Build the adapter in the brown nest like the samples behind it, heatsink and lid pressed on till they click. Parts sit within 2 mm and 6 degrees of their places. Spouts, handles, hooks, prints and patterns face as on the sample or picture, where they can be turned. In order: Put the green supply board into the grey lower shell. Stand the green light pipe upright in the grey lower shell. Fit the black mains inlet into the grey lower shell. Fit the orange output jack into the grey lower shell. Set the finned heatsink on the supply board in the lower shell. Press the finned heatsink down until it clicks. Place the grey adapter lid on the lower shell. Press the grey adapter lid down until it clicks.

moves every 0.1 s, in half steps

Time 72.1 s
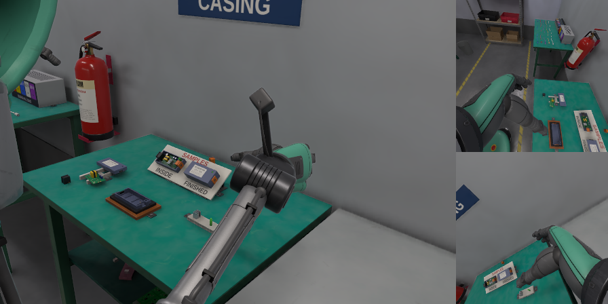C523 R516569408466534588594502535096t515488623i521606624m504606625r487607622l472604602e470568284 L399538446535579551592484463096t515512623i521394624m504394625r487393622l472396602e331462414

hold
B502503498
B506511492
B512522484
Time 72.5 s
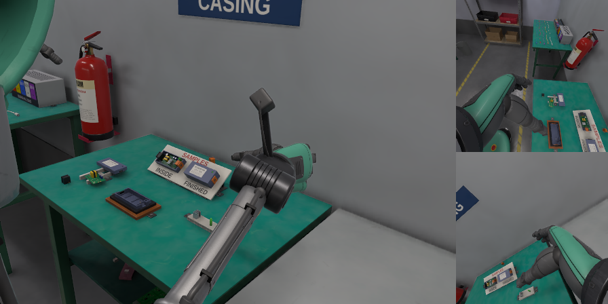C523 R517569409468533589594502534096t515488623i521606624m504606625r487607622l472604602e468568286 L400538448535578551591484462096t515512623i521394624m504394625r487393622l472396602e331462416

B518534476
B524543470
B528550465
B531554462
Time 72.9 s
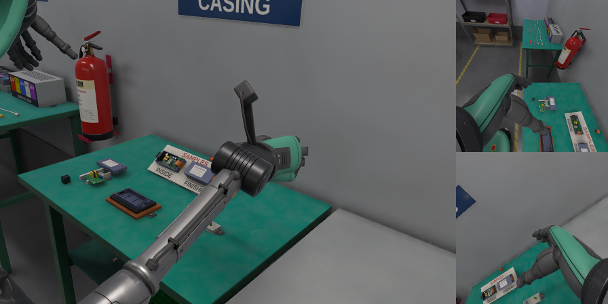C523 R515569419476534591597502525096t515488623i521606624m504606625r487607622l472604602e457568298 L403538469540579547587483454096t515512623i521394624m504394625r487393622l472396602e332462440

B532557460
B533556459
B531554461
B528550464
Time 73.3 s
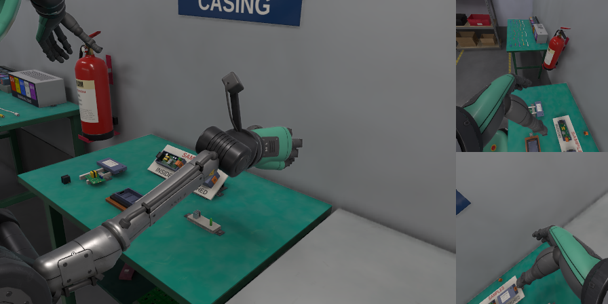C523 R515569431487534593599502513096t515488623i521606624m504606625r487607622l472604602e443568317 L409538493545579542581483444096t515512623i521394624m504394625r487393622l472396602e335462473

B524544469
B520535475
B514524483
B507513490
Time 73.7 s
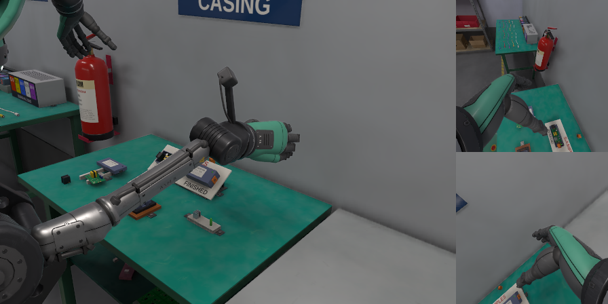C523 R515569438493534594600502507096t515488623i521606624m504606625r487607622l472604602e436568331 L414539508548579539577483439096t515512623i521394624m504394625r487393622l472396602e340462494

hold
hold
hold
hold
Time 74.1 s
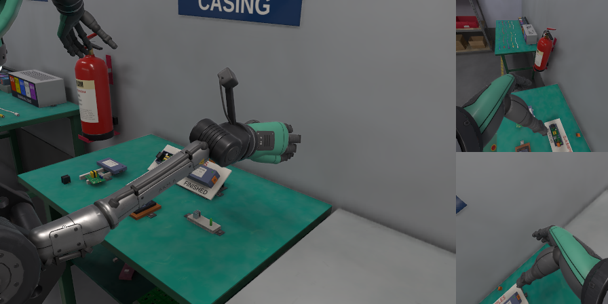C523 R516569436493533594600502507096t515488623i521606624m504606625r487607622l472604602e435568331 L414538506548578539577484439096t515512623i521394624m504394625r487393622l472396602e340462495

hold
hold
R500510500e496510505 L500510500e506498496
R499526497e492528508 L501526498e513500490
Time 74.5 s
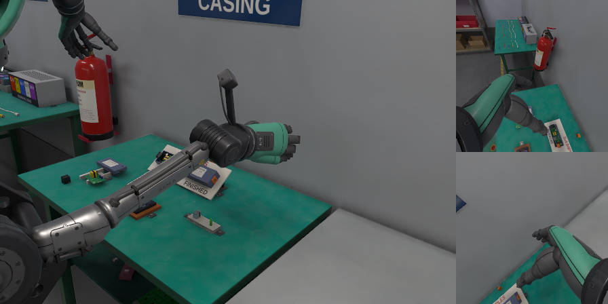C523 R515571437493534594600502507096t515488623i521606624m504606625r487607622l472604602e435568332 L414540507548579539577483439096t515512623i521394624m504394625r487393622l472396602e341462495

R501546498e491544509 L504546500499500502500e523504488
R502556501499500502500e492550508 L507566503496500505500e529524498
R501554503e492548508 L507572505496500505500e527542508
R499546502e495546507 L505566504496500505500e520550513
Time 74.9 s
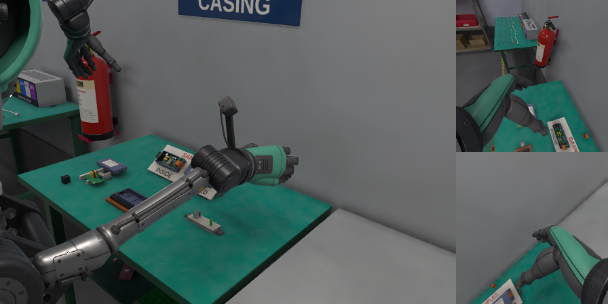C523 R516583437493534594600503506096t515488623i521606624m504606625r487607622l472604602e433578333 L416554507546581537578484439096t515512623i521394624m504394625r487393622l472396602e346467495

R498540499e496544505 L503558503496500505500e517550512
R499536497e496544505 L503554503e513548510
R501536498e495546507 L504556502498500504500e515550511
R502528501e496548509 L504550502498500504500e509550510
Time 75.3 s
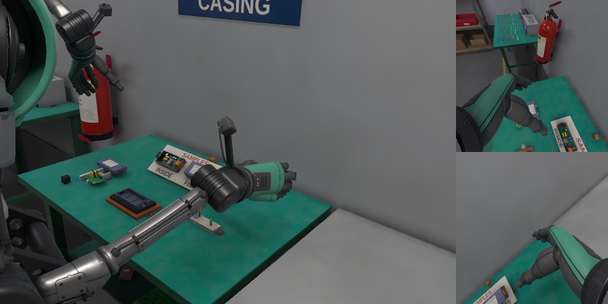C523 R516591437493534594600503506096t515488623i521606624m504606625r487607622l472604602e432587335 L416566508543583536578485439096t515512623i521394624m504394625r487393622l472396602e350477497

R499514502501500498500e496536509 L502530501497500503500e499538506
R500498500e498516505
hold
hold
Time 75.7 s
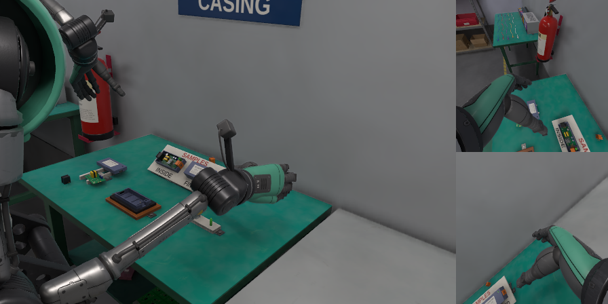C523 R516591437493534594600502506096t515488623i521606624m504606625r487607622l472604602e432592336 L416568508543583535578485440096t515512623i521394624m504394625r487393622l472396602e349482498

L500502500
hold
R499502502 Lm500502500
Li498500500m500519499r500511501l500502501
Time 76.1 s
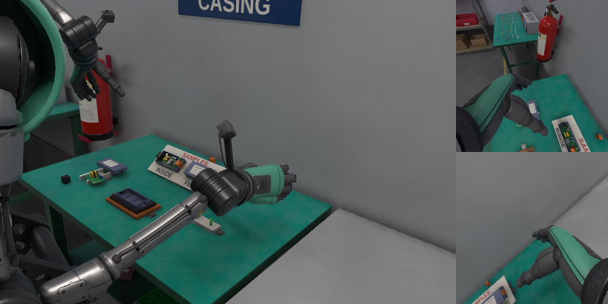C523 R516591437493534594600502507096t515488623i521606624m504606625r487607622l472604602e432592336 L416568508543584535578485440096t515512623i521394624m504395625r487393622l472396602e349482498

Li496500500m500544485r500542494l502524507
Li495500500m502556462r502564467l506554496
Lm502542456r503552448l507562468
Li498500500m502519468r502524454l504539454
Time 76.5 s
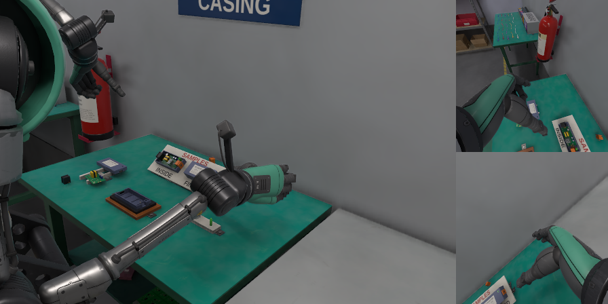C523 R516591437493534594600502506096t515488623i521606624m504606625r487607622l472604602e432592336 L416568508543584535578485440072t515512623i516396624m506455586r490460582l478458588e349482498

Lr501504475l502512462
Lm500502493
Lm500500495r500500498
Rm500498500 Lr500500498l500500498
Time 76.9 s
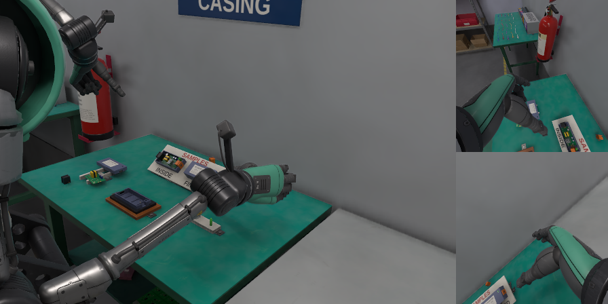C523 R516591437493534594600502506096t515488623i521606624m504606625r487607622l472604602e432592336 L416568508543584535578485440072t515512623i516395624m506457575r490460567l479461561e349482498

Ri498500500m500481499r500489501l500498501
Ri496500500m500456485r500458494l502476507
Ri495500500m502444462r502436467l506446496
Rm502458456r503448447l507438468
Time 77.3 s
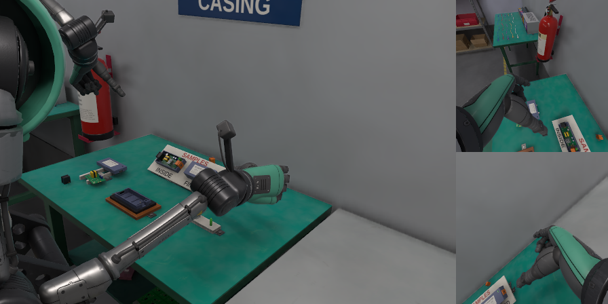C523 R516591437493534594600502506076t515488623i517605624m505553601r488551604l476564606e432592336 L416568508543584535578485440072t515512623i516395624m506456574r490460566l478461560e349482498

Ri498500500m502481468r502475456l504461454
Rl502488462
Rm500498493
Ri500499500m500500495r500501495l501500494
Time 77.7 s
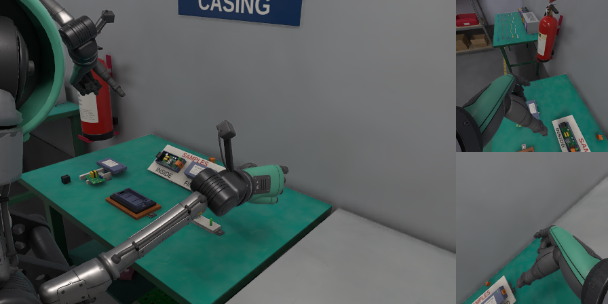C523 R516591437493534594600502506071t515488623i516605624m506543577r490539571l479539561e432592336 L416568508543584535578485440072t515512623i516395624m506456574r490460566l478461560e349482498

R497502501498498499500t500506501i499494501 L502502501493494495500t500494501i499505501
R490504502493494497500t500511501i499489501l500500499e514496484 L505506502484486486500t500489501i499511501
R482506507487490494500t500512501i500486501e522494479 L510510507470474474500t500488501i500512501
R475506511483486490500t500513500i500486500e524494480 L516516509456464465500t500487500i500513500
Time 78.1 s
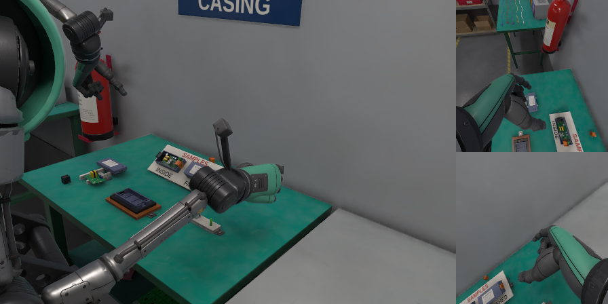C523 R513593438489540591599500512053t515499624i515592625m506544574r490540567l479539560e434591333 L418570509549582528582466454055t515501624i515406625m506456574r490460566l478461560e344486499

R473508512479482488500t500513500i500487500e524496486 L521522512447458461500t500487500i500513500
R470510513476482490500t500513500i500488500e525496489 L525524513443456460500t500487500i500513500
R470512513476482490500t500514500i500487500e526496490 L523522512446456459500t500486500i500513500
R468512512477480488500t500512500i500488500e527494492 L516516509448456455500t500488500i500512500
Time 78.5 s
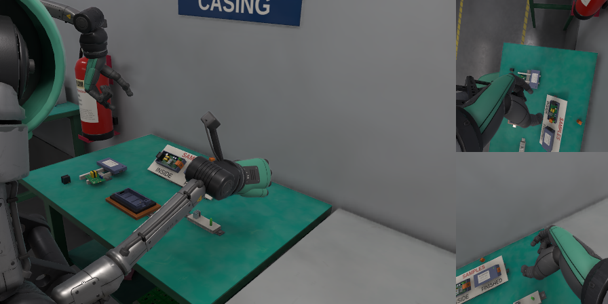C523 R506595440482556581597495525029t515515624i515576625m506544574r490540567l479539560e439590331 L423575511566574516574433501031t515485624i515423625m506456574r490460566l478461560e332503501

R470510513479480488500t500510500i500495500 L509510504454460456500t500490500i500510500
R473506512480484491500t500507500i500496500 L503504503461466459500t500493500i500505500e443678460
R475508511482486492500t500507499i501490498m500500499r500500498l500500499 L498502504465470460500t500498500i500503500
R475508511481484489500t499500500i500497500m501500500r500500499l501500500 L494502504464466458500t500498500
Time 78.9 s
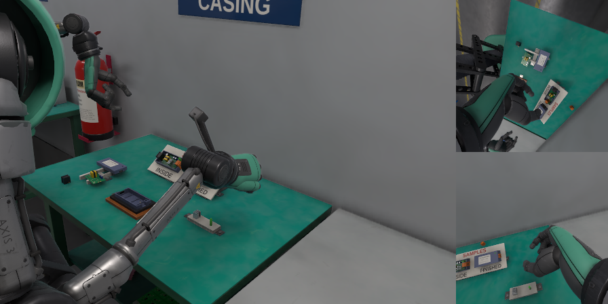C523 R501598443477568570592493537015t515525624i516567625m506544574r490540566l478539559e444589331 L425575512582555515546420538019t515477624i515429625m506457574r490460566l478461560e320537493

R471510511479482488500t500506499i500493499m500500499 L497502501460462452500t500496499i500507499m500500499l501500499e473626414
R468510514476482490500t502518496i502485496m500500497r500500498l500500498 L495504502454458451500t500499500i500501500m500500501l501500500
R467512516476480490500t500499500i499503500m500500501r500500501l500500501 L494504504449458451500t500495499i500505499m501500500l500500499
R469510515475480487500r500500501l500500501 L494506504448458455500t500501500i500498500m500500501l500501500
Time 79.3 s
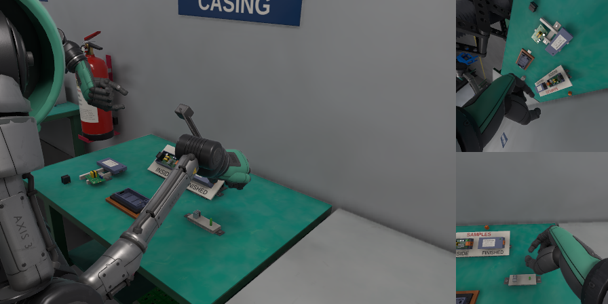C523 R494601445475581554586493551005t516532623i516562624m506543573r490540565l479539559e449589333 L424575513591531527502431573014t515474624i515433625m507457574r490460566l479461559e316561475

R468512514474480489500i498512503m500500502l500500501 L495508502445458456500l500501500
R467512516476482490500 L496508500444458458500i500497501l501500500
R467512516476482490500 L495508502443458460500l500499500
R468516514477482488500 L496508500443458462500
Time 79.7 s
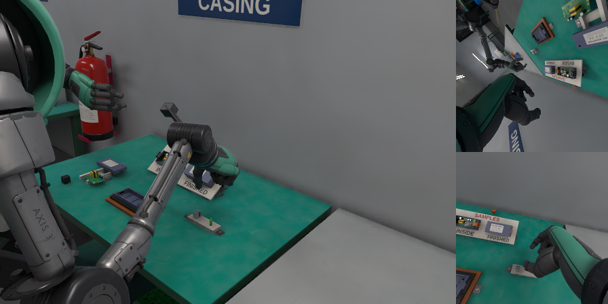C523 R487604448476591535577496563018t515524624i515570626m506544574r490540566l478539560e454588337 L423576514587519545461471587017t515476624i515430626m506457575r490460566l479461559e318574456

R469524515479482488500 L498508499442456463500
R475536513482484492500 L498510499440456467500
R481544509485488494500 L498510499439456469500
R489546506 L498512499440456472500
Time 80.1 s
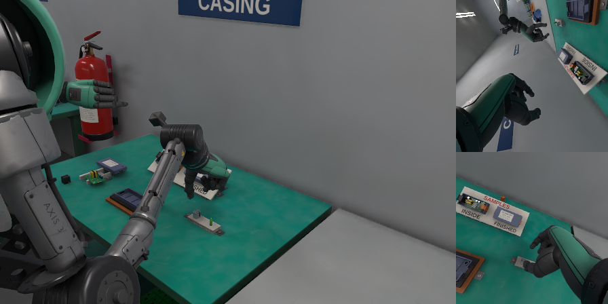C523 R482612449479595521570500571018t515523624i515570626m506543574r490540566l478539560e457588341 L422579515574524563433520572017t515476624i515430626m506457575r490460566l478461559e322580438

R495542502498498499500 L498514499440456473500e500498435
R498526499 L497518497439454480500e478480451
L494522493438452488500e465472465
R500500500 L491524491441456494500e471474472
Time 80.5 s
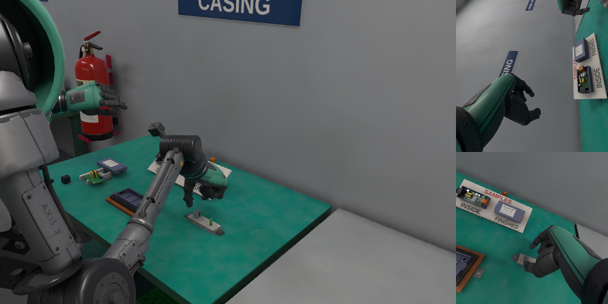C523 R482617449479595521570500571018t515523624i515570626m506543574r490540566l478539560e455588341 L420584514555546570420553529017t515476624i515430626m506457575r490460566l478461559e319578427

L490522489449462497500e492488468
L490520489450464500500e535514445
L489532495443462501500e571534437
L487546499433460503500e578536456
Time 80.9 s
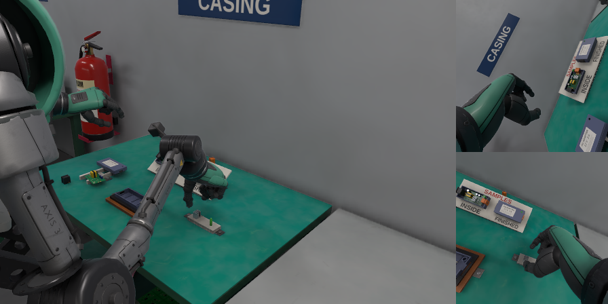C523 R482617449479595521570500571018t515523624i515570626m506543574r490540566l478539560e455588341 L417591512538571559418556485017t515476624i515430626m506457575r490460566l478461559e325579418

L484550497427464503500e562530484
L479548493424466504500e546524505
L471540483421470505500e538522517
L465532471422476507500e528518526
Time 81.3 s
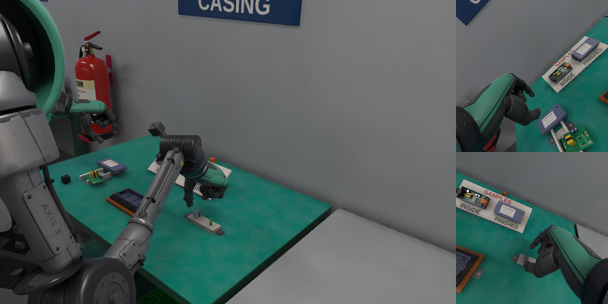C523 R482616450479595521570500571018t515523624i515570626m506543574r490540566l478539560e456588341 L412601508526594519426533442017t515476624i515430626m506457575r490460566l478461559e336585417

L461528459426486509500
L462526457434494510500
L469538467455498508500
L483548479474498504500
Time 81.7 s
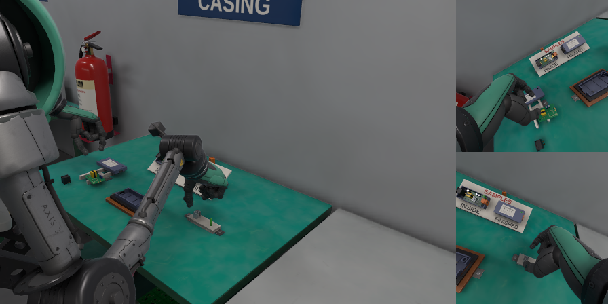C523 R482617449479595521570500571018t515523624i515570626m506543574r490540566l478539560e455588341 L404609499521596482428503431017t515476624i515430626m506457575r490460566l478461559e337587422

L493548490488500501500
L499538497
L500522500
hold
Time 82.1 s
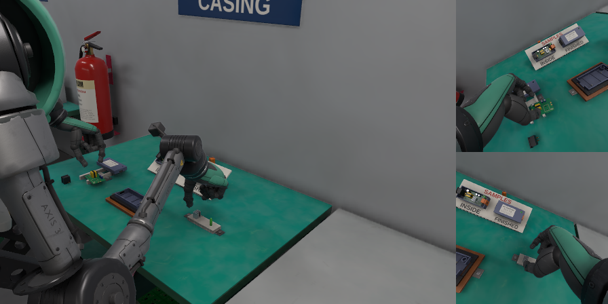C523 R482617449479595521570500571018t515523624i515570626m506543574r490540566l478539560e456588341 L404615498520596479428500431017t515476624i515430626m506457575r490460566l478461559e337586420

L500500500
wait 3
L500500500504510500500
L501500498509522500500
L501502498515536500500
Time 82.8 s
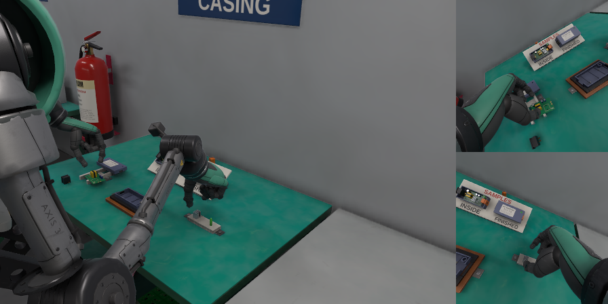C523 R482617449479595521570500571018t515523624i515570626m506543574r490540566l478539560e455588341 L404615498519596481423502436017t515476624i515430626m506457575r490460566l478461559e336586421

L501502498520546500500e444482543
L501502498522552499500e421468561
L500504496522554499500e432468560
L500504496522554499500
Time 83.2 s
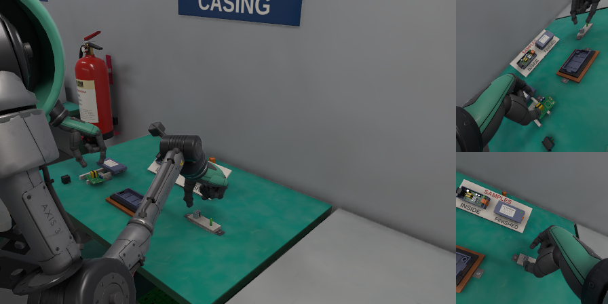C523 R482617449479595521570500571018t515523624i515570626m506543574r490540566l478539560e455588341 L404616498513599490406509469017t515476624i515430626m506457575r490460566l478461559e323581432

L500502496522552499500e466476548
L501502498522552499500
L499504497522554499500
L500504496522554499500
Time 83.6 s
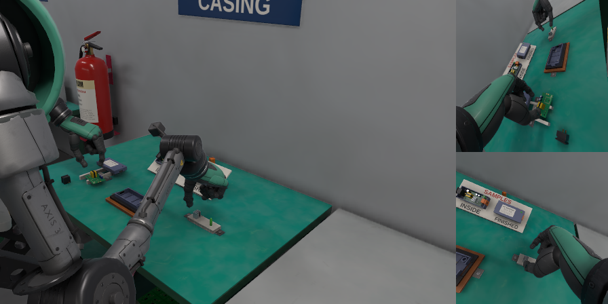C523 R482617449479595521570500571018t515523624i515570626m506543574r490540566l478539560e456588341 L404617498512599502401512509017t515476624i515430626m506457575r490460566l478461559e317577442

L500504496522554499500
L499502497522554499500
L497502497522552499500
L497504497522552499500
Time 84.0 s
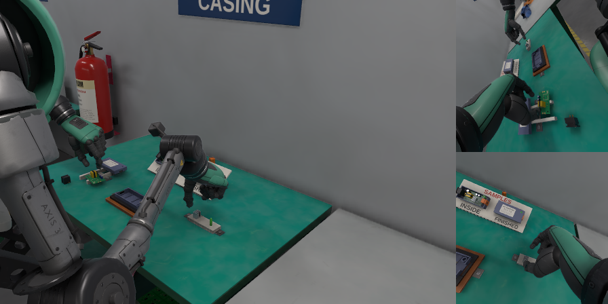C523 R482617449479595521570500571018t515523624i515570626m506543574r490540566l478539560e455588341 L404618497515598513412508547017t515476624i515430626m506457575r490460566l478461559e315574450

L499504497522550501500
L500502500517538501500
L498502499511526500500
L498502499504514500500
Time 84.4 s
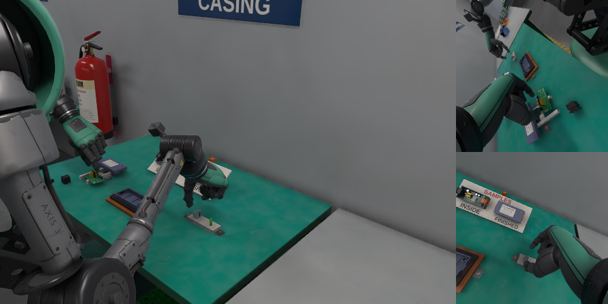C523 R482617449479595521570500571018t515523624i515570626m506543574r490540566l478539560e455588341 L404618497520596520429500571017t515476624i515430626m506457575r490460566l478461559e315571456

hold
hold
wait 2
L501498498
hold
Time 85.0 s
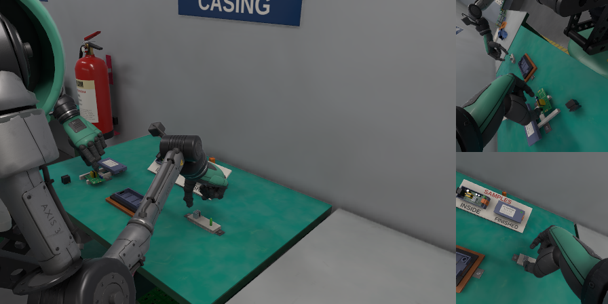C523 R482617449479595521570500571018t515523624i515570626m506543574r490540566l478539560e455588341 L404618497520596520431500572017t515476624i515430626m506457575r490460566l478461559e315571456

hold
hold
L499510497503500499500t500496501i500506500
L499520497
L501524498t500496500i500506499
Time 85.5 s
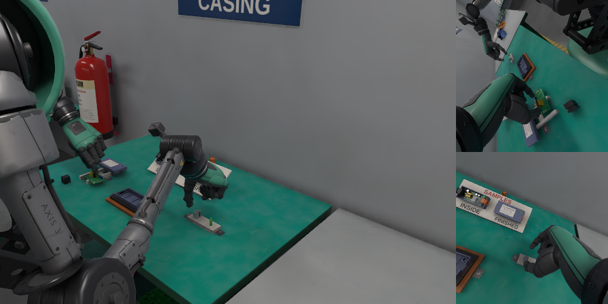C523 R482617449479595521570500571018t515523624i515570626m506543574r490540566l478539560e455588341 L404621497521596521431499572013t515473625i516434626m506457575r490460566l478461559e314571455

L501520503t500494500i500506500
L499514502i500505500
Lt500496500i500504500
Lt500495500i501506500
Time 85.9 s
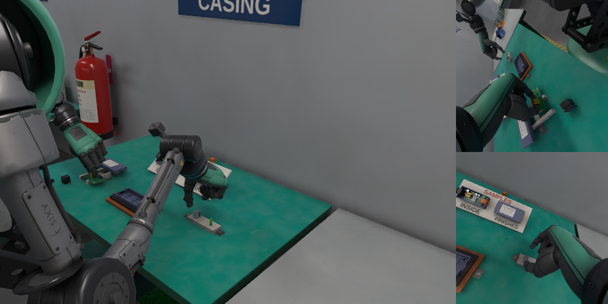C523 R482617449479595521570500571018t515523624i515570626m506543574r490540566l478539560e455588341 L404624497521596521431499572005t515468625i516440626m506457575r490460566l478461559e315572455

Lt500495500i501506500
Lt500497499i500503499
Lt501492497i501508497m500500498r500499498l501500499
Lt501486495i502512494m500500497r500500497l501500497
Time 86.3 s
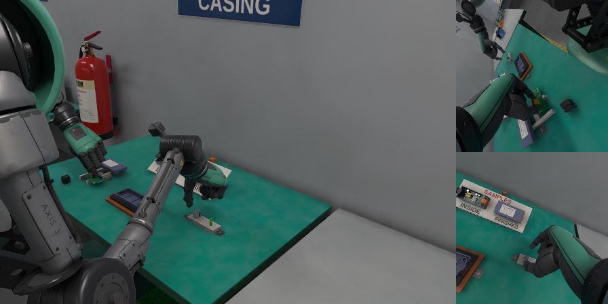C523 R482617449479595521570500571018t515523624i515570626m506543574r490540566l478539560e455588341 L404624497521596521431499572003t515467625i516442626m506457574r490460566l479461559e315572455

Lt501485495i502514495
Lt501485495i502514495m500500497r500500497
Lm500500497r500500497l501500498
Lm500500497l501500498
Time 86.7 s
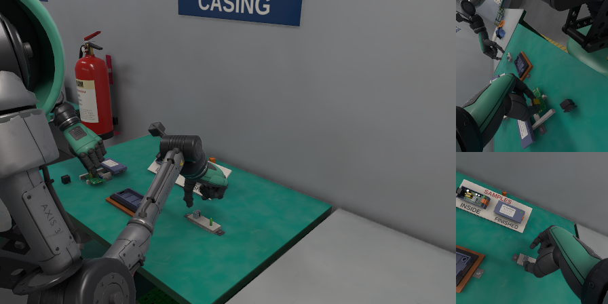C523 R482617449479595521570500571018t515523624i515570626m506543574r490540566l478539560e455588341 L404624497521596521431499572002t515466624i516442626m506456570r490460561l479460556e315572455

Lm500500497r500500497l500500498
Lm500500497l500500498
hold
Rt500502501i500496500 L500496500m500500497r500499498l500499498
Rt501503500i501495499 L500482500500498500500
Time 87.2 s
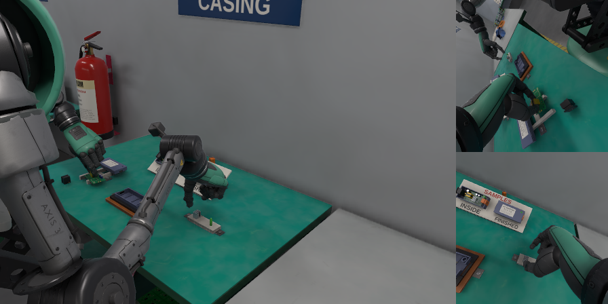C523 R482617449479595521570500571017t515524624i515568626m506543574r490540566l478539560e455588341 L404623497521596521431499572002t515466624i516442626m506456566r490460558l479460553e315572455

Rt501515497i502484496m500500498r500500498l501500498 L501464498
Rt500503500i500498500m500500501r500500499l501500500 L511448490498496499500i503515495m500499497r500499498l500499498
Rt501510498i501491498m500500499r500500499l500500499 L526440476498494499500
Rt500495502i499506502m500500501r500500501l500500501 L547456457498494499500
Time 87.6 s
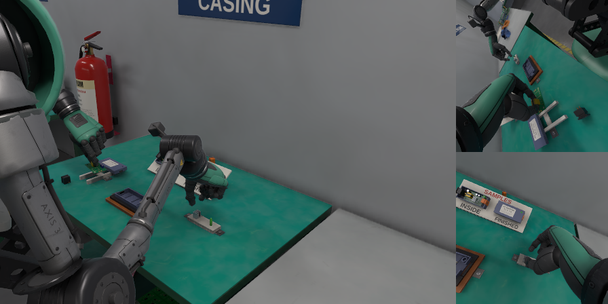C523 R482617449479595521570500571003t515533623i516559624m506543573r490540565l479539559e455588341 L407613494520596521428500570002t515466624i517442626m506455563r490459556l478459551e314571456

L565482441499494497500i502515494r499498499
L576496433499494497500
L578498432499494497500
L578498432499494497500
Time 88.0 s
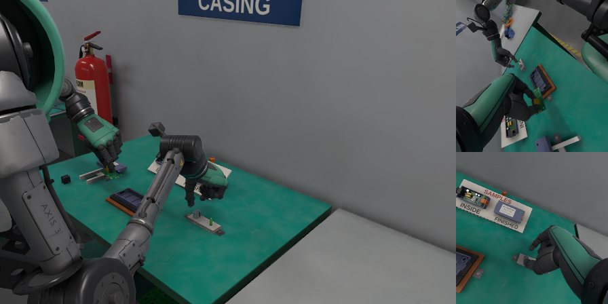C523 R482617449479595521570500571011t515528625i515565626m507543574r490540566l479539559e455588341 L423612480520596521425501567002t515466624i517442626m506455563r490457556l478459551e320575457

L576500431499494497500e552538492
L569508437499494497500
L558518447499494497500
L533528469
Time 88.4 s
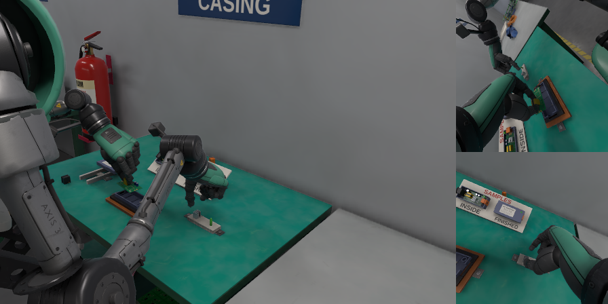C523 R482617449479595521570500571011t515528625i515565626m507543574r490540566l479539559e455588341 L437614467520595522423502563002t515466624i517442626m506455563r490457556l478459551e330582455

L511532490t503486495
L500524500
hold
hold
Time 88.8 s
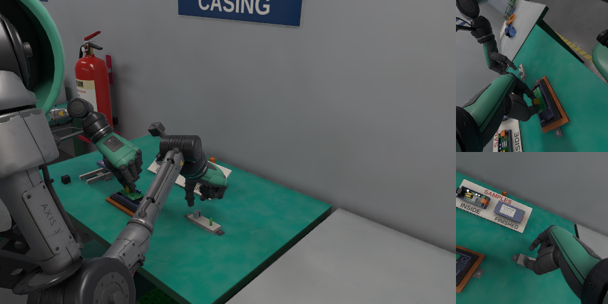C523 R482617449479595521570500571011t515528625i515565626m507543574r490540566l479539559e455588341 L437618467521595522423502563003t516466624i517443626m506455563r490457556l478459551e331583453

hold
hold
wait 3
R501500498 L500502500499498497500
L500506500498498495500
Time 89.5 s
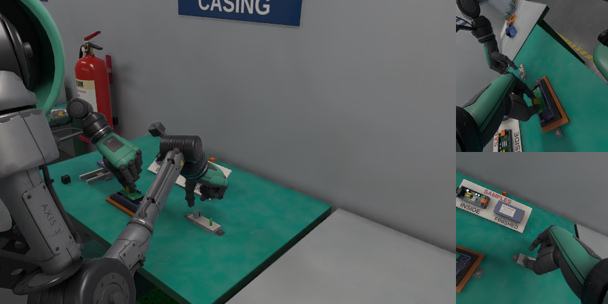C523 R482617449479595521570500571011t515528625i515565626m507543574r490540566l479539559e455588341 L437619467522595521422504563003t516466624i517443626m506455563r490457556l478459551e330583453

L500510500498498495500
L498512499500498496500
L500512500
L500512500
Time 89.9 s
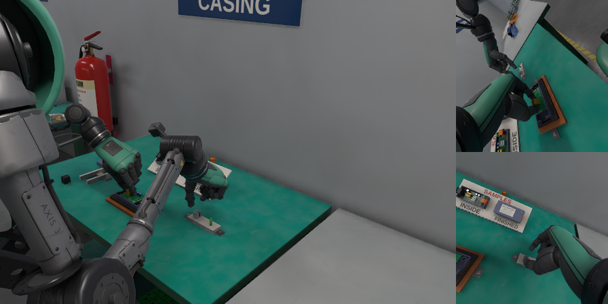C523 R482617449479595521570500571011t515528625i515565626m507543574r490540566l479539559e455588341 L437621467524595521422506562003t516466624i517443626m506455563r490457556l478459551e329583451

L500510500
L500510500
L500510500
hold
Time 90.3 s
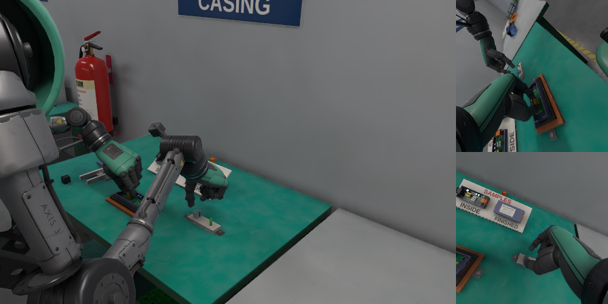C523 R482617449479595521570500571011t515528625i515565626m507543574r490540566l479539559e455588341 L437624467524595521422506562003t516466624i517443626m506455563r490457556l478459551e329583451

hold
L500500500
hold
Rt500503500i500498500 Lt502488497i501512496
R501496498 Lt501495499i500505498
R504494495 Lt500501500i500499500
R508494492
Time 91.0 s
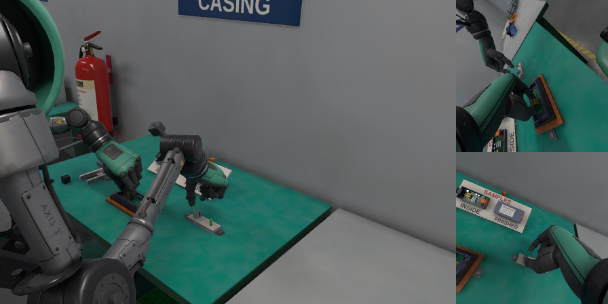C523 R482616449479595521570500571007t515531625i515563626m507543574r490540566l479539559e456588340 L437624467524595521422506562004t516467624i516442626m506455563r490457556l478459551e329583451

R510496491502500501500 Lt500502500i500499500
R514500489 Lt500502500i500498500
R518504484502502501500 L500498500t501504500i500495500m500500501
R521510481501502503500 L500496500t500510500i499489500m500500502r500501502l501502503
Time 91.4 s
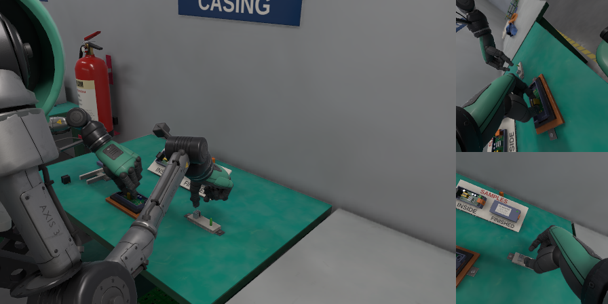C523 R485616446478595522571500571007t515531625i515563626m507543574r490540566l479539559e456587338 L437624467524595521422506562008t516470624i516439626m506455563r490457556l478459551e329583451

R523512477501502503500 L500492500i499489500m500501507r500502506l500502505
R522514479 L500482500t499506500m500501504r500501505l500501504
R516514483502500501500 L498474499m500501508r500503504l500501506
R511516490502500501500 L497468512499498493500r500502504
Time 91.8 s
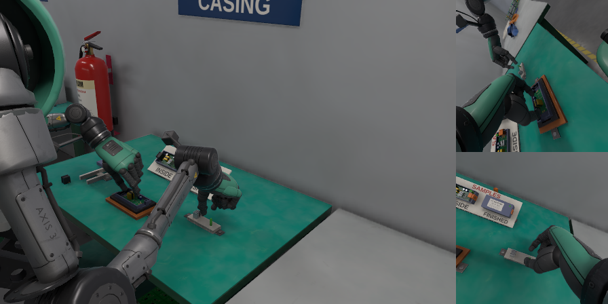C523 R489619442477595523571500570007t515531625i515563626m507543574r490540566l479539559e457586334 L437620467524595521422506562021t515478624i515428626m506456569r490459561l478461556e329583451

R507516494502502501500 L495466526497494481500m500500505
R504516495 L491466546496484465500
R503516497 L485468563492474453500r500499501
R502514496 L483472569490464448500m500500501r500499501
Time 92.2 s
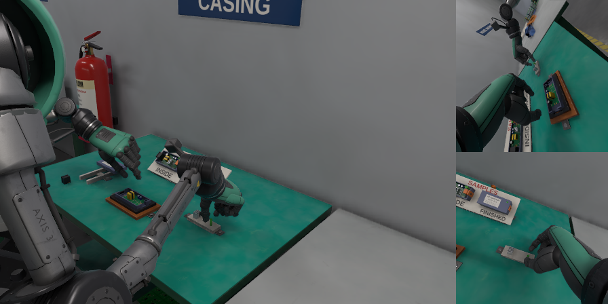C523 R491622441477594524572500570007t515531625i515563626m507543574r490540566l479539559e456586333 L436613476542588521419526553021t515478624i515428626m506456574r490461564l478461559e322580446

R500510500502500501500 L484476567490456449500r500499501
R500510500 L482480560490452454500r500499501
R500510500 L483482554488450458500
R500506500 L482482547485448460500r500500501e512500422
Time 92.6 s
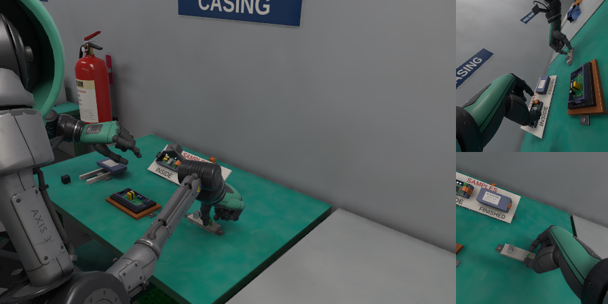C523 R491625441477594525572500570007t515531625i515563626m507543574r490540566l479539559e456586332 L433608489561572532421557523021t515478624i515428626m506456574r490460565l478461559e321579429

R500502500 L483484543484446462500e511496435
L482484540482444466500e517496437
L480484539481444470500e533500429
L478486536476444474500e546502426
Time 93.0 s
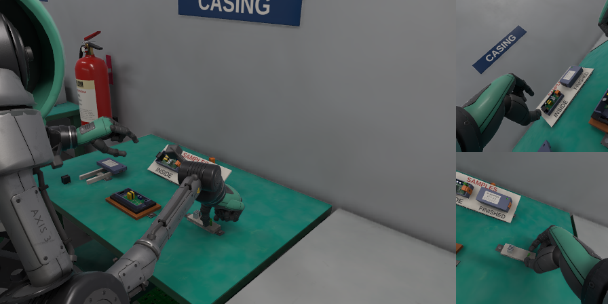C523 R491625441477594525572499570007t515531625i515563626m507543574r490540566l479539559e456586332 L429604498562562548436575484021t515478624i515428626m506456574r490460566l478461559e324578416

L477486533473444477500e551502429
L473486532469446482500e527498457
L468486532464448486500e483494508
L458486530458452490500
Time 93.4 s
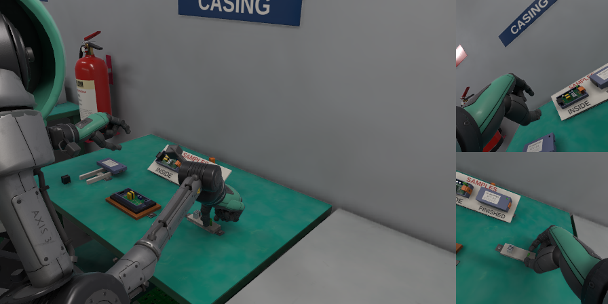C523 R491625441477594525572499570007t515531625i515563626m507543574r490540566l479539559e456587332 L423601506550566556461575446021t515478624i515428626m506456574r490460566l478461559e328578409

L448494523449460497500
L435502513443478505500
L424512499441496515500
L418520483444516523500
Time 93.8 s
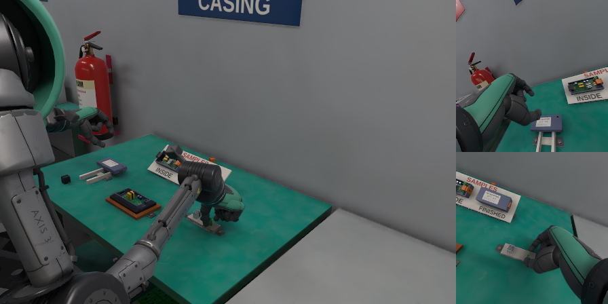C523 R491625441477594525572499570007t515531625i515563626m507543574r490540566l479539559e456587332 L409603508538586534471546416021t515478624i515428626m506456574r490460566l478461559e309568428

L420524469449532526500e398350603
L429524462460536522500e431358572
L440524463469534517500e460394535
L447528466473532512500e481448494
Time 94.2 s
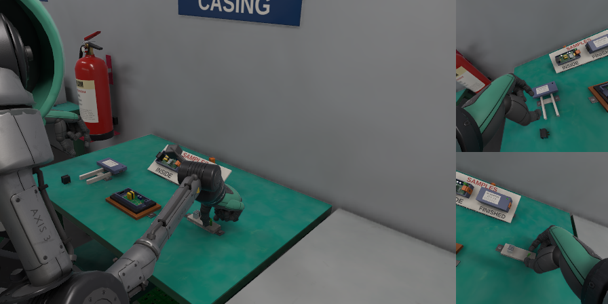C523 R491625441477594525572499570007t515531625i515563626m507543574r490540566l479539559e456586332 L393608499526596498446513417021t515478624i515428626m506456574r490460566l478461559e293541443

L457538473477524507500e493486482
L468548479481516503500e500502491
L481548487488508501500e503516493
L495538496e507532484
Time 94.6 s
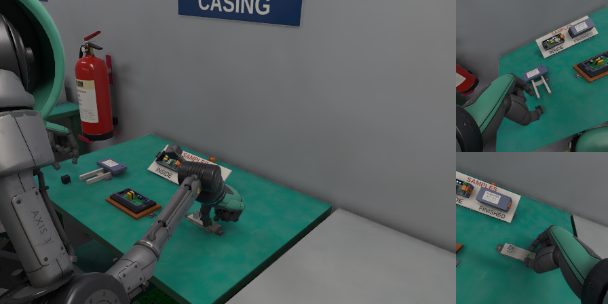C523 R491625441477594525572499570007t515531625i515563626m507543574r490540566l479539559e456587332 L385618494522596482435500424021t515478624i515428626m506456574r490460566l478461559e293541441

L501520498e509526489
Le505510498
hold
hold
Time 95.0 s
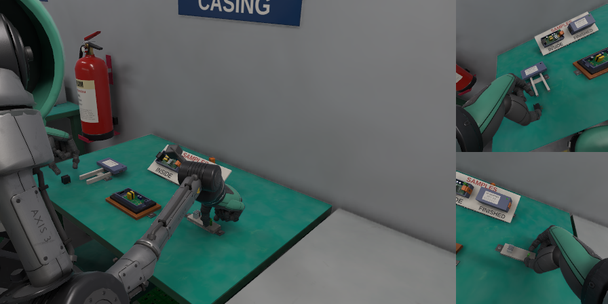C523 R491625441477594525572499570007t515531625i515563626m507543574r490540566l479539559e456586332 L385620494522596481435500424021t515478624i515428626m506456574r490460566l478461559e294544439

R500486500t500498500i500502500 L500500500
R500476500
R500470500
R500474500
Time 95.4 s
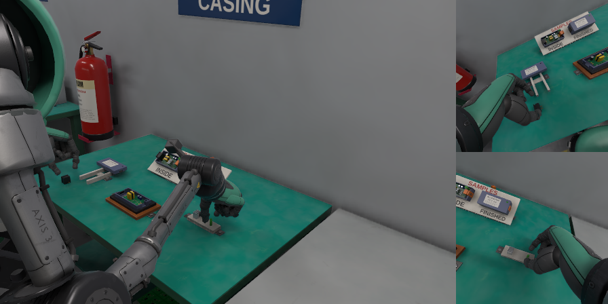C523 R491621441477594525572499570010t515529625i516564626m507543574r490540566l479539559e456586333 L385620494522596482435500424021t515478624i515428626m506456574r490460566l478461559e294544439

R500484500
hold
hold
R500512500t500502500i500498500
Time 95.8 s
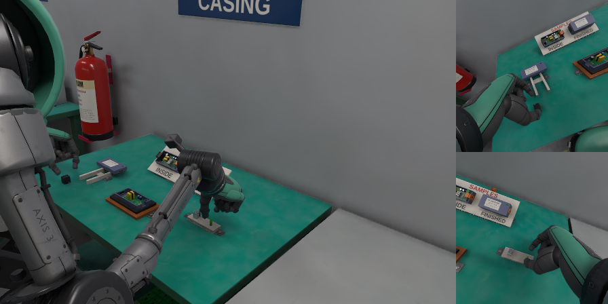C523 R491619441477594525572499570010t515529625i516564626m507543574r490540566l479539559e457586333 L386620494522596482435500424021t515478624i515428626m506456574r490460566l478461559e294544439

R500524500
R500530500
R500524500
R500514500
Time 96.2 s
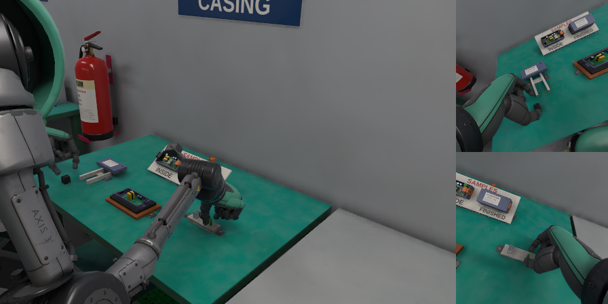C523 R491624441477594525572499570007t515531625i516563626m507543574r490540566l479539559e456587333 L386620494522596482435500424021t515478624i515428626m506456574r490460566l478461559e294544439

hold
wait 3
R498500499
hold
hold
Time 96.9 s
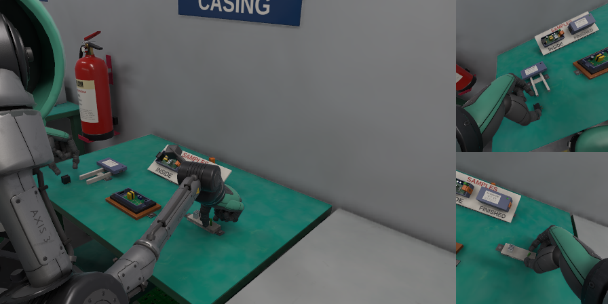C523 R490625441477594525572499570007t515531625i516563626m507543574r490540566l479539559e456587332 L385620494522596482435500424021t515478624i515428626m506456574r490460566l478461559e294544439

hold
Rt499507499i500495500
hold
Rt500506500i500494500
Rt501504500i501494500
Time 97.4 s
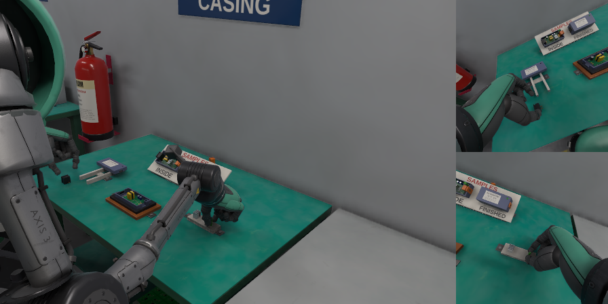C523 R490625441477594525572499570000t515537625i516557626m507543574r490540566l479539559e456587332 L386620494522596482435500424021t515478624i515428626m506456574r490460566l478461559e294544439

Rt501504500i501494500
Rt500501499i500497499
Rt500506498i501494498m500500499r500500499l500500499
Rt501510496i502491496m500500497r500500497l501500497
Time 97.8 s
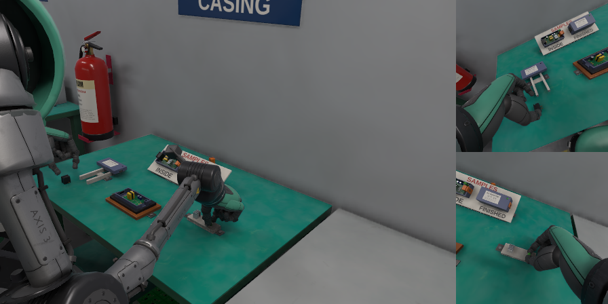C523 R490625441477594525572499570000t515538624i516555626m506544574r490540566l478539559e456587332 L386620494522596482435500424021t515478624i515428626m506456574r490460566l478461559e294544439

Rt501510497
Rm500500497r500500497
Rm500500497r500500497l501501498
Rm500500497l501500498
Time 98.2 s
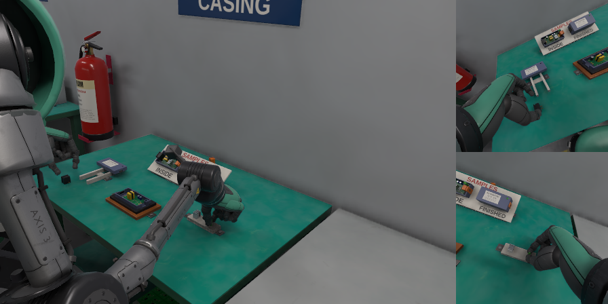C523 R490625441477594525572499570000t515539624i517555625m507544569r490540562l479540556e456587332 L386620494522596482435500424021t515478624i515428626m506456574r490460566l478461559e294544439

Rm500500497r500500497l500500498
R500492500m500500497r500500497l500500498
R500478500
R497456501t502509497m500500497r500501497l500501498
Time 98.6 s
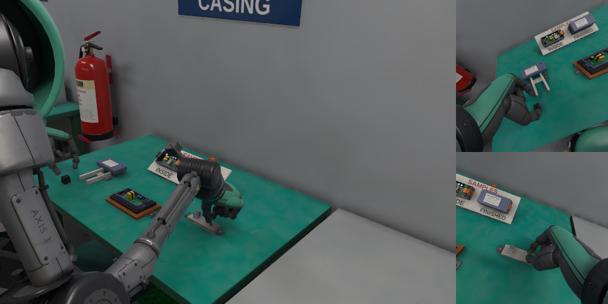C523 R490622441477594525572499570000t515539624i517555625m507544566r490540559l479540553e456586332 L386620494522596482435500424021t515478624i515428626m506456574r490460566l478461559e294544439

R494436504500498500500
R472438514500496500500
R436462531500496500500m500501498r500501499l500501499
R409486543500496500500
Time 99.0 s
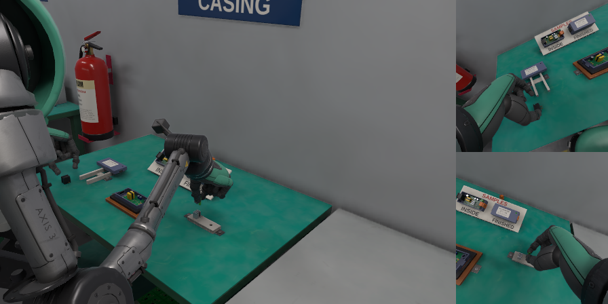C523 R481612446476594524570499571000t515539624i517555626m507544564r490541557l478541552e456587335 L386620494522596482435500424021t515478624i515428626m506456574r490460566l478461559e294544439

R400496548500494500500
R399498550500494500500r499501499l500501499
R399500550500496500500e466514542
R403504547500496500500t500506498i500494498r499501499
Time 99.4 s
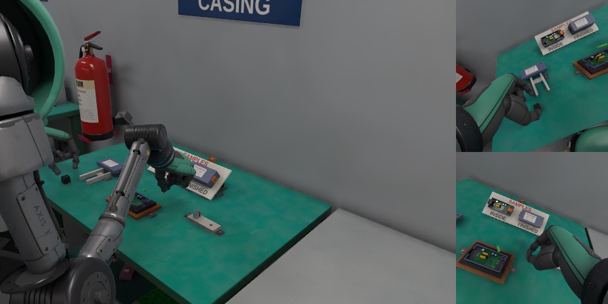C523 R460612456476594523568499574000t515542623i517552625m507545563r490542556l478542551e448591344 L386620494522596482435500424021t515478624i515428626m506456574r490460566l478461559e294544439

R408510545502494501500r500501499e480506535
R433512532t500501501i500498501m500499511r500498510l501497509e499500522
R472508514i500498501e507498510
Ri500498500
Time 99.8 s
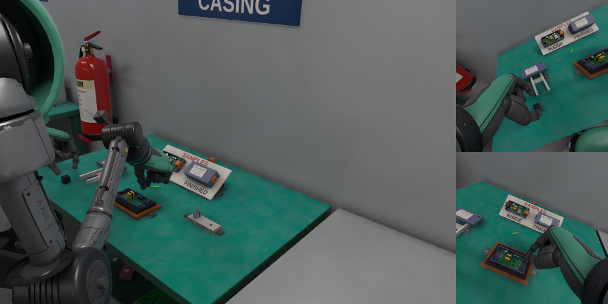C523 R449614462475594523566499575000t515540625i517553626m507543572r490540565l479539559e447591349 L385620494522596482435500424021t515478624i515428626m506456574r490460566l478461559e294544439

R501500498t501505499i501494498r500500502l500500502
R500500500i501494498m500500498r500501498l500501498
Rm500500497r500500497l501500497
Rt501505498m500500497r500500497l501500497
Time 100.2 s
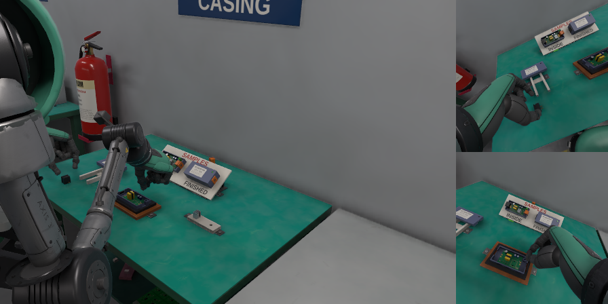C523 R449614462475594524566499575000t515541625i517552626m507544571r490540563l479539557e447591349 L385620494522596482435500424021t515478624i515428626m506456574r490460566l478461559e294544439

Rm500500497r500500498l500500498 Lt500499500i500502500
R510488493t501503499i501498499m500500499 L506486501502498501500t500493500i500508500e503512484
R524476484501496498500t500495499i499506500m500500502r500500501l500500501 L517468501502494501500t500488500i500513500e513534466
R548466471502494496500t500489500i498513500m500500504r500500502 L546460505504490500500t500488500i500512500e532572462
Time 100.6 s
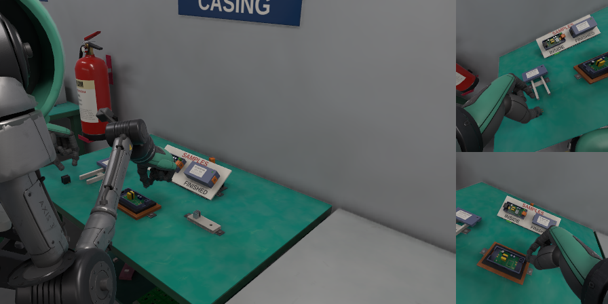C523 R452611459475594524565498576000t515539624i517554625m507544571r490540563l478539556e448591348 L388616494522596483438501422009t515470624i515437626m506456574r490460566l478461559e295547436

R570464456503490497500t500488500i498513500m500500504r500500504l500500502 L577466508504486500500t500496500e551600483
R586474448503490497500i499509500r500500502l500500502 L599478513504482500500t500496500
R593490447503490497500r500500502 L608492517506482501500t500497499i501505498
R594498445504490495500 L610498518507484499500t500498500i500500499
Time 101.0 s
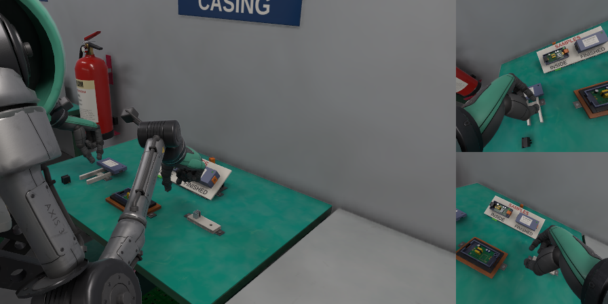C523 R470607449476594524559494580011t515528624i515565625m507544574r490540565l478539559e458587337 L409613498524597490447504415000t515465624i516444625m506456574r490460566l478461559e309569437

R595500443504488495500l501500501 L610500518507484499500i500499500
R595502443502488496500 L611500516507484499500
R595502443502490496500 L613500517507484499500
R595502443503490497500 L606512516506482501500
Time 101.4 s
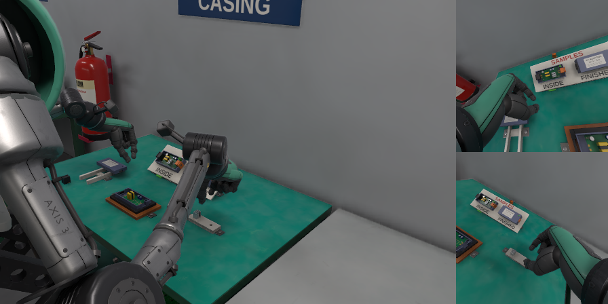C523 R490607437477594524552491585011t515528624i515565625m507544574r490540566l479539559e468578325 L432614502525597498458509410001t515465624i516442626m506456574r490460566l478461559e331585443

R595500443503490497500 L597528512506482501500
R594500445504490495500 L574538506505486498500
R589500447504490495500 L545538502505490498500e536508503
R572500455503492497500 L519528502e509500509
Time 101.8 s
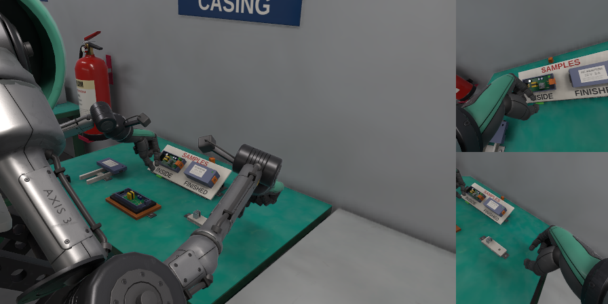C523 R510607425478594525546487588011t515528624i515565625m507544574r490540566l479539559e474569316 L446621503524597504467512406001t515465624i516442626m506456574r490460566l478461559e348591444

R551498468501494498500 Le499498506
R530500482
L498500499
R501500498500500500500
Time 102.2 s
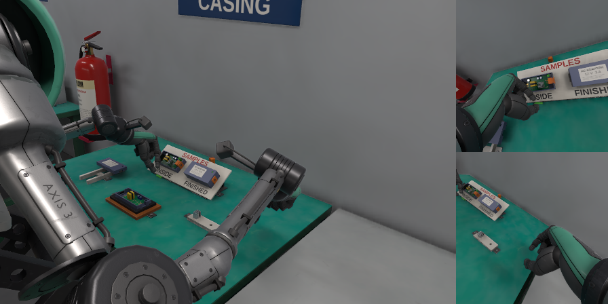C523 R516607422478594525544486589011t515528624i515565625m507544574r490540566l479539559e476567315 L446622503525597504467512406001t515465624i516442626m506456574r490460566l478461559e348591444

L500500500
hold
L500502500497500501500
L499506502
L499508502496502500500
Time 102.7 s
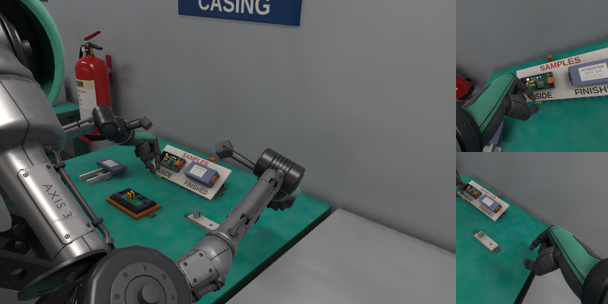C523 R515607422478594525544486589011t515528624i515565625m507544574r490540566l479539559e475567315 L446623503524597502467511406001t515465624i516442626m506456574r490460566l478461559e348591445

L499510502495504502500
L499510502495502502500
L500510504495502502500
L501508503
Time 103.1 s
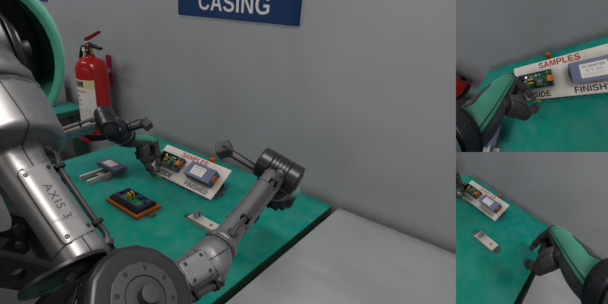C523 R515607422478594525544486589011t515528624i515565625m507544574r490540566l479539559e475567315 L446625504523597498465507407001t515465624i516442626m506456574r490460566l478461559e348591446

L499508502497502501500
L498508499497502501500
L500506500
L500506500
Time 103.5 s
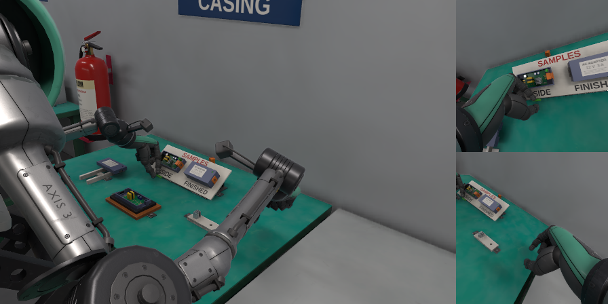C523 R515607422478594525544486589011t515528624i515565625m507544574r490540566l479539559e475567315 L446627504522597497464505407001t515465624i516442626m506456574r490460566l478461559e348591447

L500506500
hold
L500502500
hold
L500500500
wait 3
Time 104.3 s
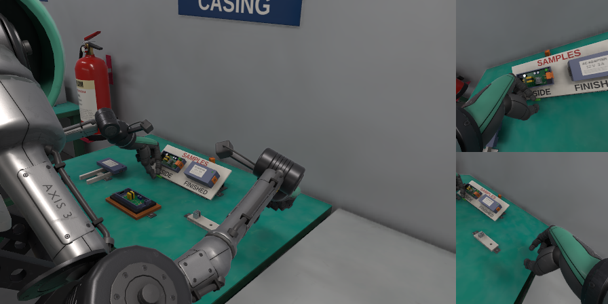C523 R515607422478594525544486589011t515528624i515565625m507544574r490540566l479539559e475567315 L446627504522597497464505407001t515465624i516442625m506456574r490460566l478461559e349591447

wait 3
L500502500
L498504499
Li499499500
L497504497
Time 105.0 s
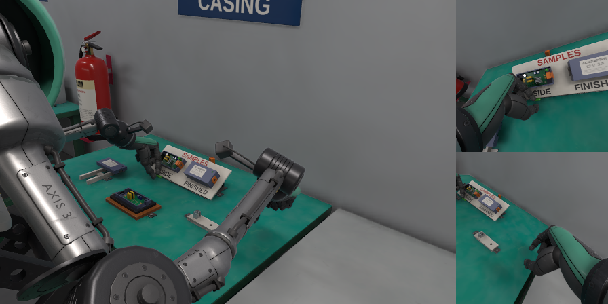C523 R515607422478594525544486589011t515528624i515565625m507544574r490540566l479539559e475567315 L446627504523597497464505407001t515465624i516443625m506456574r490460566l478461559e348591446

L497504497i499498500
L497504497
hold
Li499498501
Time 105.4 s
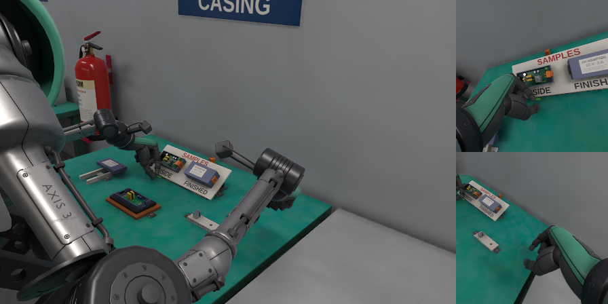C523 R515607422478594525544486589011t515528624i515565625m507544574r490540566l479539559e475567315 L445627503523597497464505407001t515465624i516442625m506456574r490460566l478461559e348591446

hold
Li499497501
L498504499i499497501
hold
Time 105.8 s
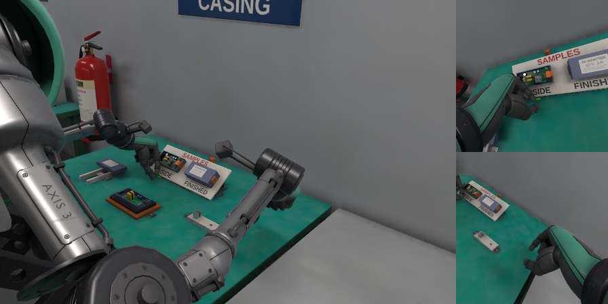C523 R515607422478594525544486589011t515528624i515565625m507544574r490540566l479539559e475567315 L445627503523597497464506407001t515465624i516442625m506456574r490460566l478461559e348591446

hold
L498502499
hold
L497500497
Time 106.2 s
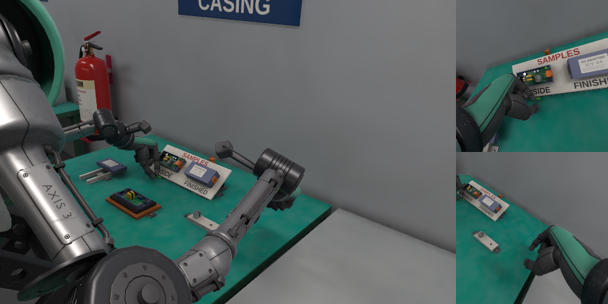C523 R515607422478594525544486589011t515528624i515565625m507544574r490540566l479539559e475567315 L445627503523597497464505407001t515465624i516441626m506456574r490460566l478461559e347591446

L497498497
L500496500
L503496503
L506496507i500501500
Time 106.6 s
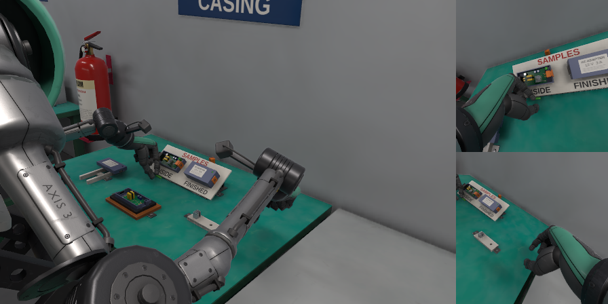C523 R515607422478594525544486589011t515528624i515565625m507544574r490540566l479539559e475567315 L445627503522597497464505407002t515465624i515440626m506456574r490460566l478461559e347591446

L506498507i500502499
L504502506
L501506503
L500504500
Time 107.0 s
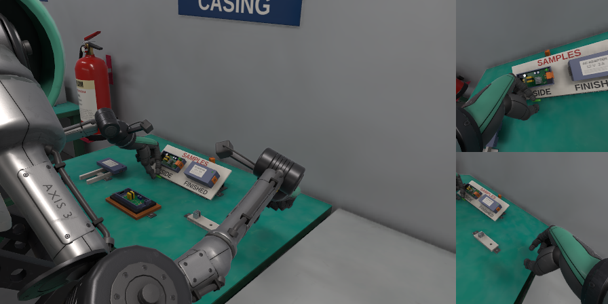C523 R515607422478594525544486589011t515528624i515565625m507544574r490540566l479539559e475567315 L446627504522597497464505407001t515465624i516442625m506456574r490460566l478461559e349591446

L499504497
hold
hold
L497502497
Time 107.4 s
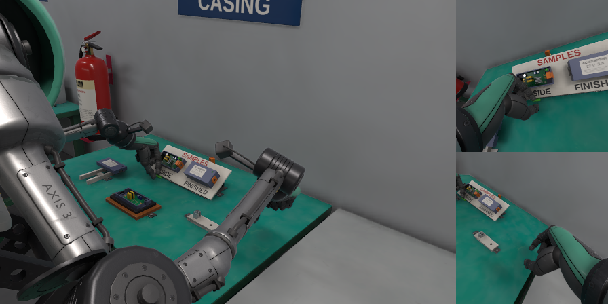C523 R515607422478594525544486589011t515528624i515565625m507544574r490540566l479539559e475567315 L446627504523597497464506407001t515465624i516442625m506456574r490460566l478461559e348591446

L495502496
L494502493
L492502492
L492500492i500499501
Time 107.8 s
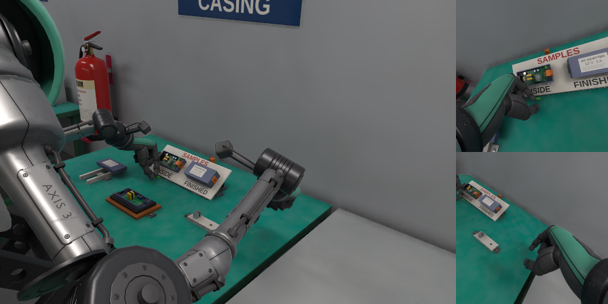C523 R515607422478594525544486589011t515528624i515565625m507544574r490540566l479539559e475567315 L444627502523597497464505407001t515465624i516442625m506456574r490460566l478461559e347591445

L494496493
L494496493
L496496494
L497496497i500501499
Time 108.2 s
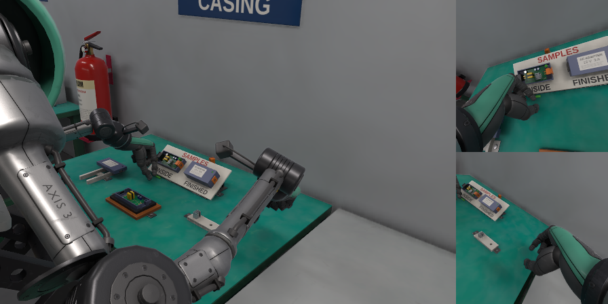C523 R515607422478594525544486589011t515528624i515565625m507544574r490540566l479539559e475567315 L443627501522597497464505407002t515465625i516441626m506456574r490460566l478461559e346590444

hold
hold
L500500500
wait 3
L499500502
hold
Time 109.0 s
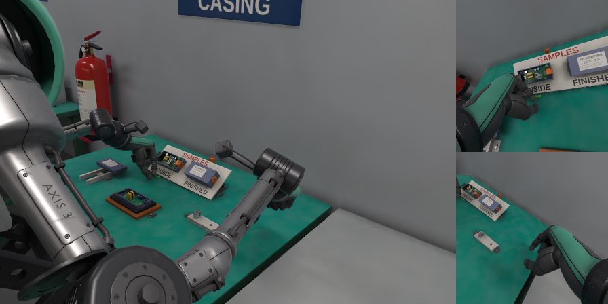C523 R515607422478594525544486589011t515528624i515565625m507544574r490540566l479539559e475567315 L443627501522597497464505407001t515465625i516442625m506456574r490460566l478461559e346590444

hold
hold
L507498505
L512498512
L514500513
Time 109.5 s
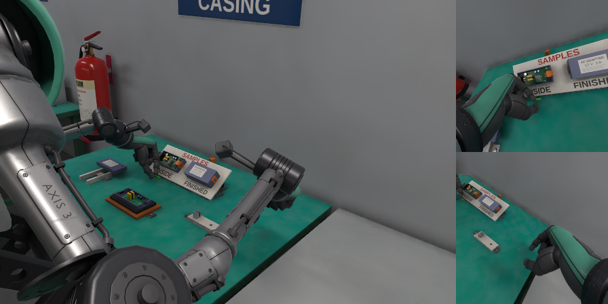C523 R515607422478594525544486589011t515528624i515565625m507544574r490540566l479539559e475567315 L445627503522597497464505407001t515465625i516442625m506456574r490460566l478461559e347591445

L510502511
L507504505
L500508500
L495506496
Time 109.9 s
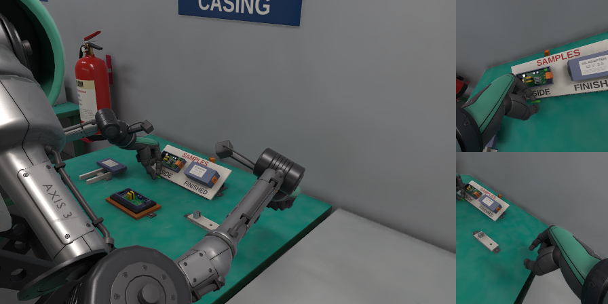C523 R515607422478594525544486589011t515528624i515565625m507544574r490540566l479539559e475567315 L446628504522597497464505407001t515465625i516443625m506456574r490460566l478461559e349591446

L492504492
L490500489
L488498488i500499501
L490496489
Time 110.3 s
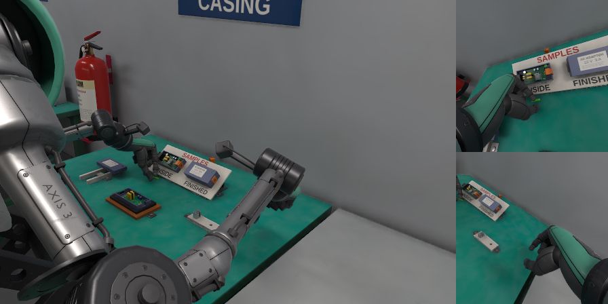C523 R515607422478594525544486589011t515528624i515565625m507544574r490540566l479539559e475567315 L444628501523597497464505407002t515465625i516441626m506456574r490460566l478461559e347591444

L492494492
L501494498497500501500
L507494505497500503500
L510496511497500503500
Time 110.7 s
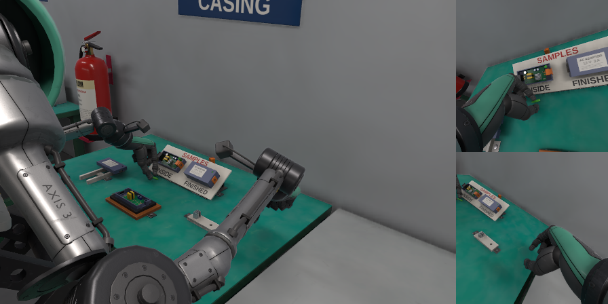C523 R515607422478594525544486589011t515528624i515565625m507544574r490540566l479539559e475567315 L444626501521598495464503407002t515465625i516441626m506456574r490460566l478461559e347591445

L511502514497500503500
L509508510497500503500
L505510504497500503500
L498506499
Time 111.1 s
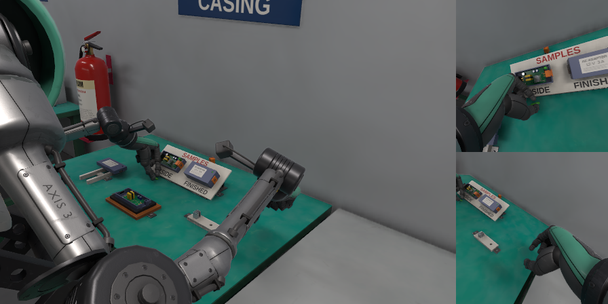C523 R515607422478594525544486589011t515528624i515565625m507544574r490540566l479539559e475567315 L445628503519598493464500407001t515465625i516442626m506456574r490460566l478461559e350591447

L493502495
L491502490
L489500486
L487500485
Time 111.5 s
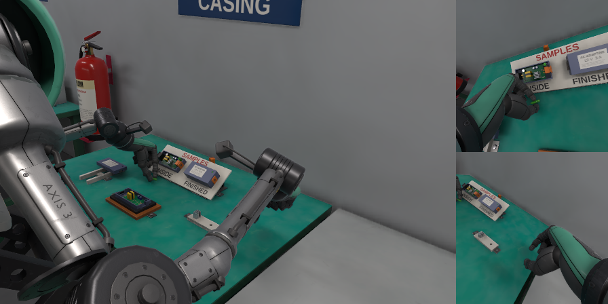C523 R515607422478594525544486589011t515528624i515565625m507544574r490540566l479539559e475567315 L443628501519598493464500407001t515465624i516441626m506456574r490460566l478461559e348591445

L487498485
L490496489
L491492490
L494488493i500500499
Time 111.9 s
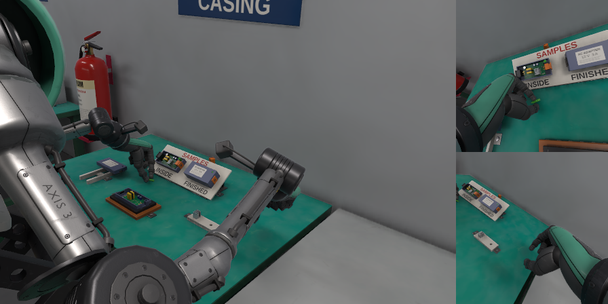C523 R515607422478594525544486589011t515528624i515565625m507544574r490540566l479539559e475567315 L441627498520598493464500407001t515465624i516441626m506456574r490460566l478461559e346590443

L495486496
L496490498
hold
hold
hold
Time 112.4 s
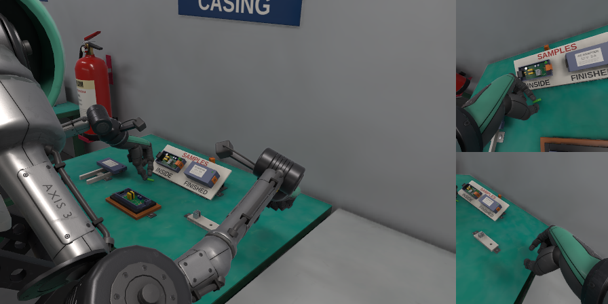C523 R515607422478594525544486589011t515528624i515565625m507544574r490540566l479539559e475567315 L441626498519598493464500407001t515465624i516442625m506456574r490460566l478461559e345590443

L499494497501504503500
L497486492503506508500
L494478489504510511500e494496519
L492474488506512511500
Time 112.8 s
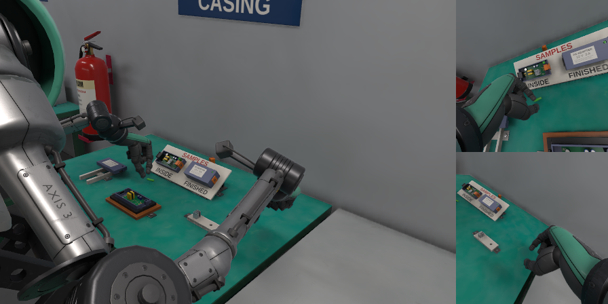C523 R515607422478594525544486589011t515528624i515565625m507544574r490540566l479539559e475567315 L440622497514599494459500409001t515465624i516442625m506456574r490460566l478461559e345590445

L491476490504512511500
L495482491503508508500
L498490495
hold
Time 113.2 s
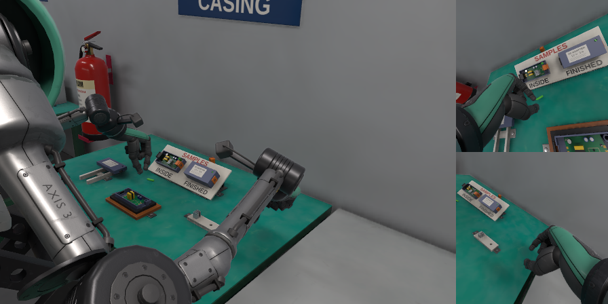C523 R515607422478594525544486589011t515528624i515565625m507544574r490540566l479539559e475567315 L439619495509600496455500411001t515465624i516442625m506456574r490460566l478461559e344589447

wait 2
Lt500501500i500497501
Lt499511502i498486503
Lt499528502i498469502
Lt500539500i499460498
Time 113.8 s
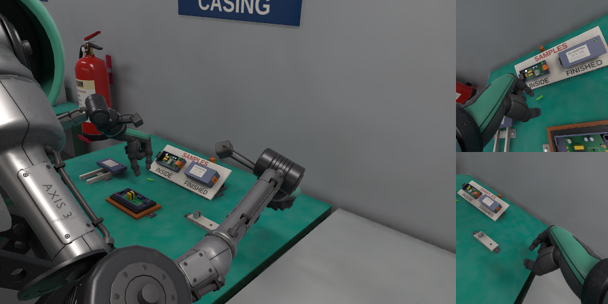C523 R515607422478594525544486589011t515528624i515565625m507544574r490540566l479539559e475567315 L439619495509600496455500411028t514482627i514421628m506456574r490460566l478461559e344589447

Lt501537497i501467496
Li501481496
hold
hold
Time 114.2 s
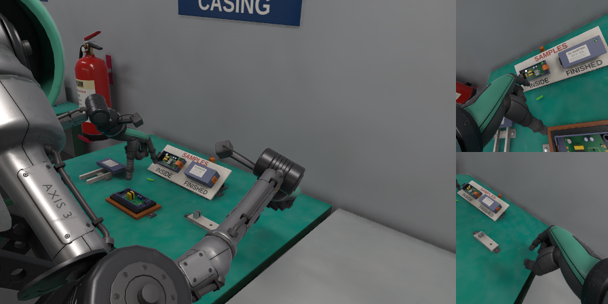C523 R515607422478594525544486589011t515528624i515565625m507544574r490540566l479539559e475567315 L439619495509600496455500411071t515512623i515395624m506456574r490460566l478461559e344589447

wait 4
Lt500499500i500504501
Lt500494501i500512502
Lt500489501i500517497
Lt500486500i500514495
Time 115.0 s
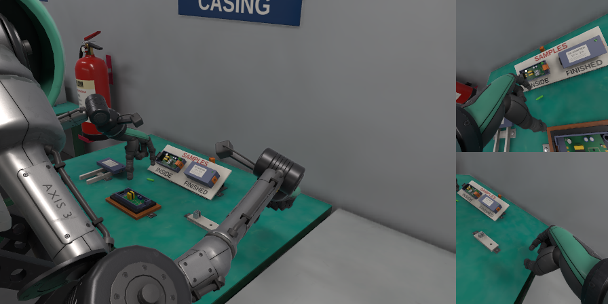C523 R515607422478594525544486589011t515528624i515565625m507544574r490540566l479539559e475567315 L439619495509600496455500411056t516504624i515410624m506456574r490460566l478461559e344589447

Lt500487496i500512488
Lt500488489i501511485
Lt500488484i501511489
Lt500491486i501510494
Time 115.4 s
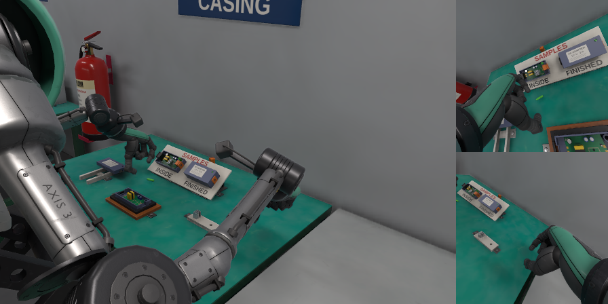C523 R515607422478594525544486589011t515528624i515565625m507544574r490540566l479539559e475567315 L439619495509600496455500411032t516487612i516424608m506456574r490460566l478461559e344589447

Lt501489492i501509499
Lt501489497i501512500
Lt501490499i500505500
Lt501491500i501505500
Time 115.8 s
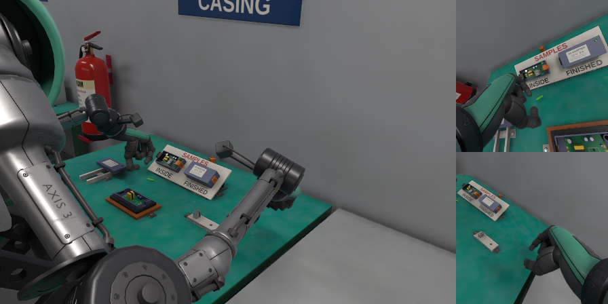C523 R515607422478594525544486589011t515528624i515565625m507544574r490540566l479539559e475567315 L439619495509600496455500411015t517475607i517435608m506456574r490460566l478461559e344589447

Lt501494500
Li500501500
Lt500499498i501507497m500500499r500500499
Lt500502500i500501500m499500500r500499500
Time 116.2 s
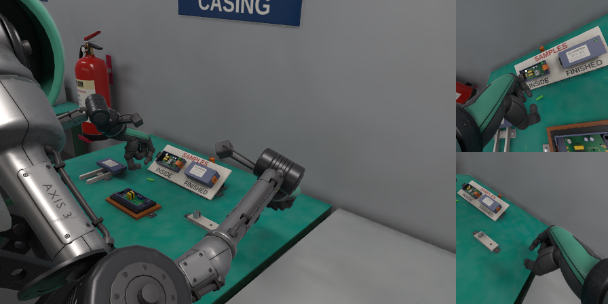C523 R515607422478594525544486589011t515528624i515565625m507544574r490540566l479539559e475567315 L439619495509600496455500411008t518470606i518439607m506456574r490460566l478461559e344589447

Lt500500499i500502499r500499500
Lt501492497i501506497m500500498r500500498l501499499
Lt500498500i500499500m501500500r500501500l501500501
L499500502t500501501m500500501
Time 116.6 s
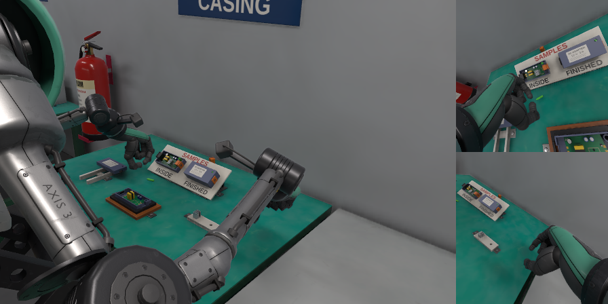C523 R515607422478594525544486589011t515528624i515565625m507544574r490540566l479539559e475567315 L439619495509600496455500411003t518467605i519441606m506457573r490460565l479461559e344589447

Lt499503502r500500501l500500501
L499502502
L502502501
L502504501
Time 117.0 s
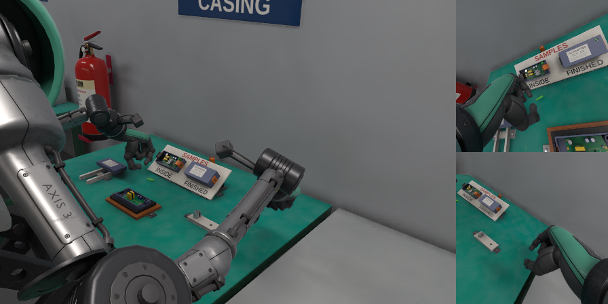C523 R515607422478594525544486589011t515528624i515565625m507544574r490540566l479539559e475567315 L439620495509600496455500411007t517469606i518438607m506457575r490460566l479461560e344589448

L501504503
L501504503
L501504503
L501504503
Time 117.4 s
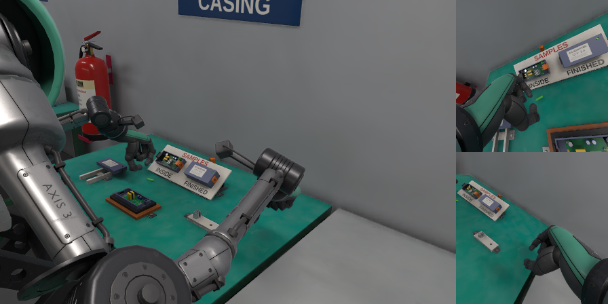C523 R515607422478594525544486589011t515528624i515565625m507544574r490540566l479539559e475567315 L439621496509600496455500411007t517469606i518438607m506457575r490460566l479461560e344589448

L501506503
L501506503
L501506503500502500500
L502508505
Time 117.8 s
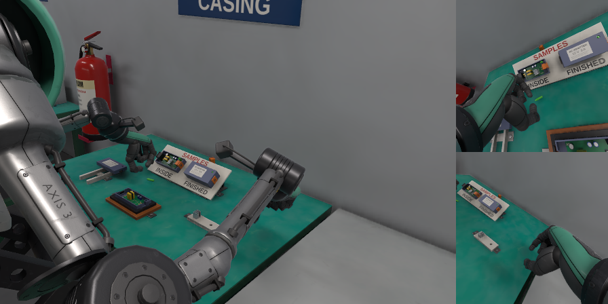C523 R515607422478594525544486589011t515528624i515565625m507544574r490540566l479539559e475567315 L439622497509600496454500411007t517469606i518438607m506457575r490460566l479461560e344589448

L502508505
L502508505
L502510505
L502510505
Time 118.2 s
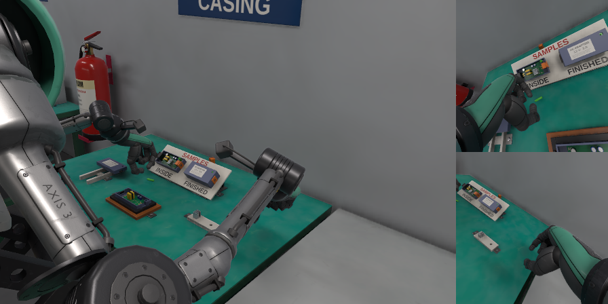C523 R515607422478594525544486589011t515528624i515565625m507544574r490540566l479539559e475567315 L440624498509600496454500411007t517469606i518438607m506457575r490460566l479461560e345589448

L502510505
L504510506
L504512506
L504512506
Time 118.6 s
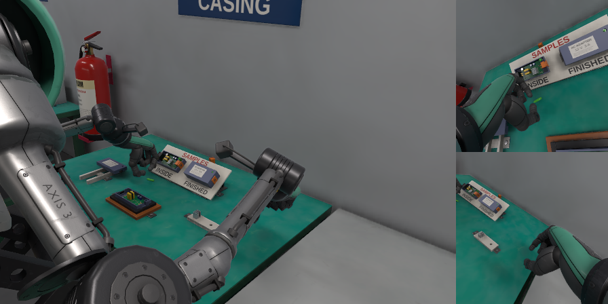C523 R515607422478594525544486589011t515528624i515565625m507544574r490540566l479539559e475567315 L440627499509600496454500411007t517469606i518438607m506457575r490460566l479461560e345590449

L503514508
L503512508
L503514508
L502510505
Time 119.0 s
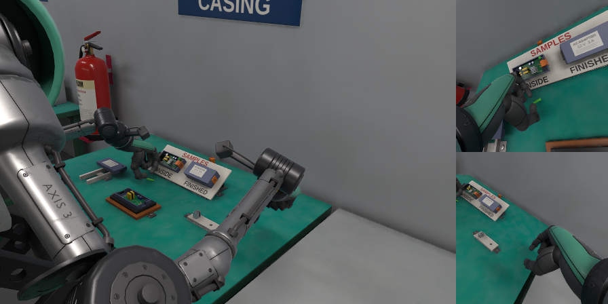C523 R515607422478594525544486589011t515528624i515565625m507544574r490540566l479539559e475567315 L441630501509600496454500411007t517469606i518438607m506457575r490460566l479461560e346590449

hold
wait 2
L497500497
L497502492503500499500
L497504492503500497500
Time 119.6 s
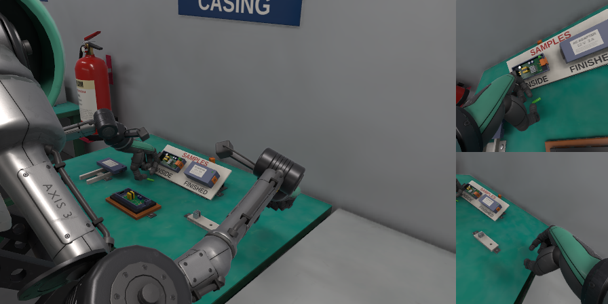C523 R515607422478594525544486589011t515528624i515565625m507544574r490540566l479539559e475567315 L441630500509600496454501411007t517469606i518438607m506457575r490460566l479461560e346590448

L498506495503500497500
L499508497
L498510499
L498508499
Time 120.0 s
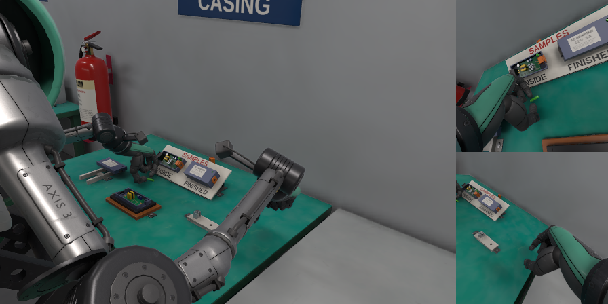C523 R515607422478594525544486589011t515528624i515565625m507544574r490540566l479539559e475567315 L441632500510599498454503411007t517469606i518438607m506457575r490460566l479461560e345590447

L500508500
L500506500
L500506500
L500506500
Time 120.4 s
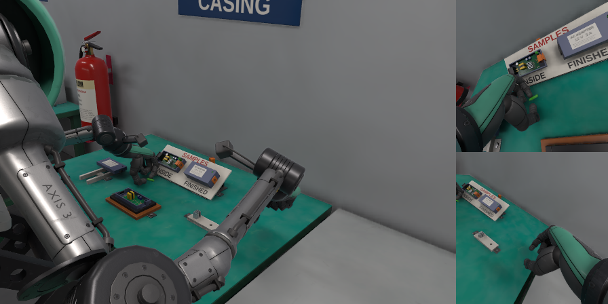C523 R515607422478594525544486589011t515528624i515565625m507544574r490540566l479539559e475567315 L441633500510599498454503411007t517469606i518438607m506457575r490460566l479461560e345590447

L500500500
Lt501500501
hold
hold
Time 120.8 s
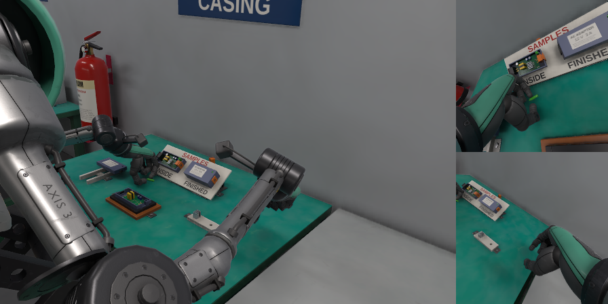C523 R515607422478594525544486589011t515528624i515565625m507544574r490540566l479539559e475567315 L441633500510599498454503411007t518469606i518438607m506457575r490460566l479461560e345590447

L500500500
hold
Lt500498500i500501500
Lt500495500i500504501
hold
Li500505500
Li500500499
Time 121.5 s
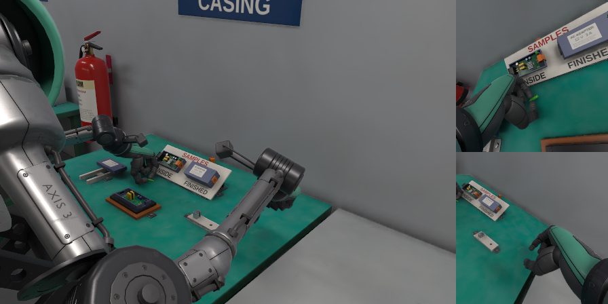C523 R515607422478594525544486589011t515528624i515565625m507544574r490540566l479539559e475567315 L441633500510599498454503411000t518464606i518441608m506457574r490460566l479461560e345590447

Lt500499500i500499500
Lt500499500
Lt500498500
Lt500497500
hold
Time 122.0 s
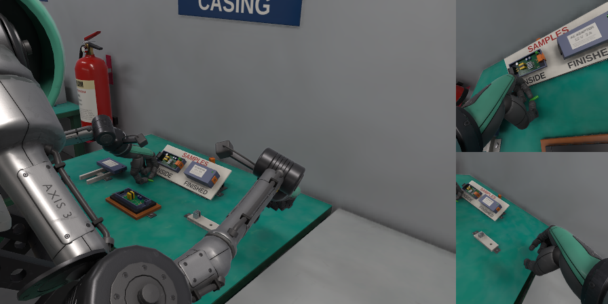C523 R515607422478594525544486589011t515528624i515565625m507544574r490540566l479539559e475567315 L441633500510599498454503411000t518462606i518441608m506457575r490460566l479461560e345590447

Lt500497500
Lt500497500
Lt500497500
Lt500501499i500502499
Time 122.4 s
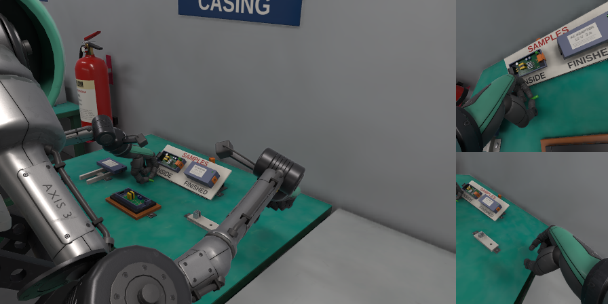C523 R515607422478594525544486589011t515528624i515565625m507544574r490540566l479539559e475567315 L441633500510599498454503411000t518458606i518440608m506456575r490460566l479461560e345590447

L500502500t500499498i500504498m500500497r500500498l500500498
Lr500500497l501500497
L500502500m500500497
L500504500m500500497r500500497l501499497
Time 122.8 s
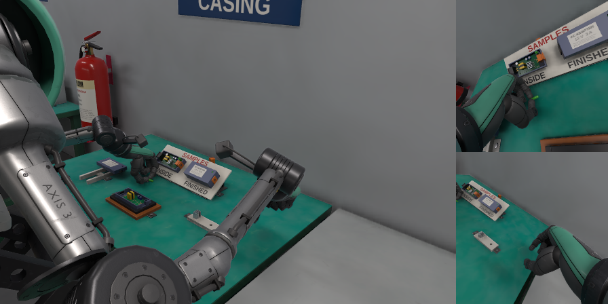C523 R515607422478594525544486589011t515528624i515565625m507544574r490540566l479539559e475567315 L441633500510599498454503411000t518459605i518442607m506456571r490460563l479461557e345590447

Lm500500497r500500497
Lm500500497l500500498
Lm500500497r500500497l500500498
Lm500500497l500500498
L500502500
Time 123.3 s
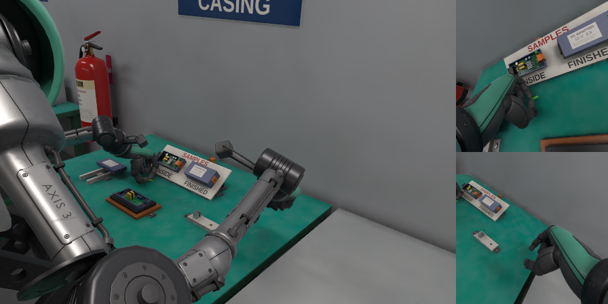C523 R515607422478594525544486589011t515528624i515565625m507544574r490540566l479539559e475567315 L441634500510599498454503411000t518459605i519442607m506456567r490460559l479460554e345590447

L501502503m500499498r500499499l500499499
hold
hold
L501502503m500500499r499499499l500499499
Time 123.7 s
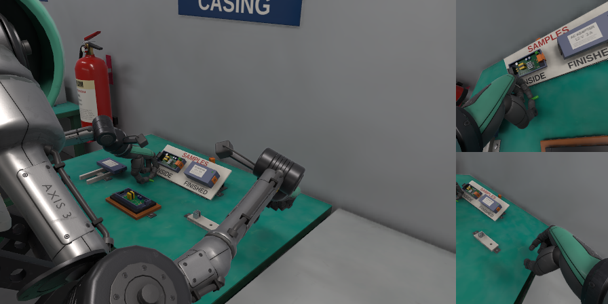C523 R515607422478594525544486589011t515528624i515565625m507544574r490540566l479539559e475567315 L441633500510599498454503411000t518459605i519443607m506455565r490459558l478459553e345590447

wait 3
L499504502
hold
hold
L498502499
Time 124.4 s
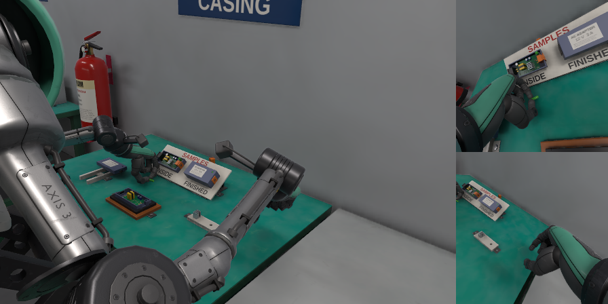C523 R515607422478594525544486589011t515528624i515565625m507544574r490540566l479539559e475567315 L441633500510599498454503411000t518459605i519443607m506456564r490458557l478458552e345590447

L497500497
L498494495
L498490495
L498484495r500499500
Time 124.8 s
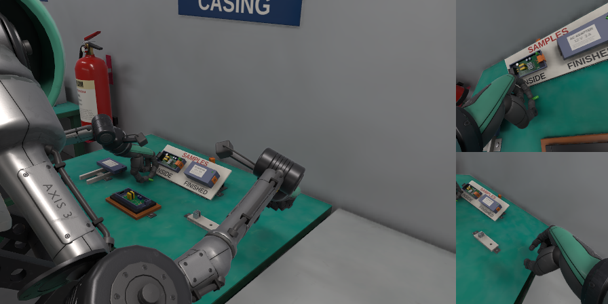C523 R515607422478594525544486589011t515528624i515565625m507544574r490540566l479539559e475567315 L441632499510599498454503411000t518459605i518442607m506456564r490458557l478458552e345590447

L495482496
L497480497
L499482497
L499490497
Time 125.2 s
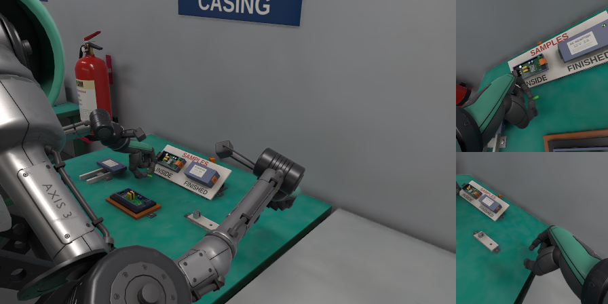C523 R515607422478594525544486589011t515528624i515565625m507544574r490540566l479539559e475567315 L440629498510599498454503411000t518459605i518442607m506456564r490458558l478458552e344590447

hold
hold
hold
L498494495508506506500
L494486489517512510500
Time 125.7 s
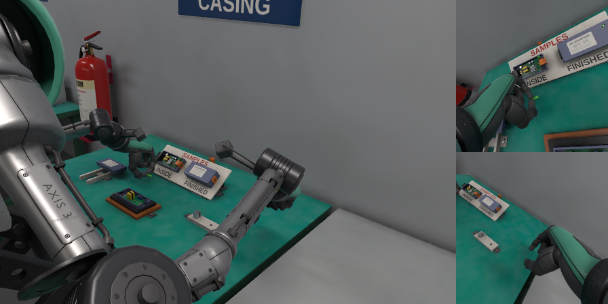C523 R515607422478594525544486589011t515528624i515565625m507544574r490540566l479539559e475567315 L440628498509600500453504412000t518459605i518442607m506456564r490458558l478458552e344589447

L489480480528518515500
L486476472535524520500
L494478464540526524500t501498499
L502482461541528525500
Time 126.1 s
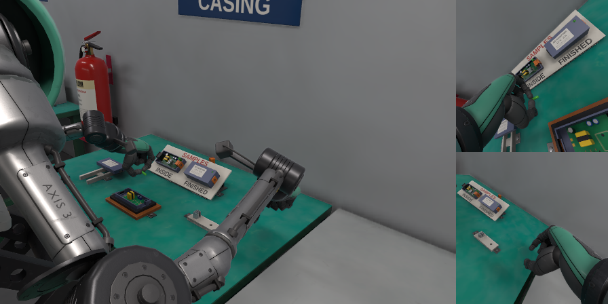C523 R515607422478594525544486589011t515528624i515565625m507544574r490540566l479539559e475567315 L437623494497597523438516423000t518459605i518442607m506456564r490458558l478458552e340588447

L510488457542528523500
L515492456542528523500
L518494455542528523500e508500512
L516496454541528525500
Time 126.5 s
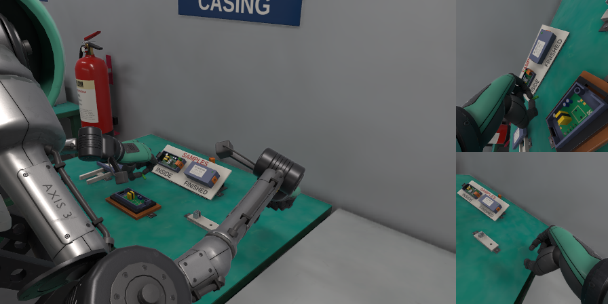C523 R515607422478594525544486589011t515528624i515565625m507544574r490540566l479539559e475567315 L440621486489584553420525445000t518459605i518442607m506456564r490458558l478458552e340588449

L516496454541528525500
L515496456542528523500
L514494458542528523500
L512496457542528523500
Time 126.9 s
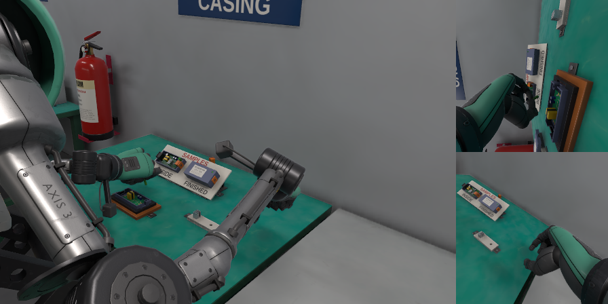C523 R515607422478594525544486589011t515528624i515565625m507544574r490540566l479539559e475566315 L443619477490562578407523470000t518459605i518442607m506456564r490458558l478458552e342588450

L512496457540528522500
L514496458540528524500
L513496460540528524500
L512500464537526521500
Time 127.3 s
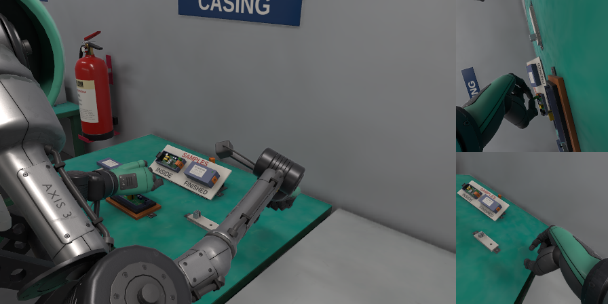C523 R515607422478594525544486589011t515528624i515565625m507544574r490540566l479539559e475566315 L446617469500534594401511496000t518459605i518442607m506456564r490458558l478458552e344589451

L507512475527518514500
L504522486516510509500
L502518495
hold
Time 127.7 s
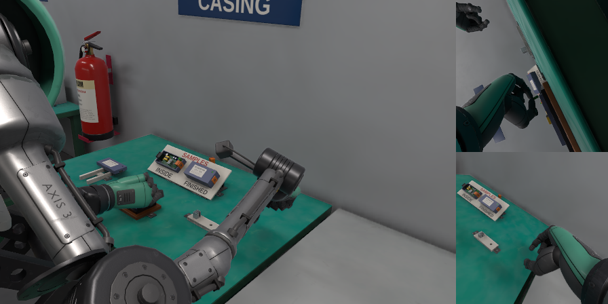C523 R515607422478594525544486589011t515528624i515565625m507544574r490540566l479539559e475567315 L448619466506521597400503506000t518459605i518442607m506456564r490458558l478458552e345589452

hold
hold
L496502498502500501500
L495504498504500502500
L495506498504500502500
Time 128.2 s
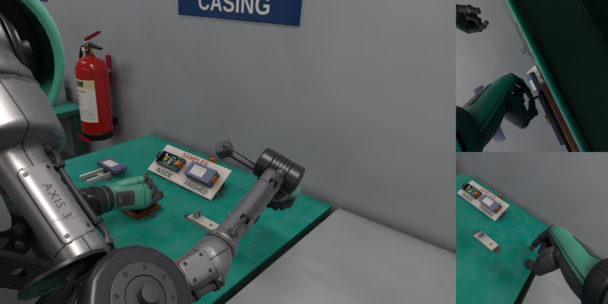C523 R515607422478594525544486589011t515528624i515565625m507544574r490540566l479539559e475566315 L447620465506520598400502506000t518459605i518442607m506456564r490458558l478458552e345589451

L498506499
L498506499502500501500
L500504500
hold
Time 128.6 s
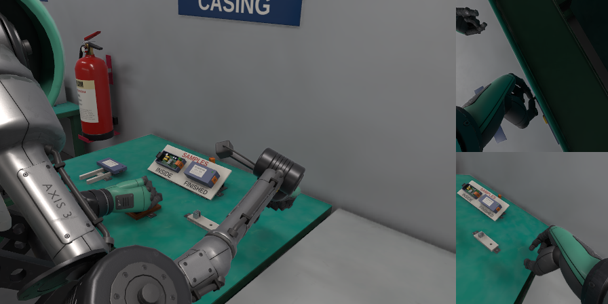C523 R515607422478594525544486589011t515528624i515565625m507544574r490540566l479539559e475566315 L447621465506519598400502506000t518459605i518442607m506456564r490458558l478458552e345589451

hold
L500500500
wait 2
L500500500
L500502500
L500504500
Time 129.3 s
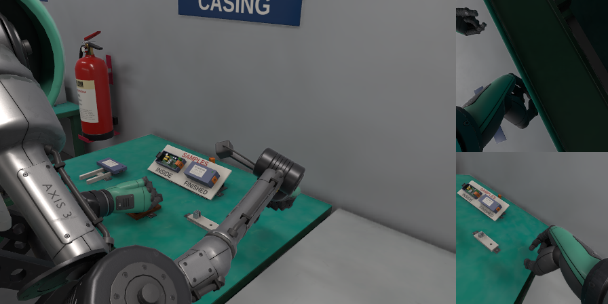C523 R515607422478594525544486589011t515528624i515565625m507544574r490540566l479539559e475566315 L447622465506519598400502506000t518459605i518442607m506456564r490458558l478458552e345589451

hold
L500502500
L500502500
hold
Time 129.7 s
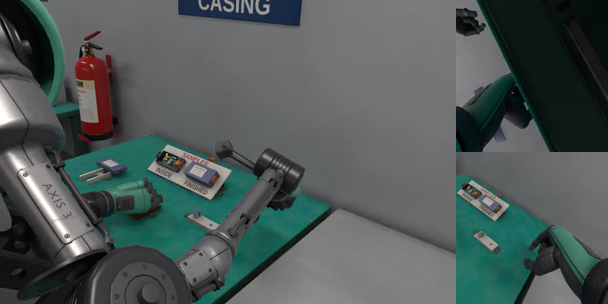C523 R515607422478594525544486589011t515528624i515565625m507544574r490540566l479539559e475566315 L447622465506519598400502506000t518459605i518443607m506456564r490458558l478458552e345589451

hold
Lt500498499
hold
hold
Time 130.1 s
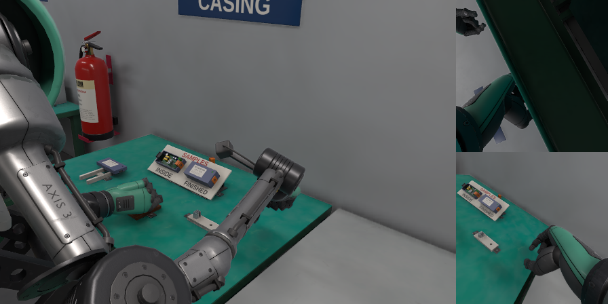C523 R515607422478594525544486589011t515528624i515565625m507544574r490540566l479539559e475566315 L447622465506519598400502506000t518459605i518442607m506456564r490458558l478458552e345589451

L498502499
hold
L500502500
L500502500
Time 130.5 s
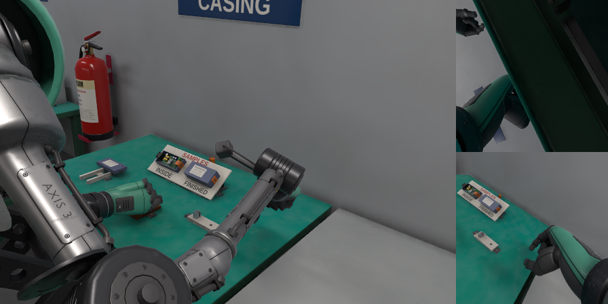C523 R515607422478594525544486589011t515528624i515565625m507544574r490540566l479539559e475566315 L447623465506519598400502506000t518459605i518442607m506456564r490458558l478458552e345589451

hold
hold
hold
R490500509 Lt500499500i500501500
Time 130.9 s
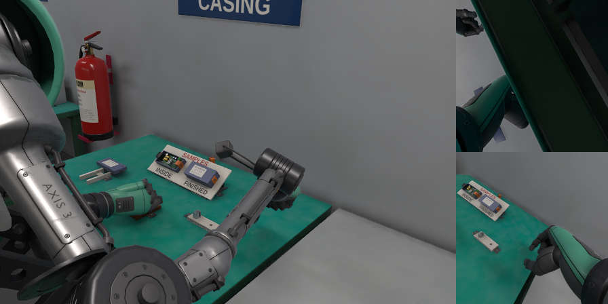C523 R515607422478594525544486589011t515528624i515565625m507544574r490540566l479539559e475566315 L447623465506519598400502506000t518459605i518442607m506456564r490458558l478458552e345589451

R479500519 Lt500501500i500501500
R472498525 Li500499500
R472498525 Lt500502500i500498500
R472498525 L500496500t500502500i500497500
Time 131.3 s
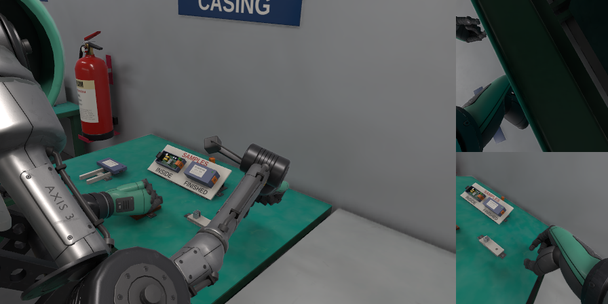C523 R510607427478594525544486589011t515528624i515565625m507544574r490540566l479539559e475568317 L447623465506519598400502506000t518461605i518441607m506456564r490458558l478458552e345589451

R472500525 L500490500t500505500m500500502r500501502l500501501
R472500523 L500484500t500505500m500501505r500502503
R476498520 L500478500t500505501m500500506r500503504l501503503e498498510
R486500511 L499474502m500500506r500502504l500501503
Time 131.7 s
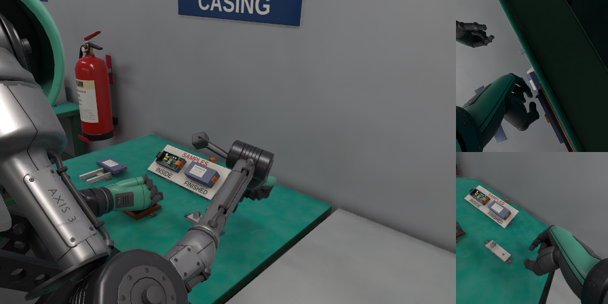C523 R504607432478594525544486589011t515528624i515565625m507544574r490540566l479539559e474571320 L447619465506519598400502506004t518466606i518439607m506456570r490460561l478461554e345589452

R496500505 L500470500m500500505
L500472500r500500502l500500502
L500478500r500500502
L499488502m500500501l501500502
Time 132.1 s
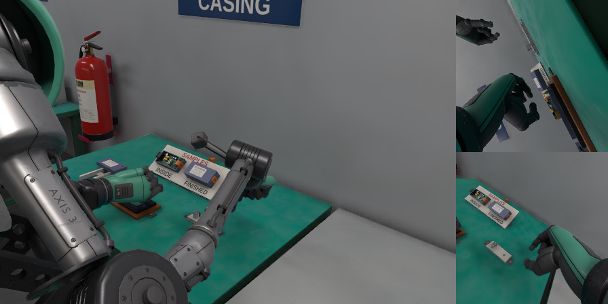C523 R504607432478594525544486589011t515528624i515565625m507544574r490540566l479539559e474571320 L447614465506519598400502506004t518467606i518439607m506456573r490461564l478461557e344588453

Lr500500502
L498498499r500499501l501500502
Lr500499501
Li500499500r500499501
Lt500503505i498495507l500500501
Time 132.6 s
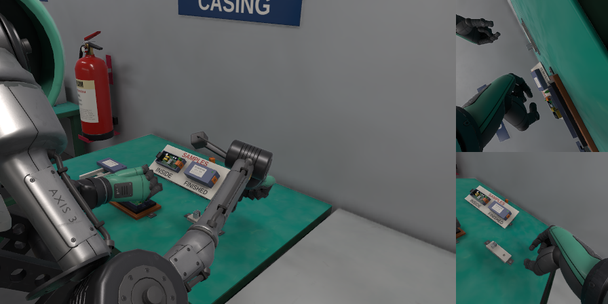C523 R504607432478594525544486589011t515528624i515565625m507544574r490540566l479539559e474571320 L447614465506519598400502506004t518467606i518439607m506457574r490460566l479461559e344588453

Lt500515514i497482516
Lt499531518i496466517
Lt499539512i498465509
Li500474500
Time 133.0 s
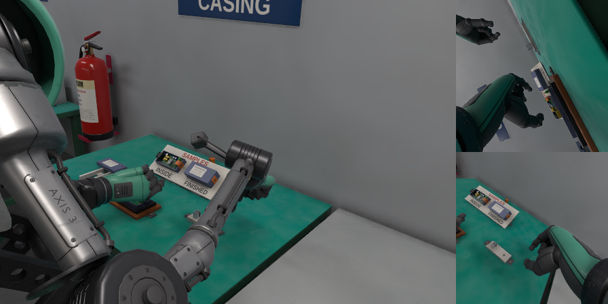C523 R504607432478594525544486589011t515528624i515565625m507544574r490540566l479539559e474571320 L447614465506519598400502506050t517496625i514406626m506456574r490460566l479461559e344588453

Lt498516499
Lt498506498
hold
R497500501t500497500i500503500 L499500502498500499500t499495501i500503501
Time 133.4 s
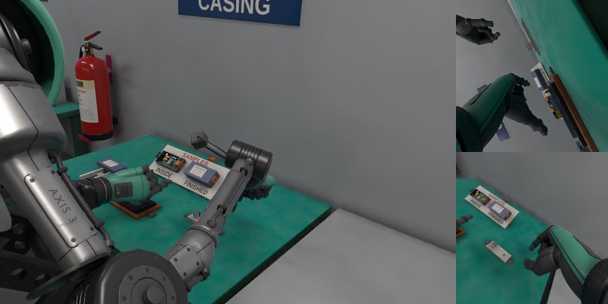C523 R504607432478594525544486589011t515528624i515565625m507544574r490540566l479539559e474571320 L447614465506519598400502506072t515512623i515395624m506456574r490460566l479461559e344588453

R494500504500502500500t500496500i500505500 L492498508491496496500t500489502i500508502
R488502508497504501500 L484496517484492493500t500485501i500511501
R486502511497506501500 L473496527474490489500i500512501
R486502511497506501500 L464496532467486485500i500511500
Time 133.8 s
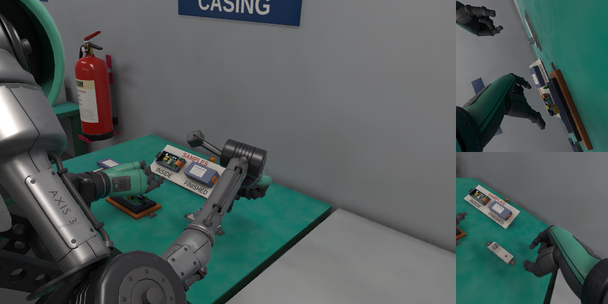C523 R502607433478594525546488588017t515524624i515570625m507544574r490540566l479539559e473572321 L443614468503530595400507501052t515498626i515406625m506456574r490460566l479461559e340587454

R484502511497506501500 L459494539462484483500i500512500
R484504512497506501500 L458494541459482484500t500499498i500511500
R480506515497508501500 L457494542459482484500t500493500i500511500
R476506520497512501500 L456494544457482483500t500488500i500511500
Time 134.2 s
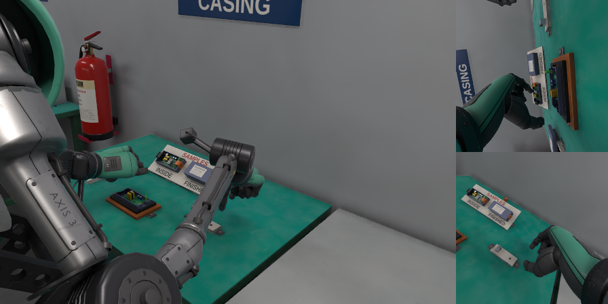C523 R499608436479595524550490586017t515524624i515570625m507544574r490540566l479539559e472575324 L434614476497556583403517485041t515494624i515420626m506456574r490460566l479461559e331582457

R471506520497512503500 L455494543457482483500t500489500i500505500e453462532
R471506520495512502500 L455494543457482483500t500490500i500505500e454456534
R471506522495512502500 L455496543459482484500t500499500i500505499e452450534
R472506523497512501500 L455496543459482484500t501488498i502518496m500500498r500500498l500500499e451442533
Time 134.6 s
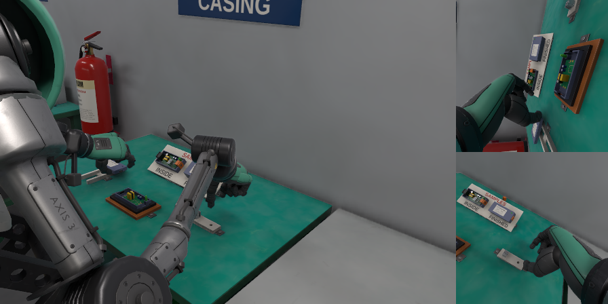C523 R493610440479595523558493581017t515524624i515570625m507544574r490540566l479539559e468579328 L425614485496580560408521466025t515482625i515428626m506456574r490460566l479461559e321573464

R473508521497510501500 L451496542459482484500t500498500i500501500m500500501r501500500l501500500e448430534
R474510519495510502500 L448498538457482483500t500494499i500503500m500500501r500500499e446420533
R472512518495510502500 L442500533457482483500t500501501i499491502r500500501l500500501e443408525
R473512521497512503500 L436502526457480483500
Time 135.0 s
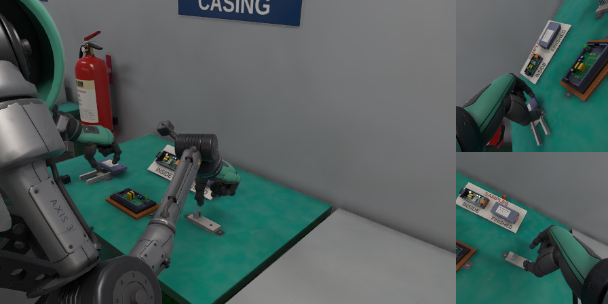C523 R487612445479595522564496577017t515524624i515570625m507544574r490540566l479539559e465583333 L414615492501595533416518448017t515477624i516433625m506457574r490460566l479461559e309556470

R473508521497512501500 L432500520459480484500
R475510517496510500500 L427502516459482484500t500501500e441432446
R484512512497506501500 L422504514459482484500e443446420
R491514505 L416506511461482485500e455454414
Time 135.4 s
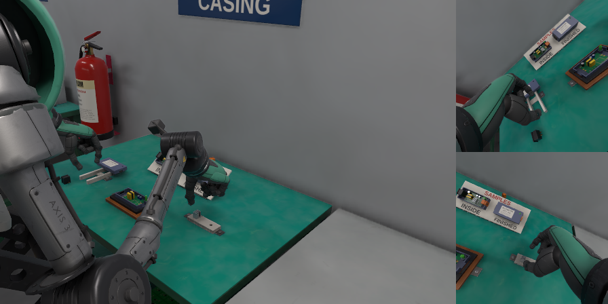C523 R482615448480596521569499572017t515524624i515570625m507544574r490540566l479539559e461586338 L400615494510599502426509433021t515478624i515428626m506457574r490460566l478461560e297541461

R497514503500502500500 L422510509464482486500e468478409
R497516501 L431516507471484487500e484504412
R497514503 L454524501480490491500e495520432
R497512501 L476528496489496495500e502522461
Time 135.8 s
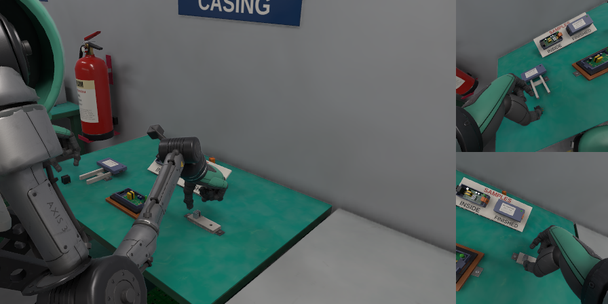C523 R482618449480596521570499571017t515524624i515570625m507544574r490540566l479539559e460586338 L386619494520596483434500425021t515478624i515428626m506457574r490460566l478461560e293539444

R499508502500502500500 L491520496e503516484
hold
R502498501500500500500
hold
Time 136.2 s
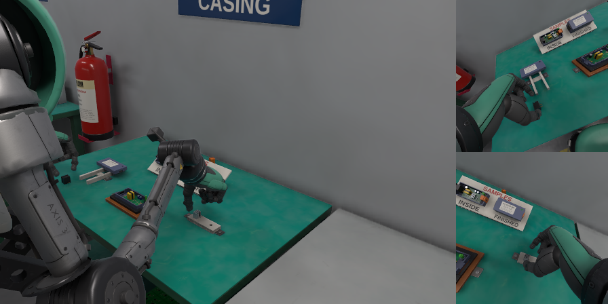C523 R482619449480596521570499571017t515524624i515570625m507544574r490540566l479539559e459587339 L385621493521596481434500425021t515478624i515428626m506457574r490460566l478461560e293541442

hold
R498500499 L501512498t500497500i500504500
L501522498t500495500i500506500e507522490
L500526500t500495500e511530485
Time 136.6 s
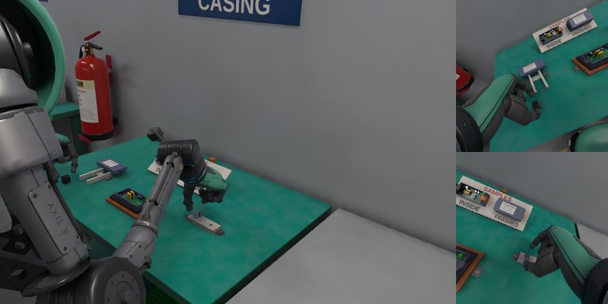C523 R481619449480596521570499571017t515524624i515570625m507544574r490540566l479539559e459587339 L385624493521596481434499425017t515476624i515431626m506457574r490460566l478461560e294543441

L500520500t500495500i500506500e508524486
L500512500t500496500i500506500
L500504500t500496500i500506500
L500500500t499496500i500507500
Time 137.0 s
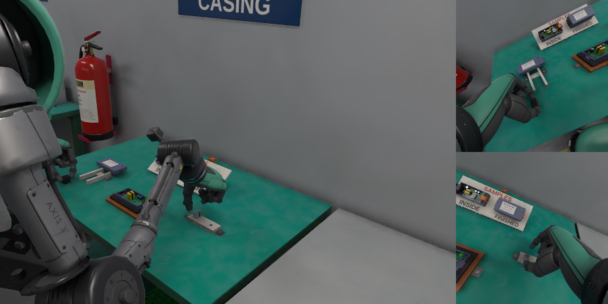C523 R481619449480596521570499571017t515524624i515570625m507544574r490540566l479539559e459586338 L385626493521596481434499425009t516471624i516438626m506457574r490460566l478461560e295546440

Lt500496500i501507500
Lt500496499i501506498m500500499r500500499l501500499
Lt501490497i502511496m500500497r500500497l501500497
Lt501485495i502514494
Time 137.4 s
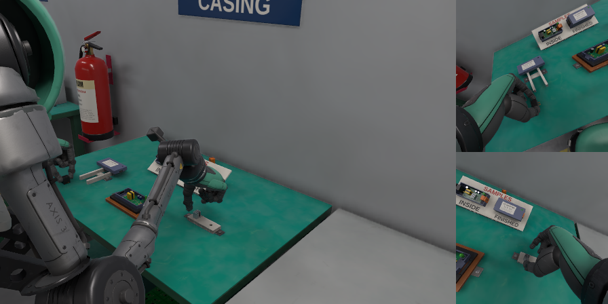C523 R481619449480596521570499571017t515524624i515570625m507544574r490540566l479539559e459586338 L385626493521596481434499425007t515470625i516441626m506456573r490460565l479461559e295546440

Lm500500497r500500497
Lt501484495i502515495m500500497r500500497l500500498
Lm500500497l500500498
Lm500500497r500500497l501500498
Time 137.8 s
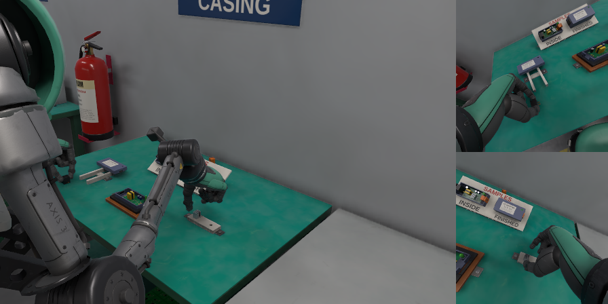C523 R481619449480596521570499571017t515524624i515570625m507544574r490540566l479539559e459586338 L385626493521596481434499425006t515469624i516441626m506456570r490460561l479461556e295546440

Lt502485496m500500497r500500497l501499498
hold
Lm500500497r500499497l500500498
L500498500m500500497l500500498
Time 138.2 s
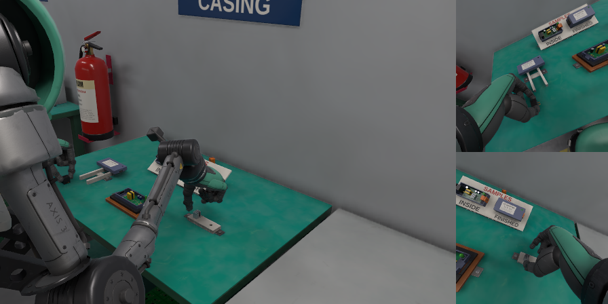C523 R481619449480596521570499571017t515524624i515570625m507544574r490540566l479539559e459586338 L385626493521596481434499425006t515469624i516441626m506456567r490460559l479460553e295546440

L500484500500498500500e502504486
L504468500m500499497r499499499l500499499e507514470
L523454497503498497500e516534454
R500500500 L546452494504498495500e525550463
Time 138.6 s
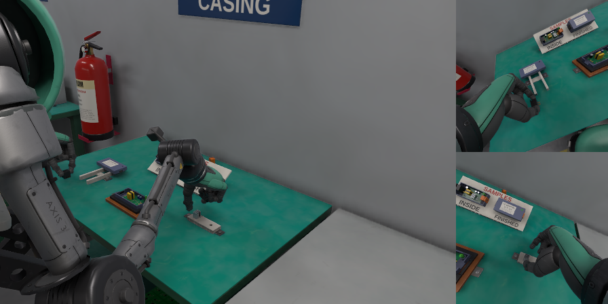C523 R481619449480596521570499571017t515524624i515570625m507544574r490540566l479539559e459586338 L387621493522596482435500424006t515469624i516441626m506455563r490459557l479459552e296550434

L575466489504498495500r500499499l500499499e537568481
L593480482505498493500
L600490476505498493500
L598492467507498494500e557570499
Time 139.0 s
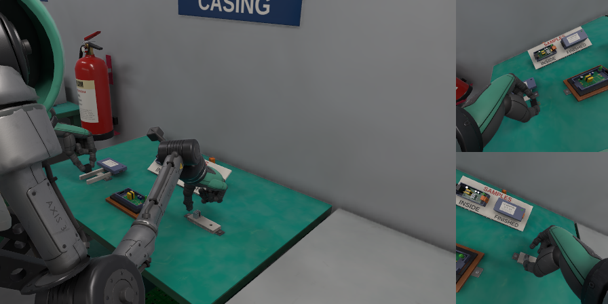C523 R481619449480596521570499571017t515524624i515570625m507544574r490540566l479539559e459586339 L405616490526596486436506423007t515469624i516441626m506455563r490458556l478458551e306565431

L594494456507496494500e556562487
L587496447505496493500e560554468
L580496441505498493500
L570500441504498495500e549530463
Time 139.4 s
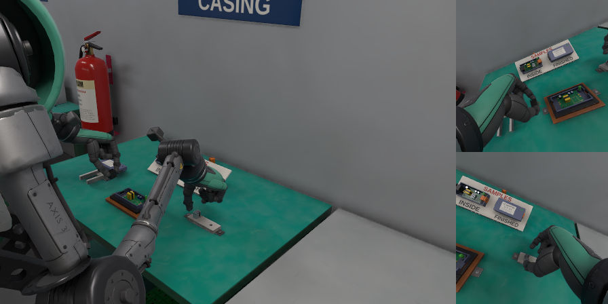C523 R482619449480596521570499571017t515524624i515570625m507544574r490540566l479539559e459586339 L424615479530595491439512422006t515469624i516441626m506455563r490458556l478458551e319577425

L548512456503498497500e525516489
L526522476e509506500
L510518491501500498500e502502501
L503506497e501500498
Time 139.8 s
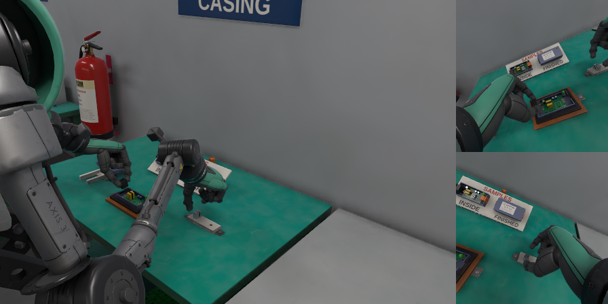C523 R481619449480596521570499571017t515524624i515570625m507544574r490540566l479539559e459586339 L431618473531595493440514422006t515469624i516441626m506455563r490458556l478458551e323579424

hold
hold
hold
L498504499500502500500
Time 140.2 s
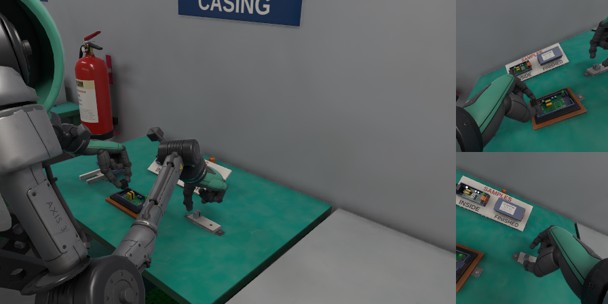C523 R481619449480596521570499571017t515524624i515570625m507544574r490540566l479539559e459586339 L431618473532595493439514422006t515469624i516441626m506455563r490458556l478458551e322579423

L496508498500504500500
L496510498499504502500
L498510499
L500510500
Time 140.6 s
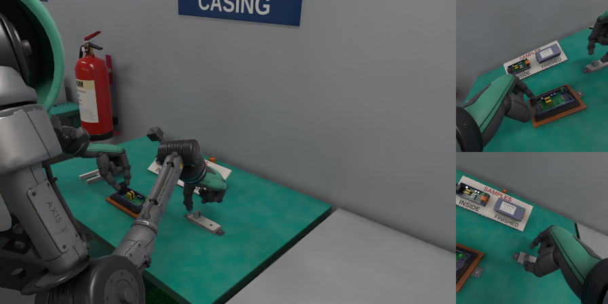C523 R481619449480596521570499571017t515524624i515570625m507544574r490540566l479539559e459586339 L430621473531595492438513423006t515469624i516441626m506455563r490458556l478458551e321579425

L501508498
L499504497
L497502497
L496502498
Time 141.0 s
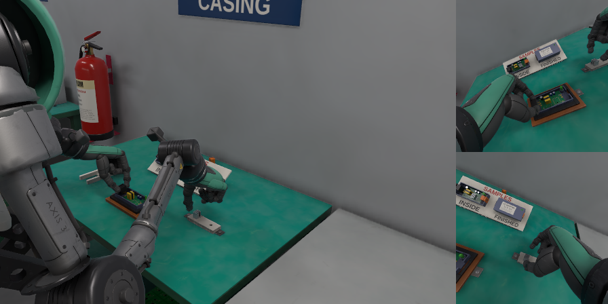C523 R481619449480596521570499571017t515524624i515570625m507544574r490540566l479539559e459586339 L430622472531595492438514423006t515469624i516441626m506455563r490458556l478458551e321578424

L498504499497500503500
L500504500493500506500
L503504503490500507500
L503504503490500507500
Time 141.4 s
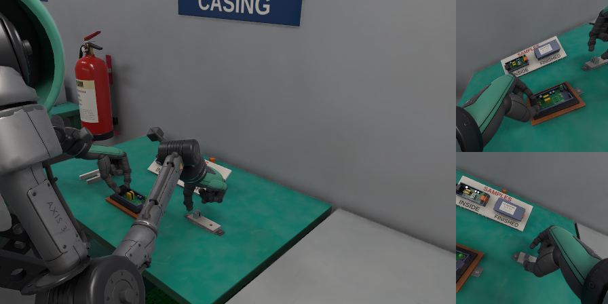C523 R482619449480596521570499571017t515524624i515570625m507544574r490540566l479539559e459586339 L430623473527595487437507422006t515469624i516441626m506455563r490458556l478458551e323580426

L503504503490500507500
L503504503492500508500
L504506502
L502508501
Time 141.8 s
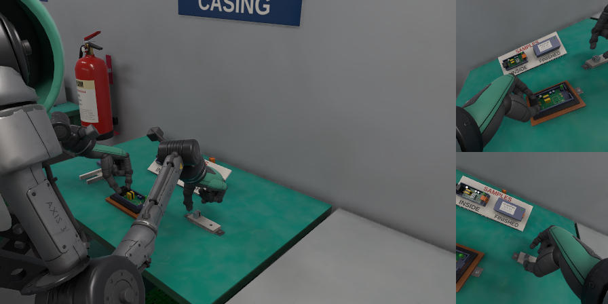C523 R481619449480596521570499571017t515524624i515570625m507544574r490540566l479539559e459586339 L431623473523596483437502422006t516469624i516441626m506455563r490458556l478458551e325582429

hold
L500500500
hold
L500500500
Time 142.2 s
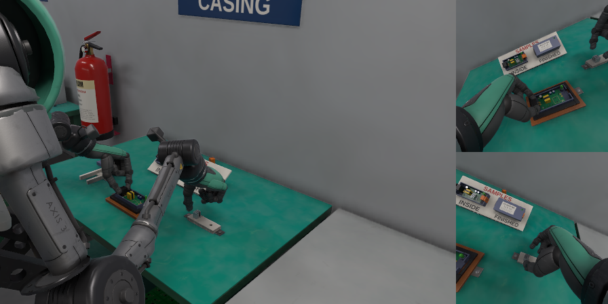C523 R481619449480596521570499571017t515524624i515570625m507544574r490540566l479539559e459586339 L431623473523596483437501422006t516469624i516441626m506455563r490458556l478458551e325582429

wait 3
Lt501488497i502513496r500499500
L500498500t500496499i501505499
Lt500501500i500499500r500501500
Lt500501500i500499500r500501500
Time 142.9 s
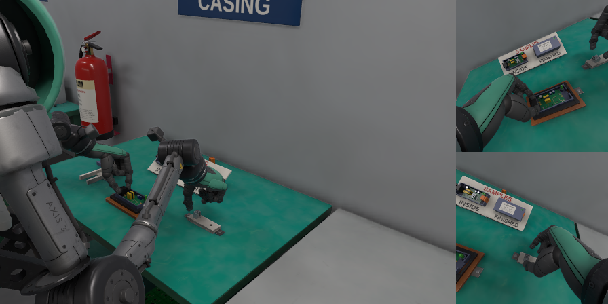C523 R481619449480596521570499571017t515524624i515570625m507544574r490540566l479539559e459586339 L430623473523596483437502422007t516470625i516440626m506455563r490458556l478458551e325582429

Lt500502500i500498500
Lt500503500i500498500
L500496500t500506500i499494499m500500501r500500501l500500501
L500492500t499506500i499492499m500501505r500501502l500501504
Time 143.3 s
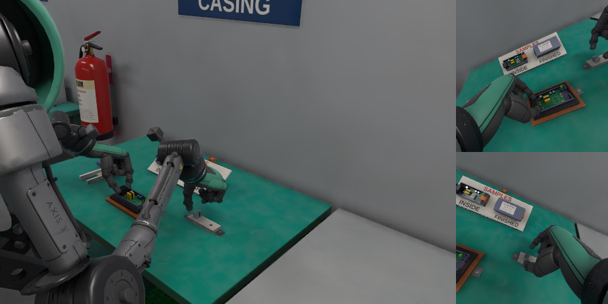C523 R481619449480596521570499571017t515524624i515570625m507544574r490540566l479539559e459586339 L430623473523596483437502422010t516471624i516438626m506455563r490458556l478458551e325582429

L500482500t499506500i499492499m500501504r500501506l500501503
L500476500t499505500i500496500m500501507r500501505l501502505
L500480500t499499500i500501500m500500504l500501503
Lt500496500m500499504r500500502l500500503
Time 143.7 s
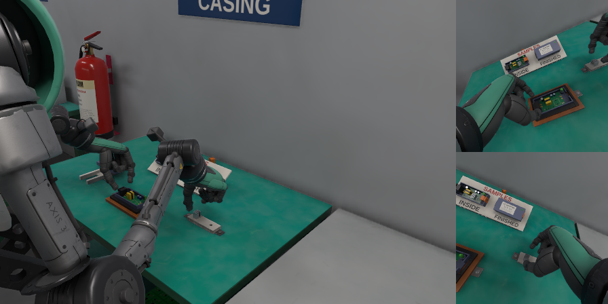C523 R481619449480596521570499571017t515524624i515570625m507544574r490540566l479539559e459586339 L430619473523596483437502422018t515477624i515431625m507456570r490460562l478460556e325582430

Lm500500502r500500502l500500502
Lm500500502
L502498501t500503500i500497500m500500502r500500502
L510486511500494500500m500500502r500500502l501500501
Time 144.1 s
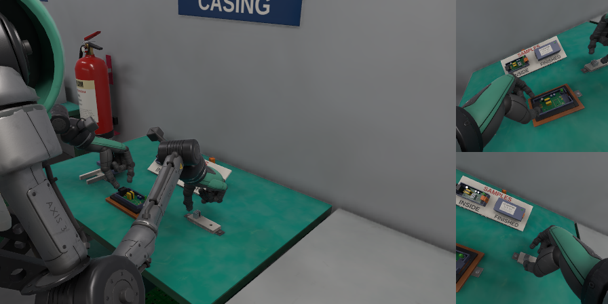C523 R481619449480596521570499571017t515524624i515570625m507544574r490540566l479539559e459586339 L431619473523596483437502422014t515473624i515432625m507456572r490460564l478460558e325582430

L523470523498486499500r500500502
L539452541498476499500m500500501e557532534
L553440554498468499500l500501501e579536554
L561440564498464499500e595534568
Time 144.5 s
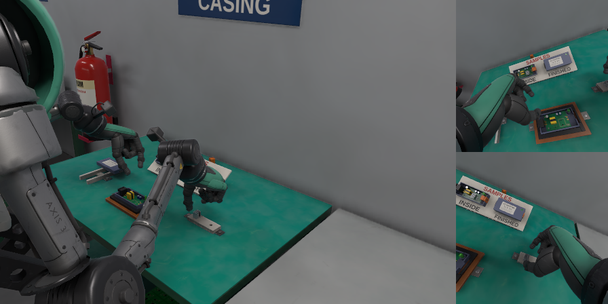C523 R481619449480596521570499571017t515524624i515570625m507544574r490540566l479539559e459586339 L438610481526596487451501413019t515476624i515430625m507456574r490460566l479460559e337588436

L568448569499462497500e601524577
L572464575499460497500e602514576
L575476577499462497500e602502571
L577488578498462499500e598490570
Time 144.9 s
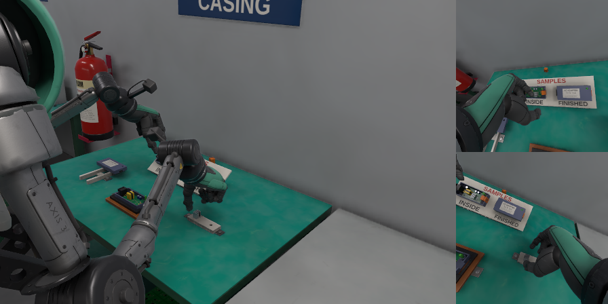C523 R481619449480596521570499571017t515524624i515570625m507544574r490540566l479539559e459586339 L453602497530595494477501403019t515476624i515430625m507456574r490460566l479461560e358591451

L577496578500462500500e591480571
L579498579501464498500e588470569
L578500580499464497500e588462563
L578500580499464497500e590452559
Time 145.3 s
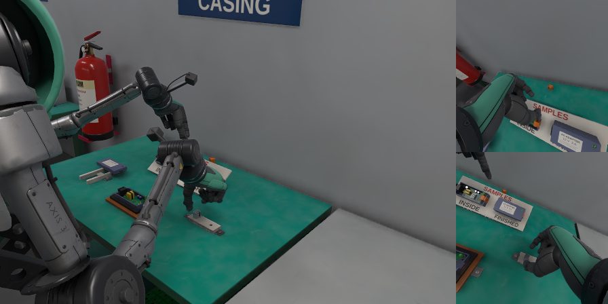C523 R481619449480596521570499571017t515524624i515570625m507544574r490540566l479539559e459586339 L470601514531595502504501400019t515476624i515430625m507456574r490460566l479461560e378585466

L577502578499462497500e592442554
L570516568501462498500e586438542
L559534554501462498500e577440528
L537564534501464498500e562460503
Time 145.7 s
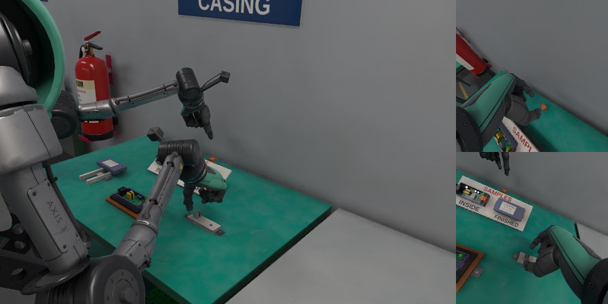C523 R482619449480596521570499571017t515524624i515570625m507544574r490540566l479539559e459586339 L484605530530595511532501405019t515476624i515430625m507456574r490460566l479461560e396572475

L518586514500466496500e549478482
L504582500499476497500e532492477
L502558496501486498500e520494485
L500532496
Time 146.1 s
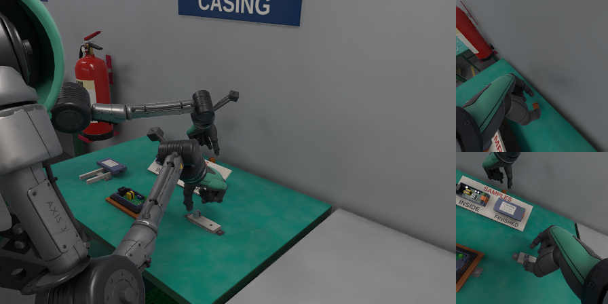C523 R482619449480596521570499571017t515524624i515570625m507544574r490540566l479539559e459586339 L486619532529594517549501413019t515476624i515430625m507456574r490460566l479461560e404569472

L499510497500498500500
hold
hold
L495512502t500497500i500502500
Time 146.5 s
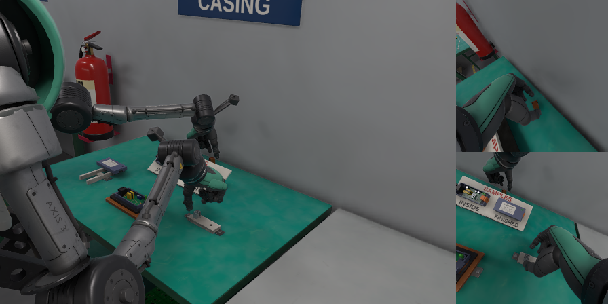C523 R481619449480596521570499571017t515524624i515570625m507544574r490540566l479539559e459586339 L486621532529594518550501413019t515476624i515430625m507456574r490460566l479461560e405569471

L491524505497500501500t500495500i500504500
L491528505i500504500
L497522501t500496500i500504500
L499514497t500496500i500504500
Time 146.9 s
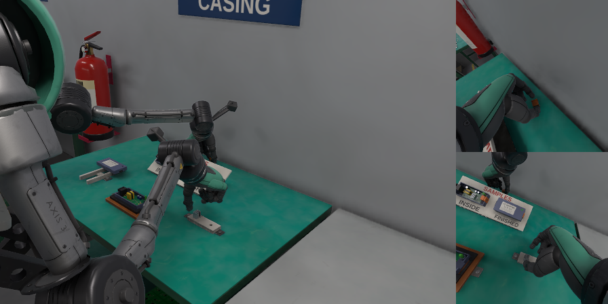C523 R482619449480596521570499571017t515524624i515570625m507544574r490540566l479539559e459586339 L485626533529594517550500413011t515471624i515434625m507456574r490460566l479461560e405569471

Lt500496500i500504500
Li500505500
Lt499496500i500505500
Lt500496500i501505500
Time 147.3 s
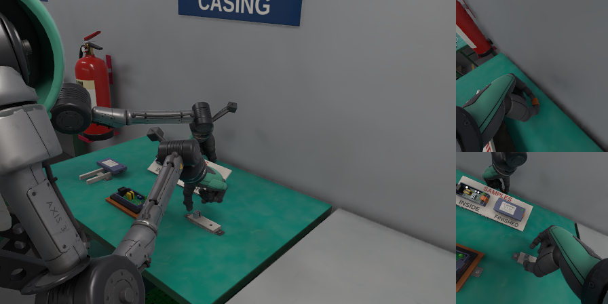C523 R482619449480596521570499571017t515524624i515570625m507544574r490540566l479539559e459586339 L484626532529594517550500413005t515468624i515439626m507456574r490460566l479461560e405569471

Lt499500500i500502500
Lt501495498i501506498l500500499
Lt501490496i501511496m500500497r500500497l501500498
Lt502485495i503513495l501500497
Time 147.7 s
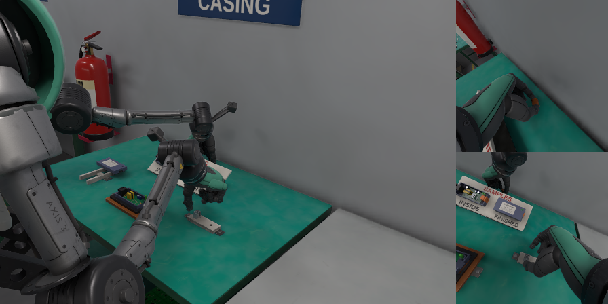C523 R482619449480596521570499571017t515524624i515570625m507544574r490540566l479539559e459586339 L484626532529594517550500413004t515467624i516441625m507456572r490460564l479461558e405569471

Li502512496m500500497
Li502513496m500500497r500500497l501500497
Lm500500497
Li502513495m500500497r500500497l500500498
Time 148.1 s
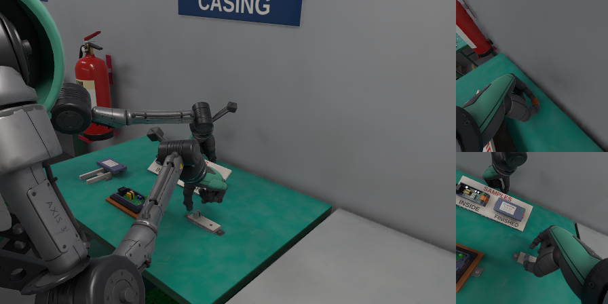C523 R482619449480596521570499571017t515524624i515570625m507544574r490540566l479539559e459586339 L484626532529594517550500413003t515466624i516441625m507456569r491460561l480461555e405569471

Lm500500497r500500497l500500498
hold
Lm500500497r499499497l500499498
L500496500
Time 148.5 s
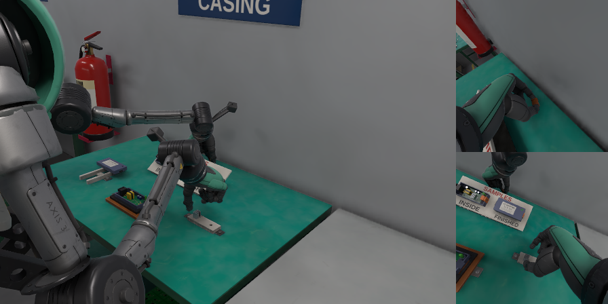C523 R482619449480596521570499571017t515524624i515570625m507544574r490540566l479539559e459586339 L484626532529594517550500413003t515466624i516441625m507456565r490460558l479461553e405569471

L499484502500506500500m500500497
L499468502500514500500m500499498r500499499l500499499
L498448504500528500500
L498432504501544503500
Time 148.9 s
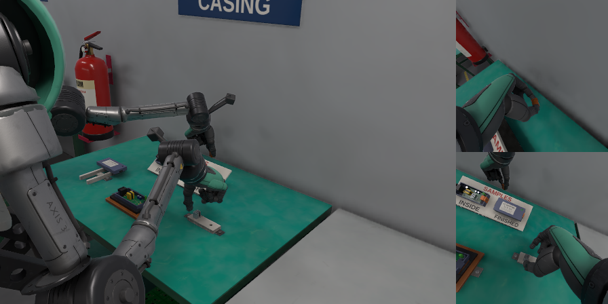C523 R482619449480596521570499571017t515524624i515570625m507544574r490540566l479539559e459586339 L485618533530595512537500407004t515466624i516441625m507455563r490459557l478459552e400571473

L497426503501554503500r500499499l500499499
L496426498502556501500
L492436488502556501500
L484450476501556503500e438504532
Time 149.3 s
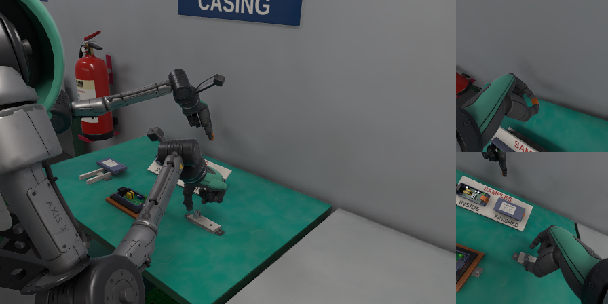C523 R482619449480596521570499571017t515524624i515570625m507544574r490540566l479539559e459586339 L484605531531595500497501400004t515466624i516441625m507455563r490458556l478458551e389573479

L478466462502556501500e431504527
L472480450502558501500
L468490440502558501500
L465498435501556503500
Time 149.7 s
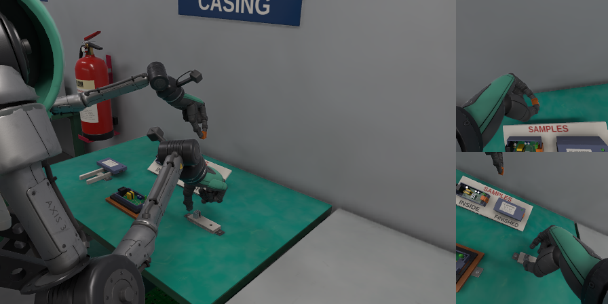C523 R481619449480596521570499571017t515524624i515570625m507544574r490540566l479539559e459586339 L477601519527596489457502410004t515466624i516441625m507455563r490458556l478458551e374574484

L464502432501556503500
L464500434502556501500
L464500434502556501500
L466500433502556501500
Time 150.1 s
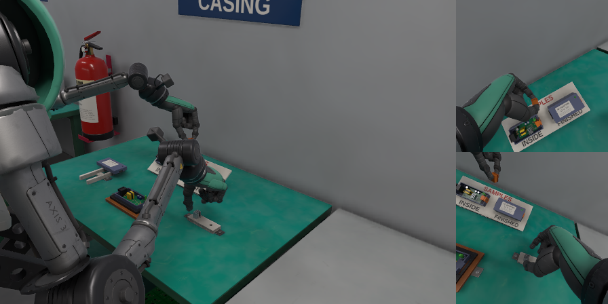C523 R481619449480596521570499571017t515524624i515570625m507544574r490540566l479539559e459586339 L470601505520596481424503435004t515466624i516441625m507455563r490458556l478458551e360573486

L466502433500556500500
L466502433500556500500
L466500433502556501500
L464502432502556501500
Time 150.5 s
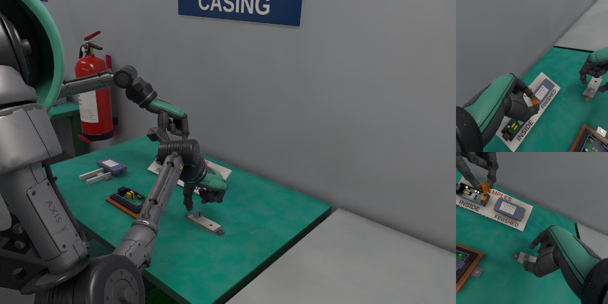C523 R481619449480596521570499571017t515524624i515570625m507544574r490540566l479539559e459586339 L462601490510597476405503470004t515466624i516441625m507455563r490458556l478458551e351569489

L466506433502556501500
L467512435502556501500
L468520438502556501500
L470530439500558500500
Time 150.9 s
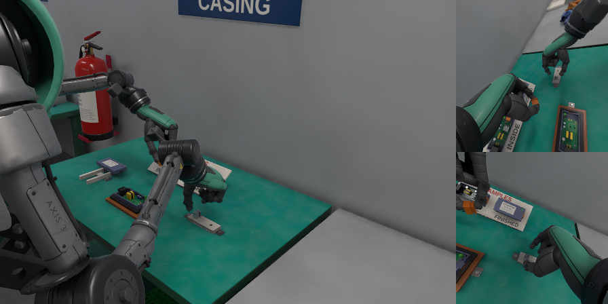C523 R481619449480596521570499571017t515524624i515570625m507544574r490540566l479539559e459586339 L455604476500597476401503511004t515466624i516441625m507455563r490458556l478458551e348567490

L473538442501556498500
L474542445503556499500
L474544445503554499500
L475542447503550499500
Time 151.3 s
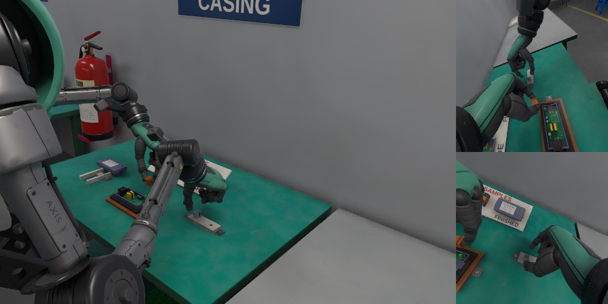C523 R481619449480596521570499571017t515524624i515570625m507544574r490540566l479539559e459586339 L449613464492597478413503549004t515466624i516441625m507455563r490458556l478458551e350568489

L482536461500538500500
L489528480500522500500
L495518491
L499508497500502500500
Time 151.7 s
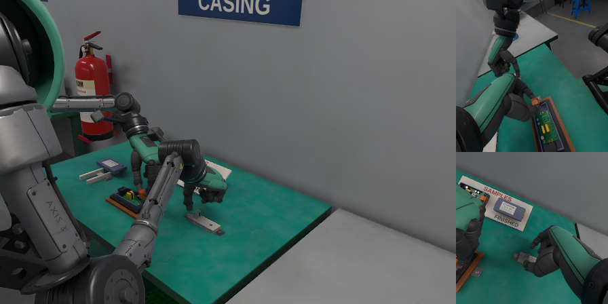C523 R482619449480596521570499571017t515524624i515570625m507544574r490540566l479539559e459586339 L447618460489597480421503561004t515466624i516441625m507455563r490458556l478458551e352570488

L500500500
hold
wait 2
L500502500502500501500
L497506501
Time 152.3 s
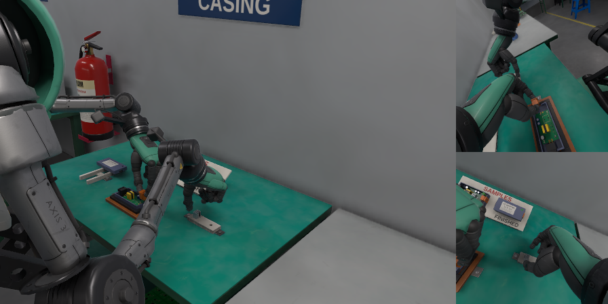C523 R481619449480596521570499571017t515524624i515570625m507544574r490540566l479539559e459586339 L447618460488597480421503561004t515466624i516441625m507455563r490458556l478458551e352570488

L497510501503502503500
L497510501
L498510499
L498510499
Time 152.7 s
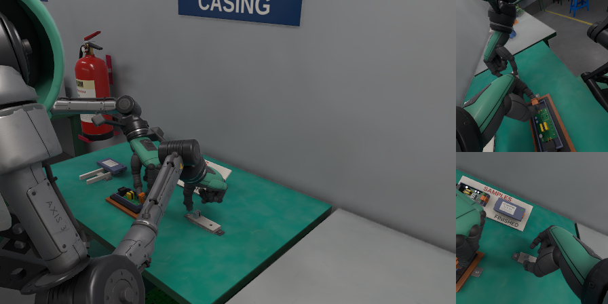C523 R482619449480596521570499571017t515524624i515570625m507544574r490540566l479539559e459586339 L446620460487597481422501562004t515466624i516441625m507455563r490458556l478458551e352570488

L500508500t503486496i502512496r500499500
L500504500
L498504499
L497502497
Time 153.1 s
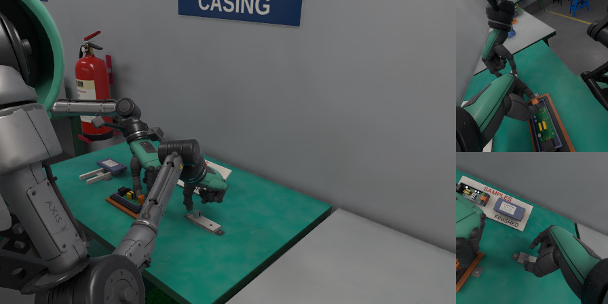C523 R481619449480596521570499571017t515524624i515570625m507544574r490540566l479539559e459586339 L446622460487597481422501562003t517466624i516441625m507455563r490457556l478458551e352571488

L497502497499500502500
L499502497498500504500
L502504501495500507500
L501506503490500507500
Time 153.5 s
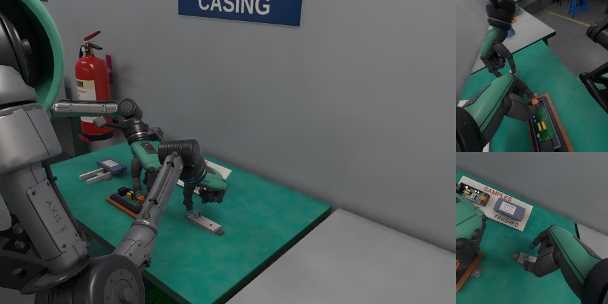C523 R481619449480596521570499571017t515524624i515570625m507544574r490540566l479539559e459586339 L446622460484596479422500562003t517466624i516441625m507455563r490457556l478458551e353571487

L503506503490500507500
L503506503492500508500
L503506503492500508500
L501506503t501487496
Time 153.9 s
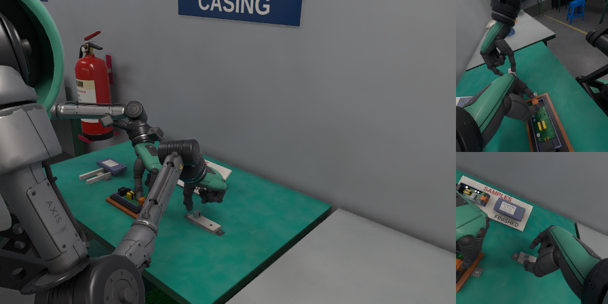C523 R481619449480596521570499571017t515524624i515570625m507544574r490540566l479539559e459586339 L446624461479594473422500562003t517466624i516441625m507455563r490457556l478458551e356572487

L500506500
L500504500
L500502500
hold
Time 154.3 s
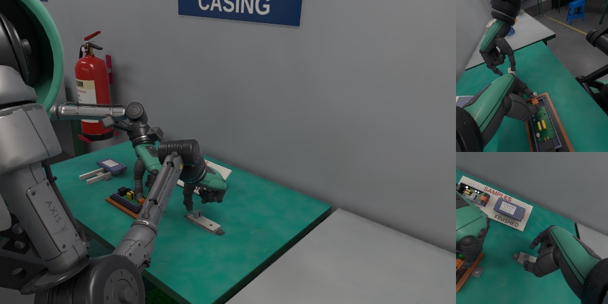C523 R481619449480596521570499571017t515524624i515570625m507544574r490540566l479539559e459586339 L446624461479594473422500562003t517466624i516441625m507455563r490457556l478458551e357572487

hold
hold
hold
hold
hold
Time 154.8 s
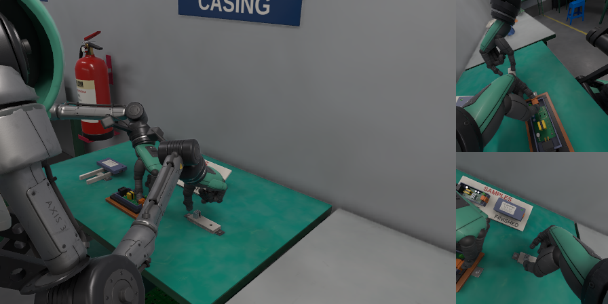C523 R481619449480596521570499571017t515524624i515570625m507544574r490540566l479539559e459586339 L446624461479594473422500562003t517466624i516441625m507455563r490457556l478458551e357572487

hold
hold
hold
hold
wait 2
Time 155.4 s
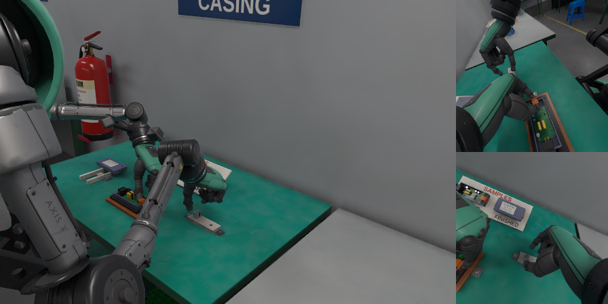C523 R481619449480596521570499571017t515524624i515570625m507544574r490540566l479539559e459586339 L446624461479594473422500562003t517466624i516441625m507455563r490457556l478458551e357572487

Lt500487496
hold
hold
hold
hold
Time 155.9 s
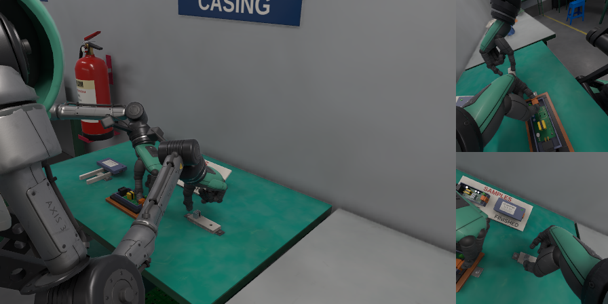C523 R481619449480596521570499571017t515524624i515570625m507544574r490540566l479539559e459586339 L446624461479594473422500562003t516466624i516441625m507455563r490457556l478458551e357572487

hold
hold
hold
hold
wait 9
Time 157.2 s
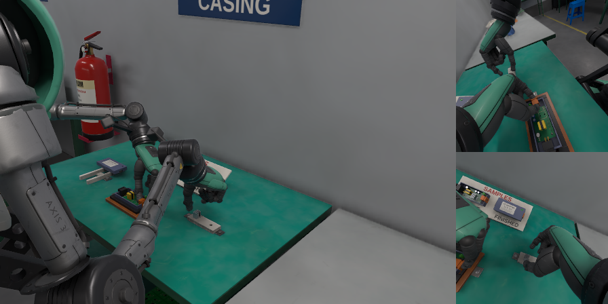C523 R481619449480596521570499571017t515524624i515570625m507544574r490540566l479539559e459586339 L446624461479594473421500562003t516466624i516441625m507455563r490457556l478458551e357572487

hold
hold
Lt499487496i502513495
hold
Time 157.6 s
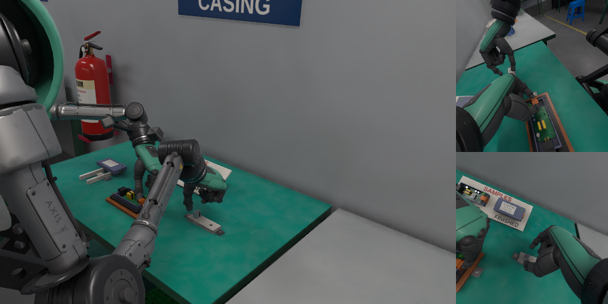C523 R481619449480596521570499571017t515524624i515570625m507544574r490540566l479539559e459586339 L446624461479594473421500562003t516466624i516441625m507455563r490457556l478458551e357572487

hold
hold
hold
hold
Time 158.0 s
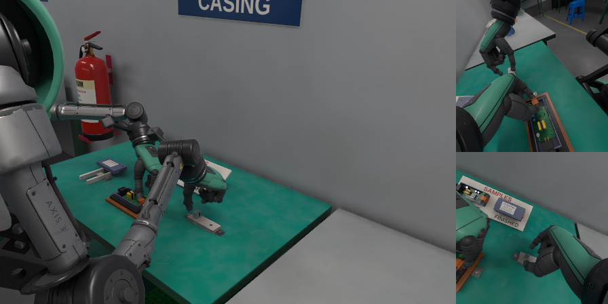C523 R481619449480596521570499571017t515524624i515570625m507544574r490540566l479539559e459586339 L446624461479594473421500562003t516466624i516441625m507455563r490457556l478458551e357572487

hold
hold
hold
hold
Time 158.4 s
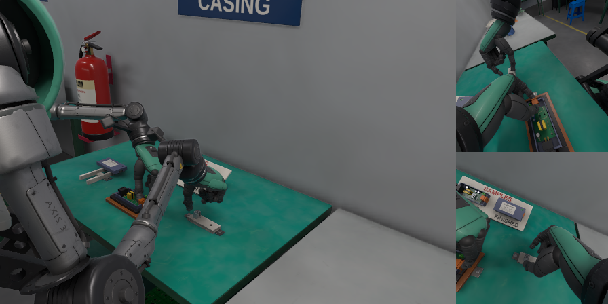C523 R481619449480596521570499571017t515524624i515570625m507544574r490540566l479539559e459586339 L446624461479594473421500562003t516466624i516441625m507455563r490457556l478458551e357572487

hold
R500512500t501504500i500496500 Lt500492497i502509497
R500526500499500502500t500505500i500495500 Lt500498499i500502499
R500530500t500505500i500495500 Lt500501500i500499500
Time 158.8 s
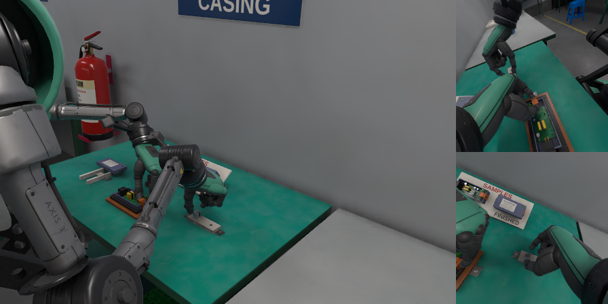C523 R481622449479596521570500571012t515528624i515566625m507544574r490540566l479539559e458586338 L446624461479594473421500562005t516467624i516440625m507455563r490457556l478458551e357572487

R500524500t500504500i500495500 Lt500501500i499499500
R500514500t500504500i500495500 L500498500t500502500i500498500
Rt500504500i500495500 Lt500502500i500498500
Rt500504500i501494500 L500494500t500502500
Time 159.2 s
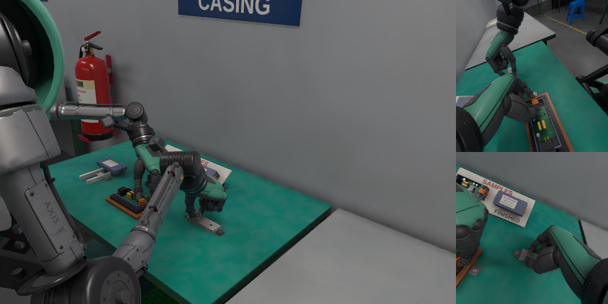C523 R481625449479596521570500571005t515532624i515561626m507544574r490540566l479539559e458586338 L446624461479594473421500562008t516469624i516437625m507455563r490457556l478458551e357572487

Rt500504500i501495500 L500488500t500502500m500500502r500501502l500501501
Rt500502499i500497499 L498474499500496500500i500499500m500502504l500501504
Rt501507498i501493497m500500499r500500499l500500499 L497460503500490500500t499501500m499502508r500502506l500501503
Rt501512496i502488495m500500497r500500497l500500497 L483458519499478497500m499501504r500501504l501501505
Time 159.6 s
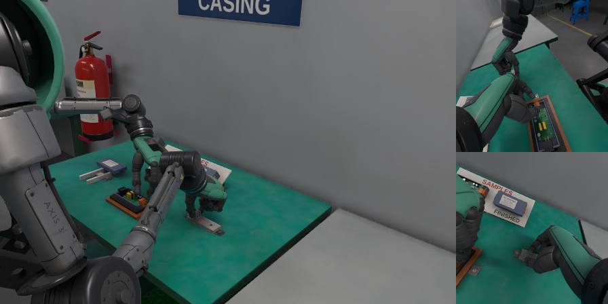C523 R482625449479596521570500571003t515533624i516559625m507544574r490540566l479539559e458586338 L446618461481594472418500558009t515470624i516436625m506457569r490459560l478460554e355571488

Rt501514495i502487495 L469466536499466497500i499499500m500500502
Rt501515495m500500497r500500497 L455478552500460496500m500500502r500500502l500500503
Rm500500497r500500497l501501498 L447486560500460496500m500500502l500500502
Rt501513496i502487496m500500497l501501498 L446490564500460496500m500500502r500500502
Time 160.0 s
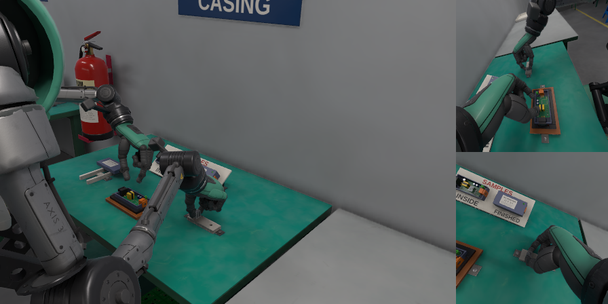C523 R481625449479596521570500571002t515534624i516558625m507544570r490540562l479540556e458586338 L437614472492595468405503533010t515471624i515435625m506457571r490459563l478460558e338563490

Rm500500497r500500497l501501498 L446492564500460496500m500500502r500500502
Rm500500497r500500497l500500498 L446492564500460496500m500500502l501500501e427410512
L447492560502462496500m500500502r500500502
Rm500500497r500501497l500500498 L460492546501472498500m500500502
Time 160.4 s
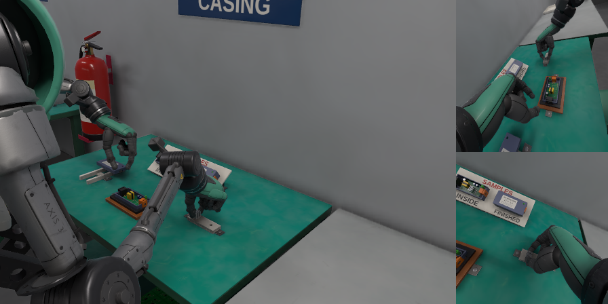C523 R481625449479596521570500571002t515534624i516558625m507544567r490540559l479540553e458587338 L426612485504595469400506505010t515471624i515435625m507457573r490459565l479460559e322544492

L474494530501482498500m500499502r500501501l500501501
Rt502514496m500500497l500501498 L478498525501486498500e501420522
L483496514499488497500e523398536
Rm500501498r500501499 L487496510497490497500e542386538
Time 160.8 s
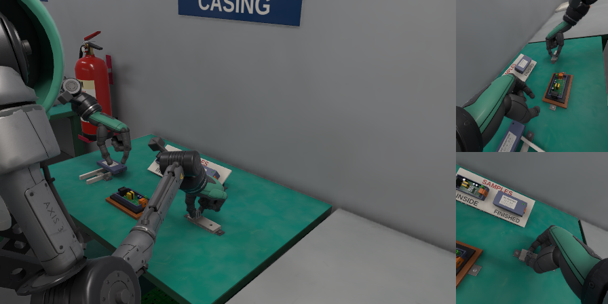C523 R482625449479596521570500571002t515534624i516558625m507544564r490541557l478541551e458586338 L423610489510595469400509495010t515471624i515435625m507456574r490460566l479461560e322526497

Re500502500 L481498522500484500500e541400527
Re499502502 L472500538502476501500e512436503
Rr499502499l500501500e501500503 L465494544503474499500e482466486
L463492540501474498500
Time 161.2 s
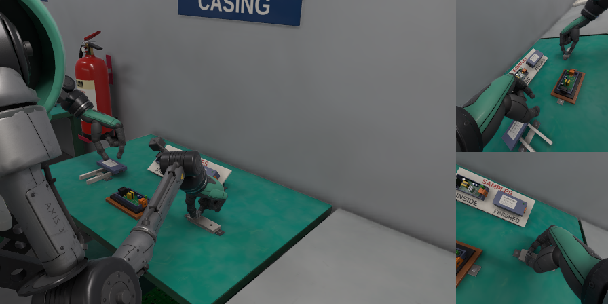C523 R482625449479596521570500571003t515534624i516558626m507545563r490543556l478542551e458587338 L417610497515595472403510480010t515471624i515435625m507456574r490460566l479461560e325512499

L463494540501472498500
L461494544501472498500
L457492549501470498500
L452490553502466496500
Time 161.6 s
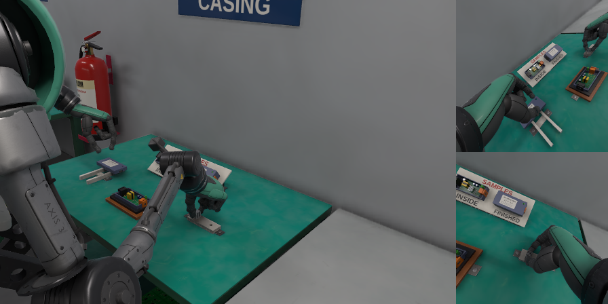C523 R482625449479596521570500571003t515534624i516558626m507545563r489543556l478542551e458587338 L409608507523595477410512459010t515471624i515435625m507456574r490460566l479461560e317509493

L455492548500468496500
L467496536499476497500
L480498522500484500500
hold
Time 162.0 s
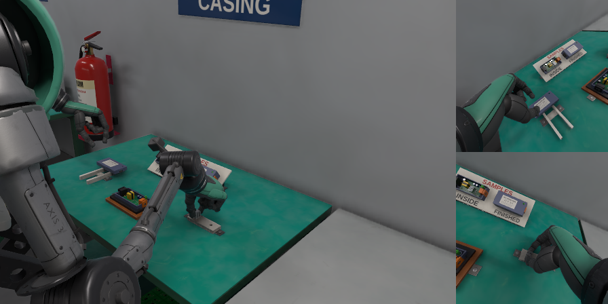C523 R481625449479596521570500571003t515534624i516558626m507545563r489543556l478542551e458587338 L402607514528594482418514445010t515471624i515435625m507456574r490460566l479461560e311510487

hold
L500500500
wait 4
R499500502
hold
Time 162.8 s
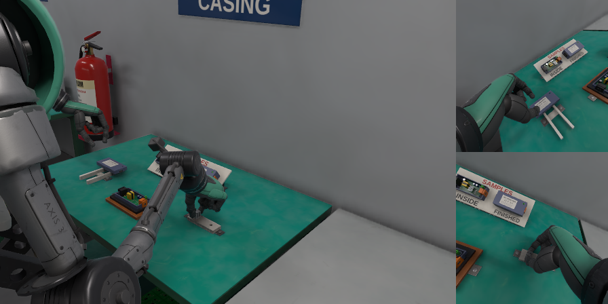C523 R481625449479596521570500571003t515534624i516558626m507545563r489543556l478542551e458587339 L403607514528594482418514445010t515471624i515435625m507456574r490460566l479461560e311510487

hold
hold
R500484500 Lt500507500i500494500
R498464499 Lt500513500i500488500
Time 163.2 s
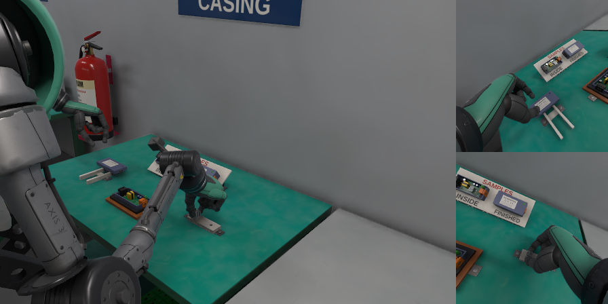C523 R481624449479596521570500571003t515534624i516558626m507545563r489543556l478542551e458587339 L403607514528594482418514445012t515472624i515434625m507456574r490460566l479461560e311510487

R490442502497500501500 Lt500517500i500484500
R474434508494500504500 Lt500514500i500486500
R443450521496500505500 Lt500509500
R415480528496500505500
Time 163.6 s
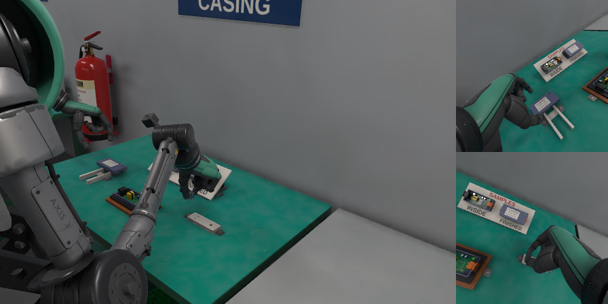C523 R475612451477596518570503571003t515534624i516558626m507545563r489543556l478542551e458587343 L403607514528594482418514445038t515489624i515417625m507456574r490460566l479461560e311510487

R402496533494498504500
R400498534494498504500
R400498534496500505500e481506544
R402502533496500505500e510496542
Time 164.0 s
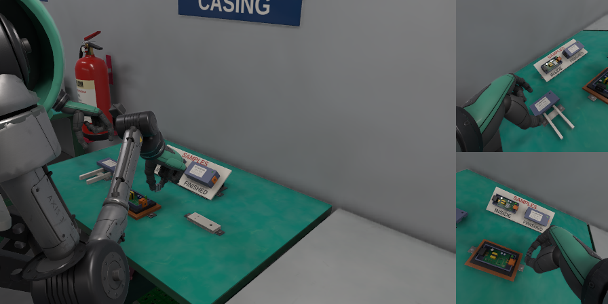C523 R454612458474595515570508571003t515534624i516558626m507545563r489543556l478542551e452590352 L402607514528594482418514445040t515491624i515416625m507456574r490460566l479461560e311510487

R419518530496500505500e517492536
R438534523496500505500e499498526
R465540511
R488536503
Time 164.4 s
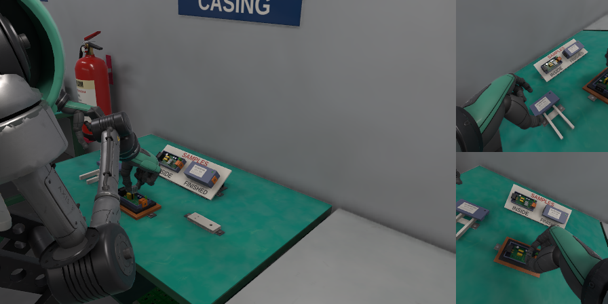C523 R441617463472595512570512571003t515534624i516558626m507545563r489543556l478542551e452589358 L403607514528594482418514445040t515491624i515416625m507456574r490460566l479461560e311510487

R500524500
hold
hold
hold
R501502498500498500500
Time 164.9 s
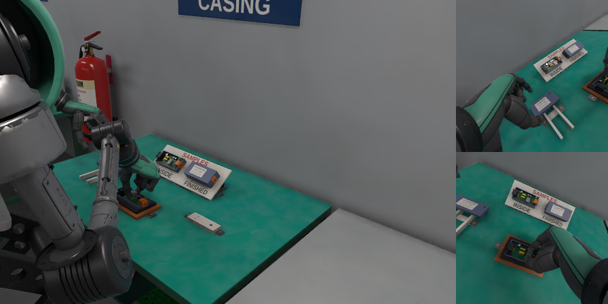C523 R440621463472595512570512571003t515534624i516558626m507545563r489543556l478542551e452589357 L402607514528594482418514445040t515491624i515416625m507456574r490460566l479461560e311510487

R503506499501498498500
R503510499502498496500
R501510498
R500510500
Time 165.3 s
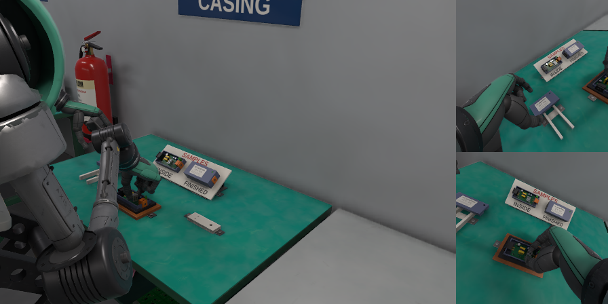C523 R441622463473595512569510572003t515534624i516558626m507545563r489543556l478542551e452589356 L403607514528594482418514445040t515491624i515416625m507456574r490460566l479461560e311510487

R500506500
hold
hold
R500506500500500500500
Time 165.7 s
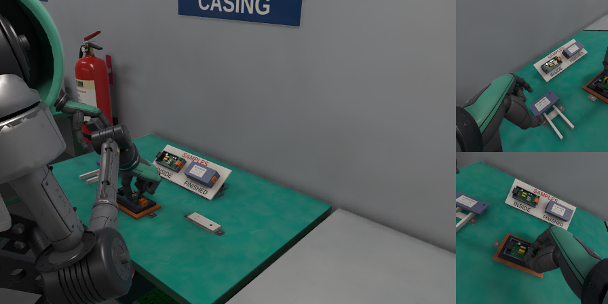C523 R441623463473595513569510572002t516534624i516558625m507545563r489543556l478542551e452589356 L402607514528594482418514445040t515491624i515416625m507456574r490460566l479461560e311510487

Rt500508497i501492497
R500504500t500501500i500499500
Rt500499500i500501500
Rt500498500i500502500
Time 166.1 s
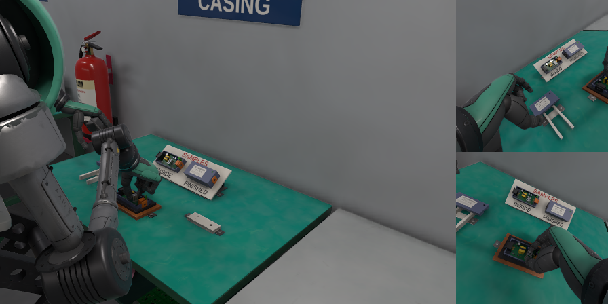C523 R441623463473595513569510572003t516533624i516558625m507545563r489543556l478542551e452589356 L402607514528594482418514445040t515491624i515416625m507456574r490460566l479461560e311510487

Rt500498500i500503500
R499504497t500497500i500504500
R499502497t499495500i499506500
R498498499t499494501i499506501
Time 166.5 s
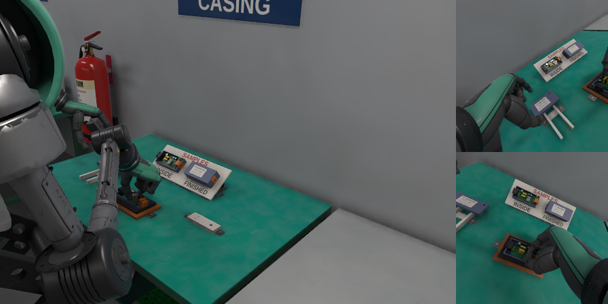C523 R441622463473595513569510572004t516533623i516560625m507545563r489543556l478542551e452589356 L402607514528594482418514445040t515491624i515416625m507456574r490460566l479461560e311510487

R498492499t499493501i499506501
R499484497502498496500t500497501i499506501
R495482496504498491500t500501500
R489488491508498482500i500501500m500499504r500498504l501498502
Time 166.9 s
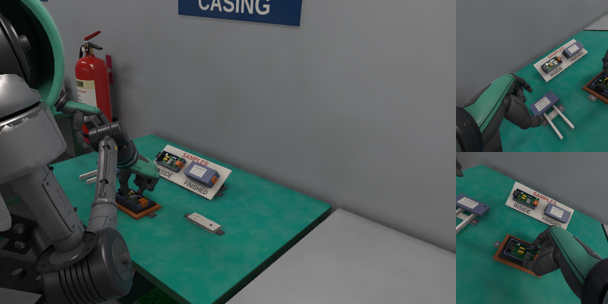C523 R441620463476596514568507573013t515527624i515566626m507545563r489543556l478542551e452589355 L403607514528594482418514445040t515491624i515416625m507456574r490460566l479461560e311510487

R486498487510498476500i500499500m500499506r500499503l500499503
R485502485511496474500i500498500r500498507l501498505
R484502486512496477500r500500504l500499503
R489502491510498483500m499498504r500500504l501498504
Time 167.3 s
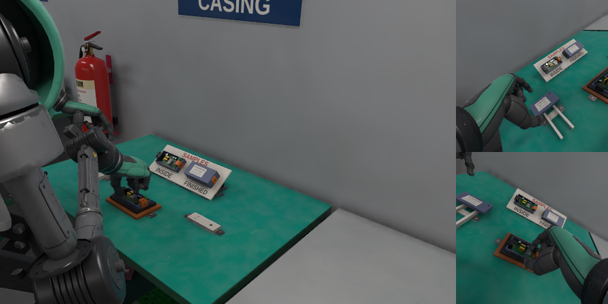C523 R438620460492597521566489574011t516529624i515565626m507544568r490541562l478540556e451590351 L402607514528594482418514445040t515491624i515416625m507456574r490460566l479461560e311510487

R492502494505498489500m499499504r500500502
R497500497r500500502l501499503
Rm500500502r500500502
Rm500501502
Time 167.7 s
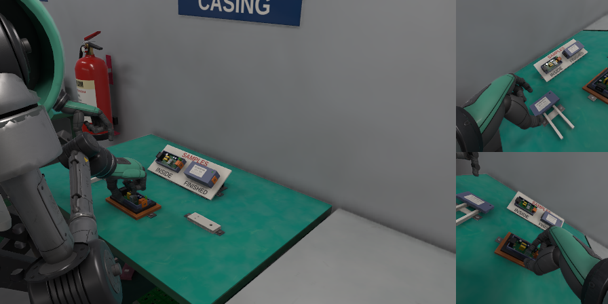C523 R437620459497597523565484574010t516529624i515565626m506542572r490541565l479539559e451590349 L403607514528594482418514445040t515491624i515416625m507456574r490460566l479461560e311510487

Rr500499501
R500500500
R499504497r500499501
R499508497m500500501
R499512497
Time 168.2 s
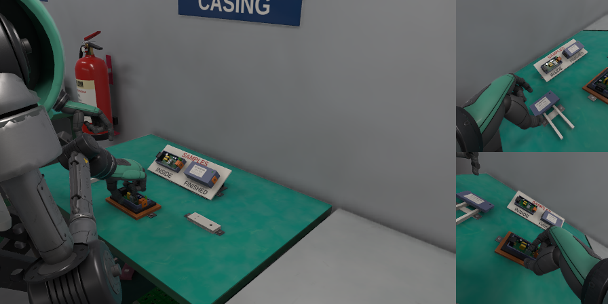C523 R437621459497597523565484574010t516529624i515565626m506543574r490540566l479539559e450590349 L403607514528594482418514445040t515491624i515416625m507456574r490460566l479461560e311510487

R500516500
R500522500
R499526497
R497532497
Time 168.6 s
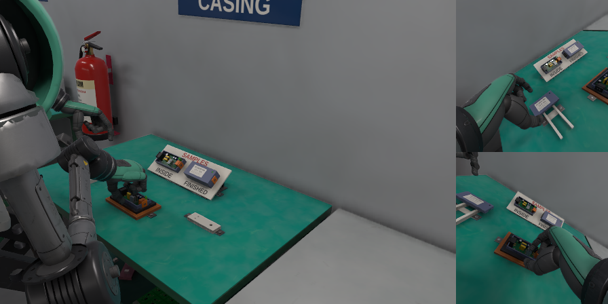C523 R438621459498597525565482574010t516529624i515565625m506543574r490540566l479539559e450590348 L402607514528594482418514445040t515491624i515416625m507456574r490460566l479461560e311510487

R497534497
hold
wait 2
R497534497
hold
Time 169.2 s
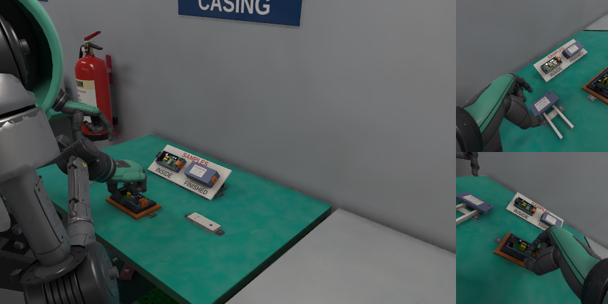C523 R438621460499596526565481574010t516529624i515565625m506543574r490540566l479539559e450590348 L402607514528594482418514445040t515491624i515416625m507456574r490460566l479461560e311510487

R497536497i500500501e505498502
R497544497
R497548497
R498550495
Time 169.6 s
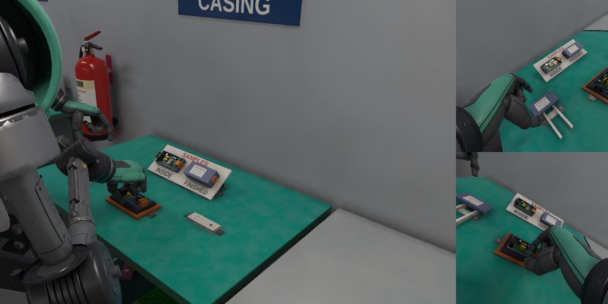C523 R438621460499596528565479573010t516529624i515564625m506543574r490540566l479539559e451590348 L402607514528594482418514445040t515491624i515416625m507456574r490460566l479461560e311510487

hold
hold
Ri500501502
R498546495
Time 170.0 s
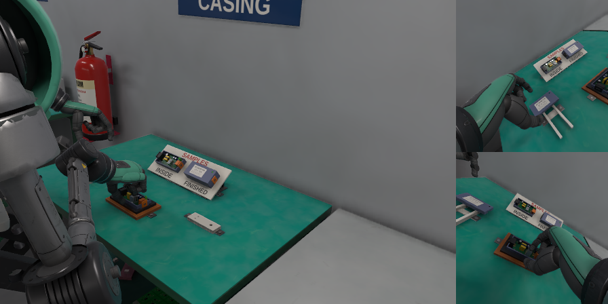C523 R438621460499596528565479573010t516529624i515564625m506543574r490540566l479539559e451590348 L402607514528594482418514445040t515491624i515416625m507456574r490460566l479461560e311510487

R498536495
R498524495
R499514497
R498504499
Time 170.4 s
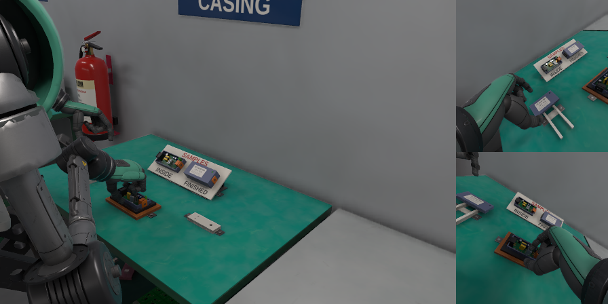C523 R437621459498597525565482574010t516529624i515565626m506543574r490540566l479539559e451590348 L402607514528594482418514445040t515491624i515416625m507456574r490460566l479461560e311510487

R498494499
R500488500
R500490500i500500499
hold
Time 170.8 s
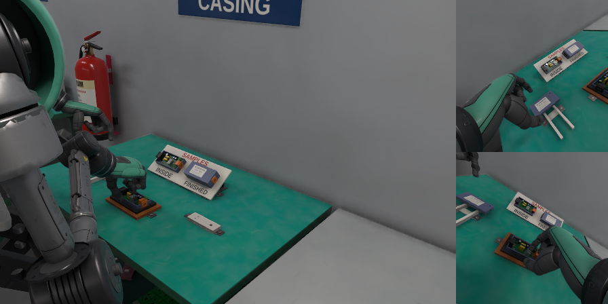C523 R437619459497597523565484574010t516529624i515565626m506543574r490540566l479539559e451590349 L402607514528594482418514445040t515491624i515416625m507456574r490460566l479461560e311510487

Ri500500499
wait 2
R500506500
R499512502
R500516500
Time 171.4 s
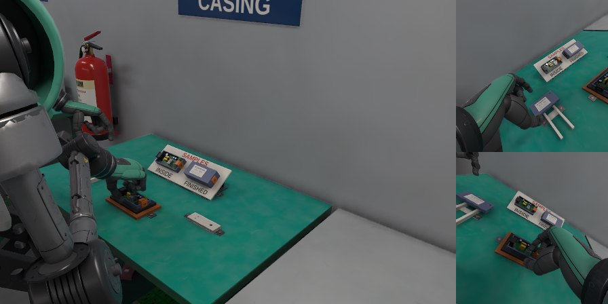C523 R437621459497597523565484574010t516529624i515565625m506543574r490540566l479539559e451590349 L402607514528594482418514445040t515491624i515416625m507456574r490460566l479461560e311510487

R500516500
R501518498
R499524497
R499524497
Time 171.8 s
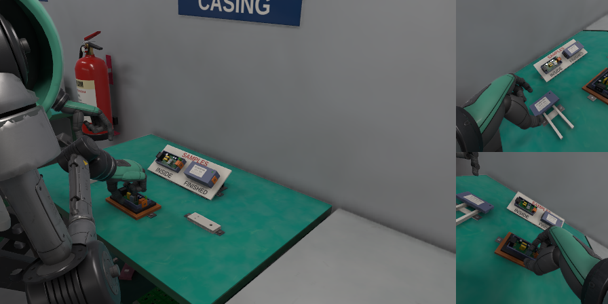C523 R437621460498597525565482574010t516529624i515565625m506543574r490540566l479539559e450590349 L402607514528594482418514445040t515491624i515416625m507456574r490460566l479461560e311510487

hold
hold
R496524494i499500500
R494526493
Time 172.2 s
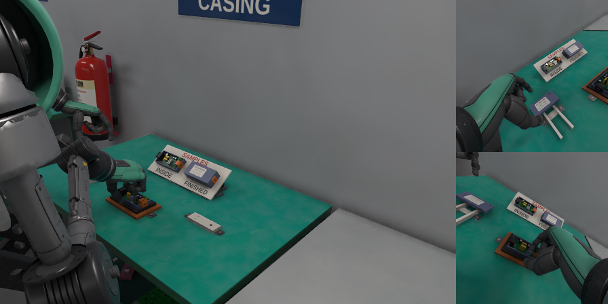C523 R437621459498597526565482574011t516529624i515566625m506543575r490540566l479539559e450590348 L402607514528594482418514445040t515491624i515416625m507456574r490460566l479461560e311510487

R494530493
R496534494i500498501
R496538494i500497501
R497540492
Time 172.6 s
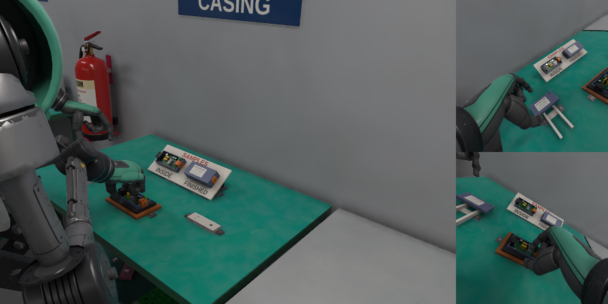C523 R437621459499596527565480574011t516529624i515567626m506543574r490540566l479539559e450590348 L402607514528594482418514445040t515491624i515416625m507456574r490460566l479461560e311510487

R497542492i500496500
hold
Ri500494499
hold
hold
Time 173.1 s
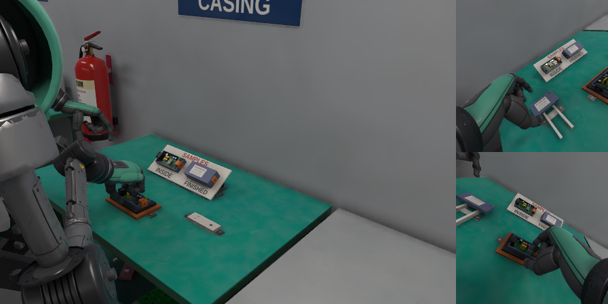C523 R437621459499596528565479574011t516529624i515567626m506543574r490540566l479539559e450590347 L402607514528594482418514445040t515491624i515416625m507456574r490460566l479461560e311510487

R500530496i501493500e507498503
R500518496
R501506498i501492499
R500498500
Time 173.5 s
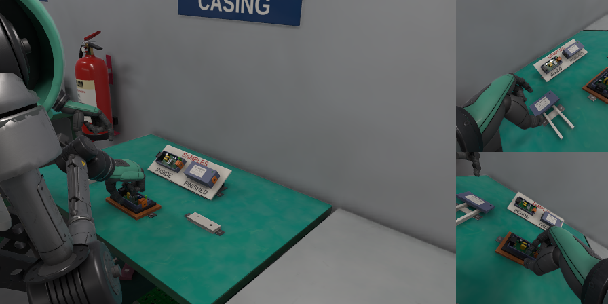C523 R437621459498597525565482574010t516529624i515564626m506543574r490540566l479539559e451590348 L402607514528594482418514445040t515491624i515416625m507456574r490460566l479461560e311510487

R498496499
R496496498i500498499
R497502497
R497508497500500500500i500501500
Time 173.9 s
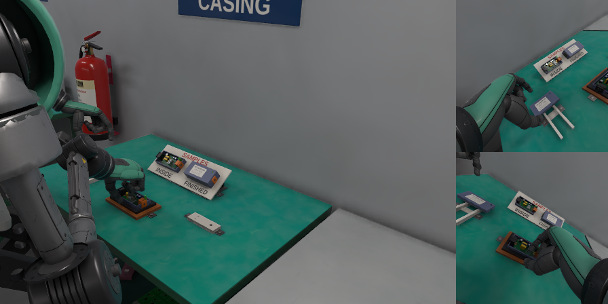C523 R436621459497597524565484574009t516529624i515562625m506543574r490540566l479539559e450590349 L402607514528594482418514445040t515491624i515416625m507456574r490460566l479461560e311510487

R499514497
R497518497
R497522497i500499499
R496528494
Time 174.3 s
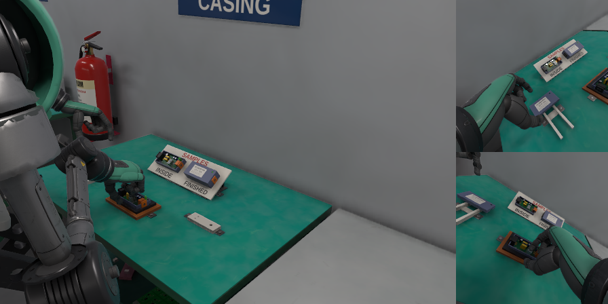C523 R436621459498597525565482574010t516529624i515564625m506543575r490540566l479539559e450590348 L402607514528594482418514445040t515491624i515416625m507456574r490460566l479461560e311510487

R496536494i500499500
R495540491
hold
Ri500498501
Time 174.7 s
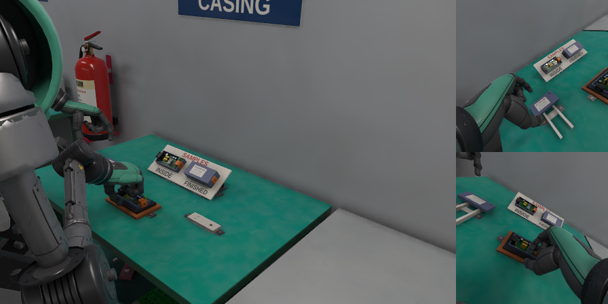C523 R436622458499596527565480574011t516529624i515567625m506543575r490540566l479539559e450590347 L402607514528594482418514445040t515491624i515416625m507456574r490460566l479461560e311510487

hold
R498538495i500496501
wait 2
Ri500496500
Ri500495500
L503500503e490510493
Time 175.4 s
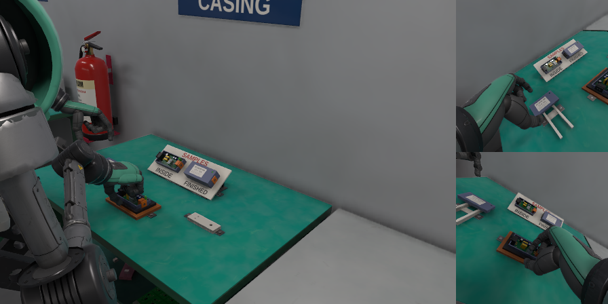C523 R436622459499596528565480574011t516529624i515566626m506543574r490540566l479539559e450590347 L402607514528594482418514445040t515491624i515416625m507456574r490460566l479461560e311510487

L503500503501500498500e489514491
Le489514491
L501500503
Ri500495500 Le495506496
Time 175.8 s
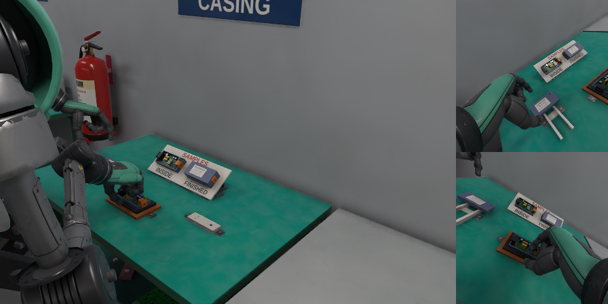C523 R436622459499596528565480574010t516529624i515566626m506543574r490540566l479539559e450590347 L402607514529594482418515445040t515491624i515416625m507456574r490460566l479461560e309512486

Le491514491
hold
R496540494 Le486524487
Ri501495499 L501500503e484530482
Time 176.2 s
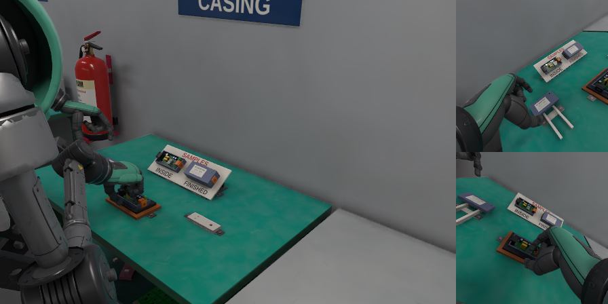C523 R436622459499596528565479574010t516529624i515565626m506543574r490540566l479539559e450590347 L402607514528594482418514445040t515491624i515416625m507456574r490460566l479461560e307515484

Le484530482
Ri501494499 Le483532479
L500500504e486538478
Le482548472
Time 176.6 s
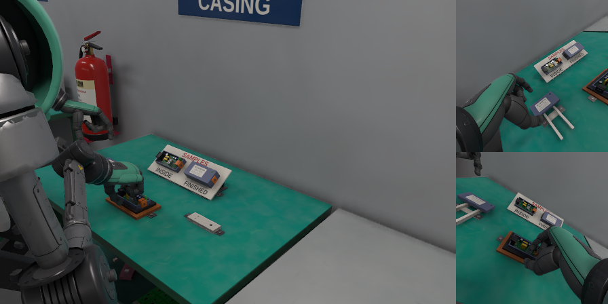C523 R436622459499596528565479573010t516529624i515565625m506543574r490540566l479539559e450590347 L402607514528594482418514444040t515491624i515416625m507456574r490460566l479461560e304522480

Le486540478
hold
hold
hold
hold
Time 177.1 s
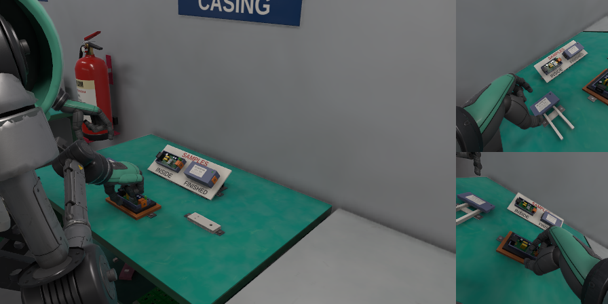C523 R436622459499596528565480573010t516529624i515565625m506543574r490540566l479539559e450590347 L402607514528594482418514444040t515491624i515416625m507456574r490460566l479461560e302527477

R497528497i500493499 L505504504499498502500
R498518499 L508506501500496504500e512484516
R500502500 L511506500499494506500e513486519
R500488500 L512506499498492505500e509492515
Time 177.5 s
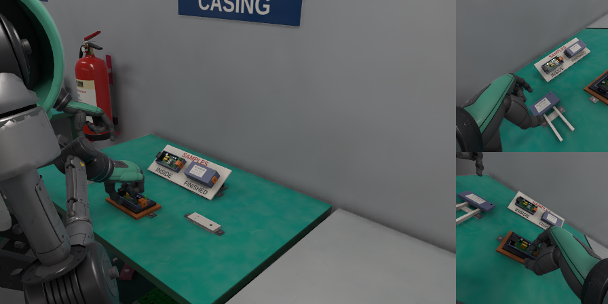C523 R436621459498597525565483574010t516529624i515565626m506543574r490540566l479539559e450590348 L404608514526595482420511442040t515491624i515416625m507456574r490460566l479461560e304525479

R503472499497498503500 L514508498498490505500e509504515
R513458495500494504500 L517508497499488508500e511508516
R544466480500490504500i499502500e546482474 L519510497500486511500e513514515
R577478469502488505500i499505501e565470452 L518512499500484511500e515514515
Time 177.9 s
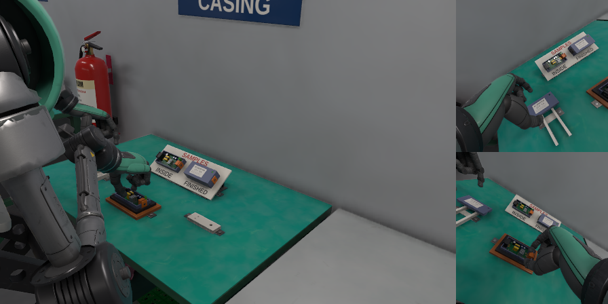C523 R442614456494597524561484577008t516529624i516560625m506543574r490540566l479539559e454589347 L407610514522596484425506434040t515491624i515416625m507456574r490460566l479461560e306527482

R595484463504488506500i499505501e571458437 L520512500500484509500e521506522
R598488460501486507500 L516520498500484511500e526502529
R598484462501486507500i500502500 L518520499500484511500
R598486462502486505500 L515520500499486508500
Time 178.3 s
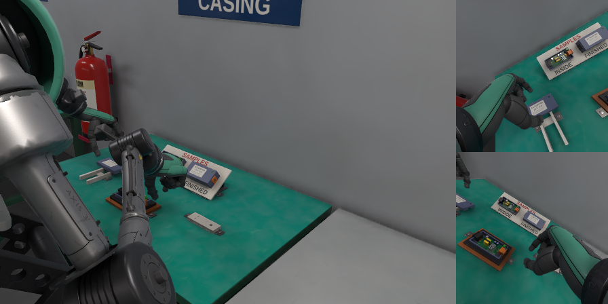C523 R462611448487596525554486583009t516529624i515564625m506543575r490540566l479539559e469580334 L411614514516598486433501426040t515491624i515416625m507456574r490460566l479461560e311527488

R598488460504486506500 L509520500499492506500
R598486460503486508500 L503522499
R595484463501488507500 L501522498500498500500
R587486466502488505500 L501520498500498500500
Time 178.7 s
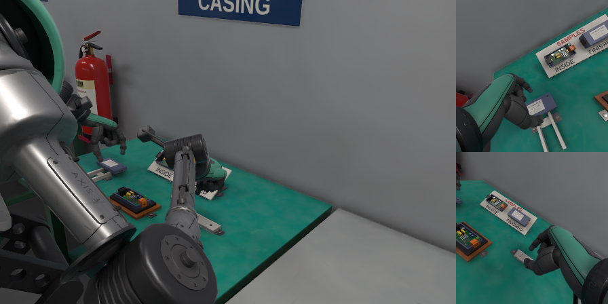C523 R483608440481595525547486587010t516529624i515564625m506543575r490540566l479539559e480566323 L412618514515598486435500424040t515491624i515416625m507456574r490460566l479461560e316526492

R569490472502490505500 L500514500
R548492480
R524496491501498503500
hold
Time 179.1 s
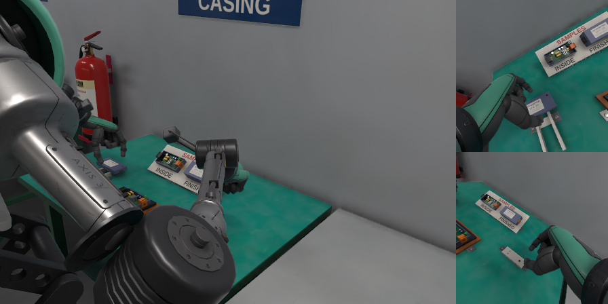C523 R492606437478594526544486589010t516529624i515564625m506543575r490540566l479539559e484559318 L412619514515598487435499424040t515491624i515416625m507456574r490460566l479461560e317526493

hold
hold
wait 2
R496502498
hold
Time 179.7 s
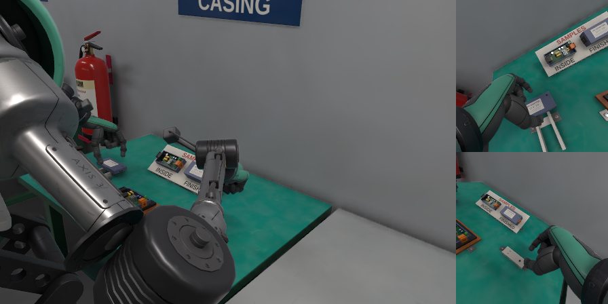C523 R491607437478594526544486589010t516529624i515564625m506543575r490540566l479539559e484559318 L412619514515598487435499424040t515491624i515416625m507456574r490460566l479461560e317526493

R498502499
hold
hold
L497514501500498500500t500496500i500503500e510494511
L493526501t500493500i500505500e519492517
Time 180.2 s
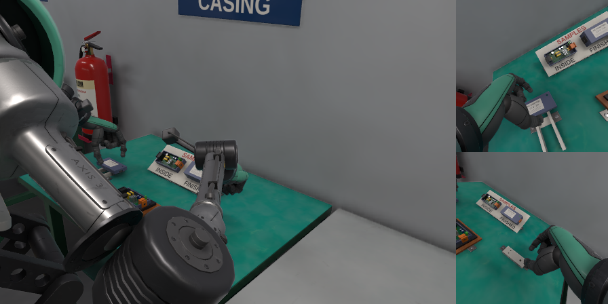C523 R491607437478594526544486589010t516529624i515564625m506543575r490540566l479539559e484559318 L411620514515598487435500424039t515490624i515416625m507456574r490460566l479461560e318526494

L494530499502498501500i500505500
L498524499i500505500
L500514500t500497500i500505500
Lt500497500i500505500
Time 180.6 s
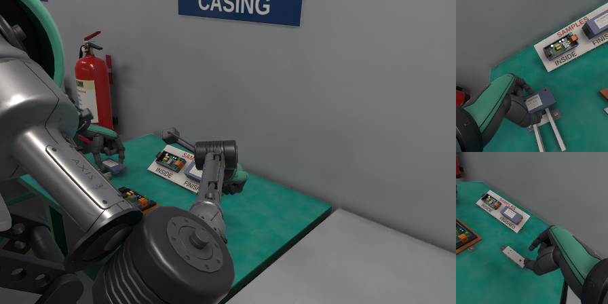C523 R491607437478594526544486589010t516529624i515564625m506543575r490540566l479539559e484559318 L411625514515598488436500423029t515484624i515423625m507456574r490460566l479461560e322525497

Lt500497500i500505500
Lt500496500i500505500
Lt500498500i500502500
Lt501492499i501508499m500500498r500499499l500499498
Lt501485497i502514497m500500497r500500497l501500497
Lt501483497i502517496m500500497
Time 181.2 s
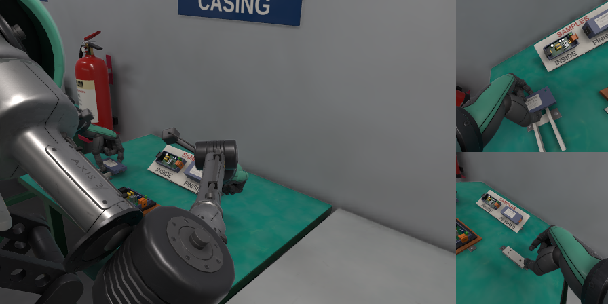C523 R491607437478594526544486589010t516529624i515564625m506543575r490540566l479539559e484559318 L411625514515598488436500423025t515481624i515427625m507456573r490460565l479461558e322525497

Lt501482497i502518496m500500497r500500497l501499497
Lm500500497r500500497l501500497
Lm500500497
Lm500500497r500500497l500500498
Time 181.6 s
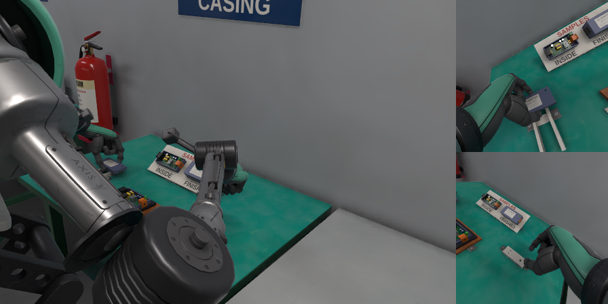C523 R491607437478594526544486589010t516529624i515564625m506543575r490540566l479539559e484559318 L411625514515598488436500423024t515481624i515427625m507456569r491460561l480461554e322525497

hold
Lt502482496m500500497r499500497l500499498
Rt500497500i500503500 L500496500
Rt500491500i500509500 L501480498501500498500m500500497r499499498l500499498
Rt500491500i500510500 L502458496
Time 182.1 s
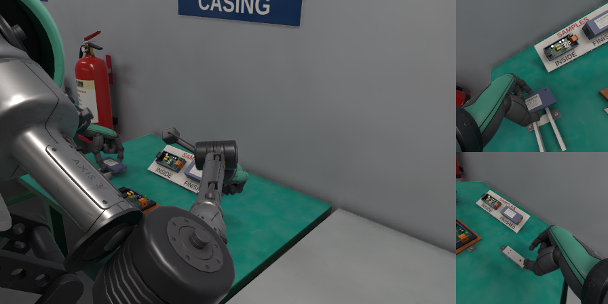C523 R491607437478594526544486589014t515526624i516567625m506543575r490540566l479539559e484559318 L411624514515598488436501423024t515480624i515427625m507456565r490460558l479460552e320525496

L509438480503500497500e468494479
L520432459505500493500m500499498r500498499l500499499e480488487
L535456430507500494500e508492508
L547484409506500496500
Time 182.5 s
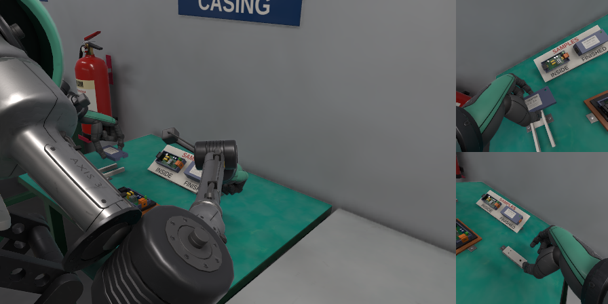C523 R491607437478594526544486589024t515520624i515574625m506543574r490540566l479539559e484559318 L415612506518598492436505423024t515480624i515427625m507455563r490458556l478458551e317523493

R502500501 L554498397504500495500
L554500397505500493500e584522548
L554500397505500493500e596536545
L553502394504500495500e611546540
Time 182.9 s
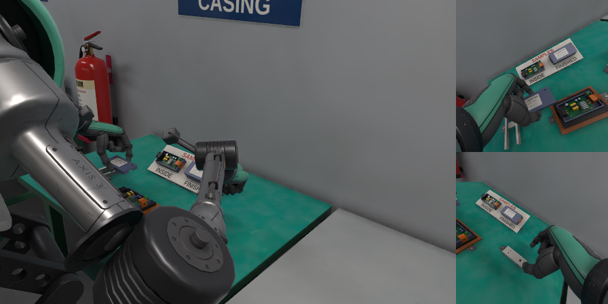C523 R491607437478594526544486589024t515520624i515575625m506543574r490540566l479539559e484559318 L427612485522597496437511423024t515480624i515427625m507455562r490458556l478458551e333528503

L551502398504500495500e624550531
L547506409506500496500
L530522441504500495500
L513534475
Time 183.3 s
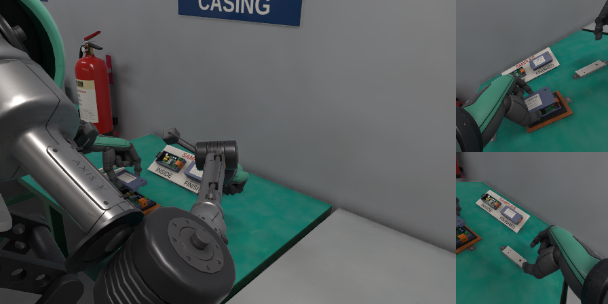C523 R491607437478594526544486589024t515520624i515575625m506543574r490540566l479539559e484559318 L436614467526597500437516424024t515480624i515427625m507455562r490458556l478458551e356538507

L502526496
L497510501500500500500
hold
hold
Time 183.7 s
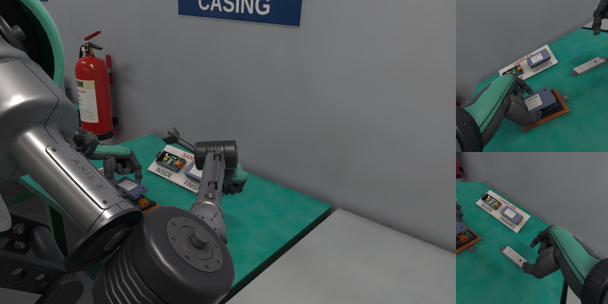C523 R491607437478594526544486589024t515520624i515575625m506543574r490540566l479539559e484559318 L436617467526597500438517424024t515480624i515427625m507455562r490458556l478458551e357541507

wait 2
R500498500
hold
L501498503
R500498500
L500500500
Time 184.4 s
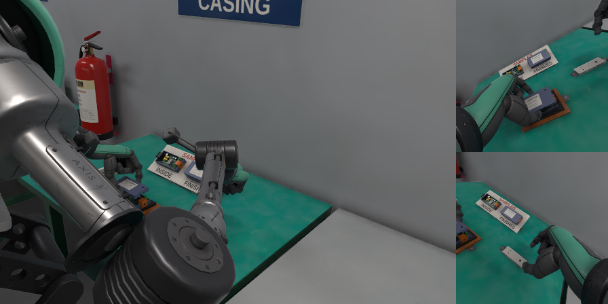C523 R491607437478594526544486589024t515520624i515575625m506543574r490540566l479539559e484559318 L437617467526597500438517424024t515480624i515427625m507455562r490458556l478458551e357540507

hold
L500502500502500501500
L501506503
L503510503
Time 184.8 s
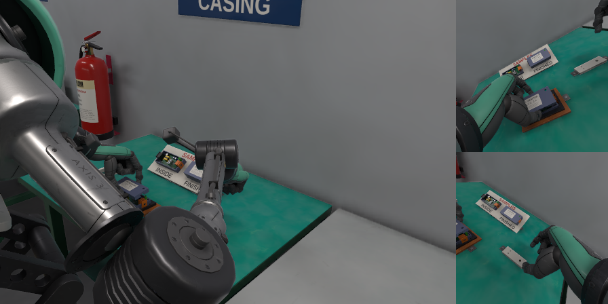C523 R491607437478594526544486589024t515520624i515575625m506543574r490540566l479539559e484559318 L437618468526597501437517424024t515480624i515427625m507455562r490458556l478458551e358541507

L503510503
L501510503503500499500
L500510500
L501508498
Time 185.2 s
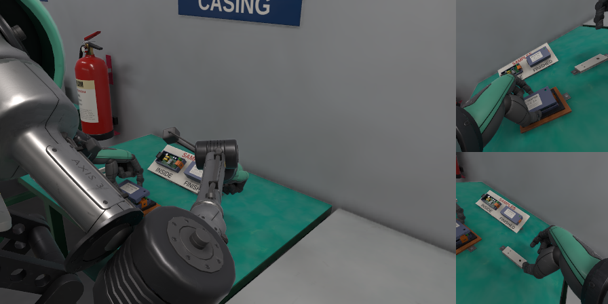C523 R491607437478594526544486589024t515520624i515575625m506543574r490540566l479539559e484559318 L437620468526597502437518424024t515480624i515427625m507455562r490458556l478458551e358542506

L503506499
L503502497
L501502498
L499502502
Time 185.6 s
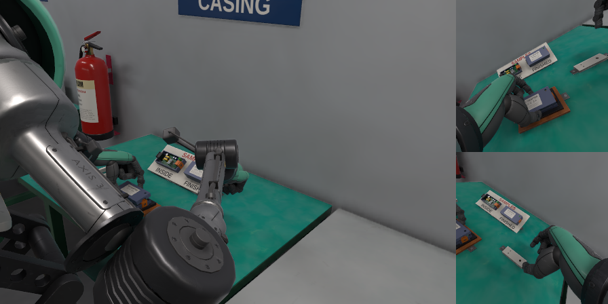C523 R491607437478594526544486589024t515520624i515575625m506543574r490540566l479539559e484559318 L437621468526596502437518424024t515480624i515427625m507455562r490458556l478458551e359543506

hold
L499502502
L501502503497500501500
L502502505497500503500e503490503
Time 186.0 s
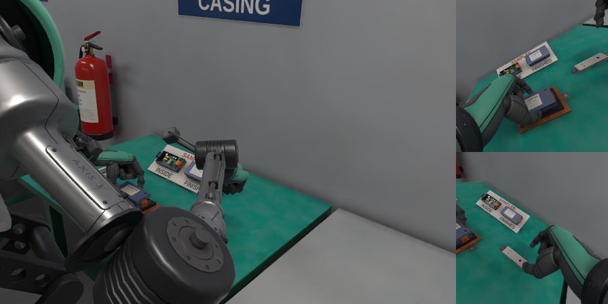C523 R491607437478594526544486589024t515520624i515575625m506543574r490540566l479539559e484559318 L438621468526597501437517424024t515480624i515427625m507455562r490458556l478458551e359542506

L504502506492500508500
L504504506485500513500
L503506503485500515500
L500506500486500511500
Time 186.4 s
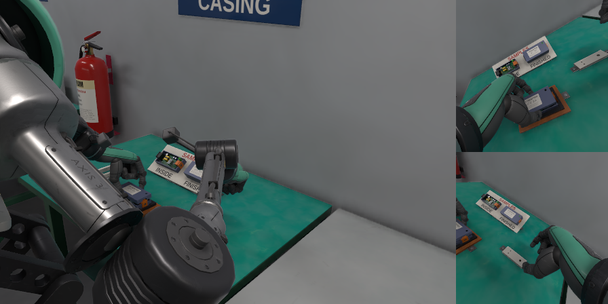C523 R491607437478594526544486589024t515520624i515575625m506543574r490540566l479539559e484559318 L438622469518598492437505423024t515480624i515427625m507455562r490458556l478458551e359539507

L498506499490500507500
L498506499496500505500
hold
L499506497499500502500t500483497
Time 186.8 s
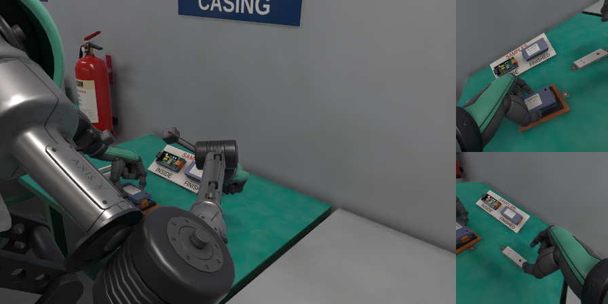C523 R491607437478594526544486589024t515520624i515575625m506543574r490540566l479539559e484559318 L438622469515598489437501423024t516480624i515427625m507455562r490458556l478458551e359538507

hold
hold
hold
hold
L496504498
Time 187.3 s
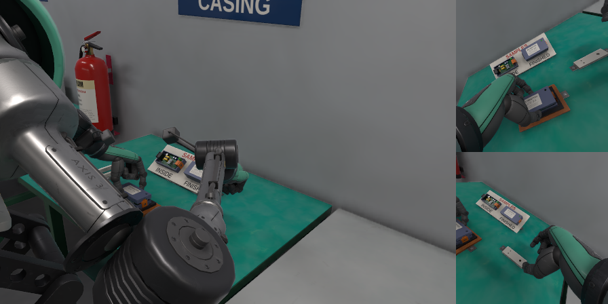C523 R491607437478594526544486589024t515520624i515575625m506543574r490540566l479539559e484559318 L438622469515598489437501423024t515480624i515427625m507455562r490458556l478458551e359538507

L497502497501500498500
hold
L497504497
L497506497
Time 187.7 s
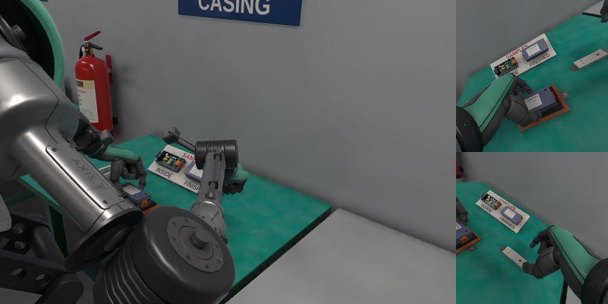C523 R491607437478594526544486589024t515520624i515575625m506543574r490540566l479539559e484559318 L438622468516598489437502423024t515480624i515427625m507455562r490458556l478458551e358539507

hold
L499508497
hold
hold
hold
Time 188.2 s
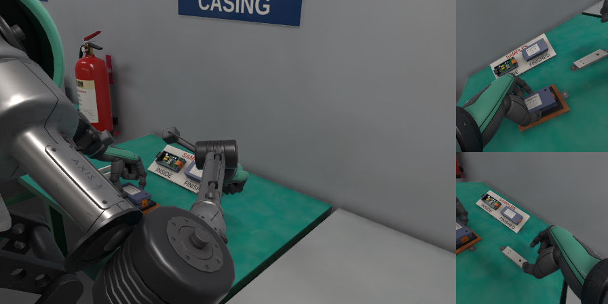C523 R491607437478594526544486589024t515520624i515575625m506543574r490540566l479539559e484559318 L438622468516598489437502423024t515480624i515427625m507455562r490458556l478458551e358539507

hold
L498504499
L498498499
L499498497504500495500
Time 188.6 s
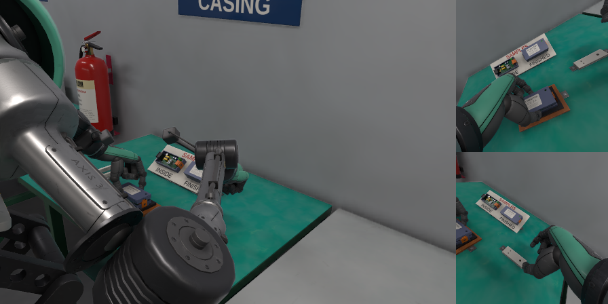C523 R491607437478594526544486589024t515520624i515575625m506543574r490540566l479539559e484559318 L438622468516598489437502423024t515480624i515427625m507455562r490458556l478458551e358538507

L496500494511500490500
L494502493515498485500e509516495
L494504493518500484500
L499504497514500489500
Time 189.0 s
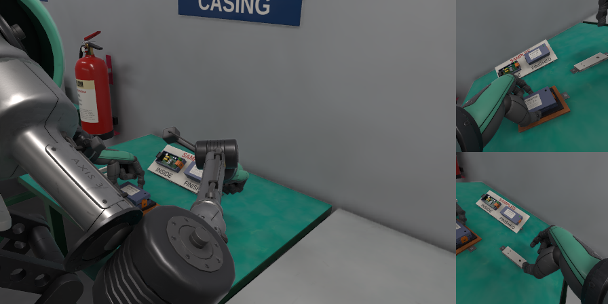C523 R491607437478594526544486589024t515520624i515575625m506543574r490540566l479539559e484559318 L437621468525597499438515423024t514480624i515427625m507455562r490458556l478458551e359541506

L501504503503500497500
L504504506494500504500
L504506506489500510500
L502506505485500513500
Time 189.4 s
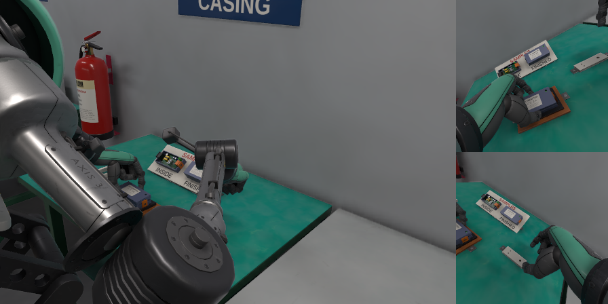C523 R491607437478594526544486589024t515520624i515575625m506543574r490540566l479539559e484559318 L438622468524597497437513423024t514480624i515427625m507455562r490458556l478458551e359541507

L501506503485500513500
L500506500489500510500
L500506500
hold
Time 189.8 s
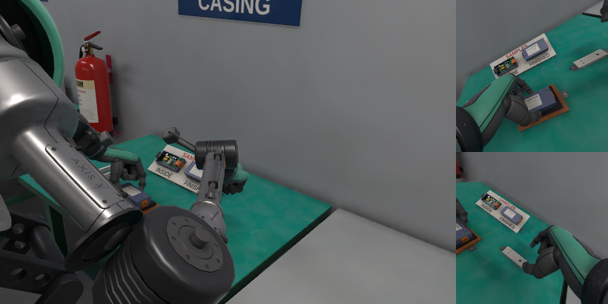C523 R491607437478594526544486589024t515520624i515575625m506543574r490540566l479539559e484559318 L438622468517598489437502422024t515480624i515427625m507455562r490458556l478458551e358539507

hold
hold
L499502502499502493500
L498500504499502487500
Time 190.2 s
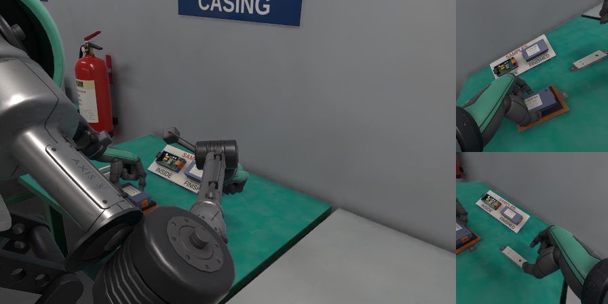C523 R491607437478594526544486589024t515520624i515575625m506543574r490540566l479539559e484559318 L438622468520597488436504423025t515481624i515428625m507455562r490458556l478458551e358539507

L500500504500502489500
L502502505501502494500
L504502506501502498500t502482496
L502502505499500502500
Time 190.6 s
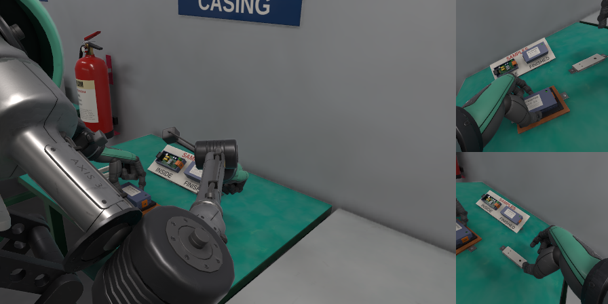C523 R491607437478594526544486589024t515520624i515575625m506543574r490540566l479539559e484559318 L438622469523597488435506424025t515482625i515429625m507455562r490458556l478458551e355539507

L501504503496498505500
L500504500494496504500
L500504500497496503500
L498504499497498503500
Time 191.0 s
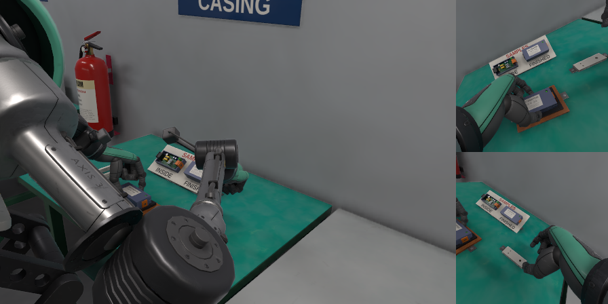C523 R491607437478594526544486589024t515520624i515575625m506543574r490540566l479539559e484559318 L438622469521597486437502422025t515482624i515429625m507455562r490458556l478458551e355539507

hold
hold
hold
L499500502500500496500
L497496501498500490500
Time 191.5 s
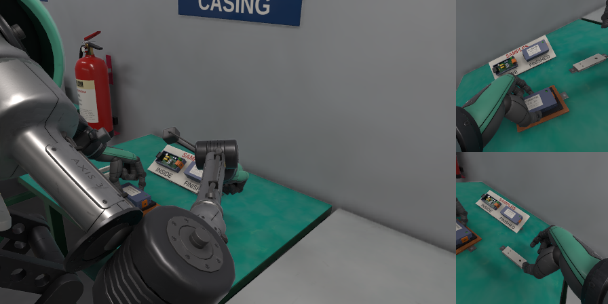C523 R491607437478594526544486589024t515520624i515575625m506543574r490540566l479539559e484559318 L438622469522596485437502422025t515481624i515428625m507455562r490458556l478458551e355538507

L496494500501500487500
L495494496510500483500e492506499
L494496493516500483500
L496500494512500488500
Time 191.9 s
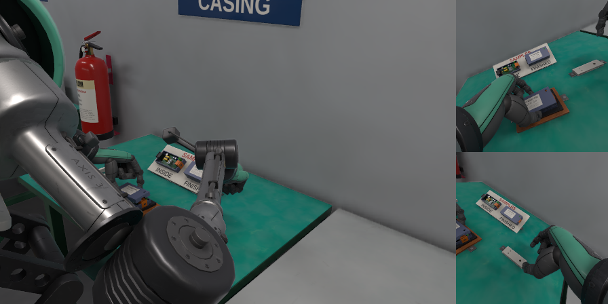C523 R491607437478594526544486589024t515520624i515575625m506543574r490540566l479539559e484559318 L437621468533594491438515423025t515481624i515428625m507455562r490458556l478458551e353540506

L499502497508500492500
hold
L498502499
hold
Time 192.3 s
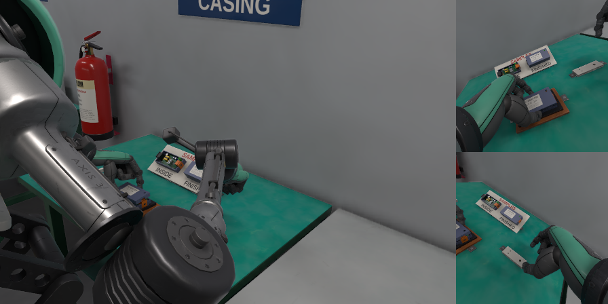C523 R491607437478594526544486589024t515520624i515575625m506543574r490540566l479539559e484559318 L437622468535593493438518424025t515481624i515428625m507455562r490458556l478458551e353541506

hold
hold
hold
L497500501
L497500503502500501500
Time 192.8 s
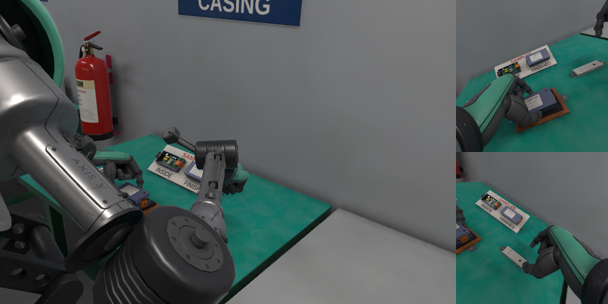C523 R491607437478594526544486589024t515520624i515575625m506543574r490540566l479539559e484559318 L437622468535594493438518424025t515481624i515428625m507455562r490458556l478458551e353541506

L499498502505500504500
L500498500507498505500
L501500498
L501502498502500501500
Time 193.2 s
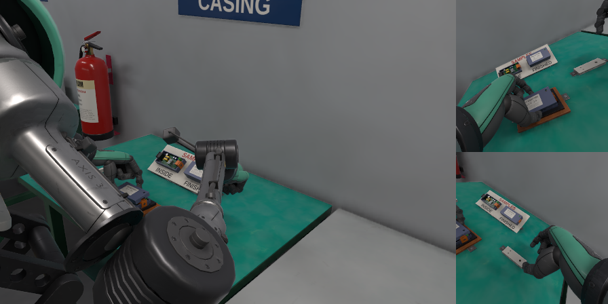C523 R491607437478594526544486589024t515520624i515575625m506543574r490540566l479539559e484559318 L437622468532595497438519424025t516481624i515428625m507455562r490458556l478458551e354542506

hold
hold
hold
hold
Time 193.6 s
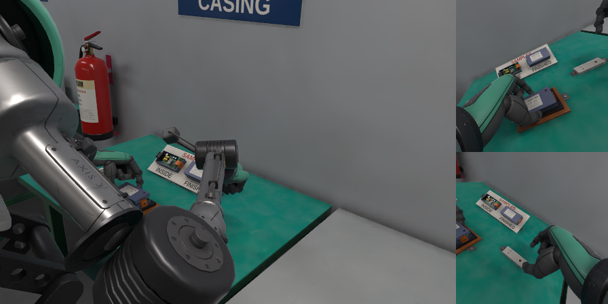C523 R491607437478594526544486589024t515520624i515575625m506543574r490540566l479539559e484559318 L437622468532595497438519424025t516481624i515428625m507455562r490458556l478458551e354542506

hold
hold
hold
hold
hold
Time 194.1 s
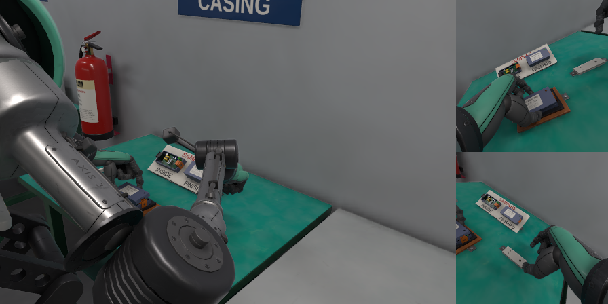C523 R491607437478594526544486589024t515520624i515575625m506543574r490540566l479539559e484559318 L437622468532595497438519424025t516481624i515428625m507455562r490458556l478458551e354542506

hold
hold
hold
hold
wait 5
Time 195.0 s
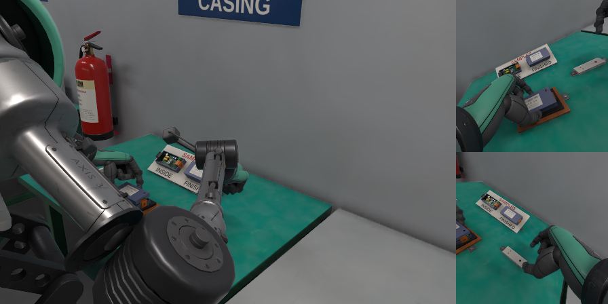C523 R491607437478594526544486589024t515520624i515575625m506543574r490540566l479539559e484559318 L437622468532595497438519424025t516481624i515428625m507455562r490458556l478458551e354542506

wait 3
L500500500502500501500
L500500500507500505500
L503500499508502506500t500481496
L504500502
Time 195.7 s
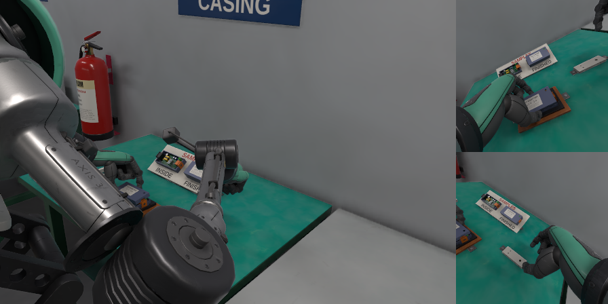C523 R491607437478594526544486589024t515520624i515575625m506543574r490540566l479539559e484559318 L437622468530596500437519425025t516481624i515428625m507455562r490458556l478458551e356542506

L505500504
L502500505499500502500
L503502503496500505500
L504504506490500509500
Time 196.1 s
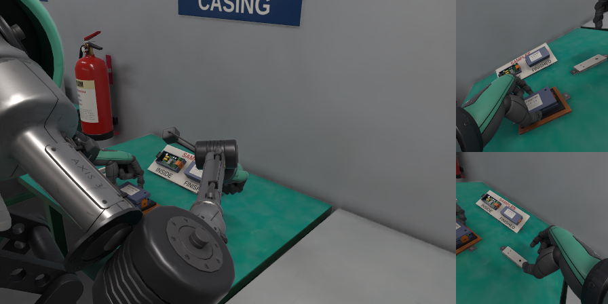C523 R491607437478594526544486589024t515520624i515575625m506543574r490540566l479539559e484559318 L437622469528596499436517425025t516481624i515428625m507455562r490458556l478458551e356542506

L505504504484500511500
L503504503484500512500
L500504500486500511500
hold
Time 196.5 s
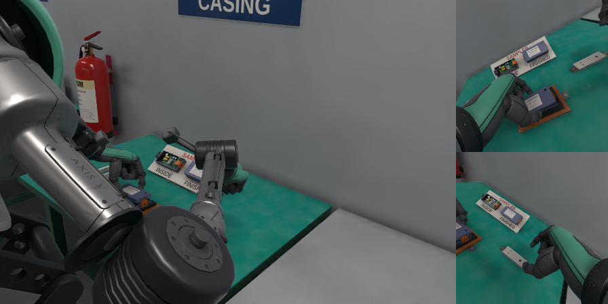C523 R491607437478594526544486589024t515520624i515575625m506543574r490540566l479539559e484559318 L438622469520597488436504424025t516481624i515428625m507455562r490458556l478458551e355539507

L498504499498500504500
L498504499499500502500
hold
hold
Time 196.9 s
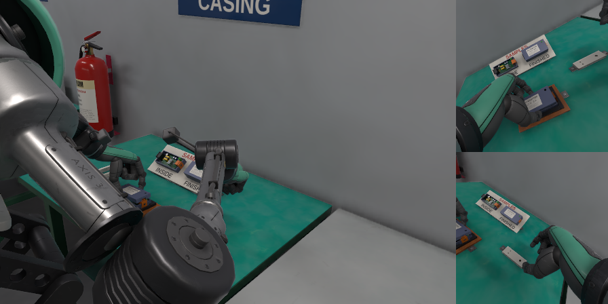C523 R491607437478594526544486589024t515520624i515575625m506543574r490540566l479539559e484559318 L438622469519597487436502424025t515481624i515428625m507455562r490458556l478458551e355539507

Lt499482496
hold
L501502498499500502500
L503500497498500504500e514494504
L503502497498502504500
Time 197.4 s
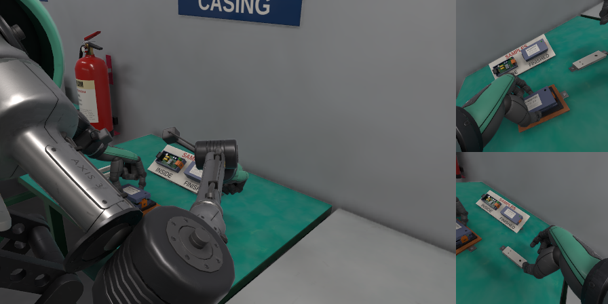C523 R491607437478594526544486589024t515520624i515575625m506543574r490540566l479539559e484559318 L438622468517598487436501423025t514481624i515428625m507455562r490458556l478458551e356538507

L502502496498502504500
L499500497497500503500
L496500498497500503500
L495502498
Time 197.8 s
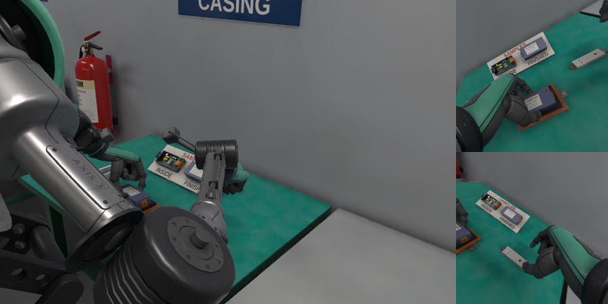C523 R491607437478594526544486589024t515520624i515575625m506543574r490540566l479539559e484559318 L438622468515598485436498424025t514481624i515428625m507455562r490458556l478458551e357538507

L496502498
L497502501503500499500
L499502502503500497500
L500504500503500497500t501482497
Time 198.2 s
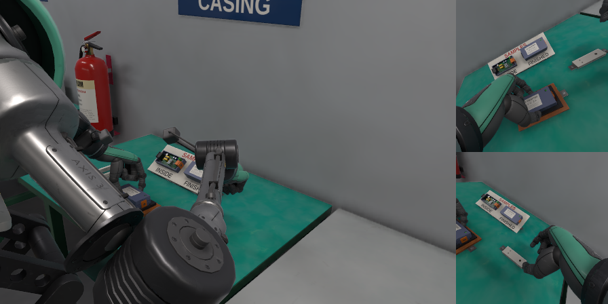C523 R491607437478594526544486589024t515520624i515575625m506543574r490540566l479539559e484559318 L438623468517598486436500424024t514481624i515428625m507455562r490458556l478458551e357538507

hold
L499502502
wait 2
Lt501486497i502514497
Lt500495499i500505499
Lt500501500i500499500
L500500500t500501500i500499500
Lt500502500i500498500
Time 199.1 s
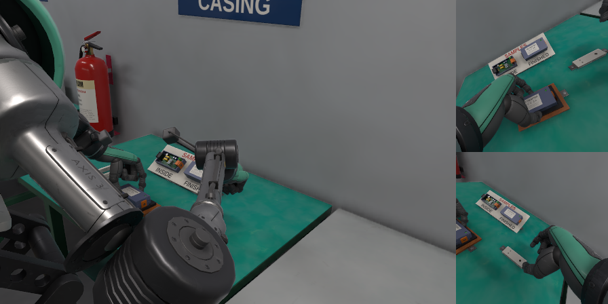C523 R491607437478594526544486589024t515520624i515575625m506543574r490540566l479539559e484559318 L437623468517598487435501424028t515483624i515426625m507455562r490458556l478458551e357538507

Lt500502500i500498500
L502496501t500504500i500495500m500500501r500500501l500500501
L500490500m500501505r500500503l500501504
L500480500t500502500m500502507r500501503l500501503
L497474497m500502508r500502507l501502505
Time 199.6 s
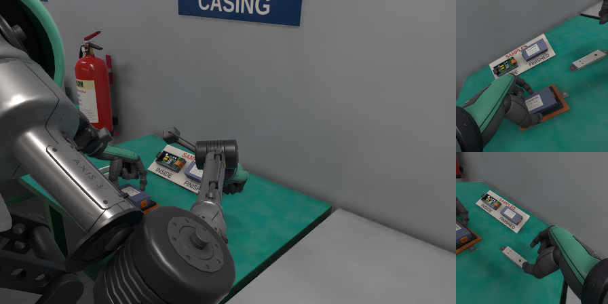C523 R491607437478594526544486589024t515520624i515575625m506543574r490540566l479539559e484559318 L437621468517598487436501424033t515486624i515421625m507456567r490458559l478459554e356538507

L487478485504502502500t500499500m500500506l500501503
L476488474507502505500m500500505r500500504l500500503
L474496469507502505500r500500502l500500502
L481500474505502504500r500500502
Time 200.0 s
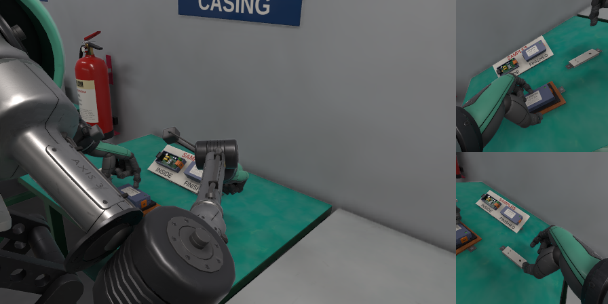C523 R491607437478594526544486589024t515520624i515575625m506543574r490540566l479539559e484559318 L434618464515598490435502424032t515485624i515421625m507457574r490459564l478460557e356538507

L489502486l501500501
Ll501500501
hold
L500500500
Ll500501501
hold
L501500498
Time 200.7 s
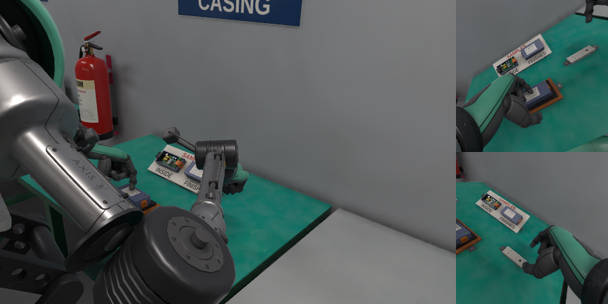C523 R491607437478594526544486589024t515520624i515575625m506543574r490540566l479539559e484559318 L432618462513599491434502425032t515485624i515421625m507457574r490460566l479461559e357539507

hold
hold
hold
L497502497e508496501
L496506494e508498501
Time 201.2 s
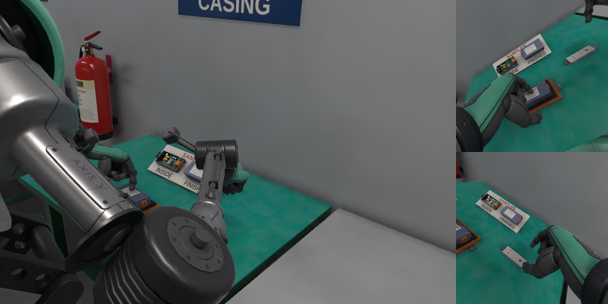C523 R491607437478594526544486589024t515520624i515575625m506543574r490540566l479539559e484559318 L432618462513599491434502425032t515485624i515421625m507457574r490460566l479461560e358539507

L497510497499500502500
L498514499
L496518498
L496522498
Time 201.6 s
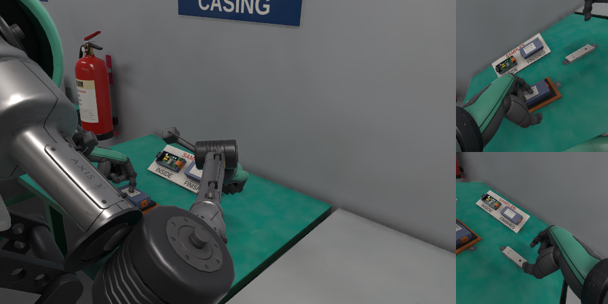C523 R491607437478594526544486589024t515520624i515575625m506543574r490540566l479539559e484559318 L432619461514599491434503425032t515485624i515421625m507457574r490460566l479461560e358540507

L495526498
L495530498i499500501
L495532498
Li500500501
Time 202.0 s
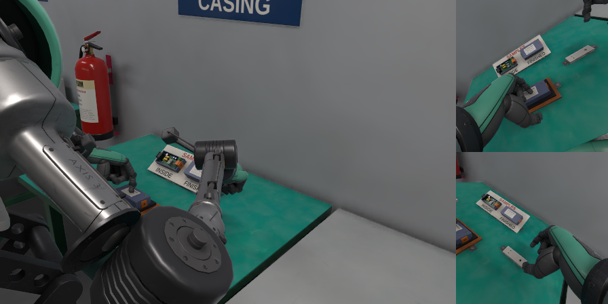C523 R491607436478594526544486589024t515520624i515575625m506543574r490540566l479539559e484559318 L432620461516599493434506425032t515485624i514421625m507457574r490460566l479461560e359541507

hold
L494530499
L494528499
L496522500i501500502
L498512499i501500502
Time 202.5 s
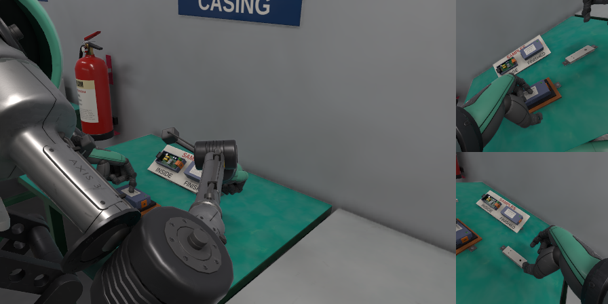C523 R491607437478594526544486589024t515520624i515575625m506543574r490540566l479539559e484559318 L432620461516599494434506425032t515485624i515421625m507457574r490460566l479461560e359541507

L500500500
L501488503
L498478510495500502500
L490470524495500498500i500500499
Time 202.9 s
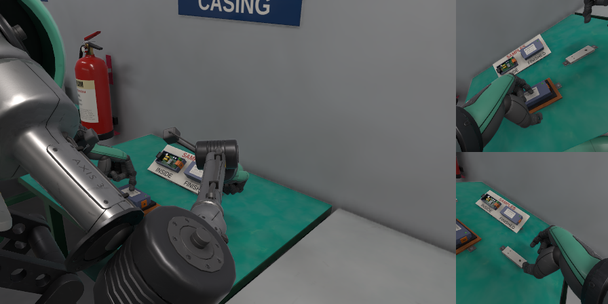C523 R491607437478594526544486589024t515520624i515575625m506543574r490540566l479539559e484559318 L432617462513599491434502425032t515485624i515421626m507457574r490460566l479461560e357539507

L477474553495500496500
L465478579493500495500
L458482595493500495500
L456482599494500493500
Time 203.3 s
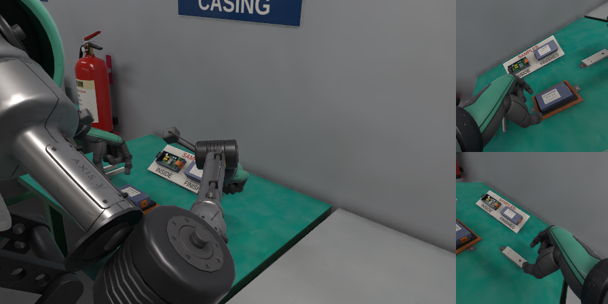C523 R491607437478594526544486589024t515520624i515575625m506543574r490540566l479539559e484559318 L426612476516598487435501424032t515485624i515421625m507457574r490460566l479461560e335529504

L456482599494500493500
L457482597494500493500
L458482595494500493500
L460484590494500493500e447484457
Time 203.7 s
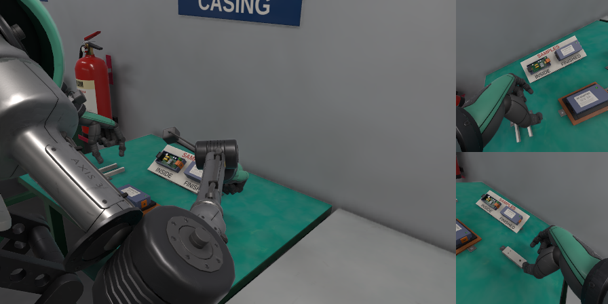C523 R491607437478594526544486589024t515520624i515575625m506543574r490540566l479539559e484559318 L416609497521596482434501424032t515485624i515421625m507457574r490460566l479461560e316521493

L470486572495500496500e464490469
L481490548497500497500
L490494524
hold
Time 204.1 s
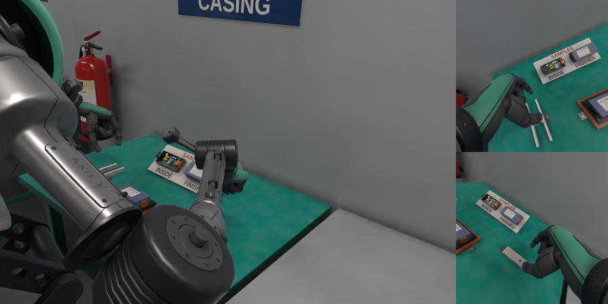C523 R491607437478594526544486589024t515520624i515575625m506543574r490540566l479539559e484559318 L412607507524595480434500424032t515485624i515421625m507457574r490460566l479461560e311520488

hold
L500500500
hold
hold
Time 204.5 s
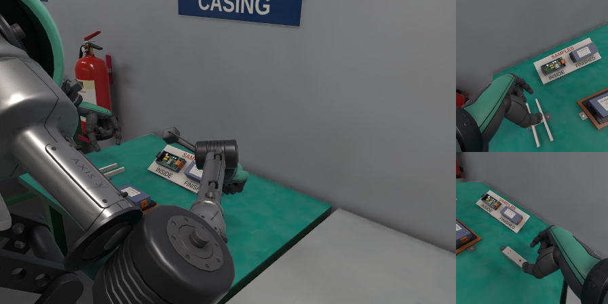C523 R491607437478594526544486589024t515520624i515575625m506543574r490540566l479539559e484559318 L411607508523595480434500424032t515485624i515421625m507457574r490460566l479461560e311520488

hold
hold
hold
hold
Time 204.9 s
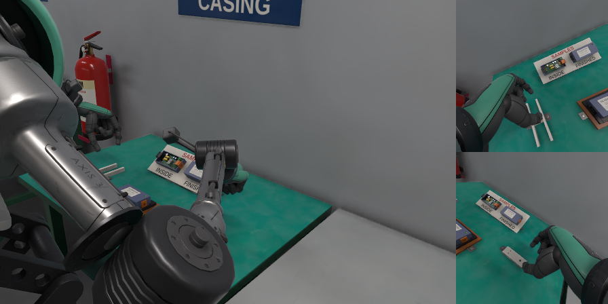C523 R491607437478594526544486589024t515520624i515575625m506543574r490540566l479539559e484559318 L411607508523595480434500424032t515485624i515421625m507457574r490460566l479461560e311520488

done
